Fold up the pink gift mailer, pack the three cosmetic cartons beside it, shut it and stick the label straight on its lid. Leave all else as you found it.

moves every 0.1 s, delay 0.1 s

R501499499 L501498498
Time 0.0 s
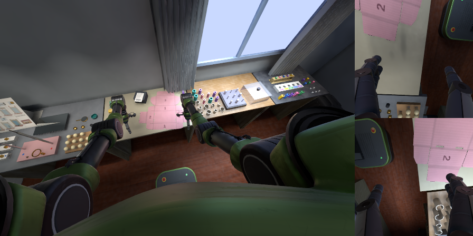C562 R516726370500600500481500598126t500425646i512574647m488574647e535640309 L398721360500600500520500402126t500575645i512426647m488426647e419624304

hold
hold
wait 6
R500499499501501500500t500501500i500499500m500499500 L501499498501499501500t500499500i500501500m500501500
R497496503504506499500t500509500i500491500m500491500 L502501500503494504500t500491500i500509500m500509500
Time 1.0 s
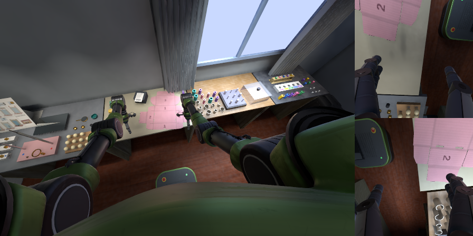C562 R516726370500600500481500598126t500425646i512574647m488574647e535640309 L398721360500600500520500402126t500575645i512426647m488426647e419624305

R494493507508513498500t500512500i500488500m500488500 L503503503506488507500t500488500i500512500m500512500
R492490510510518497500t500511499i500489499m500489499 L504504505509484510500t500489500i500511500m500511500
R491489511511520497500t500510499i500490499m500490499 L505504506510482510500t500489500i500511500m500511500
R490489511511521497500t500511500i500489500m500489500 L506503505510481510500t500489500i500511500m500511500
R489489511510521498500t500506500i500499500m500499500 L506502504510480509500t500489500i500511500m500511500
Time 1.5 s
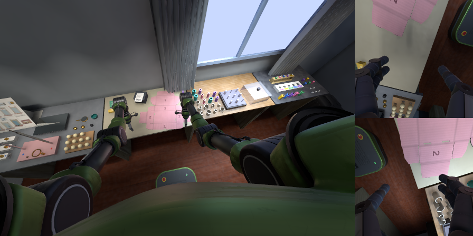C562 R513723374505599511501489599099t500441645i512557646m488557646e535642306 L399723363488599508537512408099t500559646i512443647m488443647e422631298

R489488510509522498500t500509501i500493501m500493501 L507502502510479508500t500489500i500511500m500511500
R489487509508522499500t500503500i500496500m500496500 L507501502510479507500t500489497i500511496m500511496
R489486506508522500500t500504500 L508500500509479507500t500489492i500511491m500511491
R489486505507522501500t500501500i500499500m500499500 L509499499509479506500t500488486i500513485m500513485
R488485503506523501500t500513499i500491500m500491500 L510498496509478505500t500488487i500511488m500511488
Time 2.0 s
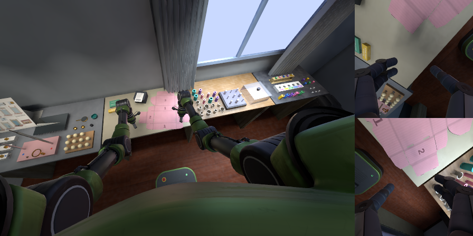C562 R508718379512597521531476592083t500450646i512550647m488550647e534643303 L401724364473595515560529425062t500541641i512461641m488461641e427639289

R488485501505523502500t500501500i500498500m500498500 L511497494509478504500t500494495i500501499m500501499
R487484499504523503500t500506500i500494500m500494500 L512496493509478503500t500495498i500502499m500502499
R486484498503523503500t500495500i500502500m500502500 L513495492508478502500t500499498i500502498m500502498
R485484497503523504500t500496500 L514494490508478501500t500498497i500503496m500503496
R485484496502523504500 L515493488507477499500t500499498i500502498m500502498
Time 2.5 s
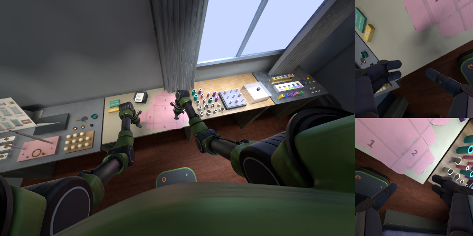C562 R503712379517596522560473575074t500454646i512546647m488546647e534645299 L406722362463591516578540452044t500531631i512470632m488470632e431645280

R484483493501523505500 L516492486507477498500t500499499i500502499m500502499
R484483492500522506500 L517491486507477498500t500499500
R483482490498522507500 L519490484507477497500
R482482490498522507500 L520489483506478496500
R481481488497522508500 L522489482506478495500
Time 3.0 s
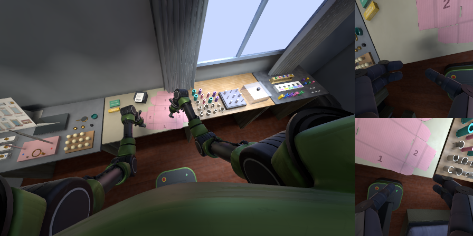C562 R496705377516597516583478551079t500451646i512547647m488547647e534647296 L412719357460591513590541485040t500529629i512472631m488472631e435650269

R480481487496522508500 L522488481506478494500
R479480485495521509500 L523487480505478493500
R478479484494521510500 L525486479505478492500
R478479483493520510500 L526485478504478491500
R479480484493519510500 L527484478504479490500
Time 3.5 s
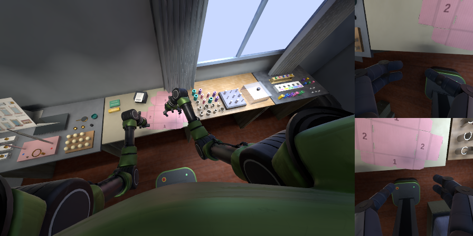C562 R487697371507600506597492523079t500451646i512547647m488547647e534648293 L422714349466594508593532517040t500529629i512472631m488472631e437653257

R485485488495513507500 L527483478504479489500
L528481477503480488500
L529480476502480487500
L530478476502480486500
L531477476502481486500
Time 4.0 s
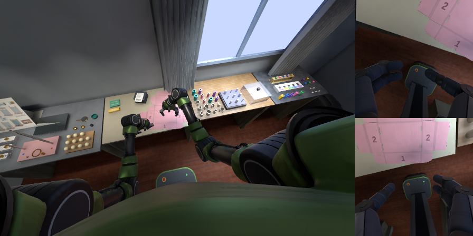C562 R482693368500600500600500509079t500451646i512547647m488547647e535649291 L434707340480598504587516546040t500529629i512472631m488472631e440655245

L532476476501481485500
L532473475501482484500
L533471474500483483500
L533470474500484483500
L532471475500485484500
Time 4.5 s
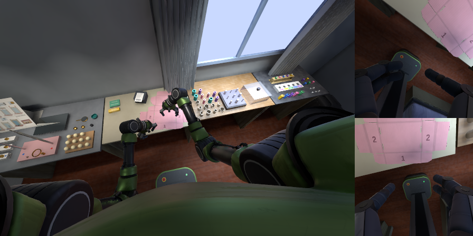C562 R482693368500600500600500509079t500451646i512547647m488547647e535649291 L448696330502600503573497568040t500529629i512472631m488472631e441655232

L523479482500489488500
hold
hold
L501499499
hold
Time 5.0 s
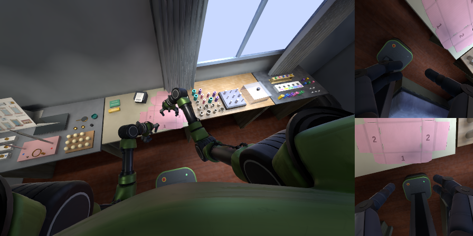C562 R482693368500600500600500509079t500451646i512547647m488547647e535649291 L455689325514599504564488576040t500529629i512472631m488472631e441654225

hold
R500499498
hold
R500499497 L501499498
R501499497 L501499498
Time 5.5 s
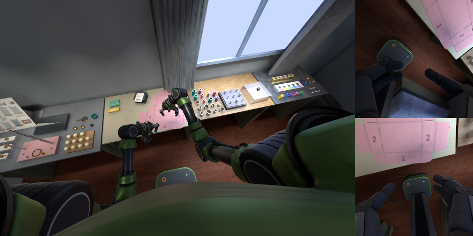C562 R482693368500600500600500509079t500451646i512547647m488547647e535649291 L455689325514599504564488576040t500529629i512472631m488472631e441654224

hold
hold
hold
hold
B506501499
B516502496
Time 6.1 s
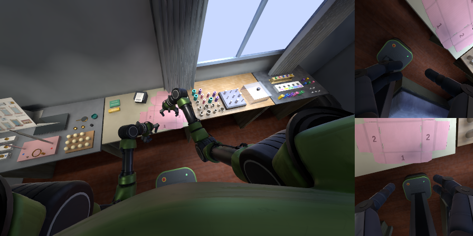C562 R482693367500600500600500509079t500451646i512547647m488547647e535649291 L455689324514599504564488576040t500529629i512472631m488472631e441654224

B528504493
B538506491
B547507489
B551507488
B551507488
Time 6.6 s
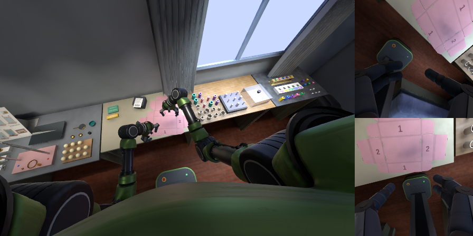C562 R482692368500600500600500509079t500451646i512547647m488547647e535649289 L455689325514599504564488576040t500529629i512472631m488472631e442654222

B547507489
L502498495500500500500 B540506490
B531505492
B520503495
hold
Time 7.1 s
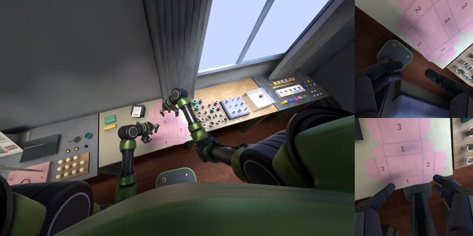C562 R482693366500600500600500509079t500451646i512547647m488547647e536649287 L456689323514599503564488576040t500529629i512472631m488472631e442654221

hold
hold
hold
hold
hold
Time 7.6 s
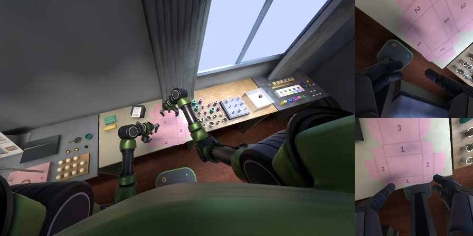C562 R482692367500600500600500509079t500451646i512547647m488547647e534649292 L455689325514599504564488576040t500529629i512472631m488472631e441654225

hold
hold
hold
hold
hold
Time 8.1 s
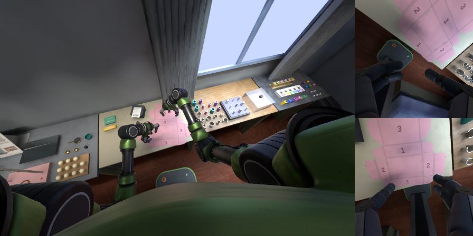C562 R482693367500600500600500509079t500451646i512547647m488547647e535649290 L455689324514599504564488576040t500529629i512472631m488472631e441654224

hold
hold
hold
R500502499 L500502499
R501507498e500508500 L501507498e500508500
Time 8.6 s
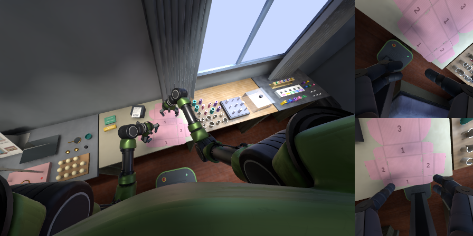C562 R482693367500600500600500509079t500451646i512547647m488547647e535649290 L455689324514599503564488576040t500529629i512472631m488472631e441654224

R501514498e500515500 L501514498e500515501
R501520498e500522501 L501521498e500523501
R500526499e500525501 L500526499e500526501
R500531500e500527501 L500531500e500527500
R500532500e500527500 L500532500e500527500
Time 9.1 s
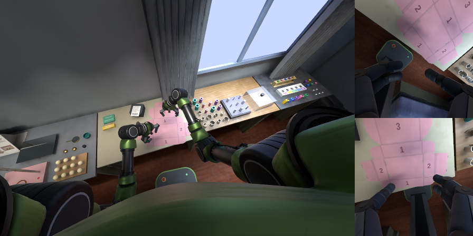C562 R482693367500600500600500509079t500451646i512547647m488547647e535648291 L455690324514599504564488576040t500529629i512472631m488472631e441653224

R500530499e500527500 L500530499e500527500
R501527499e500527500 L500527498e500527500
R501526498e500527500 L501527498e500527501
R501525499e500527501 L501525499e500527501
R500526499e500527501 L501526499e500527501
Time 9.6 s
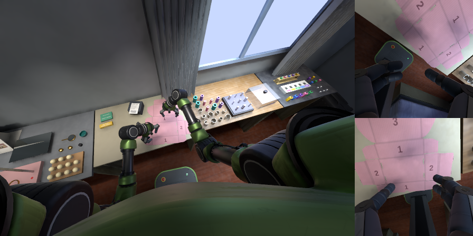C562 R482694367500600500600500509079t500451646i512547647m488547647e535648290 L455691324514599504564488576040t500529629i512472631m488472631e441653224

R500527499e500527501 L500526500e500527501
R500526499e500526501 L500526499e500527501
R500525499e500526501 L500526499e500527501
R500525499e500526501 L500526499e500527501
R500525499e500526501 L500526499e500527501
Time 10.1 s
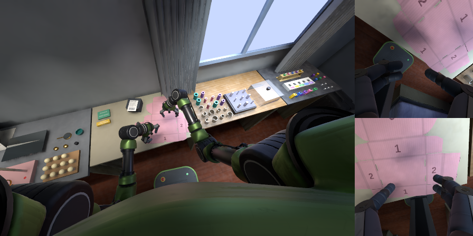C562 R482694367500600500600500509079t500451646i512547647m488547647e535648290 L455691324514599504564488576040t500529629i512472631m488472631e441653224

R500525499e500526501 L501525499e500527501
R501525499e500526501 L501525499e500527501
R501526500e500526501 L501526499e500527501
R501526500e500526501 L500526499e500527501
R500526499e500526501 L500525499e500527501
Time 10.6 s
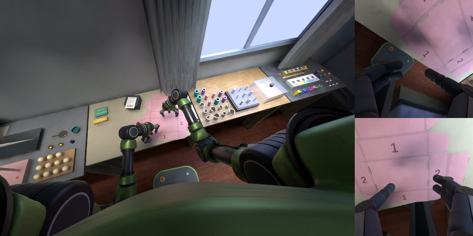C562 R482694367500600500600500509079t500451646i512547647m488547647e535648290 L456691324514599504564488576040t500529629i512472631m488472631e441653224

R500523499e500526501 L500523499e500527502
R500518499e499525501 L500518499e500526503
R500511499e499517501 L500511500e500518502
hold
hold
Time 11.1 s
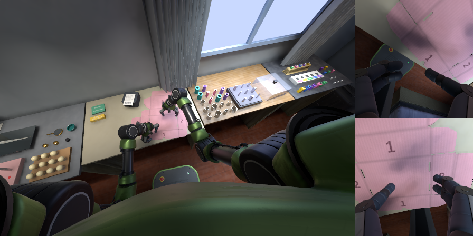C562 R482693367500600500600500509079t500451646i512547647m488547647e535649291 L455689324514599504564488576040t500529629i512472631m488472631e441653224

L501501499
hold
hold
hold
R500513501 L500511498
R500525502 L499523497
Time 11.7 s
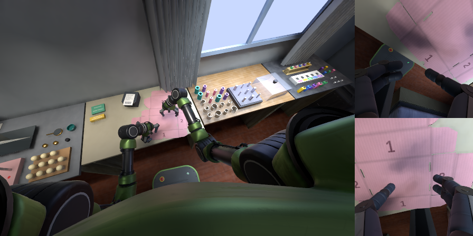C562 R482693367500600500600500509079t500451646i512547647m488547647e535649291 L455689324514599504564488576040t500529629i512472631m488472631e441654224

R500536502 L499532495
R499537502 L499535495
R499532501 L499535495
R500525501 L499533495
R500519500 L500523497
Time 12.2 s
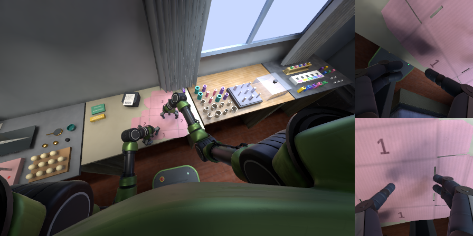C562 R482705368500600500600500509079t500451646i512547647m488547647e535649291 L455701323514599503564488576040t500529629i512472631m488472631e441653221

R501516499 L500512498
R500511499
hold
R501509499
Rt500499500
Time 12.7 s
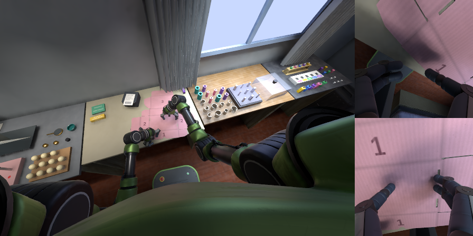C562 R481710369500600501600500509079t500452645i512548646m488548646e534649293 L455707323514599504564488576040t500529629i512472631m488472631e441653222

hold
hold
Rt500498500
hold
L500500502
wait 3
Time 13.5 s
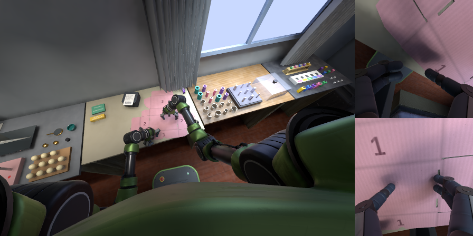C562 R481710369501600500600499509079t500452645i512548646m488548646e534649293 L455707323514599504564488576040t500529629i512472631m488472631e441653222

Rt500498501 L500500501
Rt500497501m500499501
hold
R501510499 L500504502
R501511499 L500510503
R501512499 L500516504
L500519505
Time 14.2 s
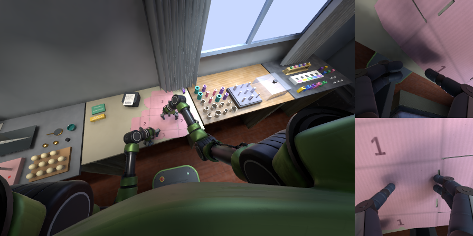C562 R481709369500600500600500509079t500452646i512548646m488548646e534649293 L455708324514599504564488576040t500529629i512472631m488472631e441653223

Ri500499501 L499517506
L499510508
Rt500496500 L499504510
L499502511
L499499510
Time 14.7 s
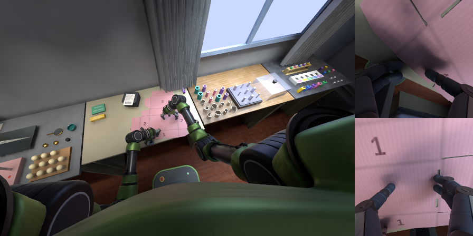C562 R481709370500600501600500509079t500452646i512548647m488548646e534649293 L454713326514599504564488576040t500529629i512472630m488472631e441654226

Rm500499501 L499495508i500501501
Rt500497500 L499488507
L500480509i500504500
Rt500498500 L499474511i500506499
L499472515
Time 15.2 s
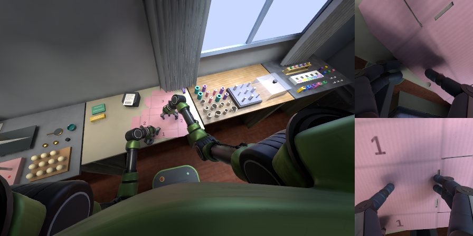C562 R481709370501600501600499508081t500450645i512548647m488548646e534649293 L454711329514599503563488576042t500529629i512468632m488472631e441654228

L499475516i500501499
Rt500499500 L499478520
L498481523i500499500
L498485526
R502512498499499501500 L498490528
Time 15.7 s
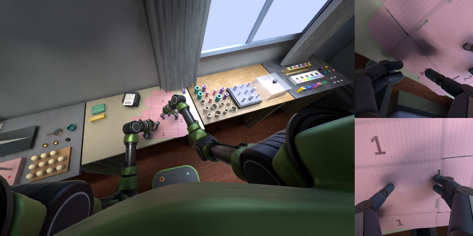C562 R481710370501600501600499508081t500450645i512548647m488548646e534649293 L454700336514599504564488576040t500529629i512473630m488472631e440655235

Rt500500501 L498496529
Rm500500501 L498503528501500500500
L497510527502500499500
L497514525504500497500
L497517524507500494500
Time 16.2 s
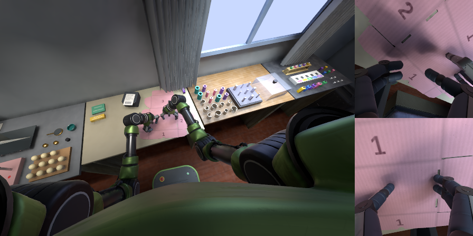C562 R481709370501600500600499508081t500450646i512548647m488548647e534648293 L453699347515599504564487576040t500529629i512472631m488472631e440655246

Rt500501500 L499511513
L501499494501499499500
L500490475497500503500
R502512498 L498491463495500504500
L490498462496500505500
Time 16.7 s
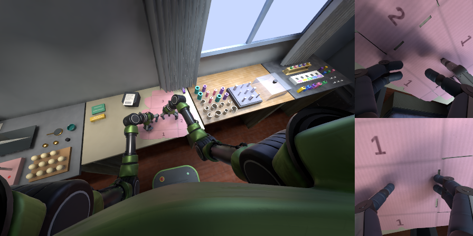C562 R481710369501600500600499508081t500450645i512548647m488548647e534648293 L452701350518598508563482575040t500529629i512472631m488472631e440655246

L480506469498499505500
Rt500501500 L471512478501499505500
L465516486503499506500
L468522494504499506500
Rt500502501 L477529502
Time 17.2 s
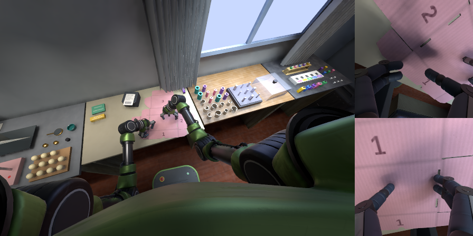C562 R481710370501600500600499508081t500450645i512548647m488548647e534648293 L444703337511599507563487576040t500529629i512472631m488472631e441655235

L488528506501500502500
L495518506
hold
Rm500499501
L500501501
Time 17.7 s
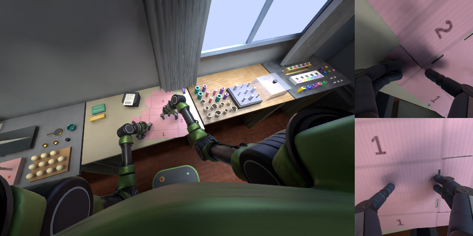C562 R481709370501600500600499508081t500451645i512549647m488548647e534648293 L438712338508599509564488576040t500529629i512472631m488472631e441655236

hold
L501500500
Ri500498500 L505494496
R502513498 L511488491499501499500
R502514498m500498501 L519488484498501498500
R502515498 L526492478497501497500
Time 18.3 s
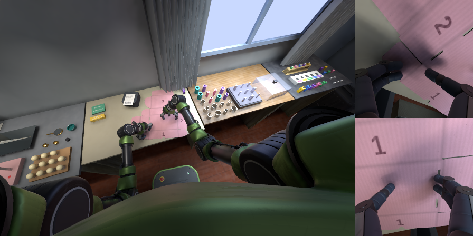C562 R481710370500600500600499508081t500451646i512549646m488549646e534648293 L439710337508599509564488576040t500529629i512472631m488472631e441655235

Rt500502501 L530496474496502496500
Ri500497501 L531499474496502496500
L527503479497502496500
L521507485498501497500
Rt500502500 L513514493
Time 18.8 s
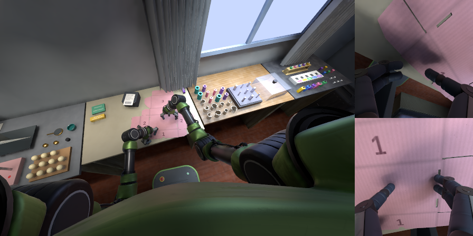C562 R481710370500600500600500508081t500451646i512549646m488549646e534648294 L451709327513599505565488575040t500529629i512472631m488472631e442654226

L506517501
Ri500496501m500497502 L501515507
L500508511
L499503512
L500502511
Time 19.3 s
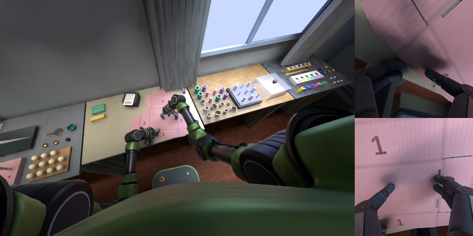C562 R481710370501600500600499508081t500451645i512549647m488549647e534648294 L453713327514599504565488575040t500529629i512473630m488472631e441654226

L500502509i500499501
Ri500495501
Rm500496501 Li500502501
hold
Ri500495500 L499502504i500504501
hold
Rt500503501 Li500505501
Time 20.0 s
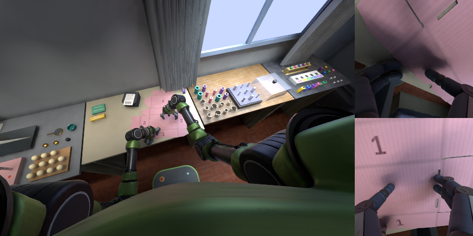C562 R481710370501600501600499508081t500450645i512548647m488548647e534648294 L453713329514599504564488576042t500529629i512469630m488472631e441654229

hold
R502515497499498501500 L498502504i500506501
R502515497499497501500 L498502506500502499500
R502515496 L497499506i500506501
L498495506i500507501
L499491506
L499488507
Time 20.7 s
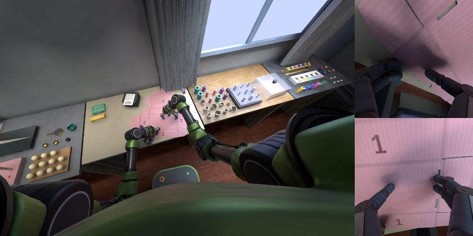C562 R481709370500600501600500509080t500451646i512548646m488548646e534648294 L453713329515599503565488575041t500529629i512470632m488472631e441654229

Rt500503501 L499486507i500508498
L499486507i500509497
L500488507i500510496
Rt500503500 Li500511495
hold
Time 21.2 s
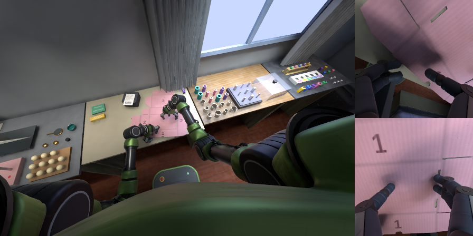C562 R481709370500600501600500508080t500451646i512548646m488548646e534648293 L453708331515599503565488575042t500529629i512468634m488472631e441655230

Ri500495501 Li500512494
Li500513493
Li500513493
Ri500494501 Li500513493
Li500513493
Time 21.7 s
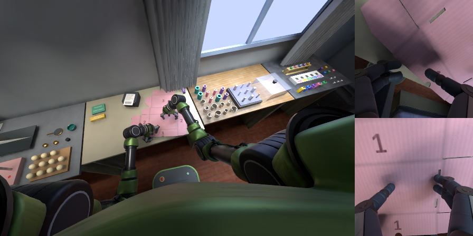C562 R481710370501600501600499509080t500451645i512549647m488548646e534648293 L453708331515599503565488575041t500529629i512469632m488472631e441655230

Li500513493
Li500513493
Li500514493
hold
hold
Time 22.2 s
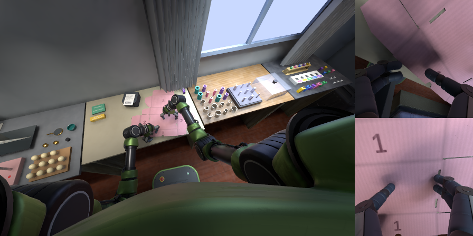C562 R481710370501600501600499509080t500451645i512549647m488548646e534648293 L453708331515599503565488575041t500529629i512471630m488472631e441655230

L499490510501502501500
L498482516i500514494
Rt500502501 L498477523
R503515496i500493501m500497502 L498478526500502500500
L499481529i500513496
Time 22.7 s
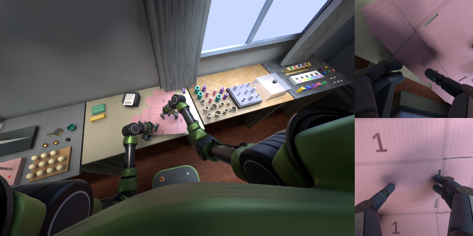C562 R481710370501600501600499509080t500451645i512548647m488548646e534648294 L452703334514599503566488574040t500529629i512472629m488472631e441655234

L499486531i500512497
Ri500494500 L500492533i500510498
L500498533i500506499
Rm500498501 L500505532501500499500i500504500
Rm500499501 L499511529502500498500i500502501
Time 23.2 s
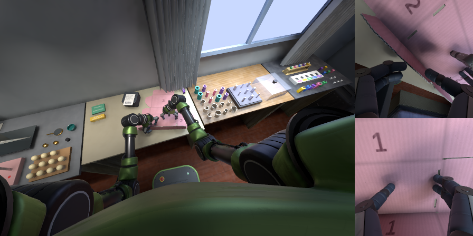C562 R481709370501600501600499509079t500451646i512547647m488547647e534648293 L451698345515599503567488573036t500529629i512480627m488472631e440655246

L499516527505500496500i500500501
Ri500497500 L499516523507500494500i500498502
Rt500502500 L500507505504500497500i500496503
L500496485499500501500i500494504
Ri500498500m500499501 L497492468496500504500i500492504
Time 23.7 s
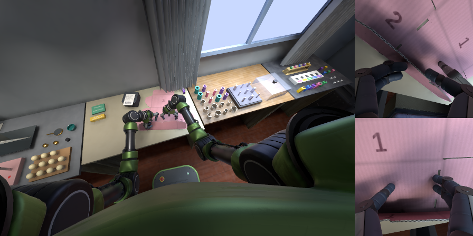C562 R481709370500600500600500509078t500451646i512546646m488547646e534648293 L451702355519598509566480573036t500529629i512480627m488472631e439654252

L492494462495500504500i500493503
L483503466497500504500i500495502
Ri500498501m500500502 L475509474500500505500i500496501
Ri500499501 L467515483503500506500i500498500
L465518491504499506500i500500499
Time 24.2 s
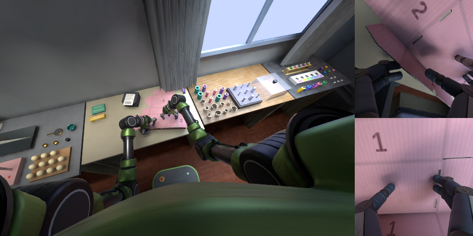C562 R481710370500600501600500509079t500451645i512546646m488548646e534648293 L446701342514599505567487573041t500529629i512471632m488472631e440655241

Rt500501501i500499501 L472525499503499504500i500502499
L483530506
Ri500499501 L492524507
Ri500500501
hold
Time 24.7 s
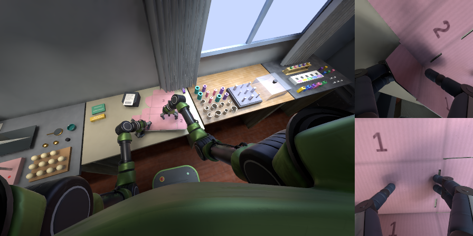C562 R481709370501600501600499509078t500452646i512547647m488548647e534648293 L436711341509599509567487573040t500529629i512472631m488472631e440655240

hold
hold
Rt500499500i500501500m500500501 L499497509501506500500
L498494518501511500500
L500490524501517499500
L504489524501521499500
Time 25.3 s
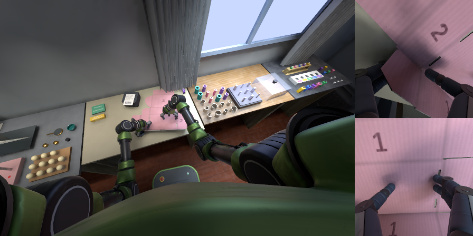C562 R481709370501600501600499509078t500452645i512547647m488548647e534648293 L435711343509599509571487570040t500529629i512472631m488472631e439655243

L509488524501523498500
Ri500502500 L513489525501524498500i500501499
L518490525501524497500
Ri500502501 L522492524501523497500
Ri500503501 L527494518501523495500
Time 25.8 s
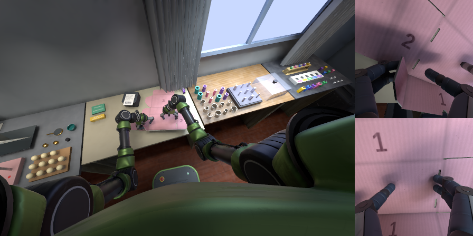C562 R481710370501600501600499509079t500452645i512547646m488548646e534648293 L439707353514599507588484544041t500529629i512471631m488472631e436653258

Rt500498501 L531496511502522494500
L533499501502521492500
L534502492502520492500
L531506482501518492500m500502500
L527508478500515493500
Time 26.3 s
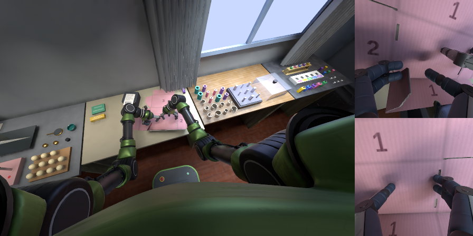C562 R481709370500600501600500509078t500452646i512547647m488548647e534648293 L451705357524597504596476514041t500529629i512472630m488471631e435651267

Ri500504500 L517507482500510495500
Rt500497500
hold
hold
Ri500505501 L501501500
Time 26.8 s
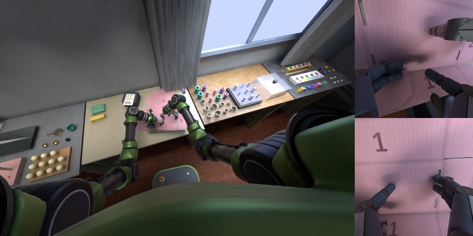C562 R481709370500600501600500509078t500452646i512547646m488548646e534648293 L458707351531595501595469500040t500529629i512472630m488472631e437651266

Rt500497500
Rm500501502
Ri500506501
Rm500501501 L501501500
Rt500496500i500506500
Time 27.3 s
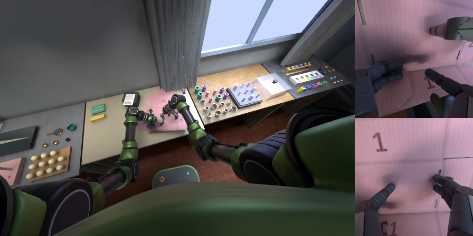C562 R481709370501600501600499509078t500452646i512547647m488548647e534648293 L459708350531595501595469500040t500529629i512472630m488472631e437651266

hold
Ri500506500 Lm500500499
Ri500507500
hold
hold
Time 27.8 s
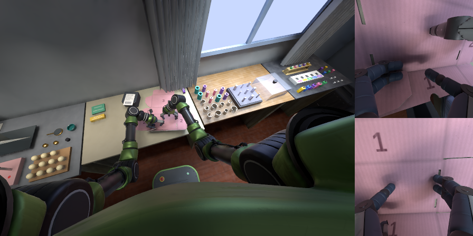C562 R481709370501600501600499509079t500452645i512547647m488548647e534648293 L459708350531595501595469500040t500529629i512472630m488473630e437652265

R503513496 L495495505499496501500
R503511496t500495500m500501501 L490489509499493503500
R503509496i500508500 L486484513499490504500m500500501
R503508496 L485483513500490505500m500499501
R503507495i500504500m500502501 L485483513500491505500
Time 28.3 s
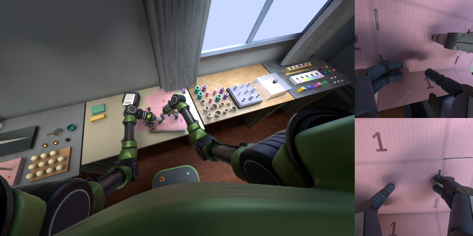C562 R481709369501600500600499509082t500450645i512552647m488547647e534648293 L455704353528596502596472508040t500529629i512472630m488472630e436651265

R502507493t500499500m500501501 L485485512500493505500
R502507490t500506500i500496500m500497500 L484488511500496505500
R502507487500499501500t500512500i500492500m500493500 L484490509500499504500
R502507483t500517499i500489500m500489500 L484491506499501504500
R502507481499498500500t500513499i500492500 L484492504499501504500
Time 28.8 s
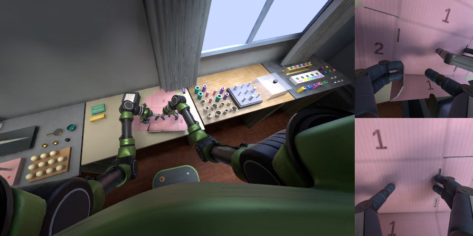C562 R481709367500600501599500510077t500454645i512550647m488546646e535649290 L449699357521598504597478515040t500529629i512472630m488472631e435651267

R501507479499497500500t500505500i500495500m500494500 L483494500499500504500
R500507479499495500500t500498501i500498500m500498501 L481496497500498503500
R499507479499494500500t500495501i500501500m500501501 L480498493500497503500
R499507479499492500500t500494501m500502501 L479500490500496503500
R499507481499490500500t500494501i500502500m500503501 L478501488499494503500
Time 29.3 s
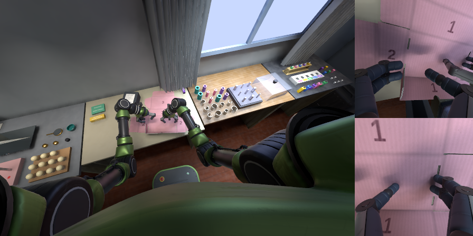C562 R481709361500600501599500516067t500460645i512548647m488541646e536651286 L441697357517599503597483516040t500529629i512472630m488472631e434650268

R498507483499489500500t500501500i500495500m500496501 L477502487499493503500
R498507485499488500500m500496501 L476502487499493503500
R498507487499489500500i500494500 L477502488500494503500
R499507489499491500500m500497501 L483501489500495502500
R499507492499493500500t500501501 L491500491500496501500
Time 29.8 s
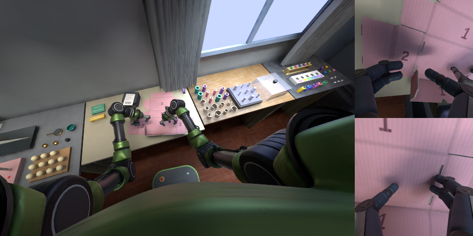C562 R480710356500600501595500531069t500459645i512550647m488540646e536651284 L431698352512599503596487525040t500529629i512472630m488472631e433651264

R500510493
R500513494 L499500496500498500500
L500500499
hold
Ri500493500m500498501
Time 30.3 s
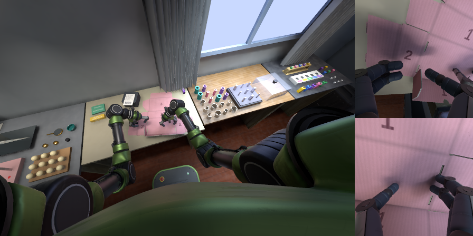C562 R479710356499600500594500534069t500460645i512551646m488540646e536651285 L429698350512599504595488529040t500529629i512472630m488472631e433652262

hold
Rt500499500
hold
hold
R501513495
L499499499
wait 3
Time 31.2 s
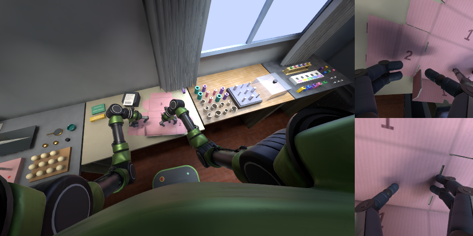C562 R479710356500600500594500534069t500459644i512551646m488541645e536651285 L429698350512599504595488529040t500529629i512472630m488472631e433652262

L499500519500507500500
L497500538500514500500
L494501552500519500500
L490505555499518500500
L482511551500512500500
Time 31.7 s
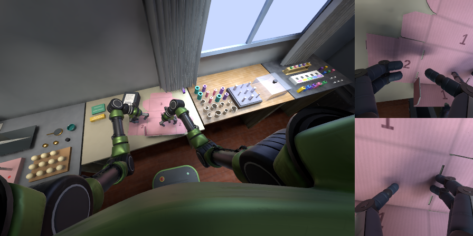C562 R479710356500600500594500534069t500459644i512551646m488541645e536651286 L428698360512599502598488517040t500529629i512472630m488472631e430648273

L477519545
L480528531
L489534518
L497533507
L502528502
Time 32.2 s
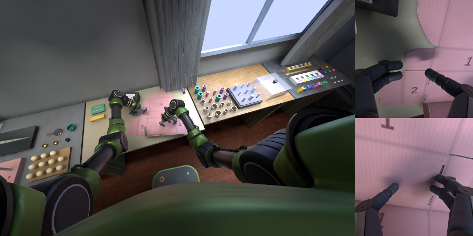C562 R479710356500600500594500534069t500460644i512551646m488541645e536651285 L421706376513599501599487506040t500529629i512472630m488472631e422635295

L506518501
L508509500
L510503500
L510501500
L508497500
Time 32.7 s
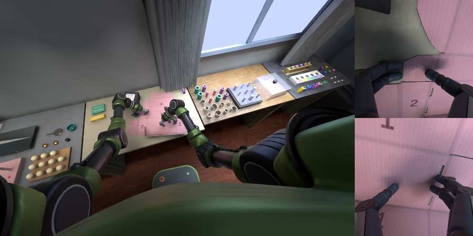C562 R479710356500600500594500534069t500460644i512551646m488541645e536651285 L423714377512599501599488507040t500529629i512472630m488472630e422633297

L506492500m500501500
L506485499i500502500
L508478500i500504499m500504499
L512474500i500505499
L516474500i500506499m500506499
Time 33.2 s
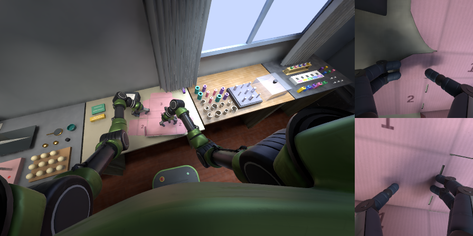C562 R479710356500600500594500534069t500460644i512552646m488541645e536651285 L425710378512599501599488507044t500529629i512468631m488468631e424635295

L521477500
L525481500i500507499m500507499
L528486501i500508498m500508498
L531491501499501498500
L532497501499501496500i500506500m500506500
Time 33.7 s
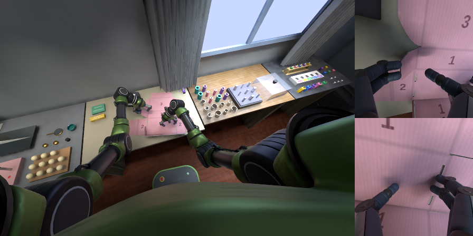C562 R479710356500600500594500534069t500460644i512552646m488541645e536651286 L432699378511599502599489507041t500529629i512471630m488471630e428638293

L531503500500501493500
L529509500500500491500
L526515500500500489500i500497503m500497503
L524519500500500488500i500495504m500494504
L523521500501500488500i500493504m500494503
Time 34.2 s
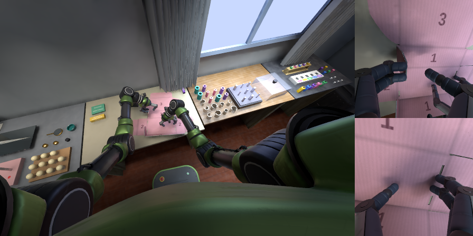C562 R479710356500600500594500534069t500459644i512551646m488540645e535651286 L444699379519598501598481506033t500529629i512479628m488479628e430638293

L520520501501500489500i500495502m500496500
L516522500501500491500i500496501
L510516500
Li500498500m500499500
L502503500500500499500
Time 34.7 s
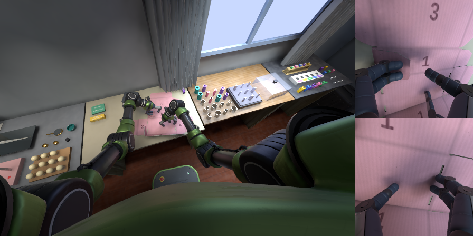C562 R479710356500600500594500534069t500459644i512551646m488540645e536651285 L452708379533594502594467506040t500529629i512472632m488473630e431636295

hold
hold
Li500500499
L495492500500500503500
L488478499500500508500i500501499
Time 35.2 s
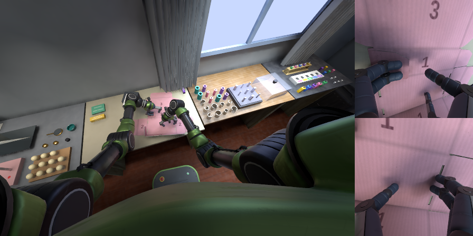C562 R479710356500600500594500534069t500459644i512551646m488540645e536651285 L453708379534594502594466506041t500529629i512471631m488472630e431636296

L478467496499500512500
L469463491499500514500
L461466482499500513500
L455473471499500511500i500501500
L451483462499500508500
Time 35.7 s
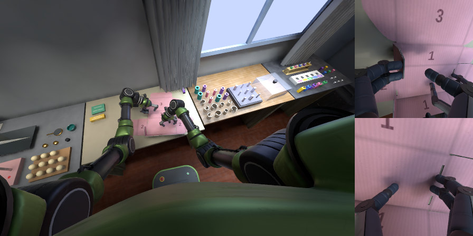C562 R479710356500600500594500534069t500459644i512551646m488540645e536651285 L443697377520598502598480506040t500529629i512471630m488472630e431640290

L449492456499500505500
L448502456
L446511460
L445519467
L444526473
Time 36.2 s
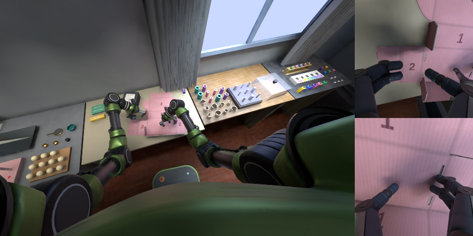C562 R479710356500600500594500534069t500459644i512551646m488540645e536651285 L422694360512599501599487506040t500529629i512472630m488472630e427646277

L451532480
L464539488
L480540494
L493536498
L502526500
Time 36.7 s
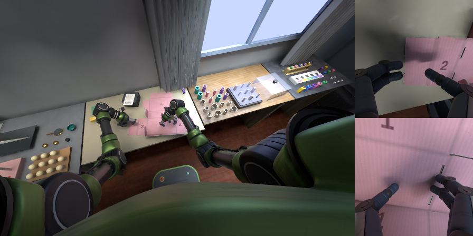C562 R479710356500600500594500534069t500459644i512551646m488541645e536651285 L404707352513599501599487506040t500529629i512472630m488472630e421646275

L507514501
L509505501
L510502500
L509499500
L507495500
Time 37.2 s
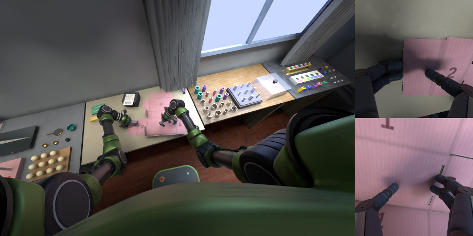C562 R479710356500600500594500534069t500459644i512551646m488541645e536651285 L406714352512599501599488506040t500529629i512471630m488472630e421646276

L505494500
hold
L502497501i500504499m500502500
Li500505499m500503499
Lm500504499
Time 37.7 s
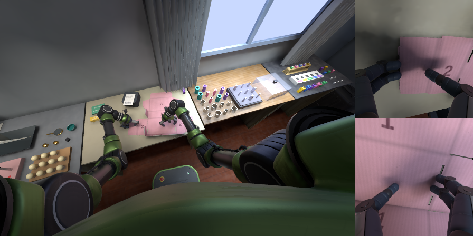C562 R479710356500600500594500534069t500460644i512552646m488541645e536651285 L407712352512599501599488506043t500529629i512469631m488469631e422646275

Li500506499
L502499501i500506498m500505499
L503499501i500507498
L505498501
L507490501501500496500i500507498m500506499
L509482502501500493500i500508497m500506498
L512476502501501490500i500509497m500507498
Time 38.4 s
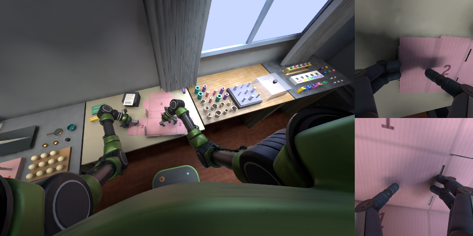C562 R480710356500600500594500534069t500460644i512552646m488541645e536651285 L408710352514599501599486507043t500529629i512469632m488469632e422646275

L515475502501501491500i500510497m500508497
L521478502505500495500i500511496m500510497
L526482502509499501500i500512496
L531487502512498506500i500512497m500510498
L534492502513498508500
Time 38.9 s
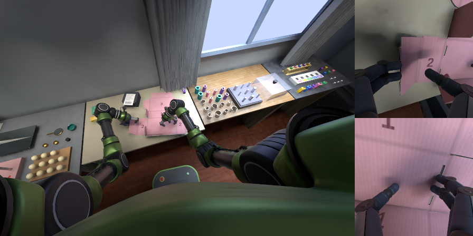C562 R480710356500600500594500534069t500460644i512552646m488542645e536651286 L413700353519598508598481507040t500529629i512472629m488472628e424648272

L534498502512499507500m500506502
L530500502509499504500i500503501m500502504
L514494501506500498500i500497502m500498505
L496487500504500493500i500493502m500494506
L479488500502500489500i500493502m500492506
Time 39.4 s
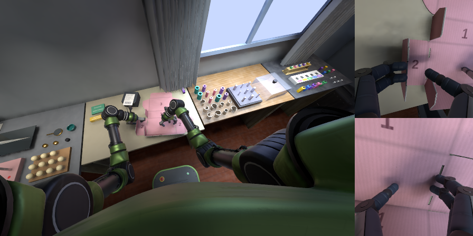C562 R479710356500600500594500534069t500459644i512551646m488540645e535651286 L423697353512597521599486506032t500529629i512479629m488480627e431652262

L469494499501500487500t500496500i500500501m500498503
L465503498501500487500t500498499m500502500
L464509498501500488500t500494498i500506499m500506498
L466514498501500489500t500499500i500501500m500502499
L469516498500500491500t500495498i500503499m500503498
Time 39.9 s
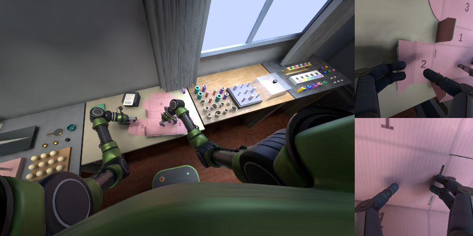C562 R479710356500600500594500534069t500459644i512551646m488540645e536651285 L411696353529593523595469506029t500525628i512478630m488479630e424650266

L478512498500500494500t500500502i500499501m500498501
L488507499t500500501
Li500498501m500497501
hold
hold
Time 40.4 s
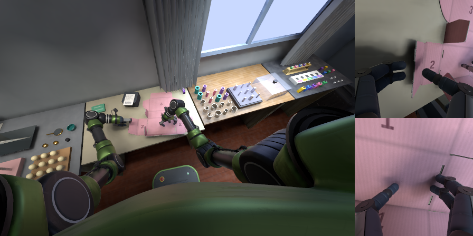C562 R479710356500600500594500534069t500459644i512551646m488541645e536651285 L404700352535591523593463505030t500524629i512477631m488477631e418648269

L504506500500500498500
L508513500500500497500
L511518500500500496500
L511518501500499496500t500496500i500504500m500504500
L508513501501499499500t500495500i500505500m500505500
L505506500501499502500i500505500m500505500
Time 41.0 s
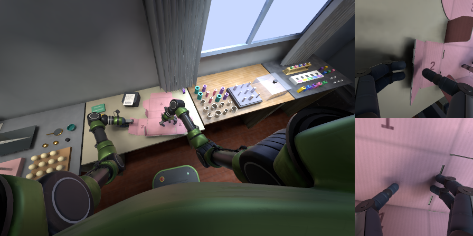C562 R479710356500600500594500534069t500460644i512551646m488541645e536651285 L407705352539589523591459506028t500523629i512478631m488478631e418647270

L503502500501500504500t500495500i500505500m500505500
L502499500501500505500t500495500i500505500m500505500
L502499500501500505500t500495500i500505500m500505500
L501499500501500506500t500495500i500505500m500505500
L501499500501499506500t500495500i500505500m500505500
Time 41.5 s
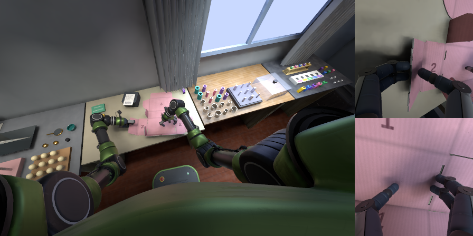C562 R479710356500600500594500534069t500460644i512551646m488541645e536651285 L408706353535591525593463506013t500515629i512486631m488485631e421649268

L501499500501499506500t500495500i500505500m500505500
L502499500500499505500t500495500i500505500m500505500
L502498500501500506500t500500501i500500499m500505500
L506495500502500511500t500499500i500502499m500500499
L509493500503500517500t500493495i500506496m500504497
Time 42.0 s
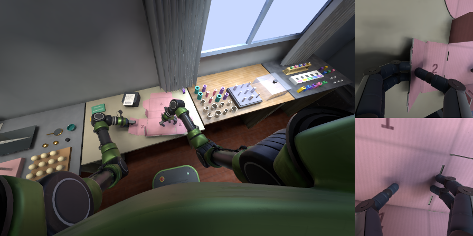C562 R479710356500600500594500534069t500460644i512551646m488541645e536651285 L408706353527593526595471506002t500510630i512490632m488492631e423650266

L513491500504500521500t500487490i500511493m500508494
L514490501505499523500t500484487i500514491m500512492
L514490501505499524500t500485489m500511494
L515489501505500523500t500486490i500513493m500510495
L521490501506500520500
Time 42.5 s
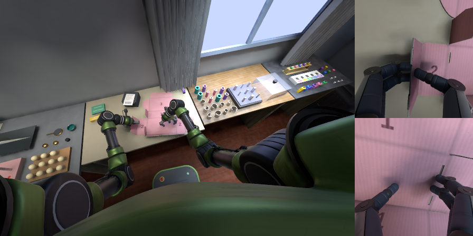C562 R479710356500600500594500534069t500459644i512551646m488541645e536651285 L412703353500595531600499506000t500508628i512492630m488494629e432653257

L528490501507501516500
L533488501507501512500
L534485501506502508500
L534483501505502504500
L534482501505501501500
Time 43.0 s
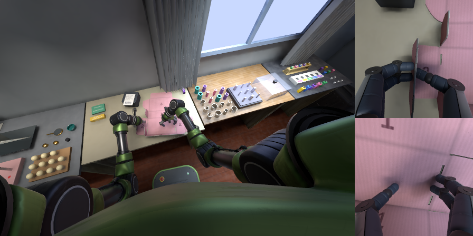C562 R479710356500600500594500534069t500460644i512552646m488541645e536651286 L422698354478590539597522506000t500508629i512493630m488491629e438655249

L535483501
L537486501t500484486
L538492501
L537497501
L528501500500500498500t500482485i500510494m500515498
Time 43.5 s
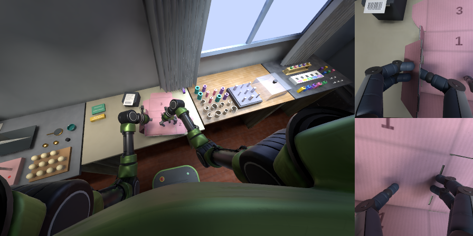C562 R479710356500600500594500534069t500460644i512552646m488541645e536651286 L436690355476587543597524506003t500510631i512493630m488488628e440655247

hold
hold
hold
hold
L490502498500500496500t500481484m500513499
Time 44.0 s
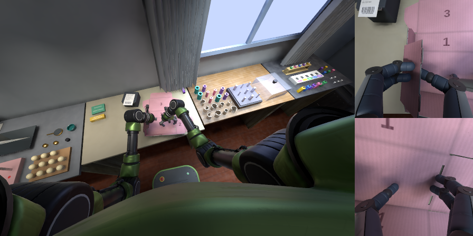C562 R479710356500600500594500534069t500459644i512551646m488541645e535651286 L442688356475587543597525506003t500511631i512493630m488488627e440655247

L479498497500499494500
L469497497501499491500
R501511495 L465499496501499488500
R501503495 L464503497501500486500
R501493496 L463507497501500484500
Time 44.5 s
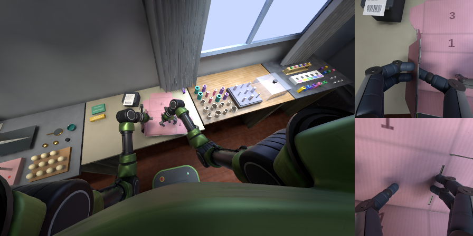C562 R479710356500600500594500534069t500459644i512551646m488541645e536651286 L434686355481588543598518506000t500509629i512493630m488491629e439655247

R500483498500503500500 L464511497501500482500
R498474502500506500500 L466512497501500482500
R498478503500506500500t500492500i500501500m500509500 L476508497501500487500
Ri500503500 Lt500487489m500510495
R500496500 L496501499
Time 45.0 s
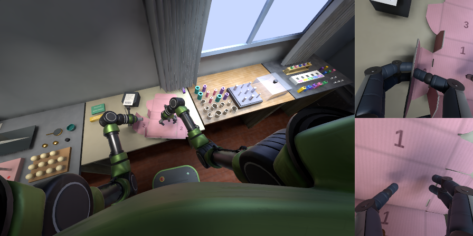C562 R479703355500600500595500530069t500457645i512545646m488540647e536651284 L421690353502590543600495506000t500506626i512492630m488492630e436654249

hold
hold
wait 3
R501500500
R501501501 L501499498501500500500
Lt500487491i500512494m500511495
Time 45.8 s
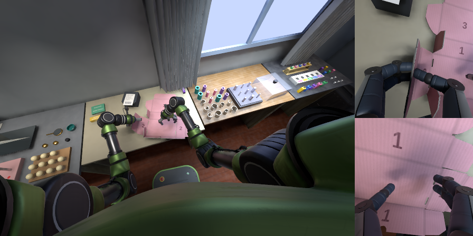C562 R479703356500600499596500529080t500451645i512548646m488548646e536651284 L420690353504590544600493506000t500506626i512492630m488492630e436654250

hold
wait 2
Rt500499501i500502501m500502501
Rt500492502i500508502m500508502
Rt500485502i500514501m500517501
Rt500480500i500521499m500517500
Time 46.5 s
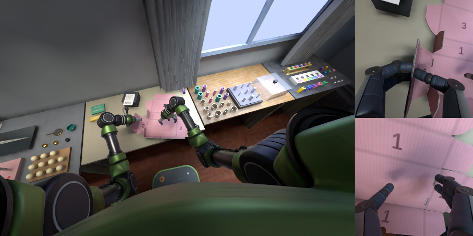C562 R479703356500600499596500529090t500446647i512553648m488553648e536651285 L420690353504590544600493506000t500506627i512493630m488493630e436654249

Rt500482498i500515499m500517498
Ri500511499
Rt500495499m500506499
hold
Li500511493m500511494
Rt500510500i500492499m500490500
Rt500513500i500488499m500487500
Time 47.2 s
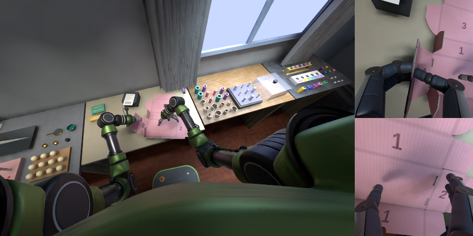C562 R479703356500600499596500529126t500425645i512574647m488574646e536651285 L420690353504590544600493506000t500506627i512493630m488493630e436654249

Rt500512500i500489500m500488500 L501500497500499500500
Rt500511500i500489500m500489500 L501500494500498500500
Rt500512500i500488500m500488500 L502499491500496500500
Rt500511500i500489500m500489500 L502499488500494500500
Rt500504500i500498500m500497500 L502499484500492500500
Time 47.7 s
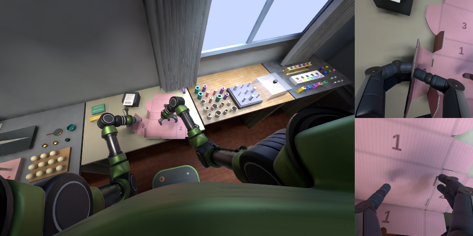C562 R479703356500600499596500529094t500444646i512555647m488554647e536651285 L420690352503590544599493508000t500506627i512493630m488493630e436654248

Rt500514500i500490500m500490500 L503500481500491500500t500488491m500512493
Rt500504500i500497500m500497500 L503499479501490500500
Rt500512499i500490500m500490500 L504499478501489500500
Rt500495500i500501500m500503500 L504499478501488500500
L505499478500488500500
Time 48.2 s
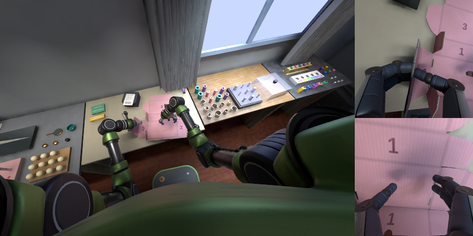C562 R479703356500600499596500529071t500456646i512546647m488544647e536651285 L421690344497590544598493521000t500507627i512493630m488493630e441655238

Rt500493500i500504500 L505499479500489500500
L505499481500491500500
L504500485500493500500
L503500489500494500500
hold
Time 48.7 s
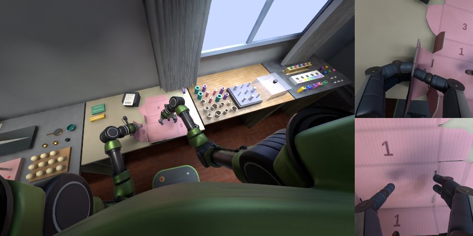C562 R479703356500600499596500529080t500451646i512548647m488548647e536651285 L422690336491590543593493535000t500507627i512493630m488493630e445654228

hold
hold
hold
Lt500494496i500506497m500507496
Lt500500501i500501500m500501500
Lt500501500i500499500m500499500
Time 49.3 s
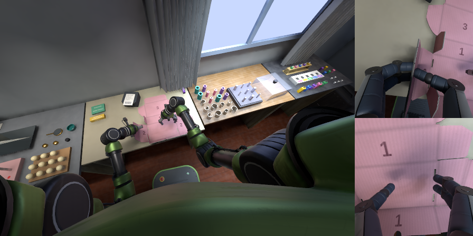C562 R479703356500600499596500529080t500451646i512548647m488548647e536651285 L423690335489590543592493538000t500507627i512493630m488493630e446654226

Lt500502500i500497500m500497500
Lt500503499i500496499m500497499
Lt500508500i500492500m500492500
Lt500516501i500485500m500485500
hold
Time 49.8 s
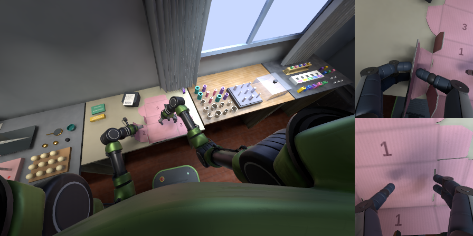C562 R479703356500600499596500529080t500451646i512548647m488548647e536651285 L423690335489590543592493538011t500514628i512486630m488486630e446654226

Lt500509501
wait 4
L500499499
L500498499
hold
L501498499
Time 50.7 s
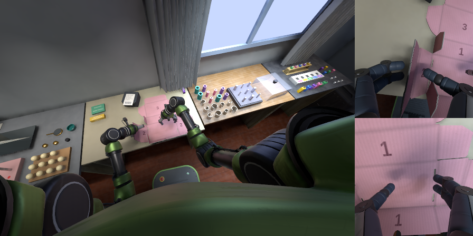C562 R479703356500600499596500529080t500451646i512548647m488548647e536651285 L423690335489590543592493538034t500526629i512475630m488475630e446654226

hold
hold
hold
R502508497501501500500 L499501498499503500500t500499500i500501500m500501500
R503516496501502500500 L497502497498507500500t500497498i500502499m500503499
R503521496 L496504497498509499500t500499500i500501500m500501500
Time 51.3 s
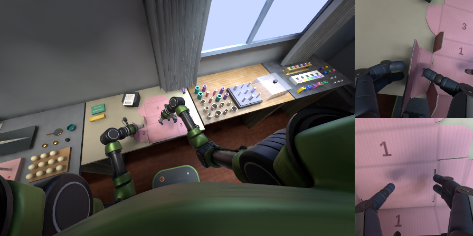C562 R479704356500600500596500528080t500451646i512548647m488548647e536651285 L423690335490590543593493537033t500525629i512475630m488475630e446654226

R502519498500501500500 L496504497497510499500t500497499i500503499m500503499
R501516499 L497503498497507501500t500497502i500504501m500504501
R501514499 L499500499498504502500t500496501i500504501
R501512499 L501500499498501503500t500496501i500504501m500504501
L501500500498500504500t500495500i500505500m500505500
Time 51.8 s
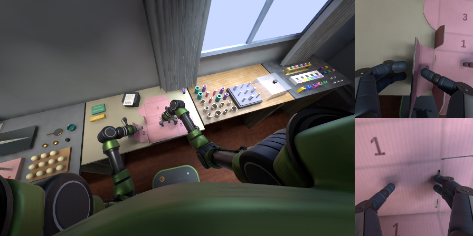C562 R479710356500600500596500527080t500451645i512549647m488549646e536651284 L421692335494591540596495527024t500521629i512480631m488480631e445654230

Rm500499501 L501500501498500504500t500495500i500505500m500505500
L501499501498500504500t500495500i500505500m500505500
L501499501498500504500t500495500i500505500m500505500
Rm500498502 L501499501498500504500t500495500i500505500m500505500
Ri500499500 L501500501499500504500t500495500i500505500m500505500
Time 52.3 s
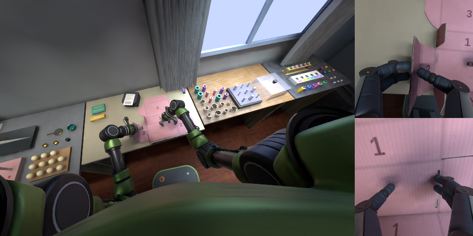C562 R479710356500600500596500527080t500451645i512549647m488549646e536651285 L422691335488592538596501527009t500513630i512487631m488487631e444654231

R501512499 L500501501498500505500t500495500i500505500m500505500
L497505500496500510500t500495500i500505500m500505500
Rt500499501m500498502 L493509499494500514500t500499499i500501499
Ri500498499 L490514498494500515500t500494495i500506496m500504497
L488518498495500512500t500488490i500511493m500508494
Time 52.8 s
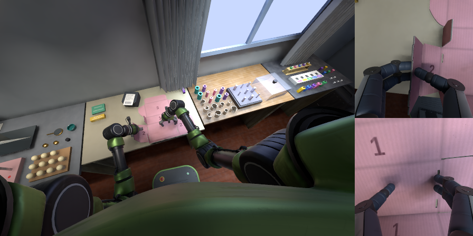C562 R479710356500600500596500527080t500451645i512549647m488549646e536651285 L420693334477591533595514527001t500509630i512490632m488493631e443655231

Rt500499501m500497502 L486521497497500508500t500484487i500515490m500511492
Ri500498500 L487522497498500507500t500484488m500510493
L496516500498500509500
Ri500500501 L507507502497500512500
Rm500498503 L516500505499501511500t500484489
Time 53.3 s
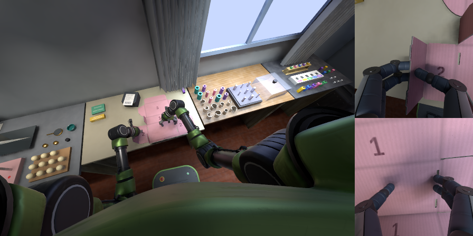C562 R479710356500600500596500527080t500450646i512547646m488548646e536651285 L417701333465589530593527526001t500510628i512489632m488494630e443654230

L522496506501502508500
L525496507501502505500
Rm500498502 L527496507501501502500
L526494507502501499500t500487491i500512493m500509495
Rm500497501 L524490507503501496500
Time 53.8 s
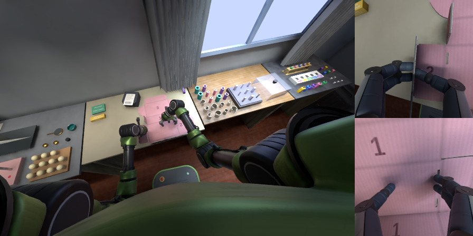C562 R479709356501600500596499527079t500452646i512548647m488549647e536651285 L426699336457585531590536526000t500508627i512493629m488493629e441654230

L524486506504501494500
L524484507504501492500
Rm500496501 L525486507504501493500
Rt500498500 L526489507503500493500t500484487i500510493m500515494
L528492508m500515495
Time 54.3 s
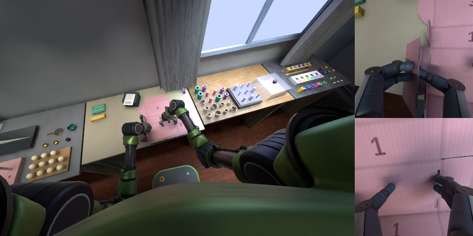C562 R479709357501600500596499527079t500452646i512548647m488549647e536651286 L435693339463586535592529526002t500510630i512493630m488488629e440655230

Rm500496501 L529496508
Rt500498500i500501500 L530499508501500497500
Rm500496501 L529502508t500482485i500509495m500515497
L521504506
Rm500496501 Li500507498
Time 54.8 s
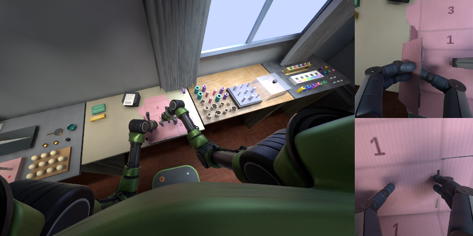C562 R479710357501600501596499527080t500451645i512547647m488548647e536651286 L445689342465587536593527525004t500511631i512494627m488486628e439655234

hold
Ri500502500
hold
Ri500503500 Lt500481484i500506499
L500505500t500489492i500503499m500509499
Rt500499501 L499503500t500500501i500501500m500501500
L498500500t500501500i500499500m500499500
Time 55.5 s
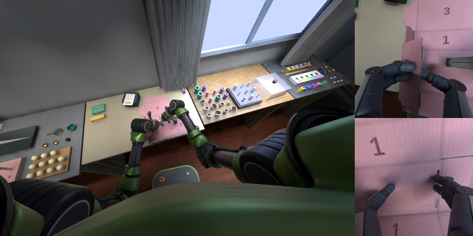C562 R479710357501600501596499527080t500451645i512547646m488548646e536651285 L447689343466587536593526525004t500512631i512494627m488486628e439655235

Ri500503500 L498498500t500502499i500497500m500498500
L502490502502499494500t500500499i500499500m500500501
L509479505503500487500t500501499i500498500m500499500
Ri500503500 L514472507503499482500t500509499i500490501m500491501
L516471507502498480500t500517499i500482502m500480504
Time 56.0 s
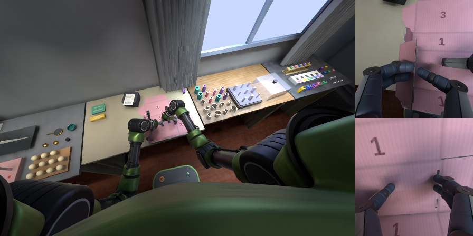C562 R479709356500600500596500527080t500451646i512548646m488548646e536651285 L449685343473589538595517526009t500514631i512492627m488484629e439655234

Rm500495501 L511478503497495484500t500523506i500474510m500467516
Ri500499500 L503487496491490489500t500522515i500472518m500475516
L497495490485487494500t500516512i500480514m500482510
Rt500499500i500498500 L493500487482485497500m500496504
L494503483482484497500t500507502i500494502
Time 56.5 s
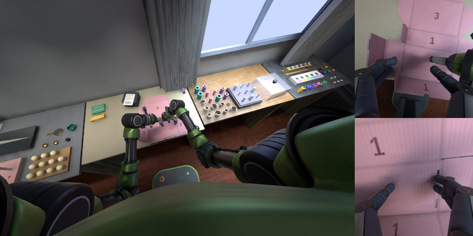C562 R479710356500600500596500527081t500451646i512549646m488548646e536651285 L452678341487595527593503537074t500544644i512457645m488449646e440655239

L498506478485483496500t500513502i500487502m500494501
L502509472487481495500t500513501i500487501m500493500
L505512468489480494500
Rm500496502 L508513467490479494500
L511515468491479494500
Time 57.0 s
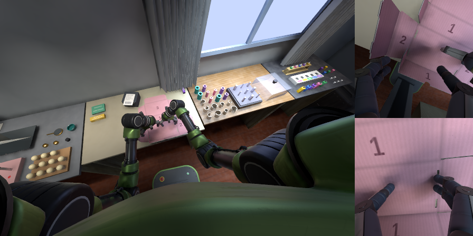C562 R479710356500600500596500527080t500450645i512548646m488548646e536651285 L452681330490599504581506559098t500558645i512443647m488443647e440655238

Rt500500501 L518518475493478495500i500499500
L529522485496477497500
L534527494499478498500
L532532499500482499500
Rm500495502 L523537500500486499500
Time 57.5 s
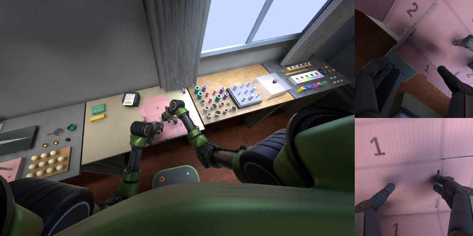C562 R479710356500600500596500527080t500451646i512548646m488548646e536651285 L462690322495600494558507581099t500559645i512442647m488443647e438654230

L513542500500491500500
L506541500500495500500
L502535500
L500529500
L500525500
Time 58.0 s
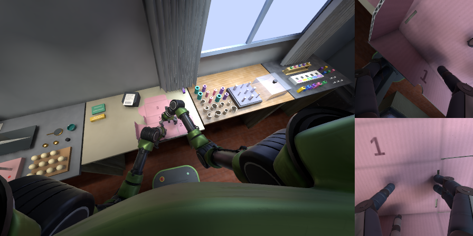C562 R479709356500600500596500527080t500451646i512548646m488548647e536651285 L467705322496600494549507587099t500559645i512442647m488443647e436654228

L500520501
L500512501
hold
Rt500499500 Lt500503501
Lt500504501
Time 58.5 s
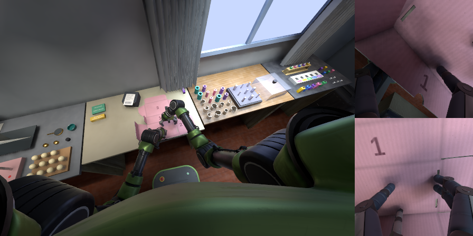C562 R479710357500600501596499527080t500451646i512548646m488549647e536651286 L467709323498600497549504587097t500557645i512442647m488443647e436654227

hold
R501511499t500504500i500495500m500494501 L499510500t500505500
R501501499t500512489i500488489m500488490 L497510502496504502500
R503491501499500501500i500487488 L496510503496509502500t500505500
R510482508499500503500t500514487i500488487m500499500 L494509504496513503500t500506500
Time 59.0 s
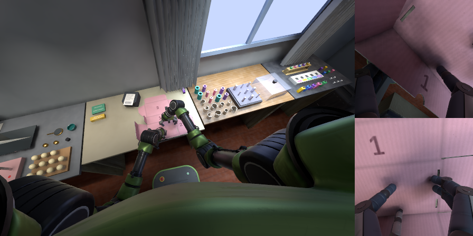C562 R480710356501600500596499527064t500459640i512538641m488541642e536651285 L467709322499600498551502586097t500557646i512442647m488443647e436654226

R520478516499500504500t500508496i500499500m500499501 L494509504495514503500
R531482524499500506500t500511497i500494499m500488495 L494509504495514504500t500507500
R540487530498500507500t500502497i500497497m500491488 L495509505495514503500t500507499
R543491535498500508500i500498495m500492491 L495510505496515503500t500507499
R542495539498500507500t500499498i500500497m500500495 L495510505496515503500t500507499
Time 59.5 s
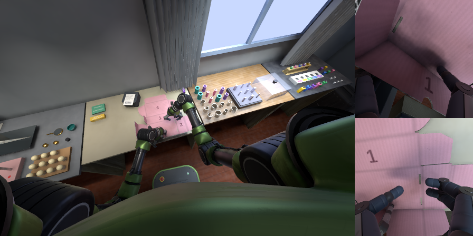C562 R490702364493600498596507527041t500471631i512529633m488530633e539651288 L464709324498600499567502574098t500558646i512442647m488443647e438654227

R535502544i500499499m500498499 L495510504496515504500t500508499
R526508546 L495509504496514504500
R515509534 L496509502496510504500
R508506519 L498509500496506503500
hold
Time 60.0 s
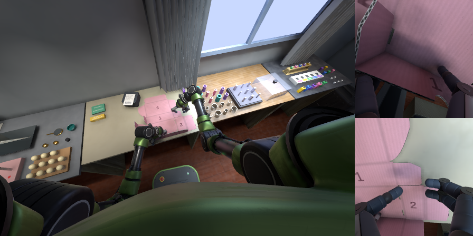C562 R501704380488599496596512527040t500471630i512528631m488528631e541646301 L462709326497600499579503561100t500559645i512442647m488443647e439655230

hold
hold
R500512502
R499523504 L501509499
R498529504 Lt500505500
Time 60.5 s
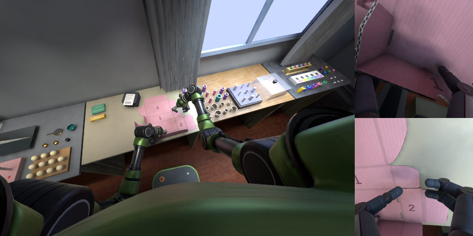C562 R502706381489599497596512527040t500471630i512528631m488528631e541645303 L462709326498600499580502560101t500560645i512442647m488443647e439655230

R497526501
R495517499
R493508498
R492502498 Lt500505499
R491501497
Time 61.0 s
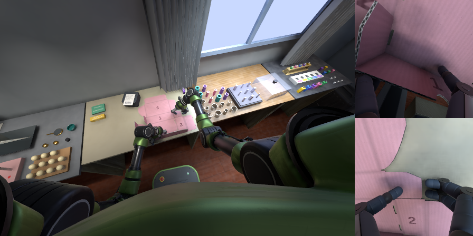C562 R500714382489599497596512527040t500471630i512528631m488528631e540644306 L462709326498600499580502560101t500560646i512442647m488443647e439655230

R494498497
R496493498
R496485498
R494478498m500499499 Li500501500
R490474497i500498499
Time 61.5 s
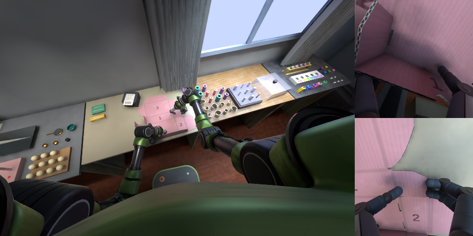C562 R497711381489599497596512527042t500471630i512530631m488530631e539644304 L462709326498600499580502560100t500559645i512441647m488443647e439655230

R486474496m500497499 Lt500505500
R482477495i500496499m500496499
R479480494 Lt500504500
R475485492i500495499m500495499
R472489492499500502500i500495499m500494499
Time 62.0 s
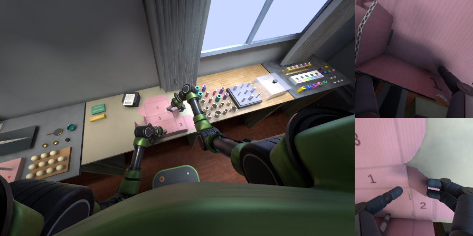C562 R492700380489599497596511527043t500471630i512530631m488531631e537645303 L462709326498600499580502560100t500559645i512442646m488443647e439655231

R471496491498500504500i500495499
R471502491498500507500
R473510492497500509500i500499502 Li500501500
R475516493497500510500
R478521493497500511500i500505504m500504504 Li500501500
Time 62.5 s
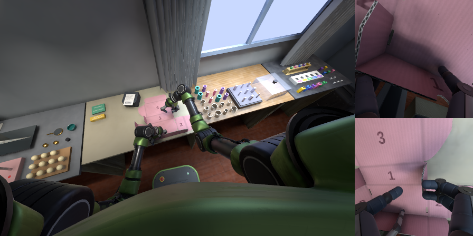C562 R480698377482598495595518526033t500471630i512521627m488521627e535645303 L462710326498600499580502560101t500560645i512442646m488443647e439655231

R479523494496500512500i500507504m500506504
R482521495497500511500m500504502
R485521495498500509500i500502500m500503501
R491516497 Lt500503500
Lt500503501
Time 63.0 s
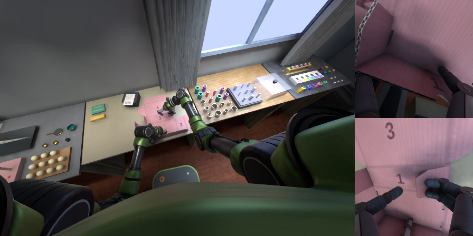C562 R472707374469595491591532525040t500471630i512528631m488528631e534644303 L462709326498600499580502560100t500560645i512442646m488443647e439655230

R499503500m500501500
R500501500500500501500
Lt500503500
hold
hold
Rm500500499
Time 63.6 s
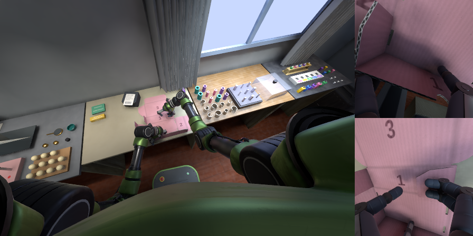C562 R471709373467594491590534525041t500471630i512528631m488529631e534644304 L462709326498600499580502560100t500559646i512442646m488443647e439655230

R501499501500500499500m500499499
R506491504501500495500 Li500501501
R511483508502499490500t500504500i500496500m500496500
R517480511503499486500t500505500i500495500m500495500 Lt500502499
R521483512502499484500t500502500i500499500m500499501
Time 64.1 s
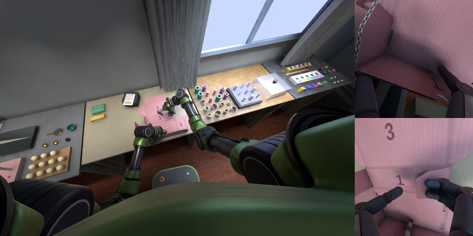C562 R472706375472596492592530526038t500472630i512527631m488527630e533643304 L462709326498600499580502560100t500560646i512442647m488443647e439655230

R524492512499499483500t500504498i500497499m500497499 Li500501500
R526500511497499483500t500504498i500497499m500497499
R527505511495499484500t500505498i500496499
R526507510494499485500t500504499i500497499m500497499
R519504507495500490500t500498502i500501501m500500501 Lt500502501
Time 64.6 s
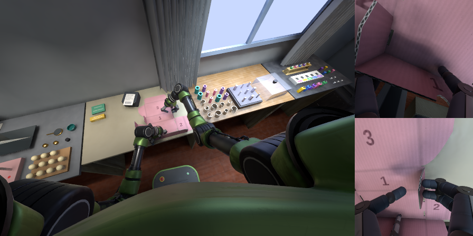C562 R483703379495599491596508527027t500478628i512522630m488523630e532640309 L462710326498600499580502560100t500560645i512442647m488443647e439655230

Rm500501501
R504501501499500498500
Rt500504500i500496500m500496500 Lt500502501
R501500500t500505500i500495500
Rt500505500i500495500m500495500
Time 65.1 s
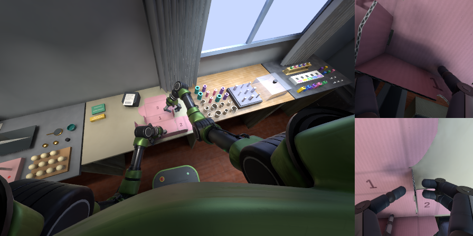C562 R487704381504599486596500527027t500477630i512522631m488522630e531637313 L462709326498600499580502560100t500559645i512442647m488443647e439655230

Rt500505500i500495500m500496500 L500509498
Rt500505500i500495500m500496500 Lt500501500i500502500
Rt500505500i500495500m500495500
Rt500505500i500495500
Rt500505500i500495500m500496500
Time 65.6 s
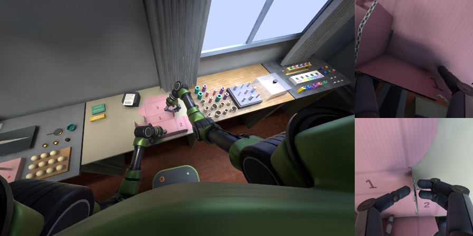C562 R488704381504599486596500528012t500486629i512514631m488515630e531637313 L462709326498600499580502560100t500560645i512442647m488443647e439655230

Rt500505500i500495500m500495500 Lt500501501
R500500500t500505500i500495500
Rt500505500i500495500m500495500
Rt500499500i500500499m500495500
Rt500506496i500495497m500496498 Li500501500
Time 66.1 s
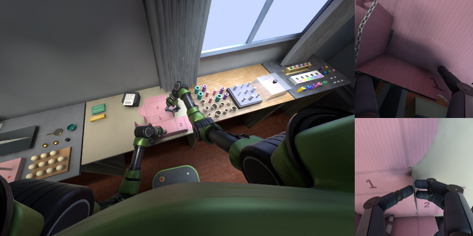C562 R487704381504599486596500527000t500492630i512508631m488509631e531637313 L462709326498600499580502560100t500559646i512442646m488443647e439655230

Rt500512490i500490493m500492494
Rt500517486i500487492m500489492
Rt500516488
hold
hold
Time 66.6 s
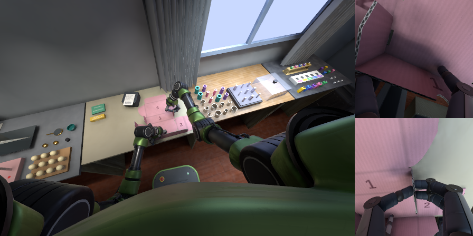C562 R487705381504599486596500528000t500493628i512507630m488508630e530637313 L462709326498600499580502560100t500559646i512442646m488443647e439655230

hold
Li500501501
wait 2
Lt500501500i500501500
hold
R500498500501500500500
R501496496508500502500 Lt500500501
R503493491515500504500
R504491486520500506500
R505491484522500507500
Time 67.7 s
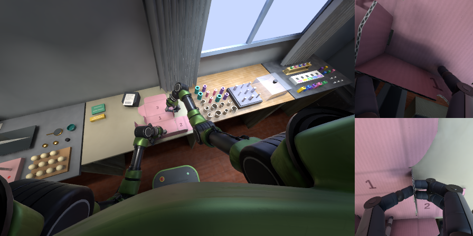C562 R488704380502600494596500528000t500494628i512508630m488508630e532641307 L462709326498600499580502560100t500559645i512442647m488443647e439655230

R505492482523500507500
R505493480523500507500
R505495479523500507500
R505497478523500507500
R505499478523500507500
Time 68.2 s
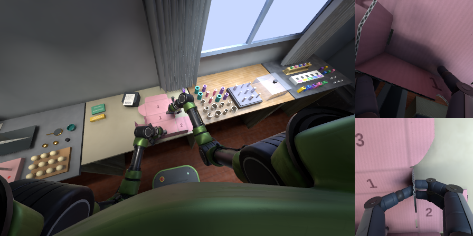C562 R489701375493596526596500527000t500494629i512508631m488508630e540652284 L462709325498600499580502559099t500559646i512442647m488443647e439654230

R505501477523499506500 Lt500501500
R505503477523499506500
R504506477523499506500
R505508478523499507500
R504511480523499507500m500488492
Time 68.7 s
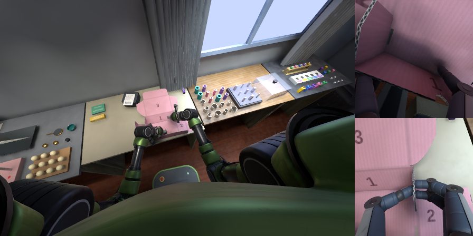C562 R491700369484581557596500527000t500494629i512508630m488508630e548655262 L462710326498600499581502559100t500559645i512442647m488443647e439655230

R504513481522499507500
R504515482521500506500
R503514486514500504500 Lt500501501
Rt500514489m500488491
R501508496502499500500
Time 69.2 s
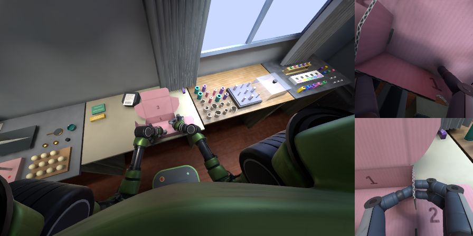C562 R492702364478557579596500527000t500494629i512508629m488508630e554654247 L462710326498600499580502559100t500559645i512442647m488443647e439655231

hold
hold
hold
R500507496501500500500
R501507495505501499500
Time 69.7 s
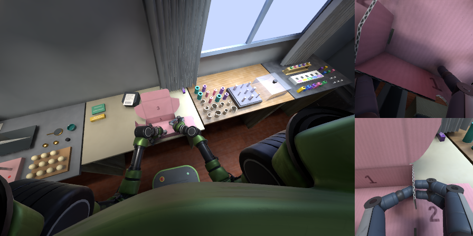C562 R493702363477554581596500527000t500494628i512508629m488508630e555653246 L462709326498600499580502559100t500559645i512442647m488443647e439655231

R502508494507502499500
R502508494508502499500
R502508495
R501509496503501500500
R501511496502500500500
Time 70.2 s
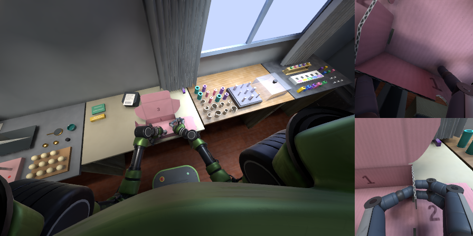C562 R493703362480546587597497524000t500494628i512508629m488508630e557653243 L462709326498600499580502559100t500559646i512442647m488443647e439655231

R501511497t500513490i500487494m500487490
R500511498
hold
hold
R500509499 Lt500500501
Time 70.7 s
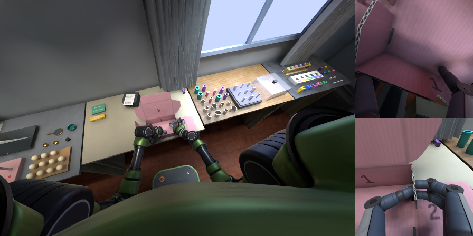C562 R494704362480544587597497524000t500494628i512508629m488508630e557653244 L462710326498600499580502560100t500560646i512442647m488443647e439655231

hold
hold
R500510499502499500500
R500511499504499501500 Lt500499500
Rt500514490m500489493
L499509500496499504500i500500501
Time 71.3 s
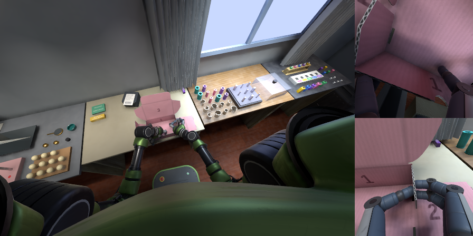C562 R494704362480543588597497524000t500494628i512508629m488508630e557653244 L462710326498600499580502560100t500560645i512442647m488443647e439655231

L502507498496494504500i500500501
R499511499503499500500 L505506495496488504500i500501500
L507505493496483503500
L508501492496481503500i500500499
L506487493497485503500t500499501
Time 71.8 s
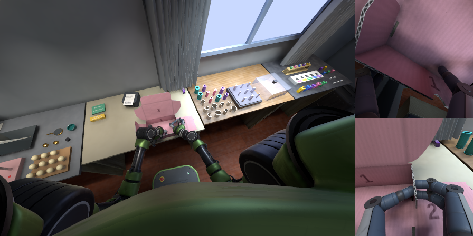C562 R494704362481544588597495524000t500494628i512508629m488508630e557653243 L464709324498600498571503570100t500560645i512443647m488443647e438654229

L504469495497490503500t500494501i500503500m500504500
L502449499498494502500t500488500i500512500m500512500
L500441501500497500500t500489500i500512500m500512500
L492447505504502498500t500489497i500512497m500512496
L482460510510507496500t500489491i500512490m500512490
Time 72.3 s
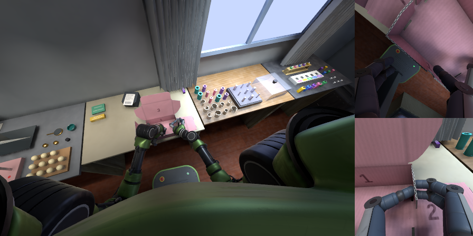C562 R494704362481543588597494524000t500494628i512508630m488508630e557653243 L465693322496600496562505579078t500548646i512453646m488453646e437654229

L473472515514510494500t500487486i500514485m500513485
L468480518517512492500t500488487i500511488m500511488
L466483520519513491500t500495497i500499500m500499500
R499511499 L466484520520513491500t500493498i500504499m500504499
L466485519520513491500t500497498i500503498m500503498
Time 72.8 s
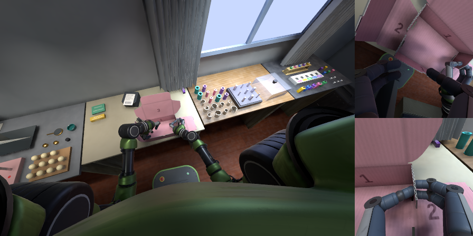C562 R494704362481544588597495524000t500494628i512508630m488508630e557653243 L454682329508598517572483567048t500532633i512467634m488467634e440654226

L467486518519513491500t500499497i500503496m500503496
L468489516519512490500t500500498i500501498m500501498
L469492514519511488500i500501499m500501499
L470495511519510487500m500501500
L470496510518510487500
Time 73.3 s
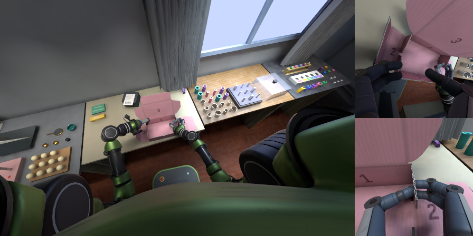C562 R494704362481544588597495524000t500494628i512508630m488508630e557653243 L441677336527587541577455545041t500529630i512471631m488472630e445654228

L470496510518510487500
L469497509518510487500
L462504504515507487500
L455513498511505489500
L453526494506502491500
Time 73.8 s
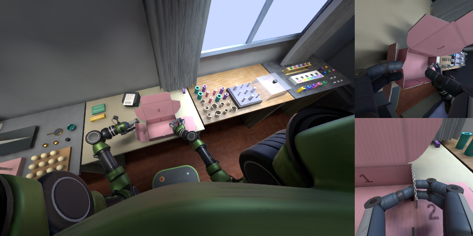C562 R494704361481544588597494524000t500494628i512508630m488508630e557653243 L427676339548568555571433521040t500529629i512472631m488472631e443655237

L457533493503501494500
L472528494
L486516497500500499500
hold
hold
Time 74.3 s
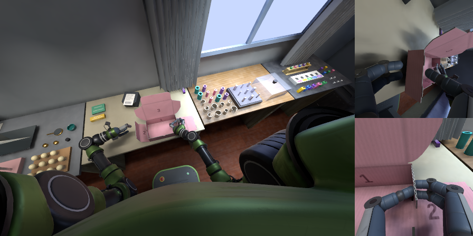C562 R494704361481544588597495524000t500494627i512508629m488508630e558653243 L414685336554561558566427516040t500529629i512472631m488472631e436655244

hold
hold
hold
L501501502
L501501503
L500501503
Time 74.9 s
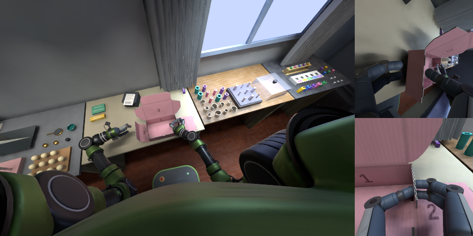C562 R494704362481544588597494524000t500494627i512508630m488508630e557653243 L414685336554562557566427517040t500529629i512472631m488472631e436655244

hold
hold
hold
L502515502500500499500
L504530504500501498500
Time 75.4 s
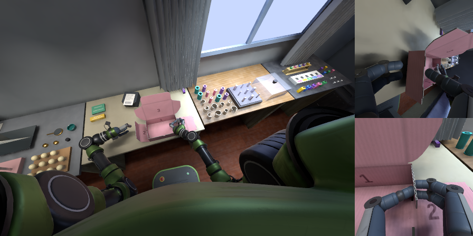C562 R494704361481544588597495524000t500494627i512508630m488508630e557653243 L414686337554562557566427517040t500529629i512472631m488472631e436655244

L507539505500501497500
L510538506501501497500
L518527507501500497500
L526514508
L533504508
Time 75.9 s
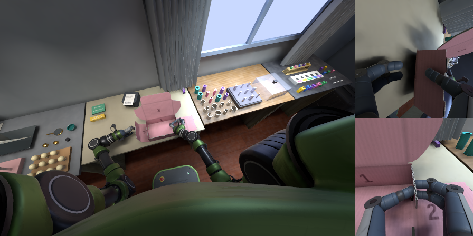C562 R494704361481544588597494524000t500494627i512508630m488508630e558653243 L418699339557559558563424515040t500529629i512472631m488472631e434655246

L535499509500500499500
L536499509
L535500509
L534501508
L531500508
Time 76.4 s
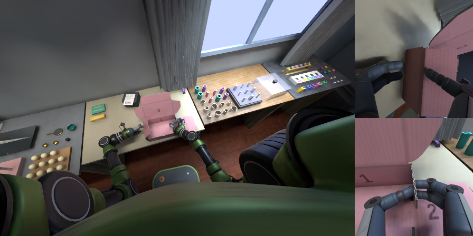C562 R494704362481544588597495524000t500494627i512508630m488508630e557653243 L432699342558558557562423515041t500529629i512472631m488472631e438655243

L527499507
L523499506500500502500
L516502506500498508500t500500501
L510505505501496515500t500500501
L506508505502494521500
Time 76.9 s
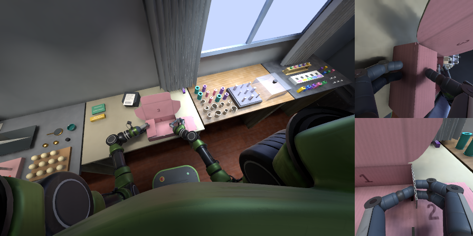C562 R494704362481544588597494524000t500494627i512509630m488508630e557653243 L442699345554561558566426516041t500529629i512472631m488471630e441655239

L505509505502493523500
L505510505503493524500
L504509506504494523500
L503509505505494523500m500502501
L502509506506495523500
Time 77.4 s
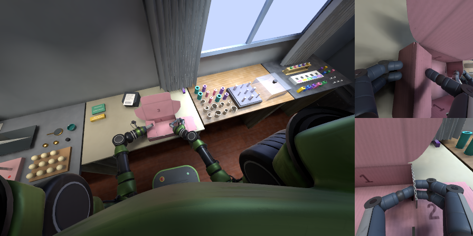C562 R494704362481544588597495524000t500494627i512508630m488508630e557653243 L443702347527572564584450520041t500529630i512472631m488470631e444654230

L501509506507495523500m500503500
L501507506507495522500
L500505504505496516500t500499500
L500502502503498509500
hold
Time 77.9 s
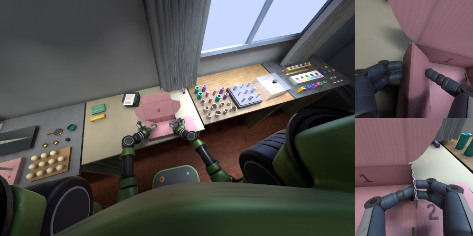C562 R494704362481543588597494524000t500494627i512508630m488508630e557653243 L442704348501570571594475523040t500529630i512472631m488472631e444653223

hold
hold
L499502501500500501500i500505500
L497503501501500503500
L496504501502499504500i500505500
L496504500502499504500i500505500
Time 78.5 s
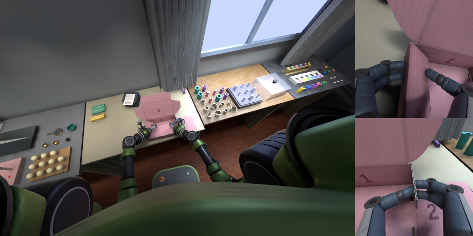C562 R494704362481544588597495524000t500494627i512508630m488508630e557653243 L442705348499569572595477523038t500529630i512476630m488473631e444653222

L496504500502499504500i500505500
L496504500502500504500i500505500
L495504500502500505500i500505500
L495503500501499505500i500505500
L496502500500499507500t500499499i500505500
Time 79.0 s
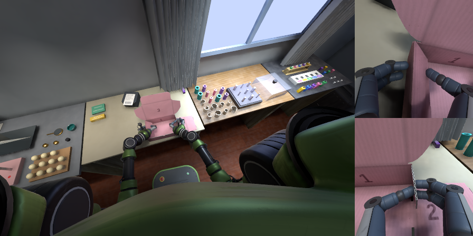C562 R494704362481543588597494524000t500494627i512509630m488508630e557653243 L440706348494567574596482523036t500530630i512483631m488473631e444653221

L498501501499499509500i500505500
L499500501498500511500t500499499i500505500
L500500502497500512500i500505500
L500499501497500512500t500497499i500501499m500502499
L500499502497500512500t500493497i500503497m500505498
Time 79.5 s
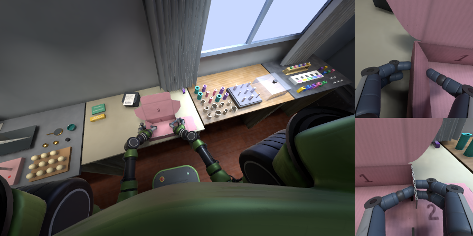C562 R494704362481543588597494524000t500494627i512509630m488508630e557653243 L439706348485567573597496524034t500531630i512488631m488473631e443653220

Lt500489496i500506496m500507498
L500500501499500505500t500490496i500507496m500506498
Lt500492497i500508496m500506498
Lt500492498i500509496m500504499
Li500510496m500503500
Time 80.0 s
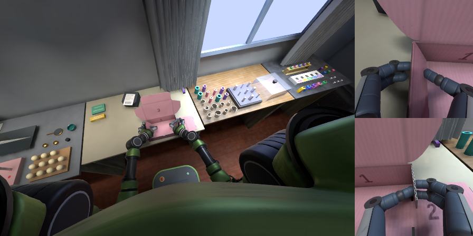C562 R494704362481544588597495524000t500495627i512508630m488508630e557653243 L439706348478566571597506524024t500525628i512488630m488482628e442653220

Lm500502500
Lt500492497i500511495m500502500
L500502501
L500503501500501499500
L500507501
L500511501
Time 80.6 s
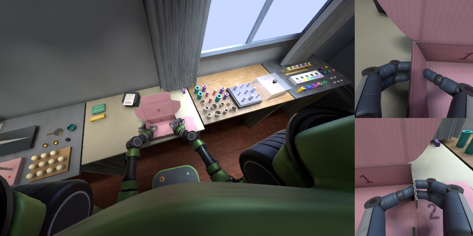C562 R494704362480544588597496524000t500495627i512508629m488508630e557653243 L439706348478566572597506524021t500525628i512489631m488485628e442653220

L500515501
L500517500499500500500
L501519500t500492497i500510496m500501500
L501522500
L501522500
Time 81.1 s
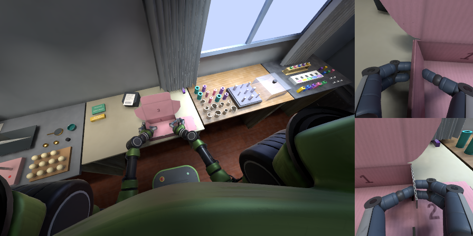C562 R493704362480544588597496523000t500494627i512508630m488508630e557653244 L438708349479567571597505525018t500521627i512489630m488485628e442653221

hold
Lt500495498i500512496m500502500
hold
Lt500496499
hold
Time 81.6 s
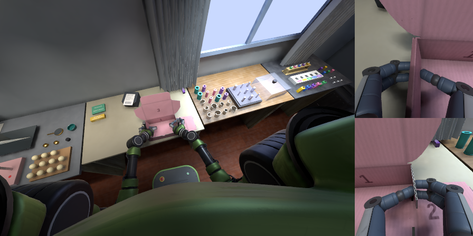C561 R493704363481544588597495524000t500494627i512508630m488508630e556653245 L438709349477569568596508525013t500518626i512489631m488487628e441653223

hold
hold
L501522501
L501524501
L501525500
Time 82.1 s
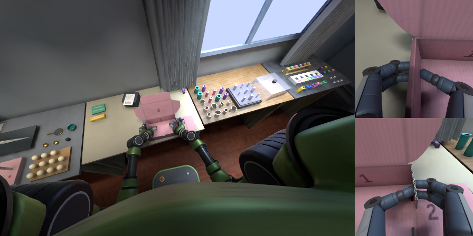C561 R493704363481543588597494524000t500494627i512508630m488508630e556653245 L438708349476568569596509525012t500518626i512489631m488487628e441653223

hold
hold
hold
L500517500
L500509500
L500501500
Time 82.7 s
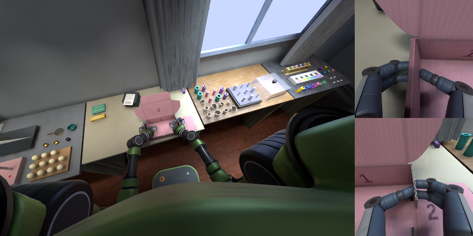C561 R493704363481543588597494524000t500494628i512508630m488508630e556653245 L438708349476568569597510524012t500517626i512488631m488487628e441653223

L501494501
L502493501t500495498i500513495m500502500
L502493501
Lt500494498
Li500513493m500502500
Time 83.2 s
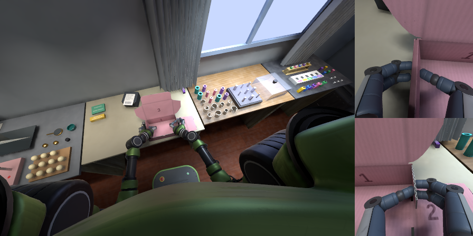C562 R494704361481543588597494524000t500494627i512509630m488508630e557653243 L439707347478568570597505525011t500517627i512491633m488489628e442653220

Lt500494497
hold
L500501501501501502500i500514492
L501502501500501505500m500501500
L501505502500501506500
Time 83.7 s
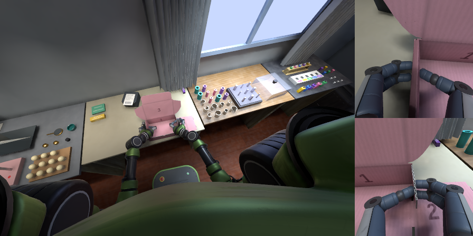C562 R494704362480544587597497524000t500495627i512509630m488508630e557653243 L439706348478568570597505525010t500517627i512491633m488489628e442653220

L501509502
L501512501
L502514501
L502516500
L502519500i500513493
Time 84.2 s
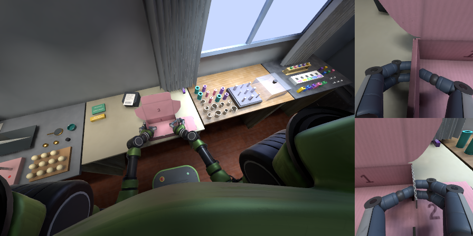C562 R494704362480544588597496524000t500495627i512508630m488508630e557653244 L439708348476567570597510524009t500516627i512491633m488490628e442653221

L502520500
hold
L502518501t500498499
hold
hold
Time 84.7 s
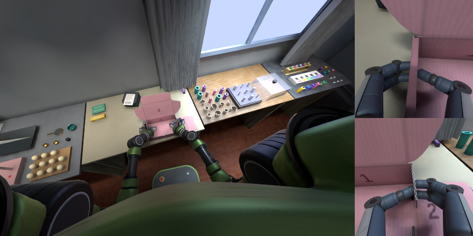C562 R494704362481544588597494524000t500494628i512509630m488508630e557653244 L438709348475569568596510526006t500514626i512491632m488490628e441653223

hold
hold
hold
hold
L502513501
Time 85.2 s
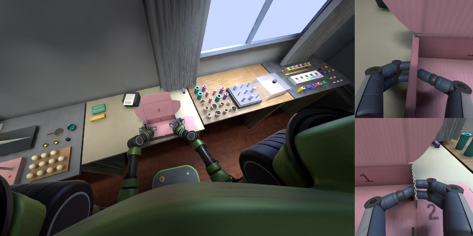C562 R494704362481543588597494524000t500494628i512509630m488508630e557653244 L438710349474569567596510526006t500514626i512491632m488490628e441653223

R499508499 L502508500t500494496i500516491m500504497
R498506499 L502502501t500491494i500518489m500506496
R497505500 L501501501t500489493i500520489m500507496
R495505501 L499501503t500489494m500506497
R492504505 L495501506
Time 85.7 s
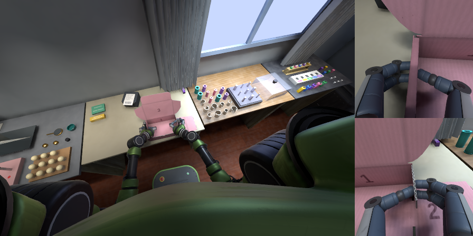C562 R494704361481544588597496523000t500495627i512509630m488508630e557653243 L438709348475569568596511525004t500513625i512492632m488492627e441653221

R487504509 L491502510
R484505513 L487502513
R482505514 L485502515
R481505514 L484502514
R482505513 L485502514
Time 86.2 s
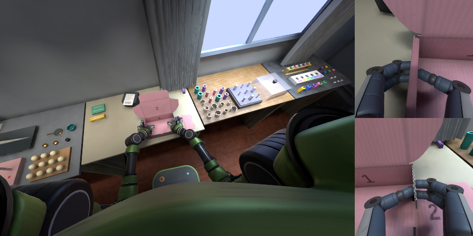C562 R489704365480544588597497524000t500494628i512509630m488508630e556654247 L434709352475568568596511525004t500513626i512492633m488492627e442654225

R485505511 L488502511
R488505508 L491502509
hold
hold
hold
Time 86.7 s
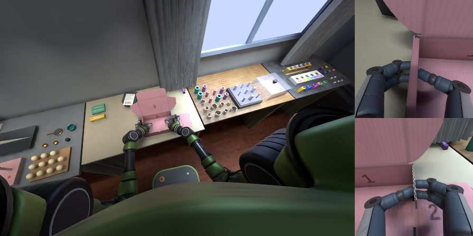C562 R485704369480544588597497524000t500494628i512509630m488508630e553654252 L429709355475568568596511525004t500513626i512492633m488492627e442654229

hold
R497504500t500507495i500492496m500494496 L500504501
R497502500t500501500i500499500m500499500 L500506501
R497501500t500498500i500501500m500501500 L500507500
R498499500t500497500i500502500m500503500 L500509500
R498498501t500497499i500503500m500504500
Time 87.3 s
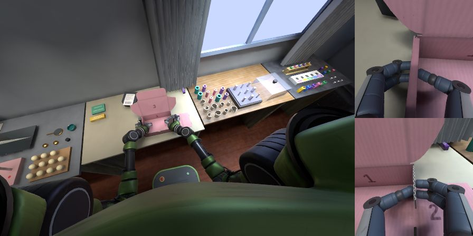C562 R484704369479543588597497525001t500492628i512510631m488510631e553654252 L429709356475568568596511525004t500513626i512492633m488492627e442654230

R498497501t500491500i500508500m500508500
R498497500t500483501i500516500m500515500
R499496500500500500500t500495501i500503500m500502500
R501493497493501500500t500492501i500507500m500507500
R503491494485503499500t500492501i500507500m500507500
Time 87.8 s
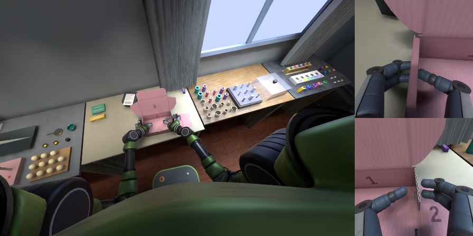C562 R484702369479542588597497525023t500480629i512520631m488520631e553654252 L429709356475569568596510525004t500513626i512492633m488492627e442654230

R505489491479504499500
R506489490476505498500m500505500
R506488490475505498500
R507489491475505499500t500499500
R509489490476507500500
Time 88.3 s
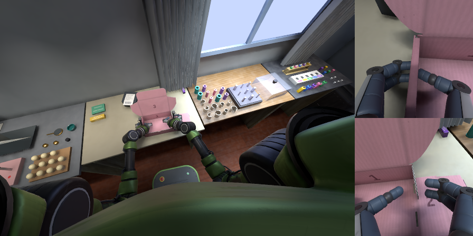C562 R486698365484567573598502520039t500472630i512528631m488528631e553654252 L429709356475569568596510525004t500513626i512492633m488492627e442654230

R511490490477508501500
R513490490478510501500
R514491490478511501500
R514491490478512501500
R514492490478513502500
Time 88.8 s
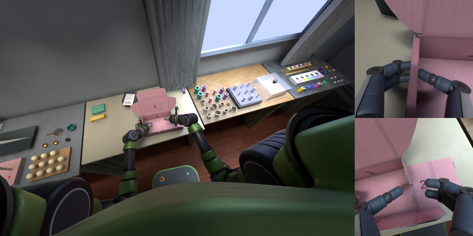C562 R491694360491587549600507506040t500471630i512528631m488528631e551655256 L429709356475569568596510525004t500513626i512492633m488492627e442654230

R514493488479513502500
R515494488480514503500
R514497485483515504500
R513500482485518505500
R512503480486519505500
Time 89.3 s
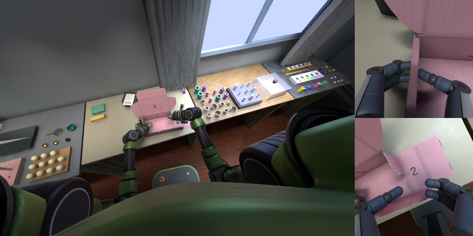C562 R498692354494597524598511483040t500471630i512528631m488528631e549655259 L429709356475569568596510525004t500513626i512492633m488492627e442654230

R512504479487520506500
R511505480487520506500
R509508480488519505500
R501520486492516504500
R492533491496513502500
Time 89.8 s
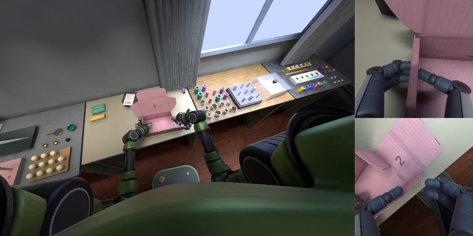C562 R502694345490599508588512454040t500471630i512528631m488528631e551655253 L429709356475569568596510525004t500513626i512492633m488492627e442654230

R483541495
R479541497
R481532503500498500500
R485522511501493501500
R487511518501486501500
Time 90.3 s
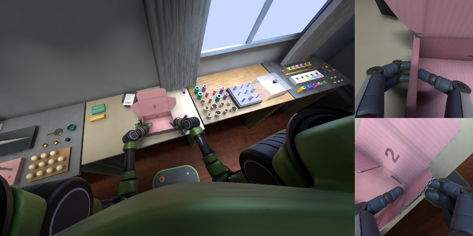C562 R496709343490599506584512448040t500471630i512528631m488528631e552654252 L429709356475569568596510525004t500513626i512492633m488492627e442654230

R487505521501481502500
R485501523501477502500
R482500524501476503500i500499500
R478499524501476503500
R473498521501476503500
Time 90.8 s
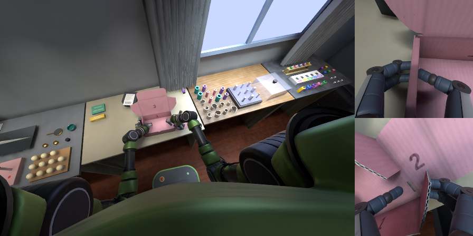C562 R490711352485599504595515474040t500471630i512529631m488528631e547655264 L429709356475569568596510525004t500513626i512492633m488492627e442654230

R469498514500476505500i500498500
R466498505500477506500
R466498493500478508500
R469498483500479509500i500500499m500498499
R474498474499482509500
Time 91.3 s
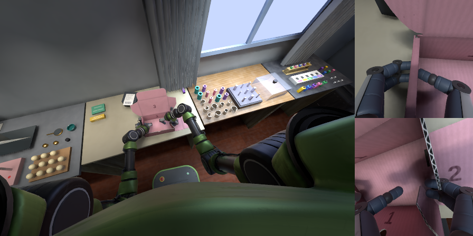C562 R477710355477597499597523506040t500471630i512527631m488529631e541653278 L429709355475569568596510525004t500513626i512492633m488492627e442654230

R480497472499486507500i500501500
R493492489499496502500m500498499
R505485510500505497500
R513477521500510493500
R516471519501510490500
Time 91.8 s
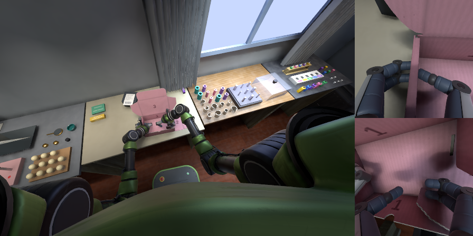C562 R472706350473596496595527516039t500471630i512528631m488528630e540653278 L429709356475569568596510525004t500513626i512492633m488492627e442654230

R517467508501507487500m500499500
R520465501502503486500
R532472504501497490500
R545481513501492495500m500500501
R555490522500491499500m500501501
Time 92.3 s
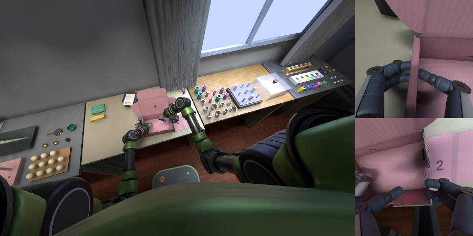C562 R482694354488599499599512512039t500471630i512528631m488527630e540653279 L429709356475569568596510524003t500513626i512493633m488492627e442654230

R558496526500492501500
R558503526
R556510524
R554519520
R549526514
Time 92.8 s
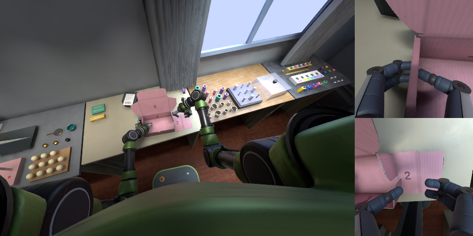C562 R506694364487599498597513520039t500471630i512528631m488528631e544652284 L429709356476569569597510524003t500513626i512493633m488492627e442655230

R535523508
hold
hold
hold
hold
hold
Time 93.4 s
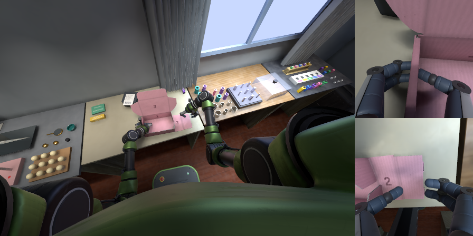C562 R517701367488599498597513520039t500471630i512528631m488528631e547652286 L429709356476569569597510524003t500513626i512493633m488492627e442655230

hold
hold
R498500500
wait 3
R504511499
R507522498500501500500
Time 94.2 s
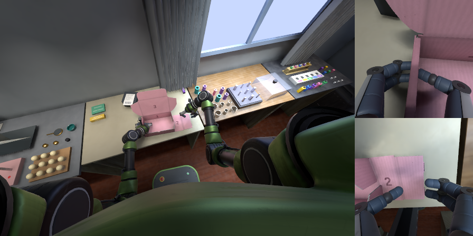C562 R517701367488599498597512520039t500471630i512528631m488528631e546652286 L429709356476569569597510524003t500513626i512493633m488492627e442655230

R508529497
R506528498
R502524498
R498520499
R495513498
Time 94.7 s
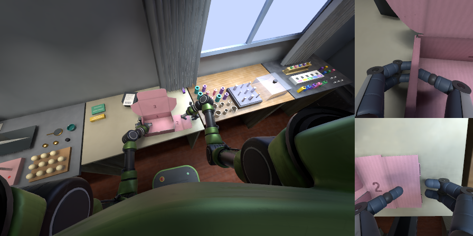C562 R519711367488599498597513519039t500471630i512528631m488528631e547652285 L429709356476569569597510524003t500513626i512493633m488492627e442655230

R492506498
R491502498
R490501497
R492498498
R495495498
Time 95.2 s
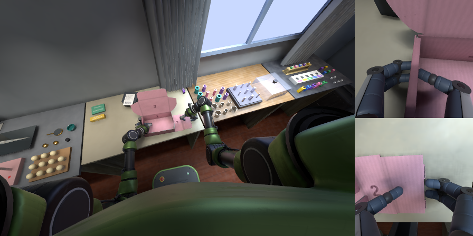C562 R517714366488599498597512519040t500471630i512528630m488528630e546652285 L429709356476569569597510524003t500513626i512493633m488492627e442655230

R497494499i500499500
hold
hold
Rm500498499
hold
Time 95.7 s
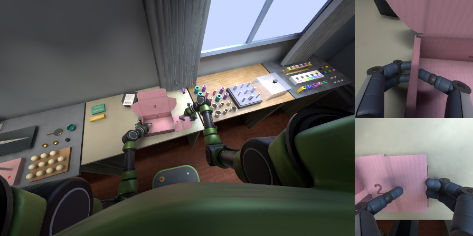C562 R516712366488599498597512519041t500471630i512529631m488530631e546652285 L429709356476569569597510524003t500513626i512493633m488492627e442655230

Ri500497499
R497499499m500497499
R496500499
R494495499499500502500
R492487498499500505500i500496499m500496498
R490479498498500508500m500494498
R488475497498500509500i500493498
R483476497501501507500i500491498m500491497
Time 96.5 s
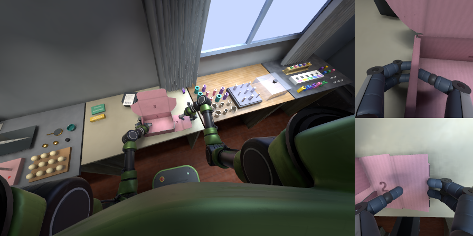C562 R514709366484599497597517519044t500471630i512532632m488533632e546652285 L429709356476569569597510524003t500513626i512493633m488492627e441655230

R478479496507501503500m500490497
R473484494512502499500i500490498m500489497
R469488493514502496500i500489498
R467494493513502496500i500490498m500489499
R467500493511501497500
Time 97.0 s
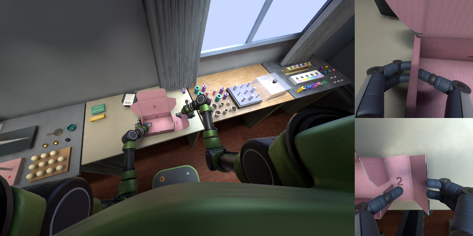C562 R507699365482598507597517518040t500471630i512528629m488529627e545653279 L428709356476569569597510524004t500513626i512493633m488492627e441655231

R478499495507501501500m500496504
R495491499504501505500i500501502
R513487502500501509500i500505502m500504506
R526491505499500512500i500506502m500506506
R533498506498500513500t500501500i500500501m500501502
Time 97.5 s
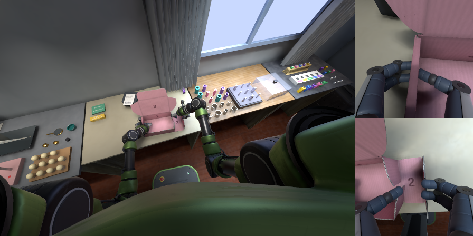C562 R501696364481597517597516518033t500471630i512522630m488520629e546654273 L429709356476569569597510524003t500513626i512493633m488492627e442655230

R535506507498500513500t500504498i500496500m500498499
R534512506498500512500t500502499i500499500m500499499
R533516506498500510500t500505498i500498499m500498498
R526515505499500508500t500502501i500501500m500502500
R516509503t500501500i500498500m500500499
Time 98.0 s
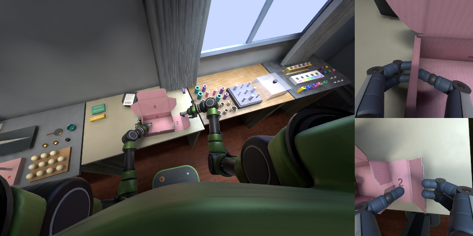C562 R515698366463592514592534518030t500474628i512523630m488521630e549654275 L429709356476569569597510524003t500513626i512493633m488492627e442655230

Rt500500501i500501501m500502501
hold
hold
R495507498499501501500
R491514497499501502500
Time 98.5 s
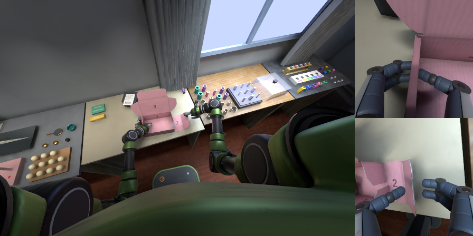C562 R519700367460590514591538518030t500476629i512523631m488523631e550654277 L429709356476569569597510524003t500513626i512493633m488492627e442655230

R487519495499501504500
R487519496t500504500i500496500m500496500
R490513497t500505500i500495500m500495500
R494506498501501498500t500505500i500495500m500495500
R497501499502501496500t500505500i500495500m500495500
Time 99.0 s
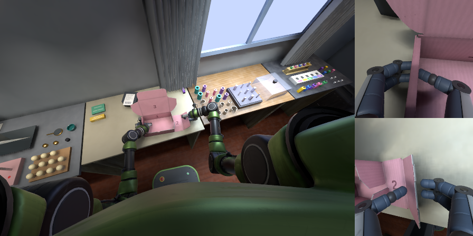C562 R514707365457589513590541516023t500480629i512520631m488519631e549654276 L429709356476569569597510524003t500513626i512493633m488492627e442655230

R498499499502500495500t500505500i500495500m500495500
R498498500502500495500t500505500i500495500m500495500
R498498500502500495500t500505500i500495500m500495500
R498498500502501495500t500505500i500495500m500495500
R499499499502501495500t500505500i500495500m500495500
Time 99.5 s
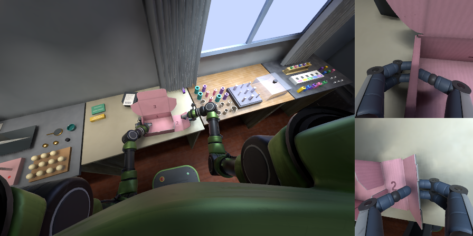C562 R514707365463591516592534517008t500487629i512513631m488512631e548654274 L429709356476569569597510524003t500513626i512493633m488492627e442655230

R499499499502500495500t500505501i500494500m500495500
R498498499503500494500t500505500i500499499m500495499
R494496499505500489500t500503498i500497498m500498499
R490493498507501484500t500508493i500492495m500494496
R488490498509501480500t500513488i500487491m500489492
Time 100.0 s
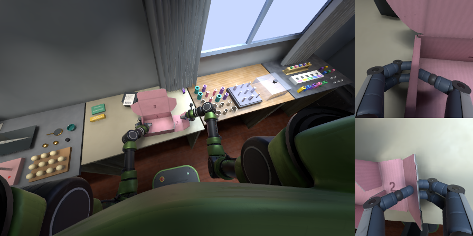C562 R513706365473594521596524518001t500491630i512510631m488508631e548654271 L429709356476569569597510524003t500513626i512493633m488492627e442655230

R487489497510501479500t500515488i500486491m500488492
R486489498510500478500
R485489497510500479500t500514490i500487493m500489494
R479489496511500482500
R472489495511499486500m500490495
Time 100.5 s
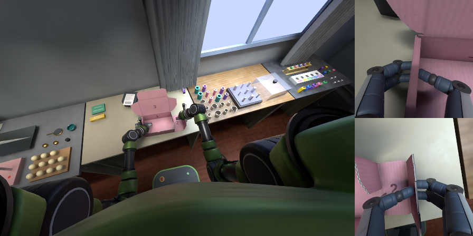C562 R508702364502594534598492518000t500493627i512508630m488506629e547655266 L429709356476569569597510524003t500513626i512493633m488492627e442655230

R467488494510499490500
R466485494508499494500
R466483494506499497500i500489493m500487493
R466481494504499500500
R465483494t500515488m500483490
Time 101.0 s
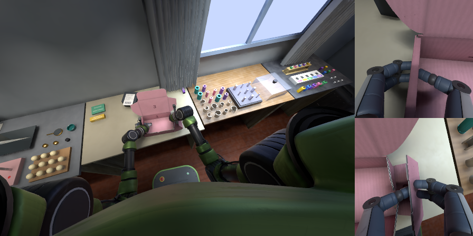C562 R496695363514588545596476517001t500492629i512508630m488512631e546655265 L429709356476569569597510524003t500513626i512493633m488492627e441655230

R464486494501499502500
R462491494
R463497494i500489495m500481491
R473501496
R485505498t500517486i500491496
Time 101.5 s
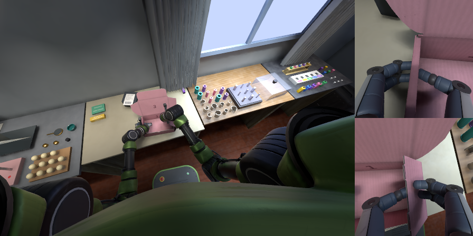C562 R482689360513587548595476517003t500490630i512507628m488514630e542655270 L429709356476569569597510524003t500513626i512493633m488492627e442655231

hold
Ri500491497m500480491
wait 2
R501505500t500509494i500496499m500489497
R502502501t500501500i500499500m500499500
R503500501t500499500i500501500m500501500
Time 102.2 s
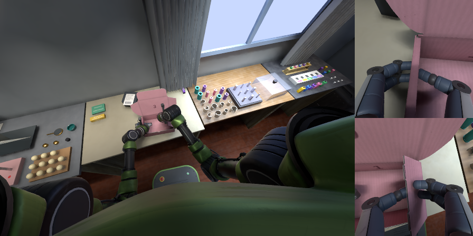C562 R480688360513587547596476517003t500489630i512507628m488514630e541654271 L429709356476569569597510524003t500513626i512493633m488492627e442655231

R502498501499501502500t500498499i500503500m500503500
R497493502498500508500t500496499i500504500m500504500
R491489503497500514500t500491499i500510500m500508500
R486487503496500519500t500484500i500518501m500516500
R486487503495500521500m500517499
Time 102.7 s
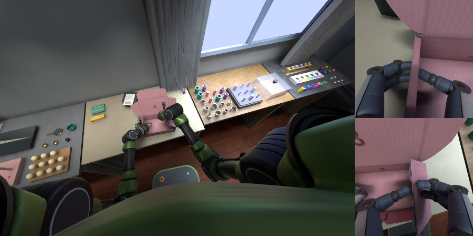C562 R478686360504589545597486518018t500482629i512514629m488521631e542654270 L429709356476569569597510524003t500513626i512493633m488492627e442655230

R490488503495500521500i500510501m500515499
R496488503495500521500i500504501m500509499
R504489504496500521500
R512490504496500521500m500497501
R516491503496500521500m500495501
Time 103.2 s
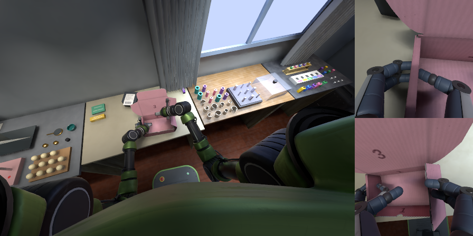C562 R475681361477589539597517518045t500471630i512527630m488539630e544655269 L429709356476569569597510524003t500513626i512493633m488492627e442655230

R518491503496500521500m500494501
R518491503496500522500m500494500
R518492503497500520500
R513494503498501515500
Rm500499500
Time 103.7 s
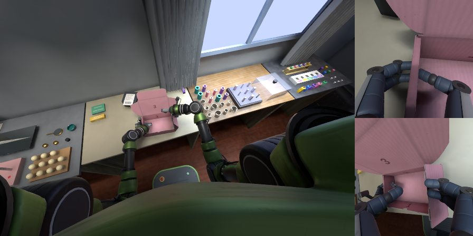C562 R482677363451580534587546516041t500471630i512527630m488531631e547655265 L429709356476569569597510524003t500513626i512493633m488492627e442655230

Rm500499500
Rm500497500
hold
hold
hold
R522504503499500507500
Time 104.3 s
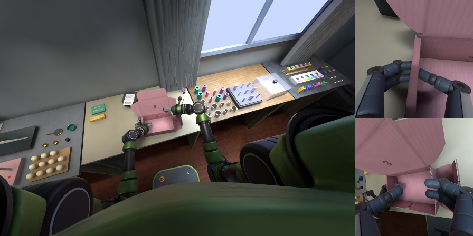C562 R483676363448578534585550515040t500471630i512527630m488528631e547655264 L429709356476569569597510524003t500513626i512493633m488492627e442655230

R545507507498500514500
R564511510497500519500
R567512511497500520500
R560520510497500517500
R548530508498500512500
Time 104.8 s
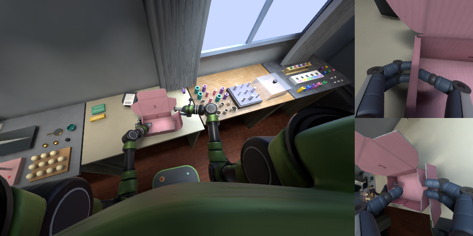C562 R500679366434569531575565513039t500471630i512527630m488528631e548655264 L429709356476569569597510524003t500513626i512493633m488492627e442655230

R528538504498500507500
R509542502499500505500
R495540499499501503500
R487535498499501503500
R478523496499500502500
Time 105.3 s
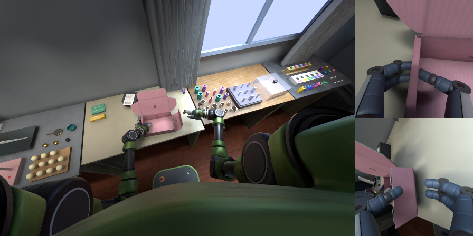C562 R511694367426560530565575512039t500471630i512527630m488528631e550655270 L429709356476569569597510524003t500513626i512493633m488492627e442655230

R471512495500500502500
R466503493
R465499493
R464498493
R465500494
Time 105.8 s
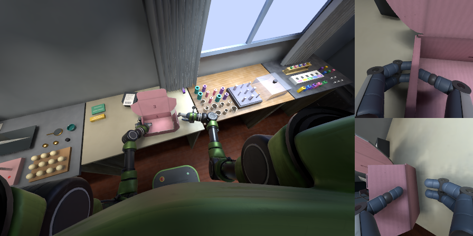C562 R500699365424558530563576511039t500471629i512527630m488528631e549655269 L429709356476569569597510524003t500513626i512493633m488492627e442655230

R467501494t500499500
R471500495
R475499496
R478499496501501498500t500499501
R484502498504502492500
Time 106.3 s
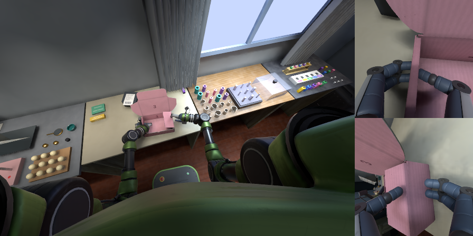C562 R487699363424558530563577511040t500471629i512527630m488528631e548655266 L429709356476569569597510524003t500513626i512493633m488492627e442655230

R490505500507504486500
R493508501509505482500
R493510502511506480500
R494510503512506480500
R494509503513506480500m500498501
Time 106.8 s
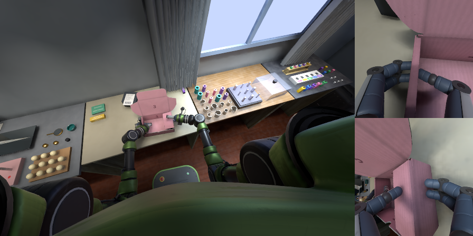C562 R483700363438568539577562514041t500470629i512527630m488530630e548655262 L429709356476569569597510524003t500513626i512493633m488492627e442655230

R495508504513506481500t500501501m500497501
R496508504514506481500
R497508504515506482500m500496500
R497506504515505483500t500501500m500496500
R498504503511503488500
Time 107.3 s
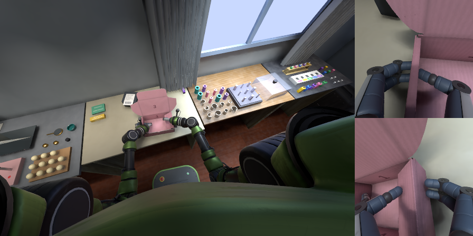C562 R482704365462573557592536516040t500471630i512527630m488529631e550655257 L429709356476569569597510524003t500513626i512493633m488492627e442655230

hold
hold
hold
R500501501501500500500
hold
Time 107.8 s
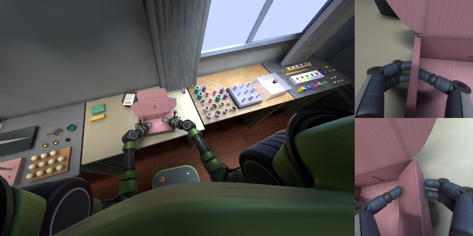C562 R482705366471570565596524517039t500471630i512527630m488527631e551655256 L429709356476569569597510524003t500513626i512493633m488492627e442655230

Rt500501499
hold
R500501501500500499500i500495500
R501501501501501498500m500499499
R503502501503501497500i500495500
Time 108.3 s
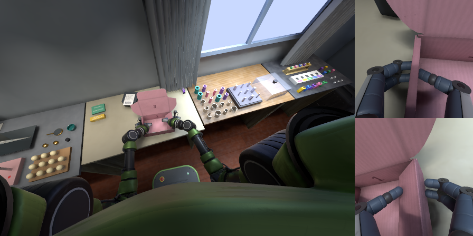C562 R482705366471570566596524517038t500471629i512527630m488527631e551655256 L429709356476569569597510524003t500513626i512493633m488492627e442655230

R504503501504501497500i500495500
R504503501504500497500i500495500
R504503501503500497500i500501500
R504503501503500497500t500504499i500499499m500497499
R505503501503501497500t500508497i500496498m500495498
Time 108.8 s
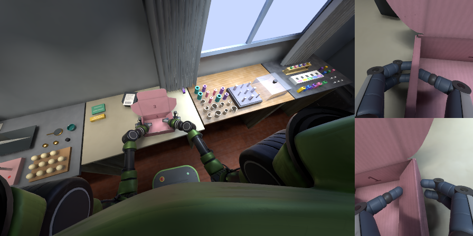C562 R483705366474568569597519517035t500471629i512520631m488526630e551655255 L429709356476569569597510524003t500513626i512493633m488492627e442655230

R504502501503501495500t500511496i500493497m500493498
R503501501503501492500t500510496i500495498
Rt500509497i500495499m500495499
Rt500508497i500496499m500495499
Ri500496500
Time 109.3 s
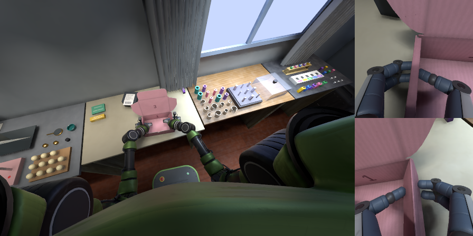C562 R484706366480567572598511517022t500478627i512515628m488519628e552655254 L429709356476569569597510524003t500513626i512493633m488493627e442655230

Rt500508498i500496499m500497500
R500500500i500495499m500497500 L500500500500500500500
Rt500508497
Ri500494498m500497499
Rt500508497i500493498m500496499
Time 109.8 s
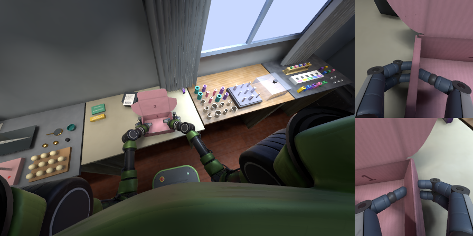C562 R484706366481567572598510517018t500480628i512514629m488517628e552655254 L429709356476570567597510524003t500513626i512493633m488492627e442655230

hold
hold
L500504497503501501500
L500507495505501502500
L500508495
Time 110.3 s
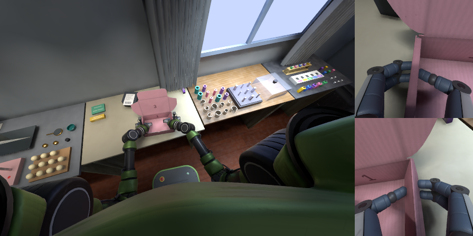C562 R485706366481567572598510517018t500480628i512514629m488516629e552655254 L429709356476569568597510524003t500513626i512493633m488492627e442655230

L500508495
hold
hold
R501500499501500495500
R502499499502500490500
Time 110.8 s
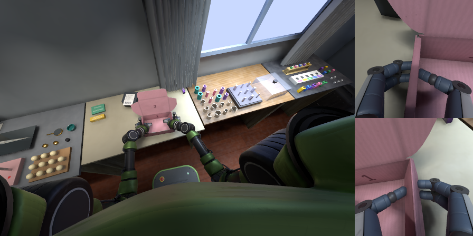C562 R484706366481567572598510517018t500480628i512514629m488516629e552655254 L429709356475568569596510524003t500514626i512494633m488493627e442655230

R501499499502500487500
R501499499502500488500
R501499499502500491500
R501499500501499495500t500509496i500493497
Ri500493496
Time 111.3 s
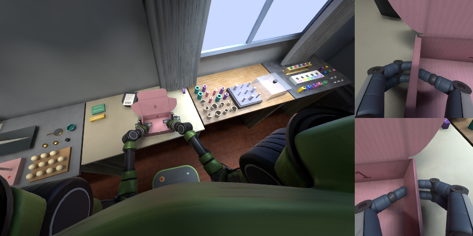C562 R485706366490567574599496516016t500480628i512513630m488514628e552655255 L429709356475568569596510524003t500514626i512494633m488493627e442654230

Rm500498500
hold
hold
R500500500
R500503499501500498500
R500507499
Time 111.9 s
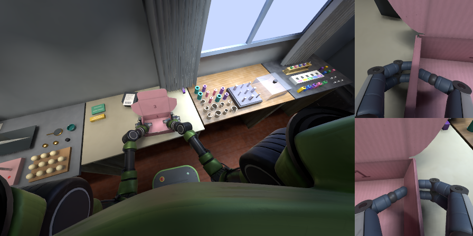C562 R485706366491567574598494517016t500481628i512513630m488514629e552655255 L429709356475568569596510524003t500514626i512494633m488493627e442654230

R500511499
R501514499
R501517499
R501518498t500504499i500492497
R501519498t500505499i500493499m500496499
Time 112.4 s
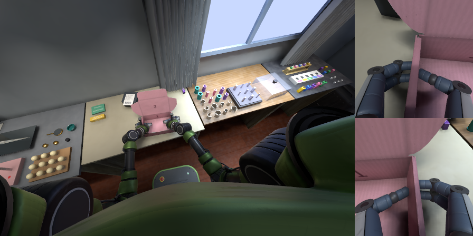C562 R485708367492566575598493516011t500485626i512513628m488514629e551655256 L429709356475568569596510524004t500514626i512494633m488493627e442655230

R501518498
Rt500504499i500492498
Rt500504499i500491497m500496498
Rm500495498
hold
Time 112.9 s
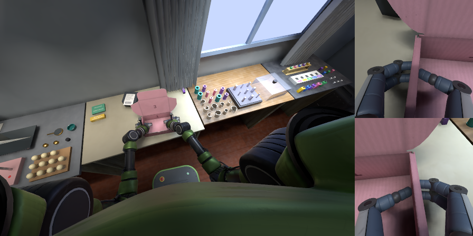C562 R485710367496569573599491514006t500489625i512512629m488512629e551655258 L429709356475568569596510525004t500514626i512494633m488493627e442655231

hold
Ri500491497m500496499
R499515498
R499518498
R500521498
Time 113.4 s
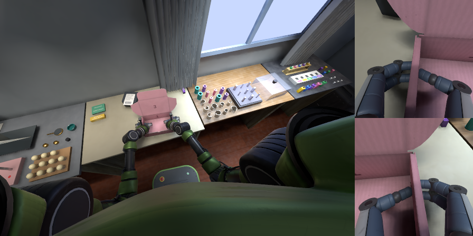C562 R485710368497568574598489514005t500490625i512512630m488512629e551655258 L429709356475568569596510525004t500514626i512494633m488493627e442655231

hold
R500520498
hold
hold
R501513498i500494498m500497499 L500505499t500493496i500512493m500503498
R501506498t500501500i500498500m500499500 L500501499t500499499i500502499m500501500
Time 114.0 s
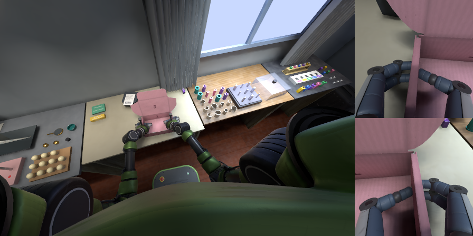C562 R485710368496567574598488515005t500490625i512513630m488512629e550655259 L429709356475568569596511525004t500514626i512493633m488493627e442655231

R501498498t500499500i500501500m500501500 L500498500t500501500i500499500m500499500
R500492498t500497500i500502500m500503500 L501495500t500502500i500498500m500497500
R500488499t500496500i500504500m500504500 L501492500t500503500i500497500m500496500
R500486499t500493501i500507500m500506500 L500490499t500506501i500492499m500492501
R500488498t500491502i500508500m500507501 L500489498t500511502i500486497m500489502
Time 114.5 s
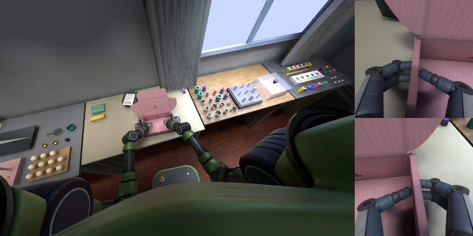C562 R486708366495568573598491515010t500487626i512515630m488515629e552655256 L429708355475567570596511524010t500517627i512491634m488490627e442654228

R500488498500499501500t500492503m500506501 L501488498501501499500t500508502i500487498m500490502
R501482496494499503500t500494502m500504501 L502480496496502495500t500503502m500493502
R502474493488498505500t500497502 L504471493490502489500t500501501i500494499m500493501
R504465490483498506500t500498501 L504463490486503485500t500509504i500488503m500486504
R508462489481498506500t500496500i500504500m500504500 L500462487484502484500t500518514i500481514m500480515
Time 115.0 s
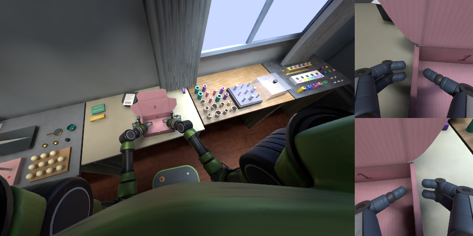C562 R486702365490571570598496518028t500477629i512523630m488522630e552655255 L430701354480570568597507522032t500526629i512476631m488478630e443654228

R523467493486498504500t500496500 L481465483484501489500t500520514i500480514m500479514
R541475498492499501500 L461470479484499495500t500525510i500474510m500474510
R555482502497499498500 L446474477484497499500t500525504i500478504m500478504
R561485505499499496500 L440476479484496500500t500521502i500479501m500479501
R561488513 L439482493485496500500t500513500
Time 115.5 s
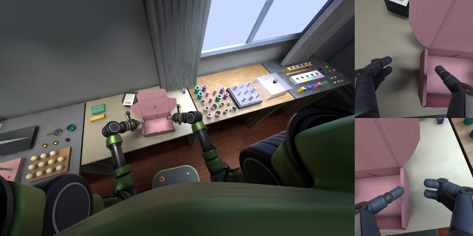C562 R497689363485582556598504520036t500473629i512526630m488526630e551655254 L421687346492586551598497521098t500558645i512443647m488443647e442655236

R558491522500499497500 L439488510486495499500
R555495533501499498500 L439493526487495498500
R553497539 L440496535488495498500
R552498542500499499500 L442497539489495498500
R551497542 L445497542490495498500
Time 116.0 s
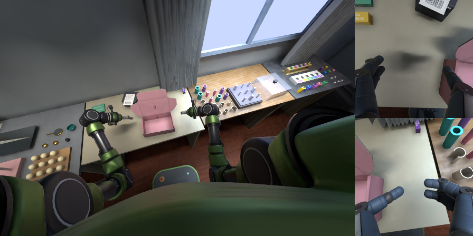C562 R521686373487582556597501522036t500473629i512527630m488526630e549655260 L396683350491594533596499528123t500571645i512430647m488431646e429653257

R551497542500499500500 L453498548492495498500
R549498543500499500500 L461500555493496498500
R543500548 L467502560494497498500
R536501554 L471502559495497499500
R531503558500499499500 L479501542
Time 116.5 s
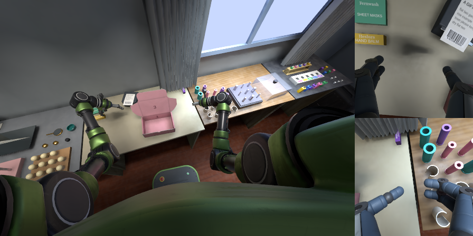C562 R541685391486582555597501524036t500473629i512527630m488526630e552653280 L376683371493598520594500533123t500571645i512430647m488431646e411639282

R529503559 L490500522
R529503558
R527502554
R519501538501500500500
R510500520
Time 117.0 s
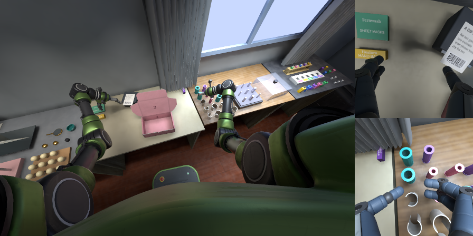C562 R553687415485582555597500525036t500473629i512527630m488526630e559643304 L371683381493598517594500535123t500571645i512430647m488431646e405630292

R503500506
hold
hold
hold
hold
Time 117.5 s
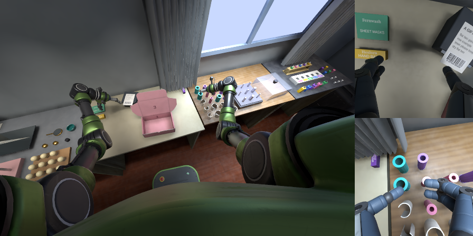C562 R556687421485582556597500525036t500473629i512527630m488526630e561640310 L371683381493598517594500535123t500571645i512430647m488431646e405630292

hold
L500498498
hold
hold
L500499498
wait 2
B501503500
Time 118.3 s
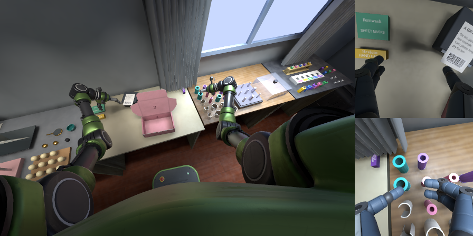C562 R556687421485582556597500525036t500473629i512527630m488526630e561640310 L371683381493598517594500535123t500571645i512430647m488431646e405630292

B505512500
B510526501
B515540501
B519550501
B521554501
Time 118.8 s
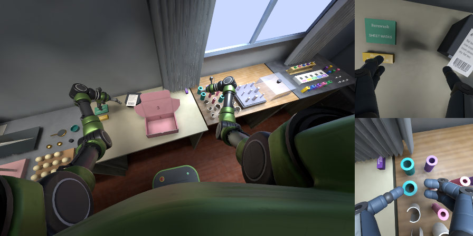C562 R554688421485582556597501525036t500473629i512527630m488526630e558640310 L369682381492598517594501535123t500571645i512430647m488431646e402630292

B520553502
B518547501
B514536501
B509523500
hold
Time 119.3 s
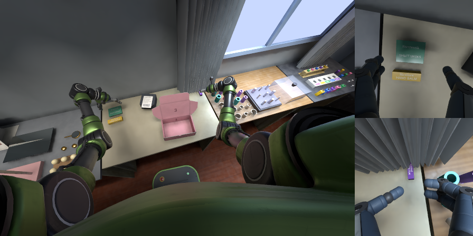C562 R557687420486582556597500525036t500473629i512527630m488526630e563640309 L372684381494598517594500535123t500571645i512430647m488431646e408630292

hold
hold
hold
hold
hold
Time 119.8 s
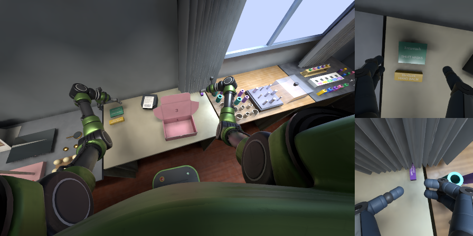C562 R555687421485582556597501525036t500473629i512527630m488526630e559640310 L370683381493598517594501535123t500571645i512430647m488431646e404630292

hold
hold
hold
hold
hold
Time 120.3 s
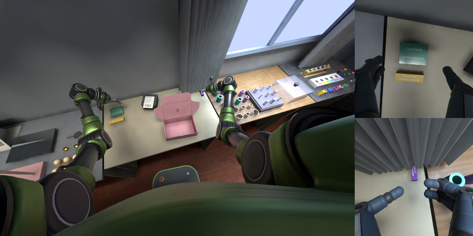C562 R556687421485582556597500525036t500473629i512527630m488526630e561640310 L371683381493598517594500535123t500571645i512430647m488431646e405630292

hold
hold
R500500499 L500500499
R500505499e500505502 L501505499e499504502
R500514499e500513502 L501513499e499513502
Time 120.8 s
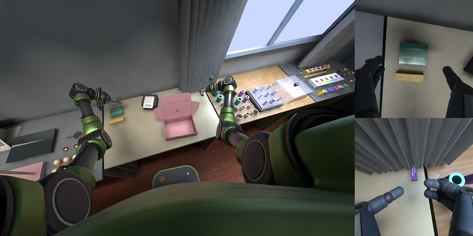C562 R556687421485582556597500525036t500473629i512527630m488526630e561640310 L371683381493598517594500535123t500571645i512430647m488431646e405630292

R500523499e500521502 L500523499e499521502
R500528499e500525502 L500528499e499525502
R500527499e500526502 L500528499e499526502
R500522499e500525502 L500522499e499524501
R501513499e500516502 Le499516502
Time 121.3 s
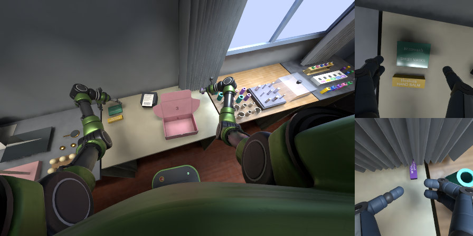C562 R556688421485582556597500525036t500473629i512527630m488526630e561640310 L371684381493598517594500535123t500571645i512430647m488431646e405630292

hold
hold
hold
R497507507
R495514515500501500500 L500502499t500501500i500499500m500499500
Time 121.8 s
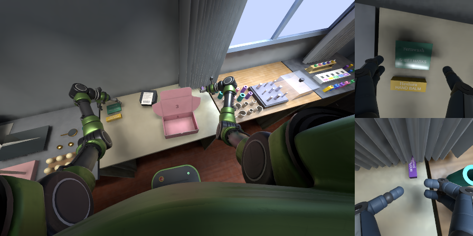C562 R556687421485582556597500525036t500473629i512527630m488526630e561640310 L371683381493598517594500535123t500571645i512430647m488431646e405630292

R493520521 L498512501
R493521522 L496523503499500499500m500499500
R494520519 L496529504
R495518515 L497530502
R497515511 L498526500
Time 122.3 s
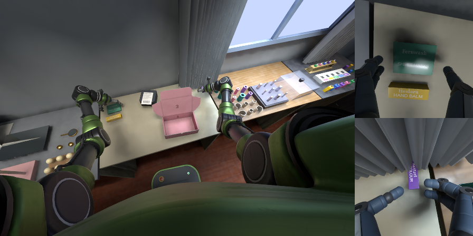C562 R553696429486582556597500524036t500473629i512527630m488526630e561634318 L370690382494598516594500535125t500572645i512429647m488430646e404628294

R498511508 L499520499
R499506504 L500511499
hold
hold
Rt500504500i500496500m500496501 Lt500495500i500504500m500505500
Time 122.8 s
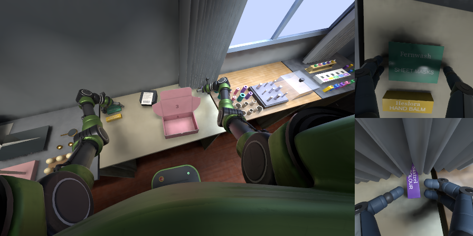C562 R552699432486582556597500524036t500473629i512527630m488526630e561629324 L369697382494598516594500535125t500572645i512429647m488429646e403626295

R500500499t500505500i500495500 Li500505500m500506500
Ri500495500m500496500 Lt500495500i500505500m500505500
Rt500505500i500495500m500495500 Lt500495500i500505500m500505500
Rt500505500i500495500 Lt500495500i500505500m500505500
Rt500505500i500495500m500496500 Lt500495500i500505500m500505500
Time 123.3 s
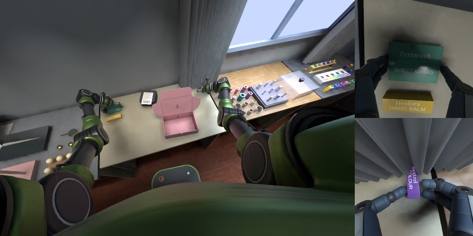C562 R552700432486582556597500524024t500479629i512520630m488521630e561629324 L369697382494598516594500535110t500564646i512437647m488437646e403626295

Rt500505500i500495500m500496501 Lt500495500i500504500m500506500
Rt500499500i500501500m500496501 Lt500495500i500505500m500506500
Rt500501499i500499499m500500501 Lt500501500i500500499m500501500
Rt500503498i500497498m500499499 Lt500497501i500502501m500503501
Rt500505498 Lt500492501i500505501m500506501
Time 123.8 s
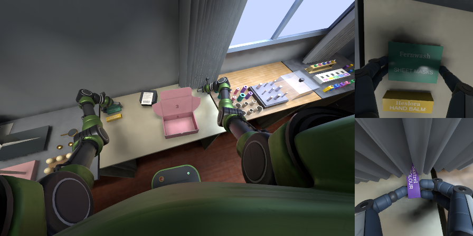C562 R552699432486582556597500524020t500481629i512518631m488518630e561629324 L369697382494598516594500535103t500561645i512441646m488441646e403626295

hold
R500499497 Li500506501m500507501
R502499490m500498499 L500492499
R504499482m500498500 L501484499
R506499476t500502499i500498500m500499500 L504475497502500500500
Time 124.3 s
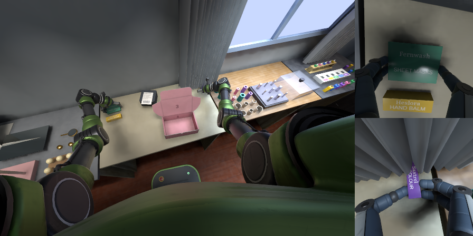C562 R553700431486582556597500524018t500483629i512518630m488518629e561630323 L369696382494598516594500535100t500559646i512441647m488441646e403626295

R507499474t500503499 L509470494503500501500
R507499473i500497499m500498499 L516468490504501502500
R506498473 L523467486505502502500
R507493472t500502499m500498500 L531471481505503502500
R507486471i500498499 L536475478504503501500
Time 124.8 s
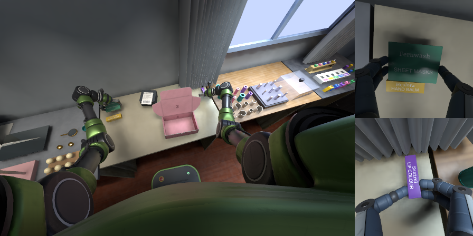C562 R555699420486582556597500524018t500483629i512518631m488519630e561639311 L375684379492597521594500534100t500559646i512441647m488442646e408633289

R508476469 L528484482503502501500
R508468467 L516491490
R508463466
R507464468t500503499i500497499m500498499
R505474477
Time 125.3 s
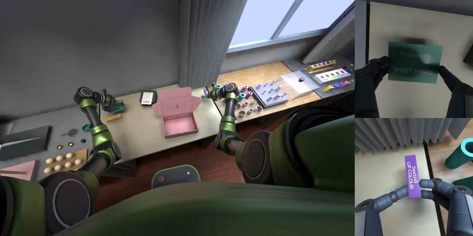C562 R558688408486582556597500524018t500483629i512518631m488519630e559646299 L383679375491596525595500532100t500559646i512441647m488442646e414641282

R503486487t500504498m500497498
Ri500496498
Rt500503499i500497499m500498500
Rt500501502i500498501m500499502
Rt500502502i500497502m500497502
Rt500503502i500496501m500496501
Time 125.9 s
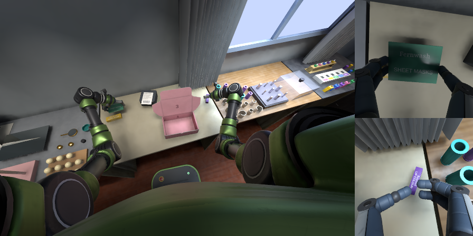C562 R559684403486582556597500524010t500487628i512513629m488516630e559648294 L383679375492597525595500532100t500559646i512441647m488442646e414640282

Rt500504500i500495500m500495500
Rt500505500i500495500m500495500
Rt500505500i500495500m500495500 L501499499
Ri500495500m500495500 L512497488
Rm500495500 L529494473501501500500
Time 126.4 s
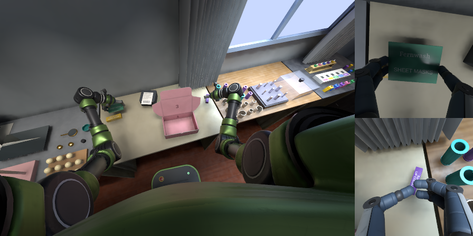C562 R560684403486582556597500524000t500493629i512507631m488509631e559648294 L383679375491597525595500532100t500559646i512441647m488442646e414640282

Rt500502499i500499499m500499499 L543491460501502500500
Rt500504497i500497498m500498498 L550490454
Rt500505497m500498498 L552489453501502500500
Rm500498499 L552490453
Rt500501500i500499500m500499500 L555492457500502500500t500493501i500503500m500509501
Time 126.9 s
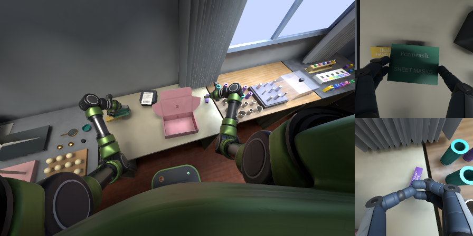C562 R559683403486582556597500524000t500496628i512504630m488506630e559648294 L399676361492596526595500530098t500558646i512445647m488441646e425649268

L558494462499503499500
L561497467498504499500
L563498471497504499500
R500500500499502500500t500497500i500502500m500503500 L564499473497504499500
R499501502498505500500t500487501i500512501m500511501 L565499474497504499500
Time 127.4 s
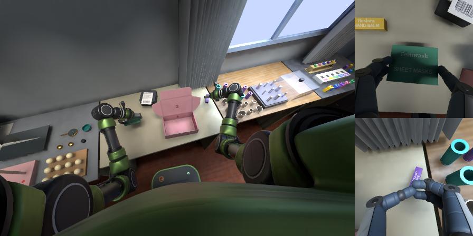C562 R559684403486582556597500524000t500496629i512505631m488506630e559648295 L423674345493596525596500526097t500558646i512448647m488441646e436654251

R499502503496507500500t500479501i500518500m500515501 L566499481497503498500
R499502504496509500500t500481500i500517499m500518500 L566500490497503498500
R499502504495509500500t500488500i500513500 L567500499497503498500
R499503504496509500500i500507500 L568500505497502499500
R499503504495509499500m500503500 L569499508497502499500
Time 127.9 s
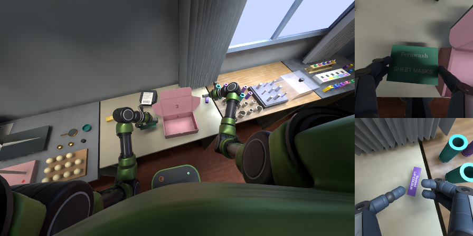C562 R559685405491585553599501515032t500474630i512523630m488524630e558648296 L451674339495598521598500522097t500558646i512448647m488441646e440655245

R499503504495509499500 L570499509498502499500
R499502504495509500500 L567500510498502499500
R499502504496509500500 L563501510
R499502504496509500500 L558501511
R499503504496509500500 L554502512
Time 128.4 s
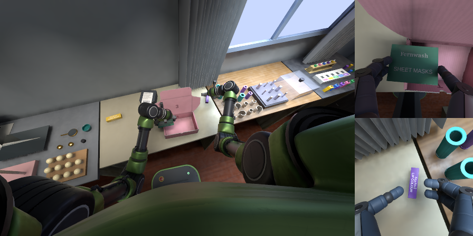C562 R559686407498588547600501502037t500472630i512527631m488527630e557647297 L479674343495598517598501520097t500558646i512448647m488441646e444654253

R499503504496509500500 L547505511
R499503504496509500500 L540510510
R499505503496508499500 L528519507
R499508503496507499500 L515529503
R498516502497505499500 L505537500
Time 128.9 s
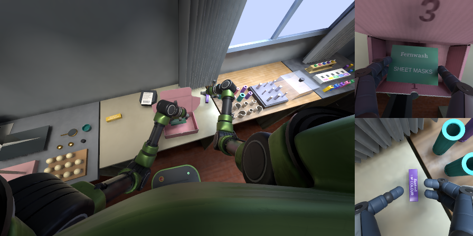C562 R559688409504591541599501489037t500472630i512527631m488527630e556646299 L498678348496598517598501519097t500558646i512448647m488441646e450652261

R499525500 L500542499
R499528499 L499538499
R500526499 L499530499
R500517499 L499519499
R499509499
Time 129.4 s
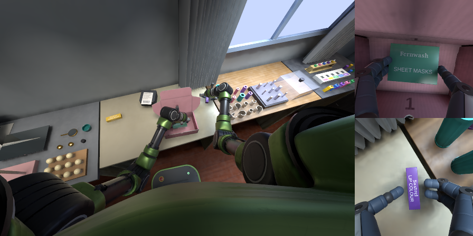C562 R559698409506592539599500484037t500472630i512527631m488527630e556646300 L500693348496598517598501519097t500558646i512447647m488441646e449653258

hold
Rt500502500i500498500m500499500 Lt500495500i500501500m500507501
Rt500505500i500495500m500495500 Lt500498500m500503501
Rt500505500i500495500 Lt500501500i500499500m500500501
Rt500505500i500495500m500495501 Lt500502500i500498500m500499500
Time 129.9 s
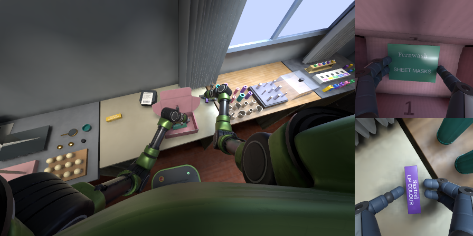C562 R559700410506592539599500484034t500474630i512525631m488526630e556646301 L500695349495598517598502519096t500557646i512447647m488441646e449652259

Rt500505500i500495500m500496501 L499504498t500503500i500497500m500498500
R500499499t500505500i500495500m500495500 Lt500504500i500495501m500497500
Rt500505500i500495500m500495500 Lt500508500i500488500m500493500
Rt500505500i500495500m500495500 Lt500507500i500485500m500494501
Rt500501499i500499500m500499500 L497504498499500498500t500505500i500483499m500498501
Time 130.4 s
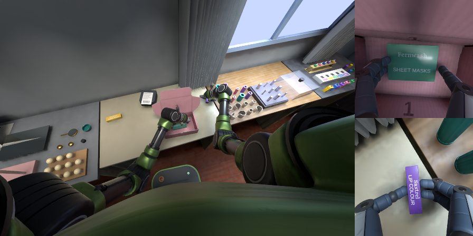C562 R559700410506592539599500484019t500482630i512518631m488518631e556646300 L500695349495598518598502519105t500563646i512445647m488435646e449653258

Rt500503498i500498499m500499499 Li500486498
R499499499t500505497i500497498m500498499 Li500498500
R499494499m500497499 L500488499i500504500
R499487499i500496498 L500475499i500505501
R499479495 L500456499
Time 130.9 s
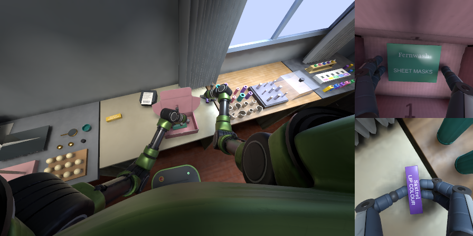C562 R559700409506592539599500484018t500483630i512517631m488518631e556646300 L500695348496599517598501519119t500568646i512430646m488433647e449653258

R499475489501499500500 L499443499t500502500i500499500m500498500
R500473481502498500500 L486446494501500500500t500506500i500495500m500495500
R500471476503497500500 L467459487502500500500m500495500
R500473471503496500500 L449475480502500501500
R500475466503495500500 L438484477503500501500
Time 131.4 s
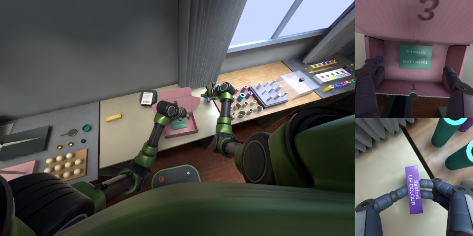C562 R559691404505591540599500486018t500483630i512517631m488518631e555648295 L496676347497598518598500519126t500573646i512428646m488428646e448652259

R501480462503494499500 L433491479504499501500
R502482459504493499500 L431496484505498501500
R503484458504493500500 L431498488505497502500
R503485457504493500500 L430499490505497502500
R502487458503493500500 L430500493504497502500
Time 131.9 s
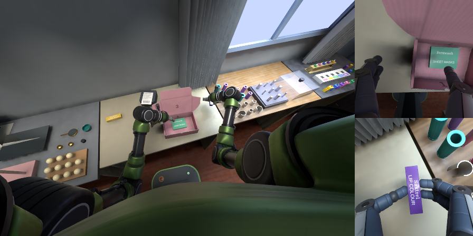C562 R560682390502589546600500495018t500483630i512517631m488518631e554652282 L469672340496597524598499521126t500574646i512428647m488427646e441655246

R498489458502493500500 L430502497504497501500
R495492460501493500500 L430504504503497501500
R492495461500493500500 L431505511501496501500
R491497462500493500500 L431506516500496501500
R489498462500493500500 L432506518500496501500
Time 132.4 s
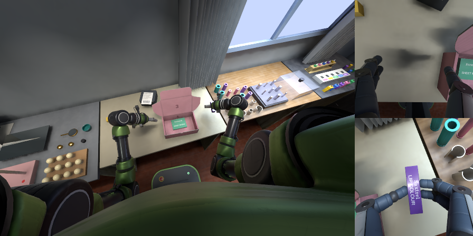C562 R559678373497587549600500505018t500483630i512517631m488518631e551655269 L440673340494596529597499525126t500574646i512428647m488427646e439655242

R491499470500494500500 L432507518500497501500
L432507518500497501500i500499500
L433506519500497501500
L434506519499497501500
L439507520498497500500
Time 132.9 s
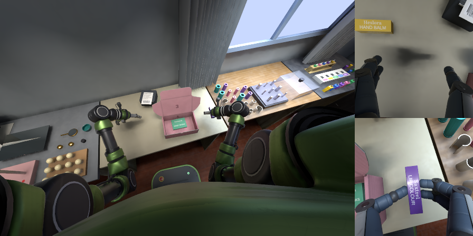C562 R556677362494587548599500512018t500483630i512517631m488518631e548655261 L412676348492596528596500529126t500574646i512427646m488427646e433654254

L445507520496497499500
L449508520495497499500
L451507521494498499500
L452508521494498499500
L453507521494498498500
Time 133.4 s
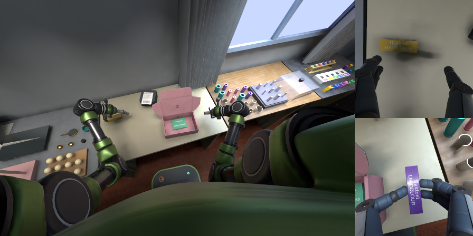C562 R556677362494587548599500512018t500483630i512517631m488518631e548655260 L388680356492597522594500533126t500574646i512426646m488427646e421648268

Rm500496498 L464505515
L479502508
hold
hold
hold
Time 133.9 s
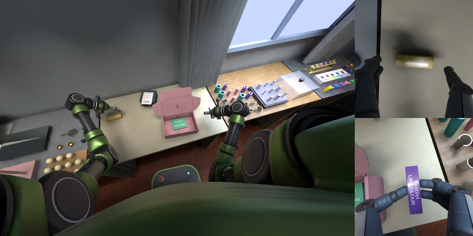C562 R556677362494587548599500512018t500483630i512517631m488518630e549655260 L375682362494598517594500534126t500574646i512426646m488427646e412642278

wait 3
R501499499
hold
hold
R501499499
hold
hold
R483500495499499500500
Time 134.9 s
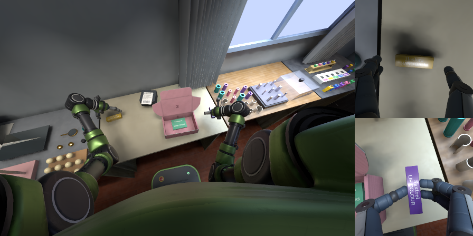C562 R556677362494587548599500512018t500483630i512517631m488518630e549655260 L375682362494598517594500535126t500574646i512426646m488427646e412642278

R466500490498498500500
R452500487498497500500
R448499486498497499500
R447500485498496500500
R447500486498496500500
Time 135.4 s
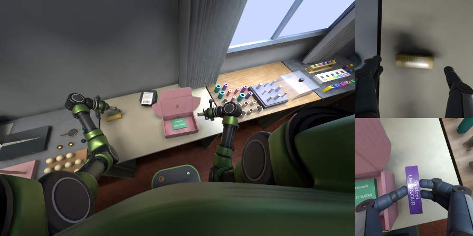C562 R543677359493589546599500515018t500483630i512517631m488518630e548655255 L375682362494598517594500535126t500574646i512426646m488427646e412642278

R448500487497497500500
R448501488497498500500
R449502490497498500500
R450503492497499500500
R451503494497499500500
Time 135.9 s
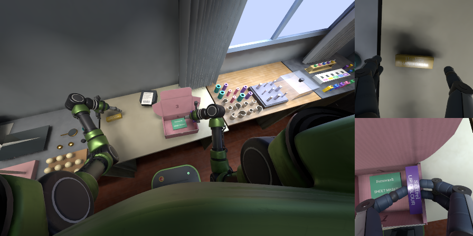C562 R521678354493590542598499518018t500483630i512517631m488518630e549655252 L375682362494598517594500535126t500574646i512426646m488427646e412642278

R454505495497500500500 L500501500
R465513496 L500512501499500500500
R479523497 L500524501
R491533498 L501532501
R498538499 L501532500500501500500
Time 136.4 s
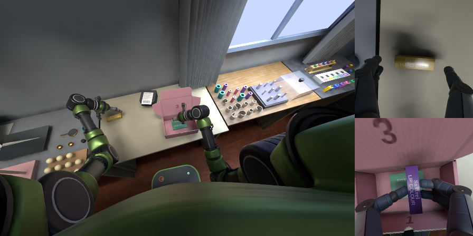C562 R504682352493592539598499519018t500483630i512517631m488518630e551655254 L375686363494599516594500535126t500574646i512426646m488427646e412642278

R500533499 L501526499
R501525499 L501520499
R501514498 L501512499
L501506499
hold
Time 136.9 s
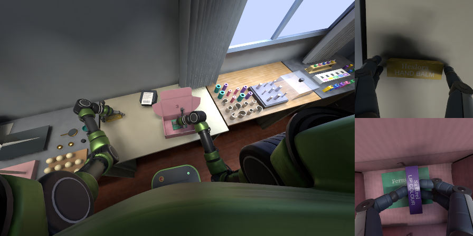C562 R503695352493592539598499519018t500483630i512517631m488518630e551655252 L375696363494599516594500534126t500574646i512427646m488427646e412642278

Rt500503499i500497499m500497499 Lt500496500i500505500m500505500
Rt500501500i500499500m500499500 Lt500495500
Rt500499500i500501500m500501500 Li500505500m500505500
Rt500498500i500502500m500502500 Lt500496500i500505500m500505500
Rt500497500i500503500m500504500 Lt500496500i500505500m500505500
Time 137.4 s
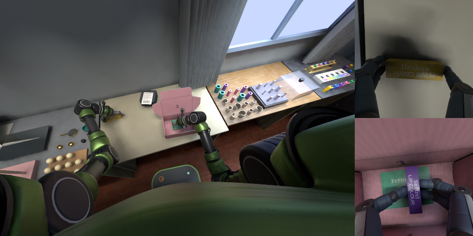C562 R503695351493592539598500519019t500482630i512518631m488518631e552655252 L375697363494599516594500534120t500569646i512432647m488433647e412642278

Rt500496500i500504500m500505500 Lt500496500i500505500m500505500
Rt500494500i500506500m500505500 Lt500496500i500504500m500505500
Lt500496500i500504500m500505500
Rt500497499 Lt500501500i500499500m500501500
Lt500497501i500502501m500502501
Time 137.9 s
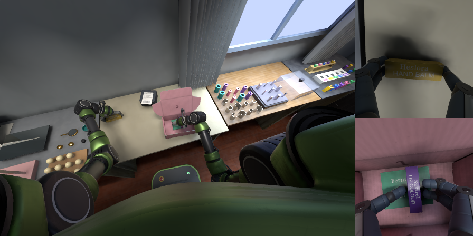C562 R503695352493592539598500519032t500475630i512524631m488524631e552655252 L375697363494599516594500534108t500564646i512439647m488439646e412642278

Lt500493502i500505501m500505501
hold
R501498500 L501498499m500506501
R501488500 L500490499t500494501
R501475500 L502480498
R502460499 L508469493502500501500i500505501
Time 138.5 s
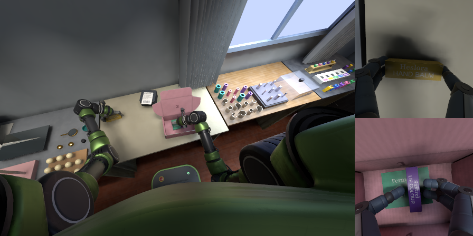C562 R504693352493592539598500519034t500474629i512525631m488525631e552655252 L375696362494599516594500534106t500563646i512439647m488440647e412642278

R507452499 L516464486504500502500
R525458499501500501500 L525466479505501502500
R544471499502500501500 L532471474505502502500
R558482499503500501500 L536476472505503501500
R563487501503500501500t500496500i500504499m500504500 L539480472505503501500
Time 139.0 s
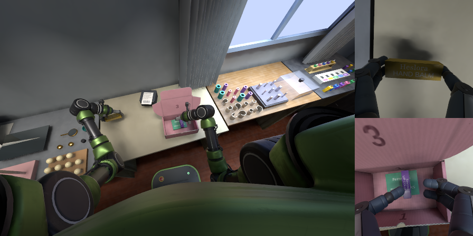C562 R512678352492591540598500519034t500474629i512525631m488525631e551655253 L383683356492597522594501533106t500562646i512439647m488440647e418647270

R563489506503501501500t500494500i500505499m500506500 L542484472503503501500
R562490513502503502500 L543489473502503501500
R561491519501505503500 L544492474501503500500
R561492522501505504500 L545494475
R561492524501506505500 L545494475500502499500
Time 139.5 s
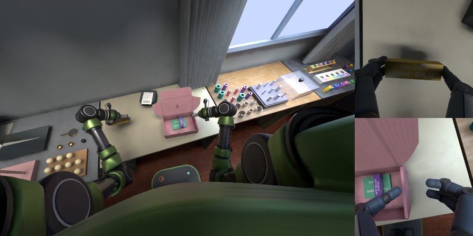C562 R538673357490590543599504516045t500468629i512530630m488530631e548655254 L400677345492596526596501529106t500562646i512439647m488440647e429653257

R557492523501505505500 L546494475500502500500
R541494516500504503500 L546494475500503500500
R522496508 L543495476
L530496483
L515498490500501499500
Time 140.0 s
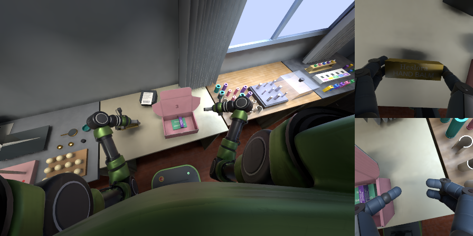C562 R555671364487589544599509511045t500468629i512530630m488531631e550655266 L419675335492596526597501526106t500562646i512439647m488440647e437655244

hold
L501500499
hold
hold
L522498494498501500500
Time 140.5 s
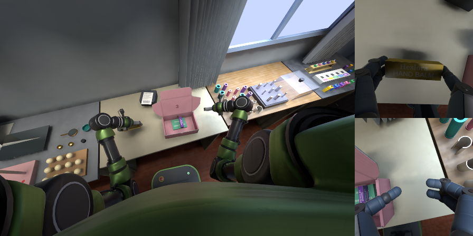C562 R556671364488589544599508510045t500468629i512530630m488531631e551655266 L421675334493596526597500525106t500562646i512439647m488440647e439655242

L543498489497502499500
L561497486496503499500
L566497485496503499500
L567497488495503499500
L567498492494503498500
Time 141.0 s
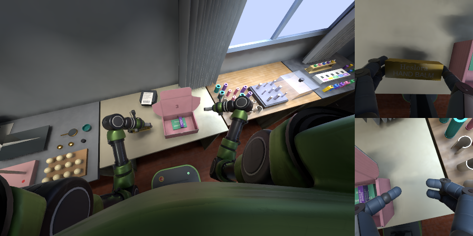C562 R556671364488589544599508510045t500468629i512530630m488531631e551655267 L441674330494597522597501522106t500562646i512439647m488440647e440655237

L567498498493502498500
L568499504493502497500
L568499508492501497500
L568499510492501497500
L565500509493501498500
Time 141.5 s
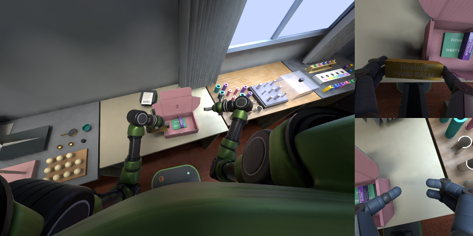C562 R556671364488589544599508510045t500468629i512530630m488531631e551655267 L469674331497599512598501520106t500562646i512439647m488440647e440655242

L562501509494501498500
L557502508
L553503507497500498500
L547506505497500499500
L539511504
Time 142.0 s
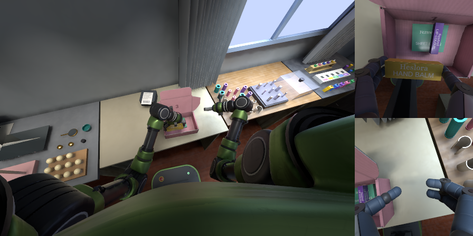C562 R555671364488589544599508510045t500468629i512530630m488531631e550655266 L494675334498600504598501519106t500562646i512439647m488440647e446654254

L525521503498500499500
L512531501
L503539500500500499500
L500541499
L499535499
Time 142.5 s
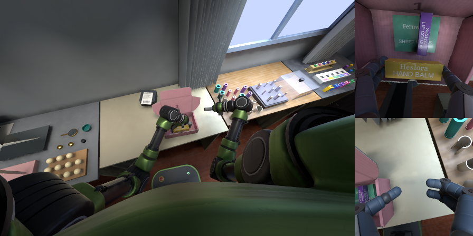C562 R555671364488589544599509510045t500468629i512530630m488531631e550655266 L502686335499600501598501519106t500562646i512439647m488440647e449653257

L499527499t500496501i500504501m500504501
L499516499t500499500i500501500m500501500
Lt500501500i500499500m500499500
Lt500502500i500498500m500498500
Lt500503500i500497500m500497500
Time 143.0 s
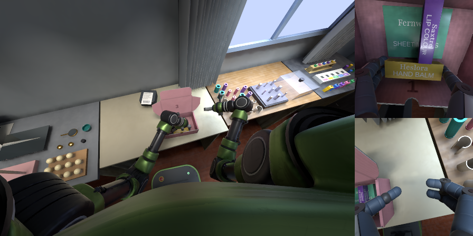C562 R555671364488589544599509510045t500468629i512530630m488531631e550655266 L502696335499600502598500519109t500564646i512438647m488438647e447653254

Lt500504500i500496500m500496500
Lt500504500i500495500m500494500
Lt500503500
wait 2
L500497499
L500486499
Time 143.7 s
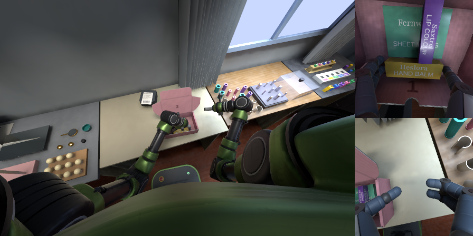C562 R555671364488589544599509510045t500468629i512530630m488531631e550655266 L502696335499600502598500519121t500570646i512431647m488431647e447653254

L500471499
L500453499
L496443499501500500500
L479450497504500501500
L459463495507500502500
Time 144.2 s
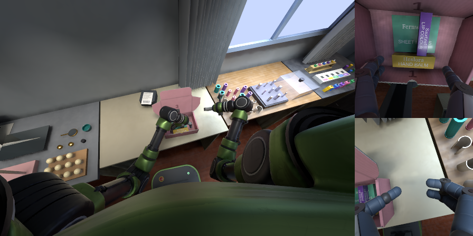C562 R555671364488589544599509510045t500468629i512530630m488531631e550655266 L502683335500600502598500519122t500570646i512431647m488431647e449653257

L442477492510500502500
L434484492512500502500t500497500i500504500m500504500
L431490497513499501500t500489500i500511500m500512500
L431496503513498501500i500511500m500512500
L431500507513496500500t500490500i500511500m500511500
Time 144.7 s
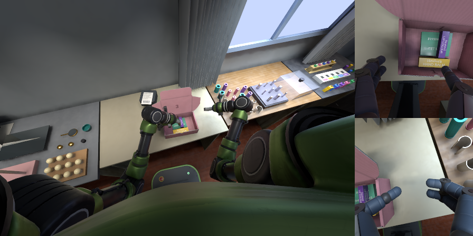C562 R556671364488589544599509510045t500468629i512530630m488531631e551655266 L481672334498599516598499519112t500565646i512436647m488436647e442655247

L431502510514496500500t500490500i500511500m500512500
L432503512513496499500t500490500i500511500m500512500
L433503516512497498500t500490499i500511497m500512496
L437503525508498496500t500490495i500511492m500512490
L440503534505498495500t500489490i500512486m500513485
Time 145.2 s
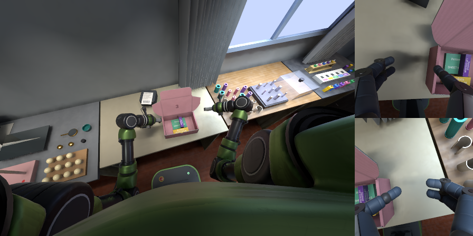C562 R556671364488589544599509510045t500468629i512530630m488531631e551655267 L452672339499594534597493523077t500549646i512454646m488455646e440655237

L443503540503499494500t500487485i500511487m500509488
L446503540503499493500t500490488i500504493m500503493
L462501528502500495500t500496494i500503497m500501498
L479500514t500501500i500501499
Lt500498500i500503498m500503499
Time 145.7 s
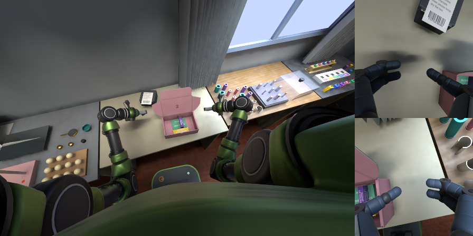C562 R556671364488589544599508510045t500468629i512530630m488531631e551655266 L429674354506592540596483524047t500532630i512468632m488469631e436654250

Lt500499499i500499500m500501500
Lt500496498i500501500m500502500
Lt500501500m500501500
R500498499 L500497500t500501500i500501500m500499500
R500491499e500492500 L500491500t500501500e500491501
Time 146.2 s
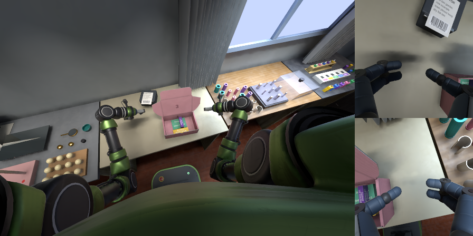C562 R556671364488589544599508510045t500468629i512530630m488531631e551655266 L428674355507591540596483523044t500531630i512470631m488471630e435654252

R500482499e500482500 L500481499e500482501
R500472499e500474501 L500473499i500499500e500474501
R500467499e501472502 L500467499e499472502
R500467499e501472502 L500468499e499472502
R500469499e501473502 L500469499e500472501
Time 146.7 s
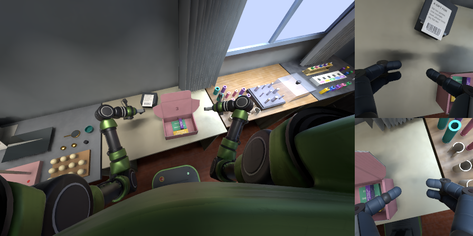C562 R556670364488589544599508510045t500468629i512530630m488531631e551656267 L428672355507591540596483523045t500532630i512469631m488469630e435655252

R500473499e500473500 L500473499e500473500
R500480499e499474498 L500479499e501474498
hold
hold
hold
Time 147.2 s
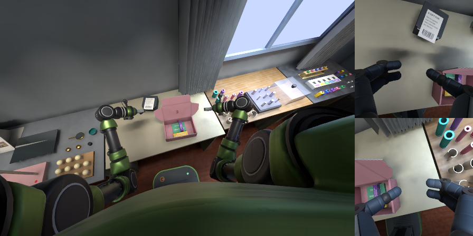C562 R556671364488589544599508510045t500468629i512530630m488531631e551655266 L428674355507591540596483523045t500532630i512469631m488469630e435654252

hold
B499499500
B491494500
B479486500
B467478500
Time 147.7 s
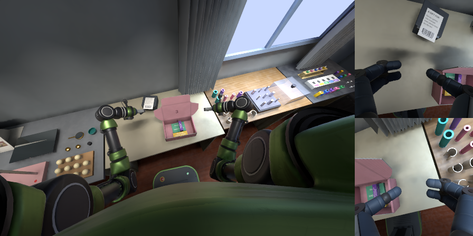C562 R556671363488589544599508510045t500468629i512530630m488531631e551655265 L428674354507592539596482524045t500532630i512469631m488469630e436654251

B458472500
B452469500
B451468500
B455470500
B462474500
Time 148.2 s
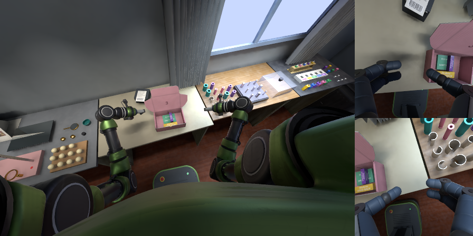C562 R555671364488589544599509510045t500468629i512530630m488531631e547655269 L427673355507591540596483523045t500532630i512469631m488469630e432654255

B472481500
B484490500
hold
hold
hold
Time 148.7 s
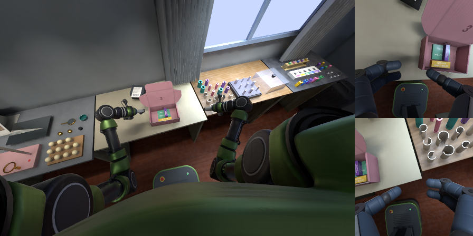C562 R555671364488589544599509510045t500468629i512530630m488531631e550655267 L427673356506591540596483524045t500532630i512469631m488469630e434654253

hold
hold
hold
hold
hold
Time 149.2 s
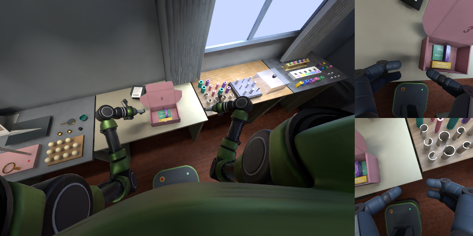C562 R556671364488589544599509510045t500468629i512530630m488531631e550655266 L427673355507591540596483523045t500532630i512469631m488469630e435654252

hold
hold
R500499499
hold
hold
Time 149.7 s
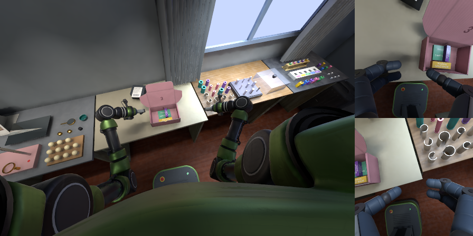C562 R556671364488589544599508510045t500468629i512530630m488531631e551655266 L428674355507591540596483523045t500532630i512469631m488469630e435654252

R487502515503493500500 L496501511503507501500
R474504531505486500500 L492502524507513503500
R463505543507480501500 L489503534509518504500
R460506547507478501500 L488504537510520504500
R460505548508477501500 L488504537510521504500
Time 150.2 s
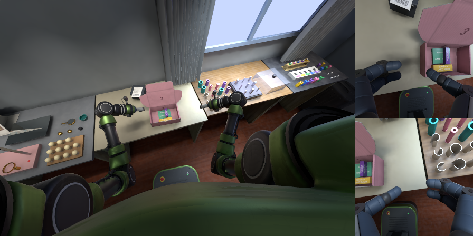C562 R547673374481586546596508526045t500468629i512530630m488531631e552654273 L425675363510589545598485508045t500532630i512469631m488469630e433653258

R460505547508477501500 L488503536511521504500
R460505547508478501500 L487502536511521504500
R460505547508478501500 L488503536511521504500
R460505547508478501500 L488503537510520504500
R460505547508478501500 L488504537510520504500
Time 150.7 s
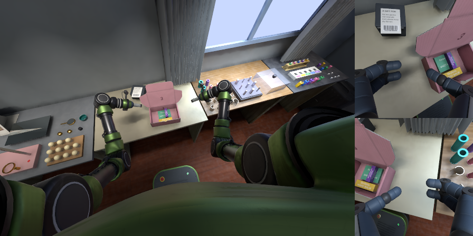C562 R530675394464581546583504556045t500468629i512530630m488531631e553649292 L420676379520582553597492476045t500532630i512469631m488469630e426647273

R460505547508478501500 L487503537510520504500
R462504545507479501500 L488503535510519504500
R473502531505485501500 L492501524507514503500
L496500512
R496500503
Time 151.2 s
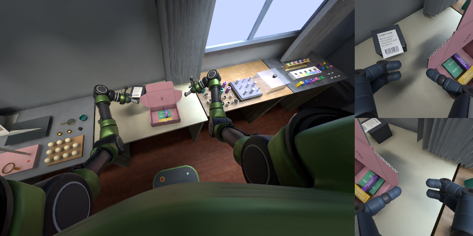C562 R515678411451576541563499577045t500468629i512530630m488531631e551638314 L416678392531576557588501452045t500532630i512469631m488469630e419637288

hold
R501499498501500500500
L500499499
R500500500
hold
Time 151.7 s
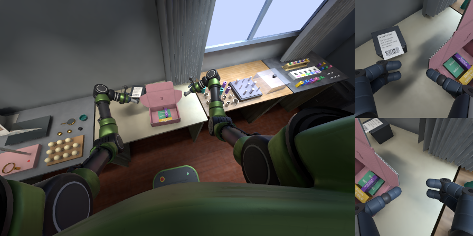C562 R515678412450576542563498578045t500468629i512530630m488531631e551637316 L416678393531576557587502451045t500532630i512469631m488469630e418636290

R493501497499500500500 L507501499
R481504493498500499500 L521504500498500500500
R471506491497500499500 L531506501497500499500
R467507490 L534507502
R469506491498500500500 L532506502
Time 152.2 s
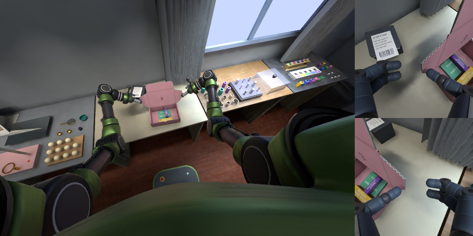C562 R508679410451577540563500578045t500468629i512530630m488531631e548637315 L422679394531577555587500451045t500532630i512469631m488469630e420637290

R472505491 L530505503
R478503493t500505500i500495500m500495500 L523503502t500495500i500505500m500505500
R487502494 L514502500
Rt500505500m500495500 L506500498t500495500i500505500m500505500
R499499497t500505500i500495500m500495500 Lt500495500i500505500m500505500
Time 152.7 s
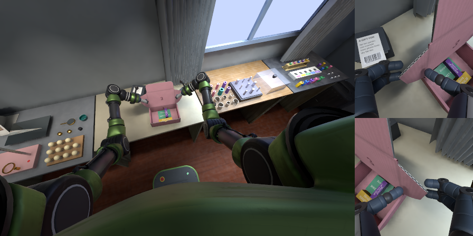C562 R499681408451578539563501578037t500472629i512526630m488527631e544638313 L432681395531578555587500451037t500528630i512473631m488473630e424638290

Rt500505500i500495500m500495500 Lt500495500i500505500m500505500
R501498497t500505500m500495499 L501499498t500495500i500505500m500505500
Rt500505500i500495500m500495499 Lt500495500i500505500m500505500
R500498497t500505500i500496500m500495500 L501498497t500495500i500505500m500505500
Rt500505500i500496500m500501500 Lt500495500i500505500m500505500
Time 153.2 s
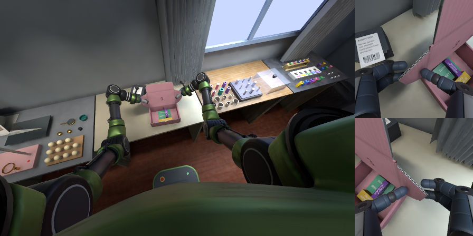C562 R499681407451578539563501578023t500480629i512520630m488521630e544639312 L432681394531578555587499451023t500520630i512480631m488480630e425639289

R500498498t500505500i500496500m500502500 Lt500500499i500505500m500502500
R500498498t500505501i500496501 L500498498t500501500i500505500m500499500
Rt500505500i500496500 Li500505500
R501498497t500499500i500495500 Li500505500
Ri500495500 L501499497i500505500
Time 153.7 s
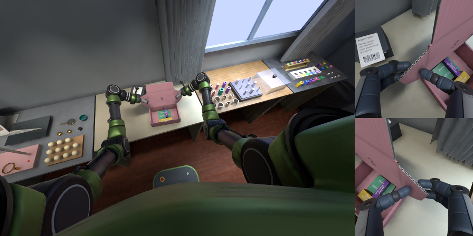C562 R499681406451578539562501578015t500486630i512514631m488523631e544639312 L433681394531577555587499451018t500519630i512488631m488481631e425639289

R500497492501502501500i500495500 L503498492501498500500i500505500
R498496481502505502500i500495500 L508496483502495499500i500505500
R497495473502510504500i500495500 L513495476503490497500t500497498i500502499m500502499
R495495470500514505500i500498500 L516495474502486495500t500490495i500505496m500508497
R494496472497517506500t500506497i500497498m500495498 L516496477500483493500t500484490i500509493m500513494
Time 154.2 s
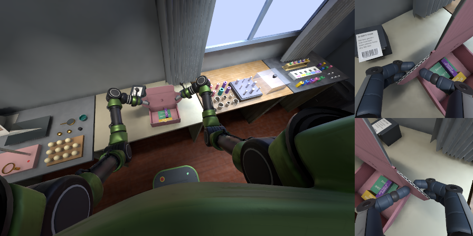C562 R498680401452576543568501573014t500484630i512507631m488523631e545643305 L435680388529576558590499457013t500518629i512494630m488481631e427643282

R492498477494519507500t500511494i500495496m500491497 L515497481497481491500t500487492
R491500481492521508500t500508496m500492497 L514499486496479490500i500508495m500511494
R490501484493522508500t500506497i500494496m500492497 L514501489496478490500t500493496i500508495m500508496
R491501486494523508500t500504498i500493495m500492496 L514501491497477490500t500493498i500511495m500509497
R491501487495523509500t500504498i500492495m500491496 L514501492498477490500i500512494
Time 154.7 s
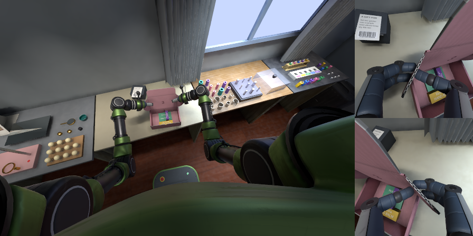C562 R495680393458576550585514550003t500492625i512506629m488519630e545650290 L441680382521575562598486485000t500508623i512496628m488488627e433650268

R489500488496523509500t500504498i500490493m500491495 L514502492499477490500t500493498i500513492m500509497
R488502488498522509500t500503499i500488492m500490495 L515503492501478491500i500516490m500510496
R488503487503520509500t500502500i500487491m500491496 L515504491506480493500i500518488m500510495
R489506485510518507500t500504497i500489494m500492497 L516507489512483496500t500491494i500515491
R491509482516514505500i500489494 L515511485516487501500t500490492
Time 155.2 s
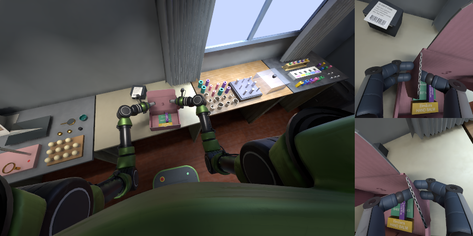C562 R493680389466572560594527521000t500496623i512508629m488517628e545654276 L444680380508572569595474516001t500508626i512491631m488488629e437653256

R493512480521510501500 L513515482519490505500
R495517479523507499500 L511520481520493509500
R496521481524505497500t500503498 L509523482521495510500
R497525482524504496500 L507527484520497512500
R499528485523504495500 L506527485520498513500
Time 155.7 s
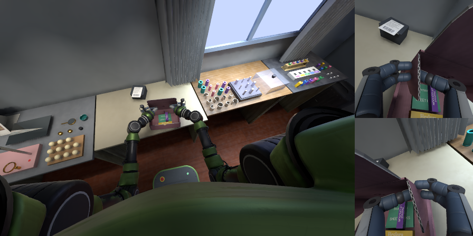C562 R493683384475549584596523516000t500497621i512509628m488518629e549655260 L446683375491549587595477522001t500507625i512489631m488489629e440655239

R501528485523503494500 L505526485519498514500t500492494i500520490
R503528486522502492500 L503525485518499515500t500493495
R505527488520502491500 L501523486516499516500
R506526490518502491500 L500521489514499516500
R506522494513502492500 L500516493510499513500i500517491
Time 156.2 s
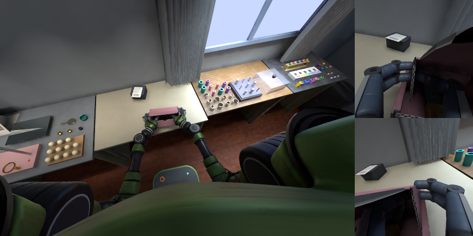C562 R495691378481522596598509517000t500496621i512508628m488513628e552654251 L446692368481522596597491522000t500505624i512491631m488490629e440655230

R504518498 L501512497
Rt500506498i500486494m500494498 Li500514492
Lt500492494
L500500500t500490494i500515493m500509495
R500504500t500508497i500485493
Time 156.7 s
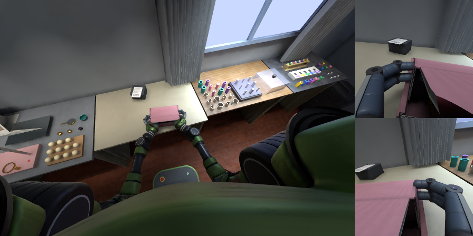C562 R497694376484514598599502516000t500495623i512507630m488511627e553654250 L446696367478514597598499522000t500506625i512493631m488491629e440654229

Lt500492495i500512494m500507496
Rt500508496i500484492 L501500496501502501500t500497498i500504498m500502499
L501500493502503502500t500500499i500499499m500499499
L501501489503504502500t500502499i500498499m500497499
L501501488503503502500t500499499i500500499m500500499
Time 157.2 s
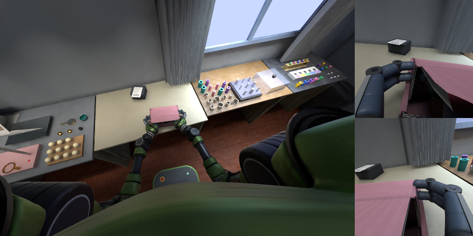C562 R497694376484514598599502516000t500496623i512507631m488511628e553654250 L446696365480512597598499520000t500508626i512492632m488490629e440654229

L502501486503502501500t500500499i500500499m500499500
L502500485t500505500i500493500m500494501
L502500484t500517502i500485499m500485501
Rt500509495i500484490 L503500481500501500500t500510503i500492500m500495501
L505502469501504500500t500511503i500489500m500491501
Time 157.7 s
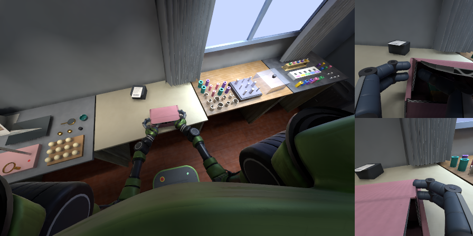C562 R497695376484514598599502516000t500496624i512507631m488511628e553654250 L447696359482509598598500518020t500519627i512483630m488481630e440654224

L505502457500506499500i500494500
L496499459495505497500t500513504i500487501m500486503
L485493470488501494500t500509502m500490502
L476489482483498492500m500493501
L471488488480496491500t500504502i500495503m500496502
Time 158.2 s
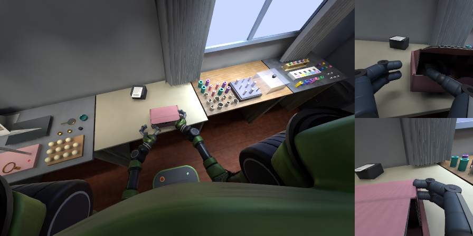C562 R497695376484513598599502516000t500496624i512507631m488511628e553654251 L445695345488517598599497513047t500533631i512469631m488469632e443651212

L468488493479494491500t500511513i500488514m500489513
L465489498478493492500t500514513i500483514m500483513
Rt500509494i500484489m500495498 L463490503478491493500t500522510i500481509m500481509
L462491508478490494500t500524504i500478503m500477503
L463491511478489494500t500523502i500479502m500479502
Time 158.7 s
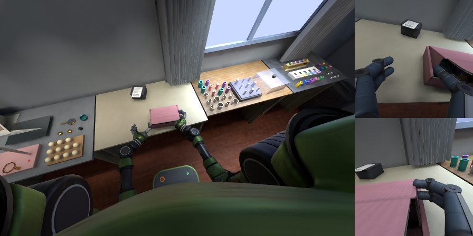C562 R497695376484513598599502516000t500496624i512507631m488511628e553654251 L431691344484546587597491523089t500554645i512448646m488448646e449650210

L465489514478489495500
L473486521478489496500t500509499i500490499m500491499
L482484528478490497500m500495499
L489481534477490498500
L492480536477490499500i500499500
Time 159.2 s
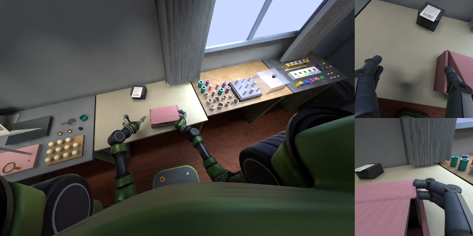C562 R497695376484514598599502516000t500496624i512507631m488511629e553654251 L420686351476572566592495539126t500575646i512426646m488427646e446654224

L492480536477490499500
L496481536477490499500
L512485537478490501500
L532489539479490504500
Rm500496498 L548493540479490507500
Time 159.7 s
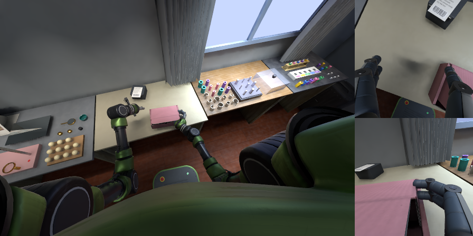C562 R497695376484514598599502516000t500496624i512507631m488511629e553654250 L419680366469588535585509551126t500575645i512426646m488426646e437654253

L556495539480490508500
L557497536481491508500
L556499532483492508500
L552503525486493507500
L548507518488493506500
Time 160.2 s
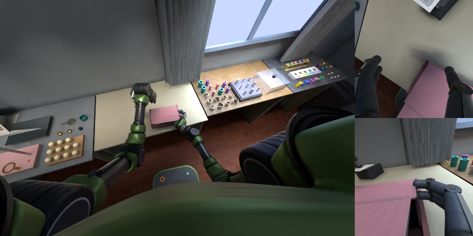C562 R497695376484514598599502516000t500496624i512507631m488511629e553654250 L441679380456590505576534556126t500575645i512426646m488426646e443645282

L545510513490494506500
Ri500483488m500496499 L543511511490495506500
L543511511491495505500
L541511510491495505500
L529507507
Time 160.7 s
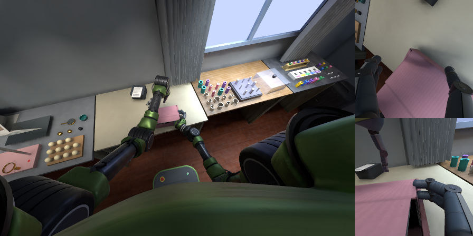C562 R497695376484514598599502516000t500496624i512507631m488511629e553654250 L459683386449585487567549556126t500575645i512426646m488426646e454633298

L515504503497498502500
hold
L500500499
hold
hold
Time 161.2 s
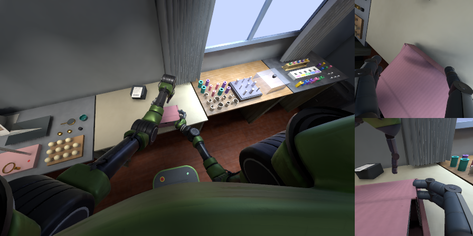C562 R497695376484514598599502516000t500496624i512507631m488511629e553654250 L465684387447583482564553555126t500575645i512426647m488426646e459626305

L500508496500499500500
L500517493500498500500
L500523491
L501523491500498500500
L501519491
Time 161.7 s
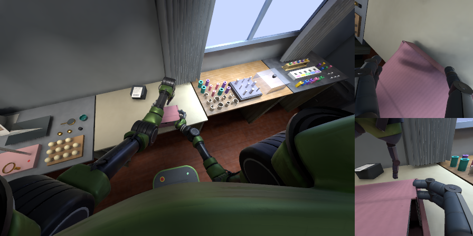C562 R497695376484514598599502516000t500496624i512507631m488511629e553654250 L465690385447583481563553557126t500575645i512426647m488426646e459627304

R500502500500500499500t500507496i500487491m500497499 L501515492
R502502496501500499500t500502499i500495498m500499500 L500509494
R503502491502500499500t500499500i500501500m500501500 L500504497
R505503487503500499500t500498500i500502500m500502500
R505502485504500500500t500499500i500501500m500501500
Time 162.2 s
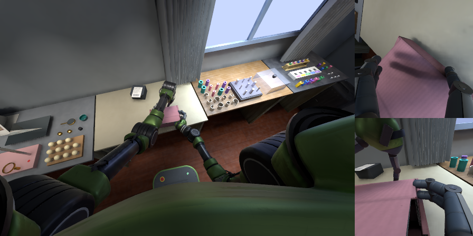C562 R497695374484512598599501516000t500494624i512508631m488512629e553654249 L465695383447583480562553557126t500575645i512426647m488426646e459629301

R504500484t500500499i500500499m500501500
R504500483t500494500i500507499m500506500
R503499482t500483503i500514498m500515501
R503499480t500489504i500509499m500504501
R505500467501496499500t500488504i500511500m500508501
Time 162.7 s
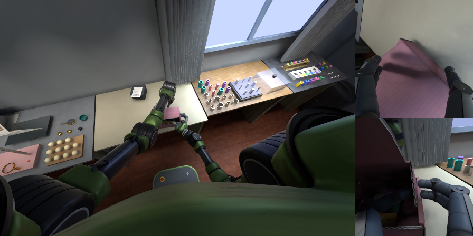C562 R499696367484509598599500516019t500483626i512518630m488521630e555653244 L465695383447583480562553557126t500575645i512426647m488426646e459629301

R507501456501492498500t500488502i500512500m500510500
R506499459499490492500i500510500m500509500
R502495473497489486500m500505500
R499493487496490481500i500502500
R498493494495490478500
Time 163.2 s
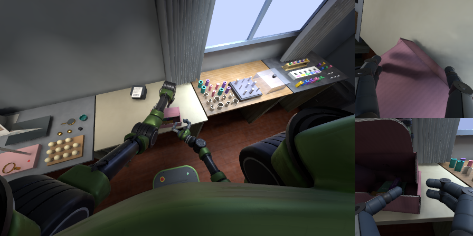C562 R501695354474513596596491528044t500469629i512530630m488530631e558650232 L465695383447583480562553557126t500575645i512426647m488426646e459629302

R498493495494490477500
R498492495494490477500
R498492494494490477500
R498492494494490477500
R498492495494490477500
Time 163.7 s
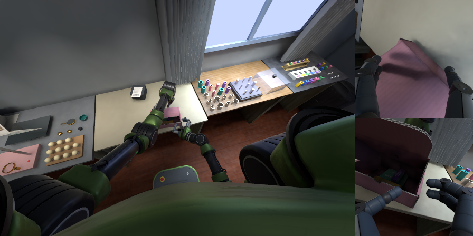C562 R499692351467530589583465543044t500469629i512531630m488530631e558649229 L465695383447583480562553557126t500575645i512426647m488426646e459629302

R498492495494491477500
R497492495494491477500
R497492494495491477500
R494490494500492478500
R490488493506493478500
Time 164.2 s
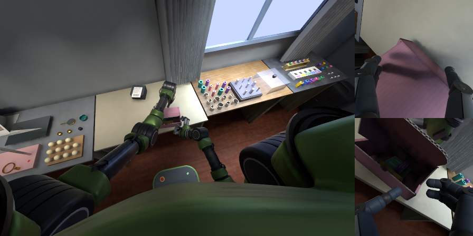C562 R498690349468548582561445557044t500469629i512531630m488530631e559650233 L465695383447583480562553557126t500575645i512426647m488426646e459629301

R487487492511494479500
R485487492513494479500
R485487492514494480500
R485487492514494480500
R485486491514494480500
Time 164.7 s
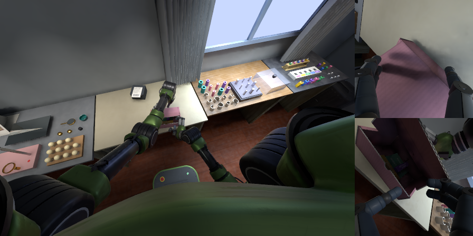C562 R493685347474543586535421550044t500469629i512531630m488530631e564651237 L465695383447583480562553557126t500575645i512426647m488426646e459629302

R485486491514494480500
R484486492514494480500
R483486493515495482500
R479485496518498486500
R476484498521501490500
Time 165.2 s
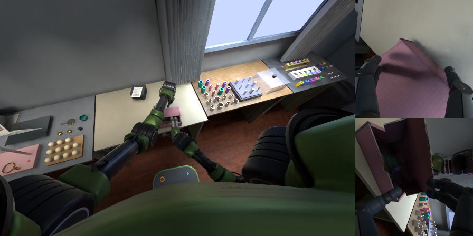C562 R487679344477532592508406534044t500469629i512531630m488530631e568651244 L465695383447583480562553557126t500575645i512426647m488426646e459629302

R472482500524502493500
R473482500523502495500
R480486499517501497500
hold
hold
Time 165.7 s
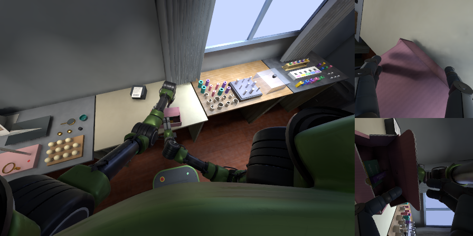C562 R477672344481505598499400505044t500469629i512531630m488530631e565653252 L465695383447583480562553557126t500575645i512426647m488426646e459629301

R499499499
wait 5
L499499499
hold
hold
R499497508500502500500 L502500496500501499500
R498495517501504500500 L504500494500502500500
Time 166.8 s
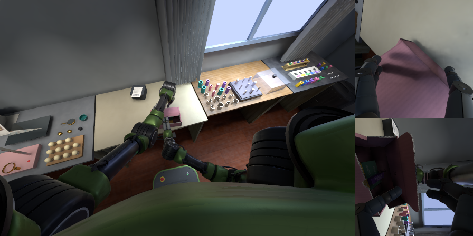C562 R477671344481504598499400504044t500469629i512531630m488530631e565653252 L465695383447583480562553557126t500575645i512426647m488426646e459629301

R497496522501504500500 L506500492500504500500
R496501521502504500500 L507499492500504500500
R497506518502502500500 Lm500501501
R498509515503501501500t500504500i500496500m500496500 L503499496
R499507510505500501500i500495500m500495500 Lm500502501
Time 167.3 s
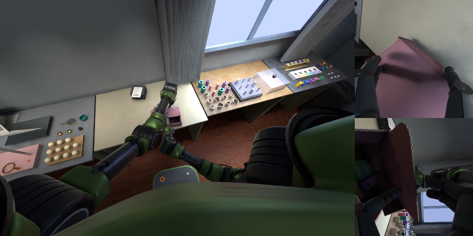C562 R476671352486502599500400502044t500469629i512531630m488530631e559654254 L468695381447583482565553554126t500575645i512426647m488425646e459631299

R499505504507500501500t500504500i500495500m500495500
R499503500508500501500t500504500i500495500m500495500
R500502498508500501500t500504500i500495500m500495500 Lm500502501
R500501497508500501500t500504500i500495500m500495500
R500502497508500501500t500504500i500495500m500495500 Lm500503501
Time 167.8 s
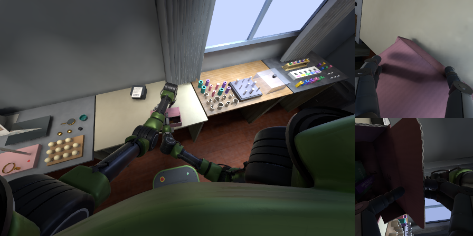C562 R476673355486493599501400493031t500475629i512523630m488523630e558654255 L468695380447583482565553554126t500575645i512426647m488425646e459631299

R500502497509500501500t500504500i500495500m500495500
R500502498509500501500t500504501i500495500m500495500
R500501498509500501500t500504501i500495500m500495500
R500502498508500501500t500504500i500495500m500495500 Lm500503501
R500502497509500501500t500505500i500495500m500495500
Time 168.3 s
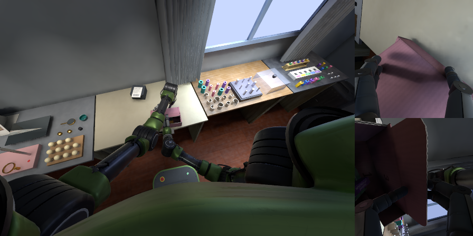C562 R476674354487481597503402481018t500481630i512516630m488516631e558654255 L468695380447583482565553554126t500575645i512426647m488426646e459631299

R500503496510500501500t500505500i500495500m500499500
R500503496511500501500t500501500i500499500m500499500
R500503496511500502500t500506496i500496497m500495497
R500503497511500502500t500512491i500491494m500489494
R500502496511500502500t500516488i500487491m500486491 Lm500500501
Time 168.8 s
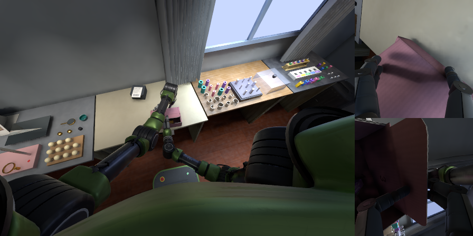C562 R476675353487467594504406467011t500485629i512513631m488514631e557654256 L468695380447583482565553554126t500575645i512426647m488427647e459631299

R500501497t500513491m500487492
Rt500510495i500487493m500487492 Lm500499500
R500499499502499500500t500508498i500487493 Lm500500499
Rm500487492
Ri500488492
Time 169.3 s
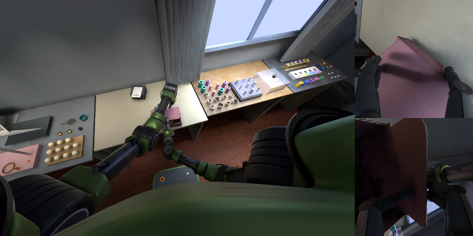C562 R476676352488459590506409459003t500490624i512511630m488511630e556655256 L468695380447583482565553554126t500575645i512426647m488427647e459631299

hold
R499503500504501501500
R499510500510501502500
R499516500
R499519501502500500500
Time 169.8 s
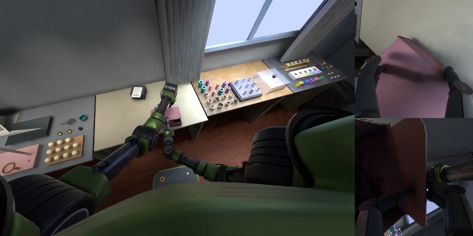C562 R476677352488456589506410456003t500490625i512511630m488511630e555655257 L468695381447583483565553554126t500575645i512426647m488426646e459631299

R500519504491500499500t500507498i500487491m500487491
R500517507483500498500 Lt500497502
R500515509479500497500t500506499i500486491m500486492 Lt500495503
R500513511477500497500 Lt500492504
R500512513476500497500i500489495m500489495 Lt500490504
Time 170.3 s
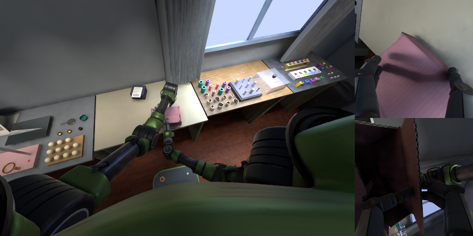C562 R475684354488466593505406466000t500494624i512508627m488508627e554655258 L468695382447583483564552556126t500582643i512426647m488426646e460631299

R499511514476500497500t500509494i500491497m500490497 Lt500488505
R499510513478499497500t500506496i500495498m500494498 Lt500486506
R500510508481499498500t500503498i500499500m500498500 Lt500485506
R500510504484499498500t500503496i500500501m500500501 Lt500483507
R501510500486500499500t500503496i500501501m500501501 Lt500483507m500500501
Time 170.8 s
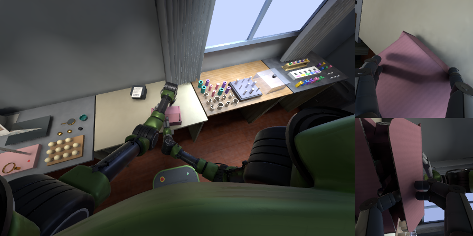C562 R475689357487496599500400496005t500487629i512509626m488510626e554655257 L468694382447583483564552556126t500581642i512426647m488426646e460630300

R501511498487500498500t500502496i500503502m500502502 Lt500482507
R501511498487500498500t500502496m500502503 Lt500482507
R501511499486499498500t500494498i500512506m500511506 Lt500482507m500501500
R500509500485499499500t500489499i500517508m500516508
R500508500484500499500t500489499i500519508m500518508 Lt500482506
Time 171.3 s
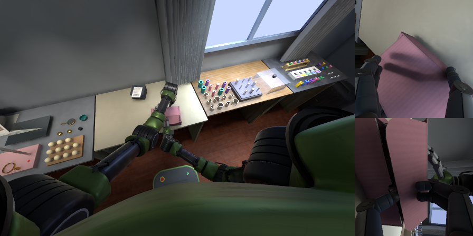C562 R475693356487514598498401514012t500483629i512512624m488513624e554655257 L468695382447583483564552557126t500577645i512426647m488426647e460630299

R500507501484500498500t500492499i500518507m500516507
R500506500483500498500t500497500i500513505m500512505
R500506499483500498500t500501502m500507504 Lt500490503
R500505499486500498500i500502501m500502501 Lt500493502
Ri500495499m500496499 Lt500494502
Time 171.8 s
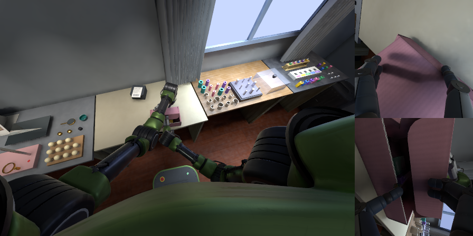C562 R476696355487535593495406535045t500472628i512534632m488534632e551655258 L468695381447583483565552556126t500569648i512426647m488426647e460631299

R500502500i500494499m500495498 Lt500496502
Ri500495499m500495499 Lt500497501
Ri500495500m500495500 Lt500498501
Rt500506498i500496499m500496499 Lt500499500
Rt500511494i500492497m500492497 Lt500499500
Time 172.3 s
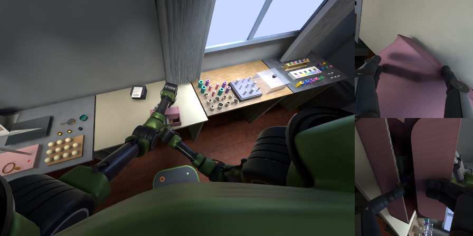C562 R476697355488541590494409541037t500474630i512528630m488528631e550655259 L468695381447583483565553555126t500570648i512426647m488426647e459631299

Rt500512494i500492497m500492497 Lt500500499
Rt500495502i500501502m500501502 Lt500501500
Ri500504504 Lt500502500
Rt500491504i500505504m500506504 Lt500502500
Ri500504503 Lt500502499
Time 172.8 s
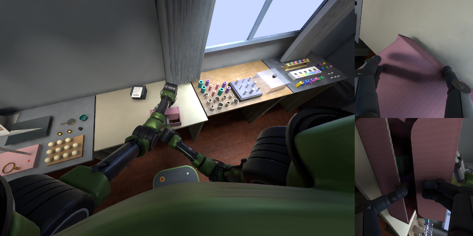C562 R476697355488542590494409541027t500478628i512523629m488522629e550655259 L468695381447583483565553555126t500572647i512426647m488426647e459631299

Rt500496501i500504502m500504502
Ri500504502 Lt500502499
Rt500496502
Rt500493502i500507502m500506501 Lt500502499
R500503498498499500500t500493502i500507501m500507501 L499503497
R500505495497499500500t500494501i500507501 L499505497
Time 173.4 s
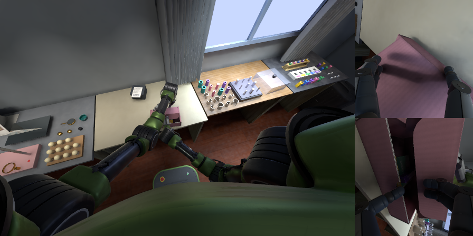C562 R476697355488542590494409541035t500473629i512525631m488526631e550655259 L468695381447583483565553554126t500575646i512426647m488426647e460631299

R500508493495499499500t500494501i500506501 L498507497
R499510492495499499500t500494501m500503500 L497508497
R499509494t500499500 L497508497501500499500
R499509496t500503499i500501500 L497507496501500498500
R499508497i500499500m500499500 L498506496502500497500m500502501
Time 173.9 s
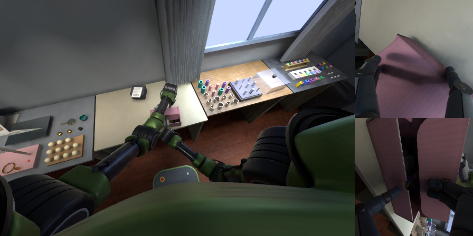C562 R476700353487546588493411546047t500467630i512532631m488532631e550655259 L467696381447583483565553555126t500576645i512426647m488424646e459631299

R499508498 L498506496502500497500t500498500
R499508497i500499500m500498500 L498506496502500497500t500498501m500503502
R499507497i500499500m500498500 L497506496502501497500t500498501m500504502
R499507497i500498500m500498500 L497506496503501497500m500505502
R499506497m500498500 L497506496503501497500
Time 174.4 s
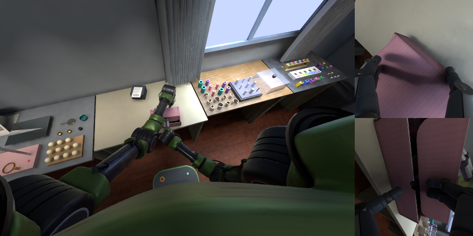C562 R476703352487546588493411546042t500470629i512530631m488530631e550655259 L467698381450586485566549557126t500576645i512426647m488424646e457633297

R499505496m500498500 L497506496503501497500t500497502m500506502
R499503494i500499500 L497507497503501496500
R500501493 L496507497503501496500t500496502
R500500492i500500501 L496507497503501496500m500508503
R501498488 L496507497503501496500
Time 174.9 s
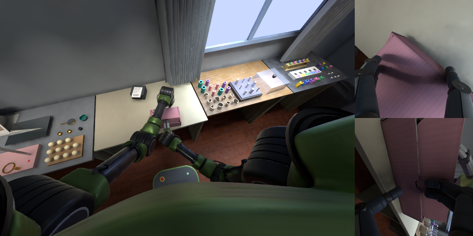C562 R476705350487546588493411546039t500471629i512527630m488527630e551655258 L466700380454588489569543559126t500576645i512426647m488423645e456636293

R501496482m500501500 L497506499503500496500m500509503
R502494478i500500499 L497506499504500496500m500509504
R503494477 L497505500504501496500
R503494480 L497506500504501496500m500509503
R502495482 L497507501503501496500t500499500m500509503
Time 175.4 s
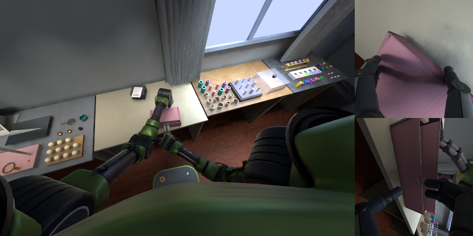C562 R477703343487547587493412546040t500471629i512527630m488528631e555655256 L466701380459591492570537560126t500574646i512426647m488425646e454638291

R502496484 L497509500503500496500
R502496485 L498508501503500496500t500501499
R501497489 L498506500t500502499
hold
L499502500
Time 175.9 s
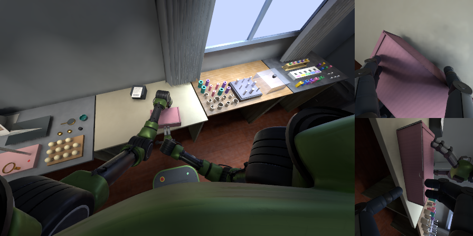C562 R478702337487547587493412546040t500471629i512528630m488528631e559654255 L465704381463593495572532562126t500574646i512426647m488426646e452640289

L499502500501501499500t500501500m500508503
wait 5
R499500499
hold
hold
hold
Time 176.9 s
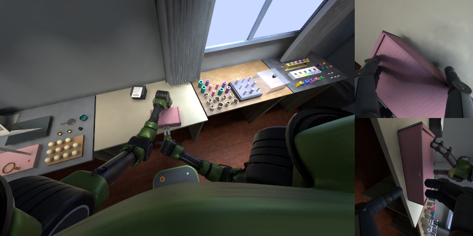C562 R478702336487547587493412546040t500471629i512528630m488528631e559654255 L465704381463593495572532562126t500575646i512426647m488426647e452640289

L499490501501503500500
L499479502502505502500t500496500i500504500m500509502
R500499499 L496471503503510505500t500488500i500512500m500512500
L492468502504514509500i500512500
L488470502504517511500t500489499i500511499m500507498
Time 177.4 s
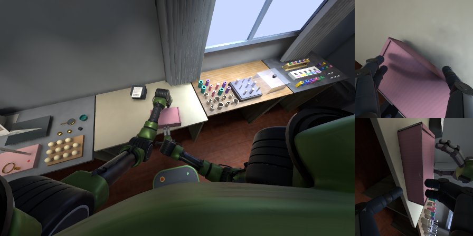C562 R478702336487547587493412547040t500471629i512528630m488528631e559654254 L464698382460592500575533557114t500567646i512434647m488438648e452640288

R501499499500501501500t500504500i500496500m500496500 L485472502504519512500t500489500i500511500m500508499
R506495504498507504500t500510500m500495500 L482479503504520513500t500489500i500512500m500510499
R513490508495513508500t500505500i500495500m500495500 L478485503504520514500t500488500i500512500m500511500
R518486511493517511500t500505500i500496500m500495500 L476489504505520513500t500489499i500512497m500512497
R520484512492519512500t500503500i500496500m500495500 L475490504505520513500t500489494i500512492m500512492
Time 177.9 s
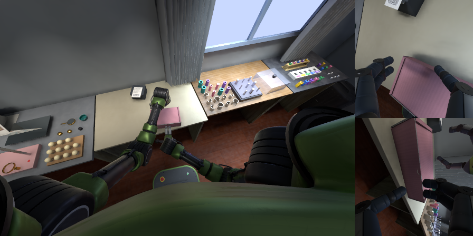C562 R480700338492549587502413550028t500477629i512523630m488523631e559654254 L457688384446582519581544537081t500550646i512452646m488452647e452643284

R520484513493520513500t500503500i500496500m500496500 L475491503505520513500t500488488i500513485m500513486
R520484513493520513500t500503499m500498499 L476491503504520513500t500487485i500511487m500512487
R521484513493520512500t500501500m500499500 L475491504504519514500t500489490i500510492m500511492
R520484513492519512500t500503499i500499500m500498499 L475491504504519514500t500489495i500509498m500510497
R518486515491519512500t500499500i500500501m500500501 L475491504505520513500t500498498i500501499m500501499
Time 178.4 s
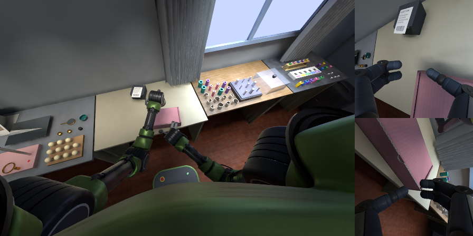C562 R489693343506559581532422554020t500481629i512519630m488519630e558654253 L446685386440570540580558517042t500531630i512471631m488472631e448646278

R515489516490518513500t500499501i500499501m500500501 L475492504505520513500t500491496i500507498m500506498
R511492519488517513500t500499501 L474492504505520513500t500497499i500502499m500502499
R507496521486515513500 L474494504505520513500t500492497i500506498m500506498
R504498523485514512500 L474498507505520513500t500500502i500500501m500500501
R503499523484514512500 L474503509504520513500t500497500i500503500m500502500
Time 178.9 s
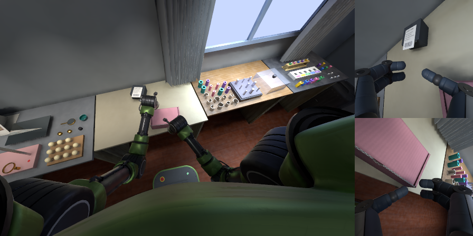C562 R495690351512573567559440555020t500481630i512518631m488519631e552655256 L436681389444555561570572499027t500522627i512478629m488478629e444649271

R503499523484513513500 L474506511504520514500t500502502i500499501m500499501
R504499523484513513500 L474508511504520514500t500502501i500499501
R504499524485513513500 L474508512505520513500
R504499524485514513500 L474508512505520513500
R504499523484514513500 L473509511505520513500
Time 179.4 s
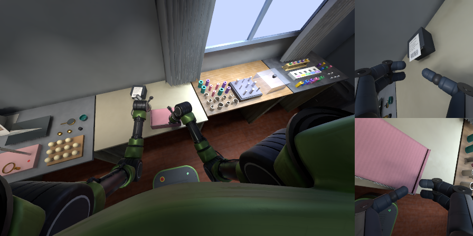C562 R496691360508588546578465552020t500481630i512518631m488519631e544655268 L425684395455541579553584486029t500524629i512477631m488478630e441651266

R504499523484514513500 L473508511505520513500
R504499524484513513500 L473508511505520513500
R504500524484513513500 L473508512505520513500
R505500524485513513500 L474508512505520513500
R505500523485514513500 L476510512504520513500
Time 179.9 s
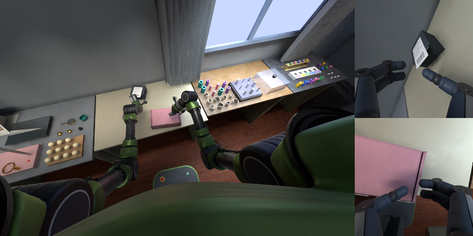C562 R497691370498597523591493540020t500481630i512518631m488519631e541652282 L414687400474528592531593480030t500524629i512477631m488478630e437651266

R505500523485514513500 L481514510504520513500
R505500523484514513500 L487519508504520513500
R505500523484513513500 L492523505505520513500
R504500522485513512500 L494522505505519513500
R503500515490509509500 L496516502503513510500
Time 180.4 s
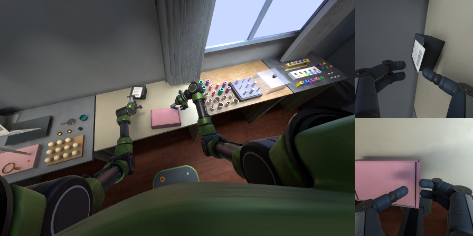C562 R499692379482598502596517520020t500481630i512518631m488519631e542648295 L408694404497519598507598481030t500524629i512477631m488478630e432649271

R502500508495505505500
R501499501
L501499499500501500500
hold
hold
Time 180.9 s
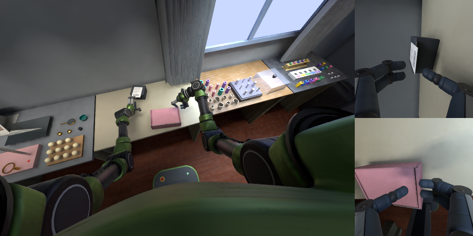C562 R499691382476597497596525513020t500481630i512518631m488519631e542646301 L407697405505517598499598483030t500524629i512477631m488478630e430648273

hold
L501505511
L502510521
L502509526
L502506524
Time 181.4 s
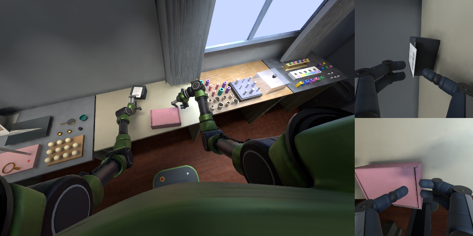C562 R499692382476597497596524513020t500481630i512518631m488519631e542646301 L408700409505517598499598483030t500524629i512477631m488478630e429646277

L502502521
L502500518
L501499512
hold
hold
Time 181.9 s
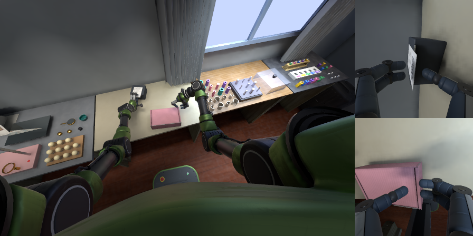C562 R499692382476597497596524513020t500481630i512518631m488519631e542646300 L408701417505517598499598483030t500524629i512477631m488478630e427640288

Lt500496500i500504500m500504500
Lt500495500i500505500m500505500
Lt500495500i500505500
Lt500495500i500505500m500505500
Lt500495500i500505500m500505500
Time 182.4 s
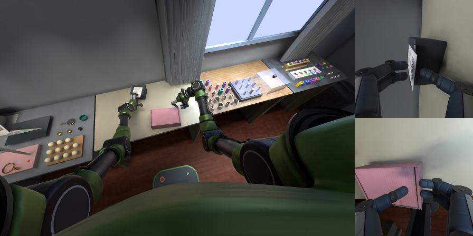C562 R499692382476597497596524513020t500481630i512518631m488519631e543646300 L408701417505518598499598482020t500519629i512482631m488482630e427639289

Lt500495500i500505500m500505500
Lt500495500i500505500m500505500
Lt500495500i500505500m500505500
Lt500495500i500505500m500505500
Lt500495500i500505500m500505500
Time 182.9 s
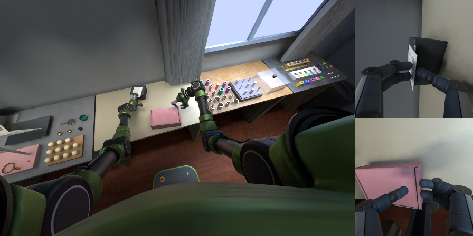C562 R499692382476597497596524513020t500481630i512518631m488519631e542646300 L408701417505518598499598482005t500511629i512489631m488489630e427639289

Lt500495500i500505500m500505500
Lt500499500i500501500m500501500
Lt500498498i500502498m500501499
Lt500496496i500503497m500503497
L501497499t500494495i500504497m500504497
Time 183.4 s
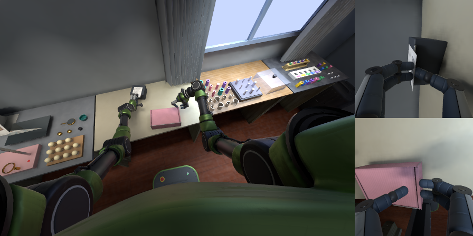C562 R499692382476597497596524513020t500481630i512518631m488519631e542646300 L408701418505518598499598482000t500508629i512493631m488493630e427639289

L501492498501500500500t500495496
L500484497502500500500t500495497i500505498m500505498
L500474496504500500500
L500466495505500500500m500504498
L500460496506500500500
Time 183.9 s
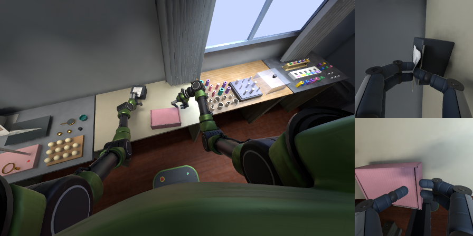C562 R499692382476597497596524513020t500481630i512518631m488519631e543646300 L408695417505515599499599485000t500507628i512493630m488494630e427641286

L502460494505500500500
L508468481503499500500t500497499i500503499m500502499
L517477466501498500500
L525487450499497500500i500503498
L529491441498497500500t500496498i500504498m500503499
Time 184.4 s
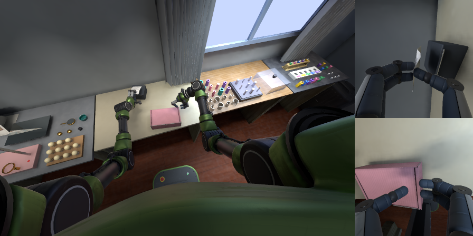C562 R499692382476597497596524513020t500481630i512518631m488519631e543646300 L411682410503511599499599489000t500507628i512493631m488494630e431647275

L530494437497497500500t500495497i500504497m500504498
L531495437497497500500i500505497
L531495437497496500500
L532495437497496500500
L532495436497496500500
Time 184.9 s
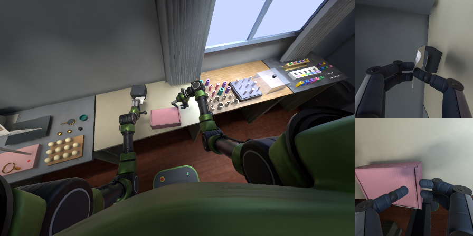C562 R499692382476597497596524513020t500481630i512518631m488519631e542646301 L424680385498516599500599484000t500506628i512494630m488494630e438654249

L531495436497497500500
L531496438497497500500
L533496444497497500500
L538497464496497499500
L544499487495497499500
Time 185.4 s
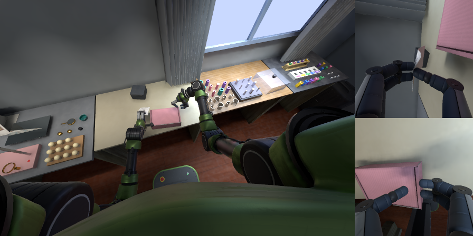C562 R499692383476597497596524513020t500481630i512518631m488519631e542646301 L437679360493521597501598479000t500506628i512494630m488494630e440654224

L549500505494497499500
L551501512493498499500t500497499i500503498m500503498
L552501513492498499500
L552501513492498499500
L552500513493498499500
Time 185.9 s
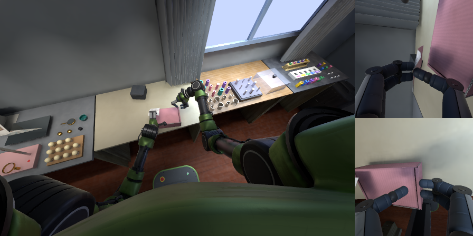C562 R499692383476597497596524513020t500481630i512518631m488519631e542646301 L458679361489530595503595470000t500507629i512493630m488494630e438655230

L549500512493498500500
L535500508
L518499504497500500500
hold
hold
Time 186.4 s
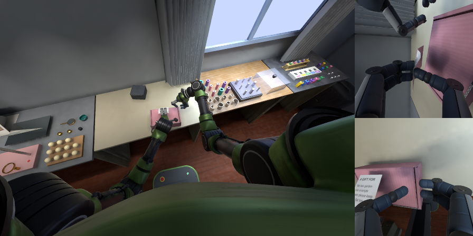C562 R499692382476597497596524513020t500481630i512518631m488519631e542646301 L472680365487537592504593463000t500507629i512493630m488494630e442655243

hold
hold
L501508497
L503515495500499500500
L503520494
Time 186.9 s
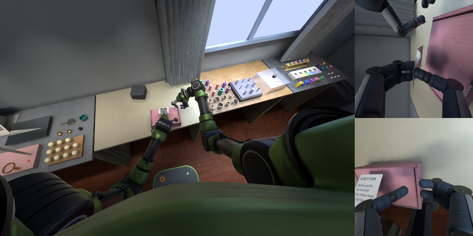C562 R499692382476597497596524513020t500481630i512518631m488519631e542646301 L473681365488538592504593463000t500507629i512493630m488494630e442655243

L502518494499499500500
L501517493496500499500
L501516491492500498500
L501516490488500498500
R498500499 L501516491485500498500
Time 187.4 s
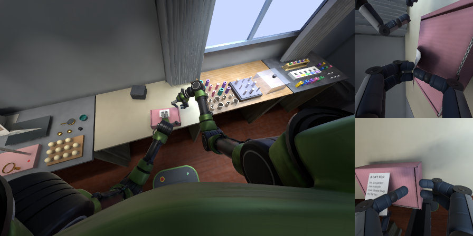C562 R499692382476597497596524513020t500481630i512518631m488519631e542646301 L474689362487543590506590458000t500507629i512493630m488494630e442655242

R486502495 L501515493484500498500
R472504490 L500515496484500498500
R462506485 L500514500485500498500
R458507484 L499513502486500498500
R459507486 L499508502490500498500
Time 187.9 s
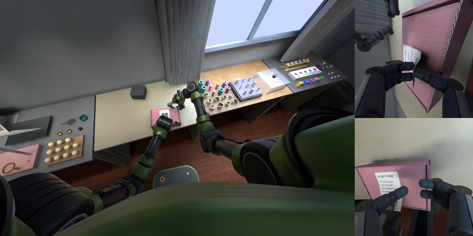C562 R490693379476597497596524513020t500481630i512518631m488519631e540646299 L474696360489562578508579439000t500507629i512493630m488494630e444654248

R461507489
R464508491
R465508493 Li500504498m500504498
R468508495 Lt500496498i500505498m500505497
R472509496
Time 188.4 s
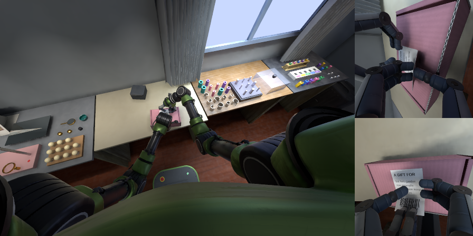C562 R474697376476597497596524513020t500481630i512518631m488519631e535646298 L474698361490567574509574434000t500506628i512493630m488494630e445654252

R481511497
R490512497 L500500500i500505497
R497513498
R499512499
R500510499i500501500
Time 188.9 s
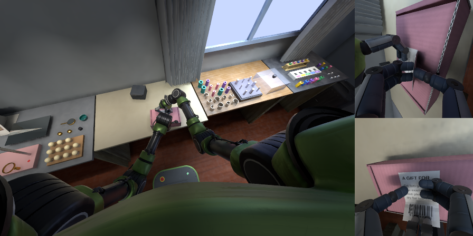C562 R468701375476597497596524513019t500481630i512517630m488518630e532645299 L474698361490567574509574434000t500507629i512493630m488494630e445654252

L500499500
Ri500502502
Ri500503503
hold
hold
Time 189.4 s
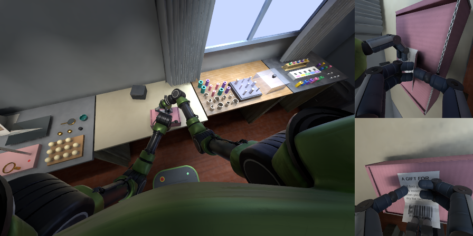C562 R468702376477597498596523513018t500481630i512516629m488517629e532645300 L474698362490567574509574434000t500507629i512493630m488494630e445654253

Ri500504504m500502503 L500498500t500497499i500503499m500502499
L500497501t500500501i500501500m500501500
L500495502t500502500i500499500m500499500
Ri500504504m500502503 L499495502t500503499i500497499m500497499
Ri500505504 L499495502t500504499i500496499m500496499
L500496501t500507499i500492500m500492500
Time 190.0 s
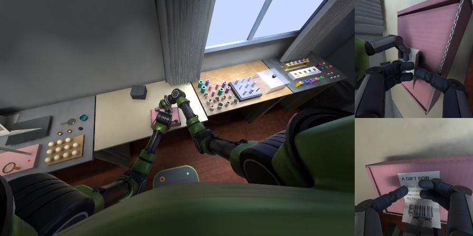C562 R468701376477597498596523513019t500481630i512517630m488517630e532645300 L474697362490567574509574434000t500510630i512492631m488493630e445654254

L500497498t500511499i500490500m500490501
Rm500503503 L500498494t500510499
Ri500506505 L501499490t500507499
L501499489
Lm500499500
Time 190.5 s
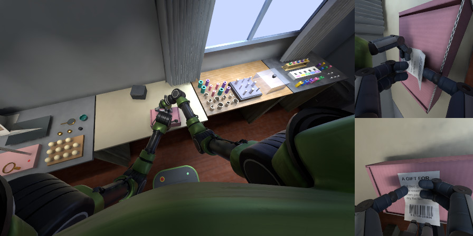C562 R468701375477597498596523513019t500481630i512517630m488517630e532645300 L474696362490567574509575434026t500525631i512482630m488482630e445654253

Lt500497497
Ri500507505 Lt500496497
L500498494t500495496
Lt500495496
Rm500504504 Lt500494496
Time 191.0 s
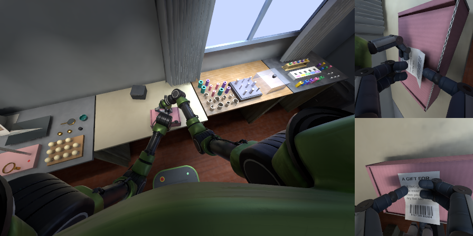C562 R468701375477597498596523512019t500481630i512517630m488517630e532645299 L474696360490566574509575434026t500525630i512481630m488481631e445654251

Ri500508506 L500500497t500498500
L500501497t500500502
L500501496
L501500494
L501500493
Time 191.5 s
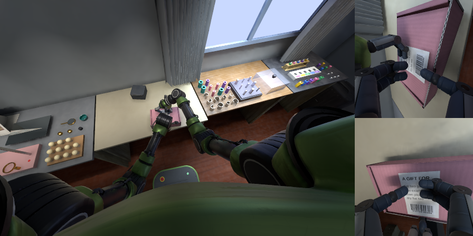C562 R468701376477597498596523513019t500481630i512517630m488518631e532645300 L474696359490567574509574434022t500520629i512481630m488481631e444654251

Ri500508505m500504503 L501500493
L500500494
hold
Ri500509505
hold
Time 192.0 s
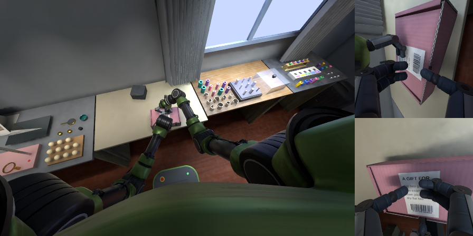C562 R468701376477597498596524513019t500481630i512517630m488518631e532645300 L474696356490567574509574434023t500521629i512481630m488481631e444655249

hold
hold
hold
L500500501
hold
hold
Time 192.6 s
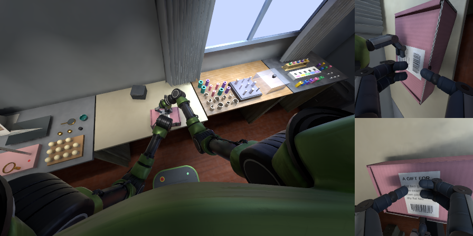C562 R468701376476597498596524513020t500481630i512518630m488518631e532645300 L474696356490567574509574434023t500521629i512481630m488481631e444655249

hold
Ri500510506 L498498490
R501509497 L495496480
R501510493 L490494470
R502510488m500504502 L485492466t500504500i500495500m500495500
R503510483 L475491466502499501500t500513501i500487501m500487501
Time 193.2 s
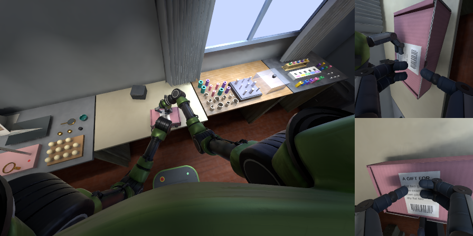C562 R468701376476597499596524513020t500481630i512518631m488518631e532645300 L473695351490567574509574434023t500521629i512481630m488481631e442655244

R503510479 L465490467505497501500t500517508i500484507m500483507
R503510477 L455489469508494502500
R503510477 L449489470510493502500t500508506i500492506m500492506
R504510477 L446488472511492503500t500503502
R504510478 L445489472511492503500
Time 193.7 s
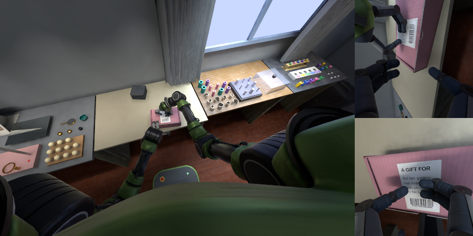C562 R469701370476597499596524513020t500481630i512518631m488518631e534648294 L459691338485561578511579440057t500538637i512464637m488464638e435654225

R504510478 L445489472511492503500
R504510479 L448489473511492503500
R504510479m500503503 L463492481508494502500
R504510479i500511505 L481495490
L494498497502499501500
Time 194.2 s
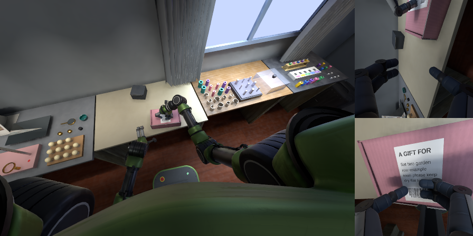C562 R470702364476597499596524514020t500481630i512518631m488518630e536650289 L437686327475549584514587453060t500539637i512462639m488462639e434648204

R503510489
hold
hold
R502509494i500510506
hold
hold
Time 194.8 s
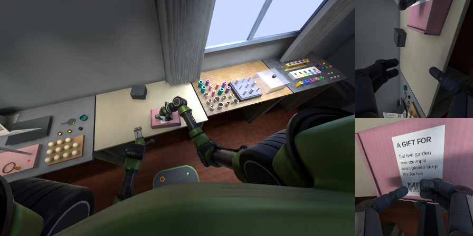C562 R470702361476597499596524514020t500481630i512519630m488518631e537651286 L435686326474547584514588455060t500539637i512462639m488462639e434647202

R502498495t500492500i500519505m500514502
R505487494t500483504i500531507m500525505
R522478493t500482508i500533508m500527507
R541474491i500531506m500518506
R556473489i500515503m500502503
R563472487t500498501i500492501m500495501
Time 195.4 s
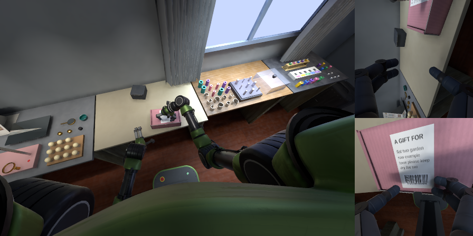C562 R476696358476597497596524513067t500463636i512551639m488544638e540652283 L435686326474547584514588455060t500539637i512462639m488462639e435647202

R565472487i500484499m500493500
R565473487i500485499
R565474488i500492499 L500500499
R561475488
R544482491
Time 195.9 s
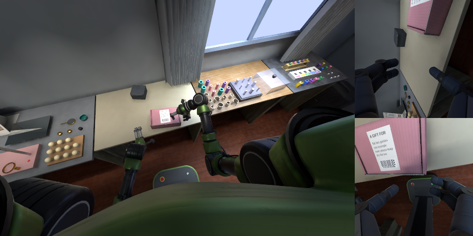C562 R502685354475597498596525513061t500461637i512540639m488538639e546654274 L435686326474547584514588455060t500539637i512462639m488462639e434647202

R524490494
R509496497499500499500
hold
hold
hold
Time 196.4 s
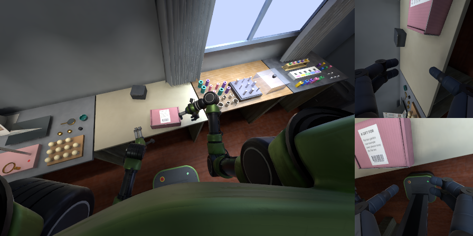C562 R513680352476597497596525513060t500461637i512539639m488538639e548654273 L435686326474547584514588455060t500539637i512462639m488462639e434647202

hold
hold
R501500499
hold
hold
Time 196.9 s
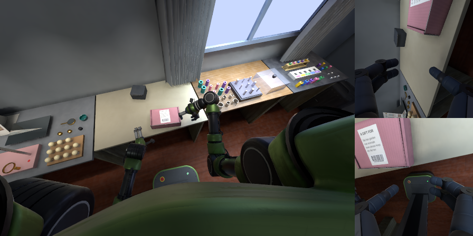C562 R513680352476597497596524513060t500461637i512539639m488538639e548654273 L435686326474547584514588455060t500539637i512462639m488462639e434647202

hold
hold
hold
hold
hold
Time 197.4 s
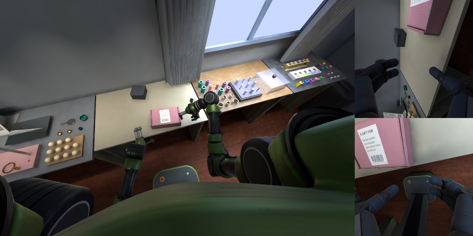C562 R513680352476597497596524513060t500461637i512539639m488538639e548654273 L435686326474547584514588455060t500539637i512462639m488462639e434647202

done
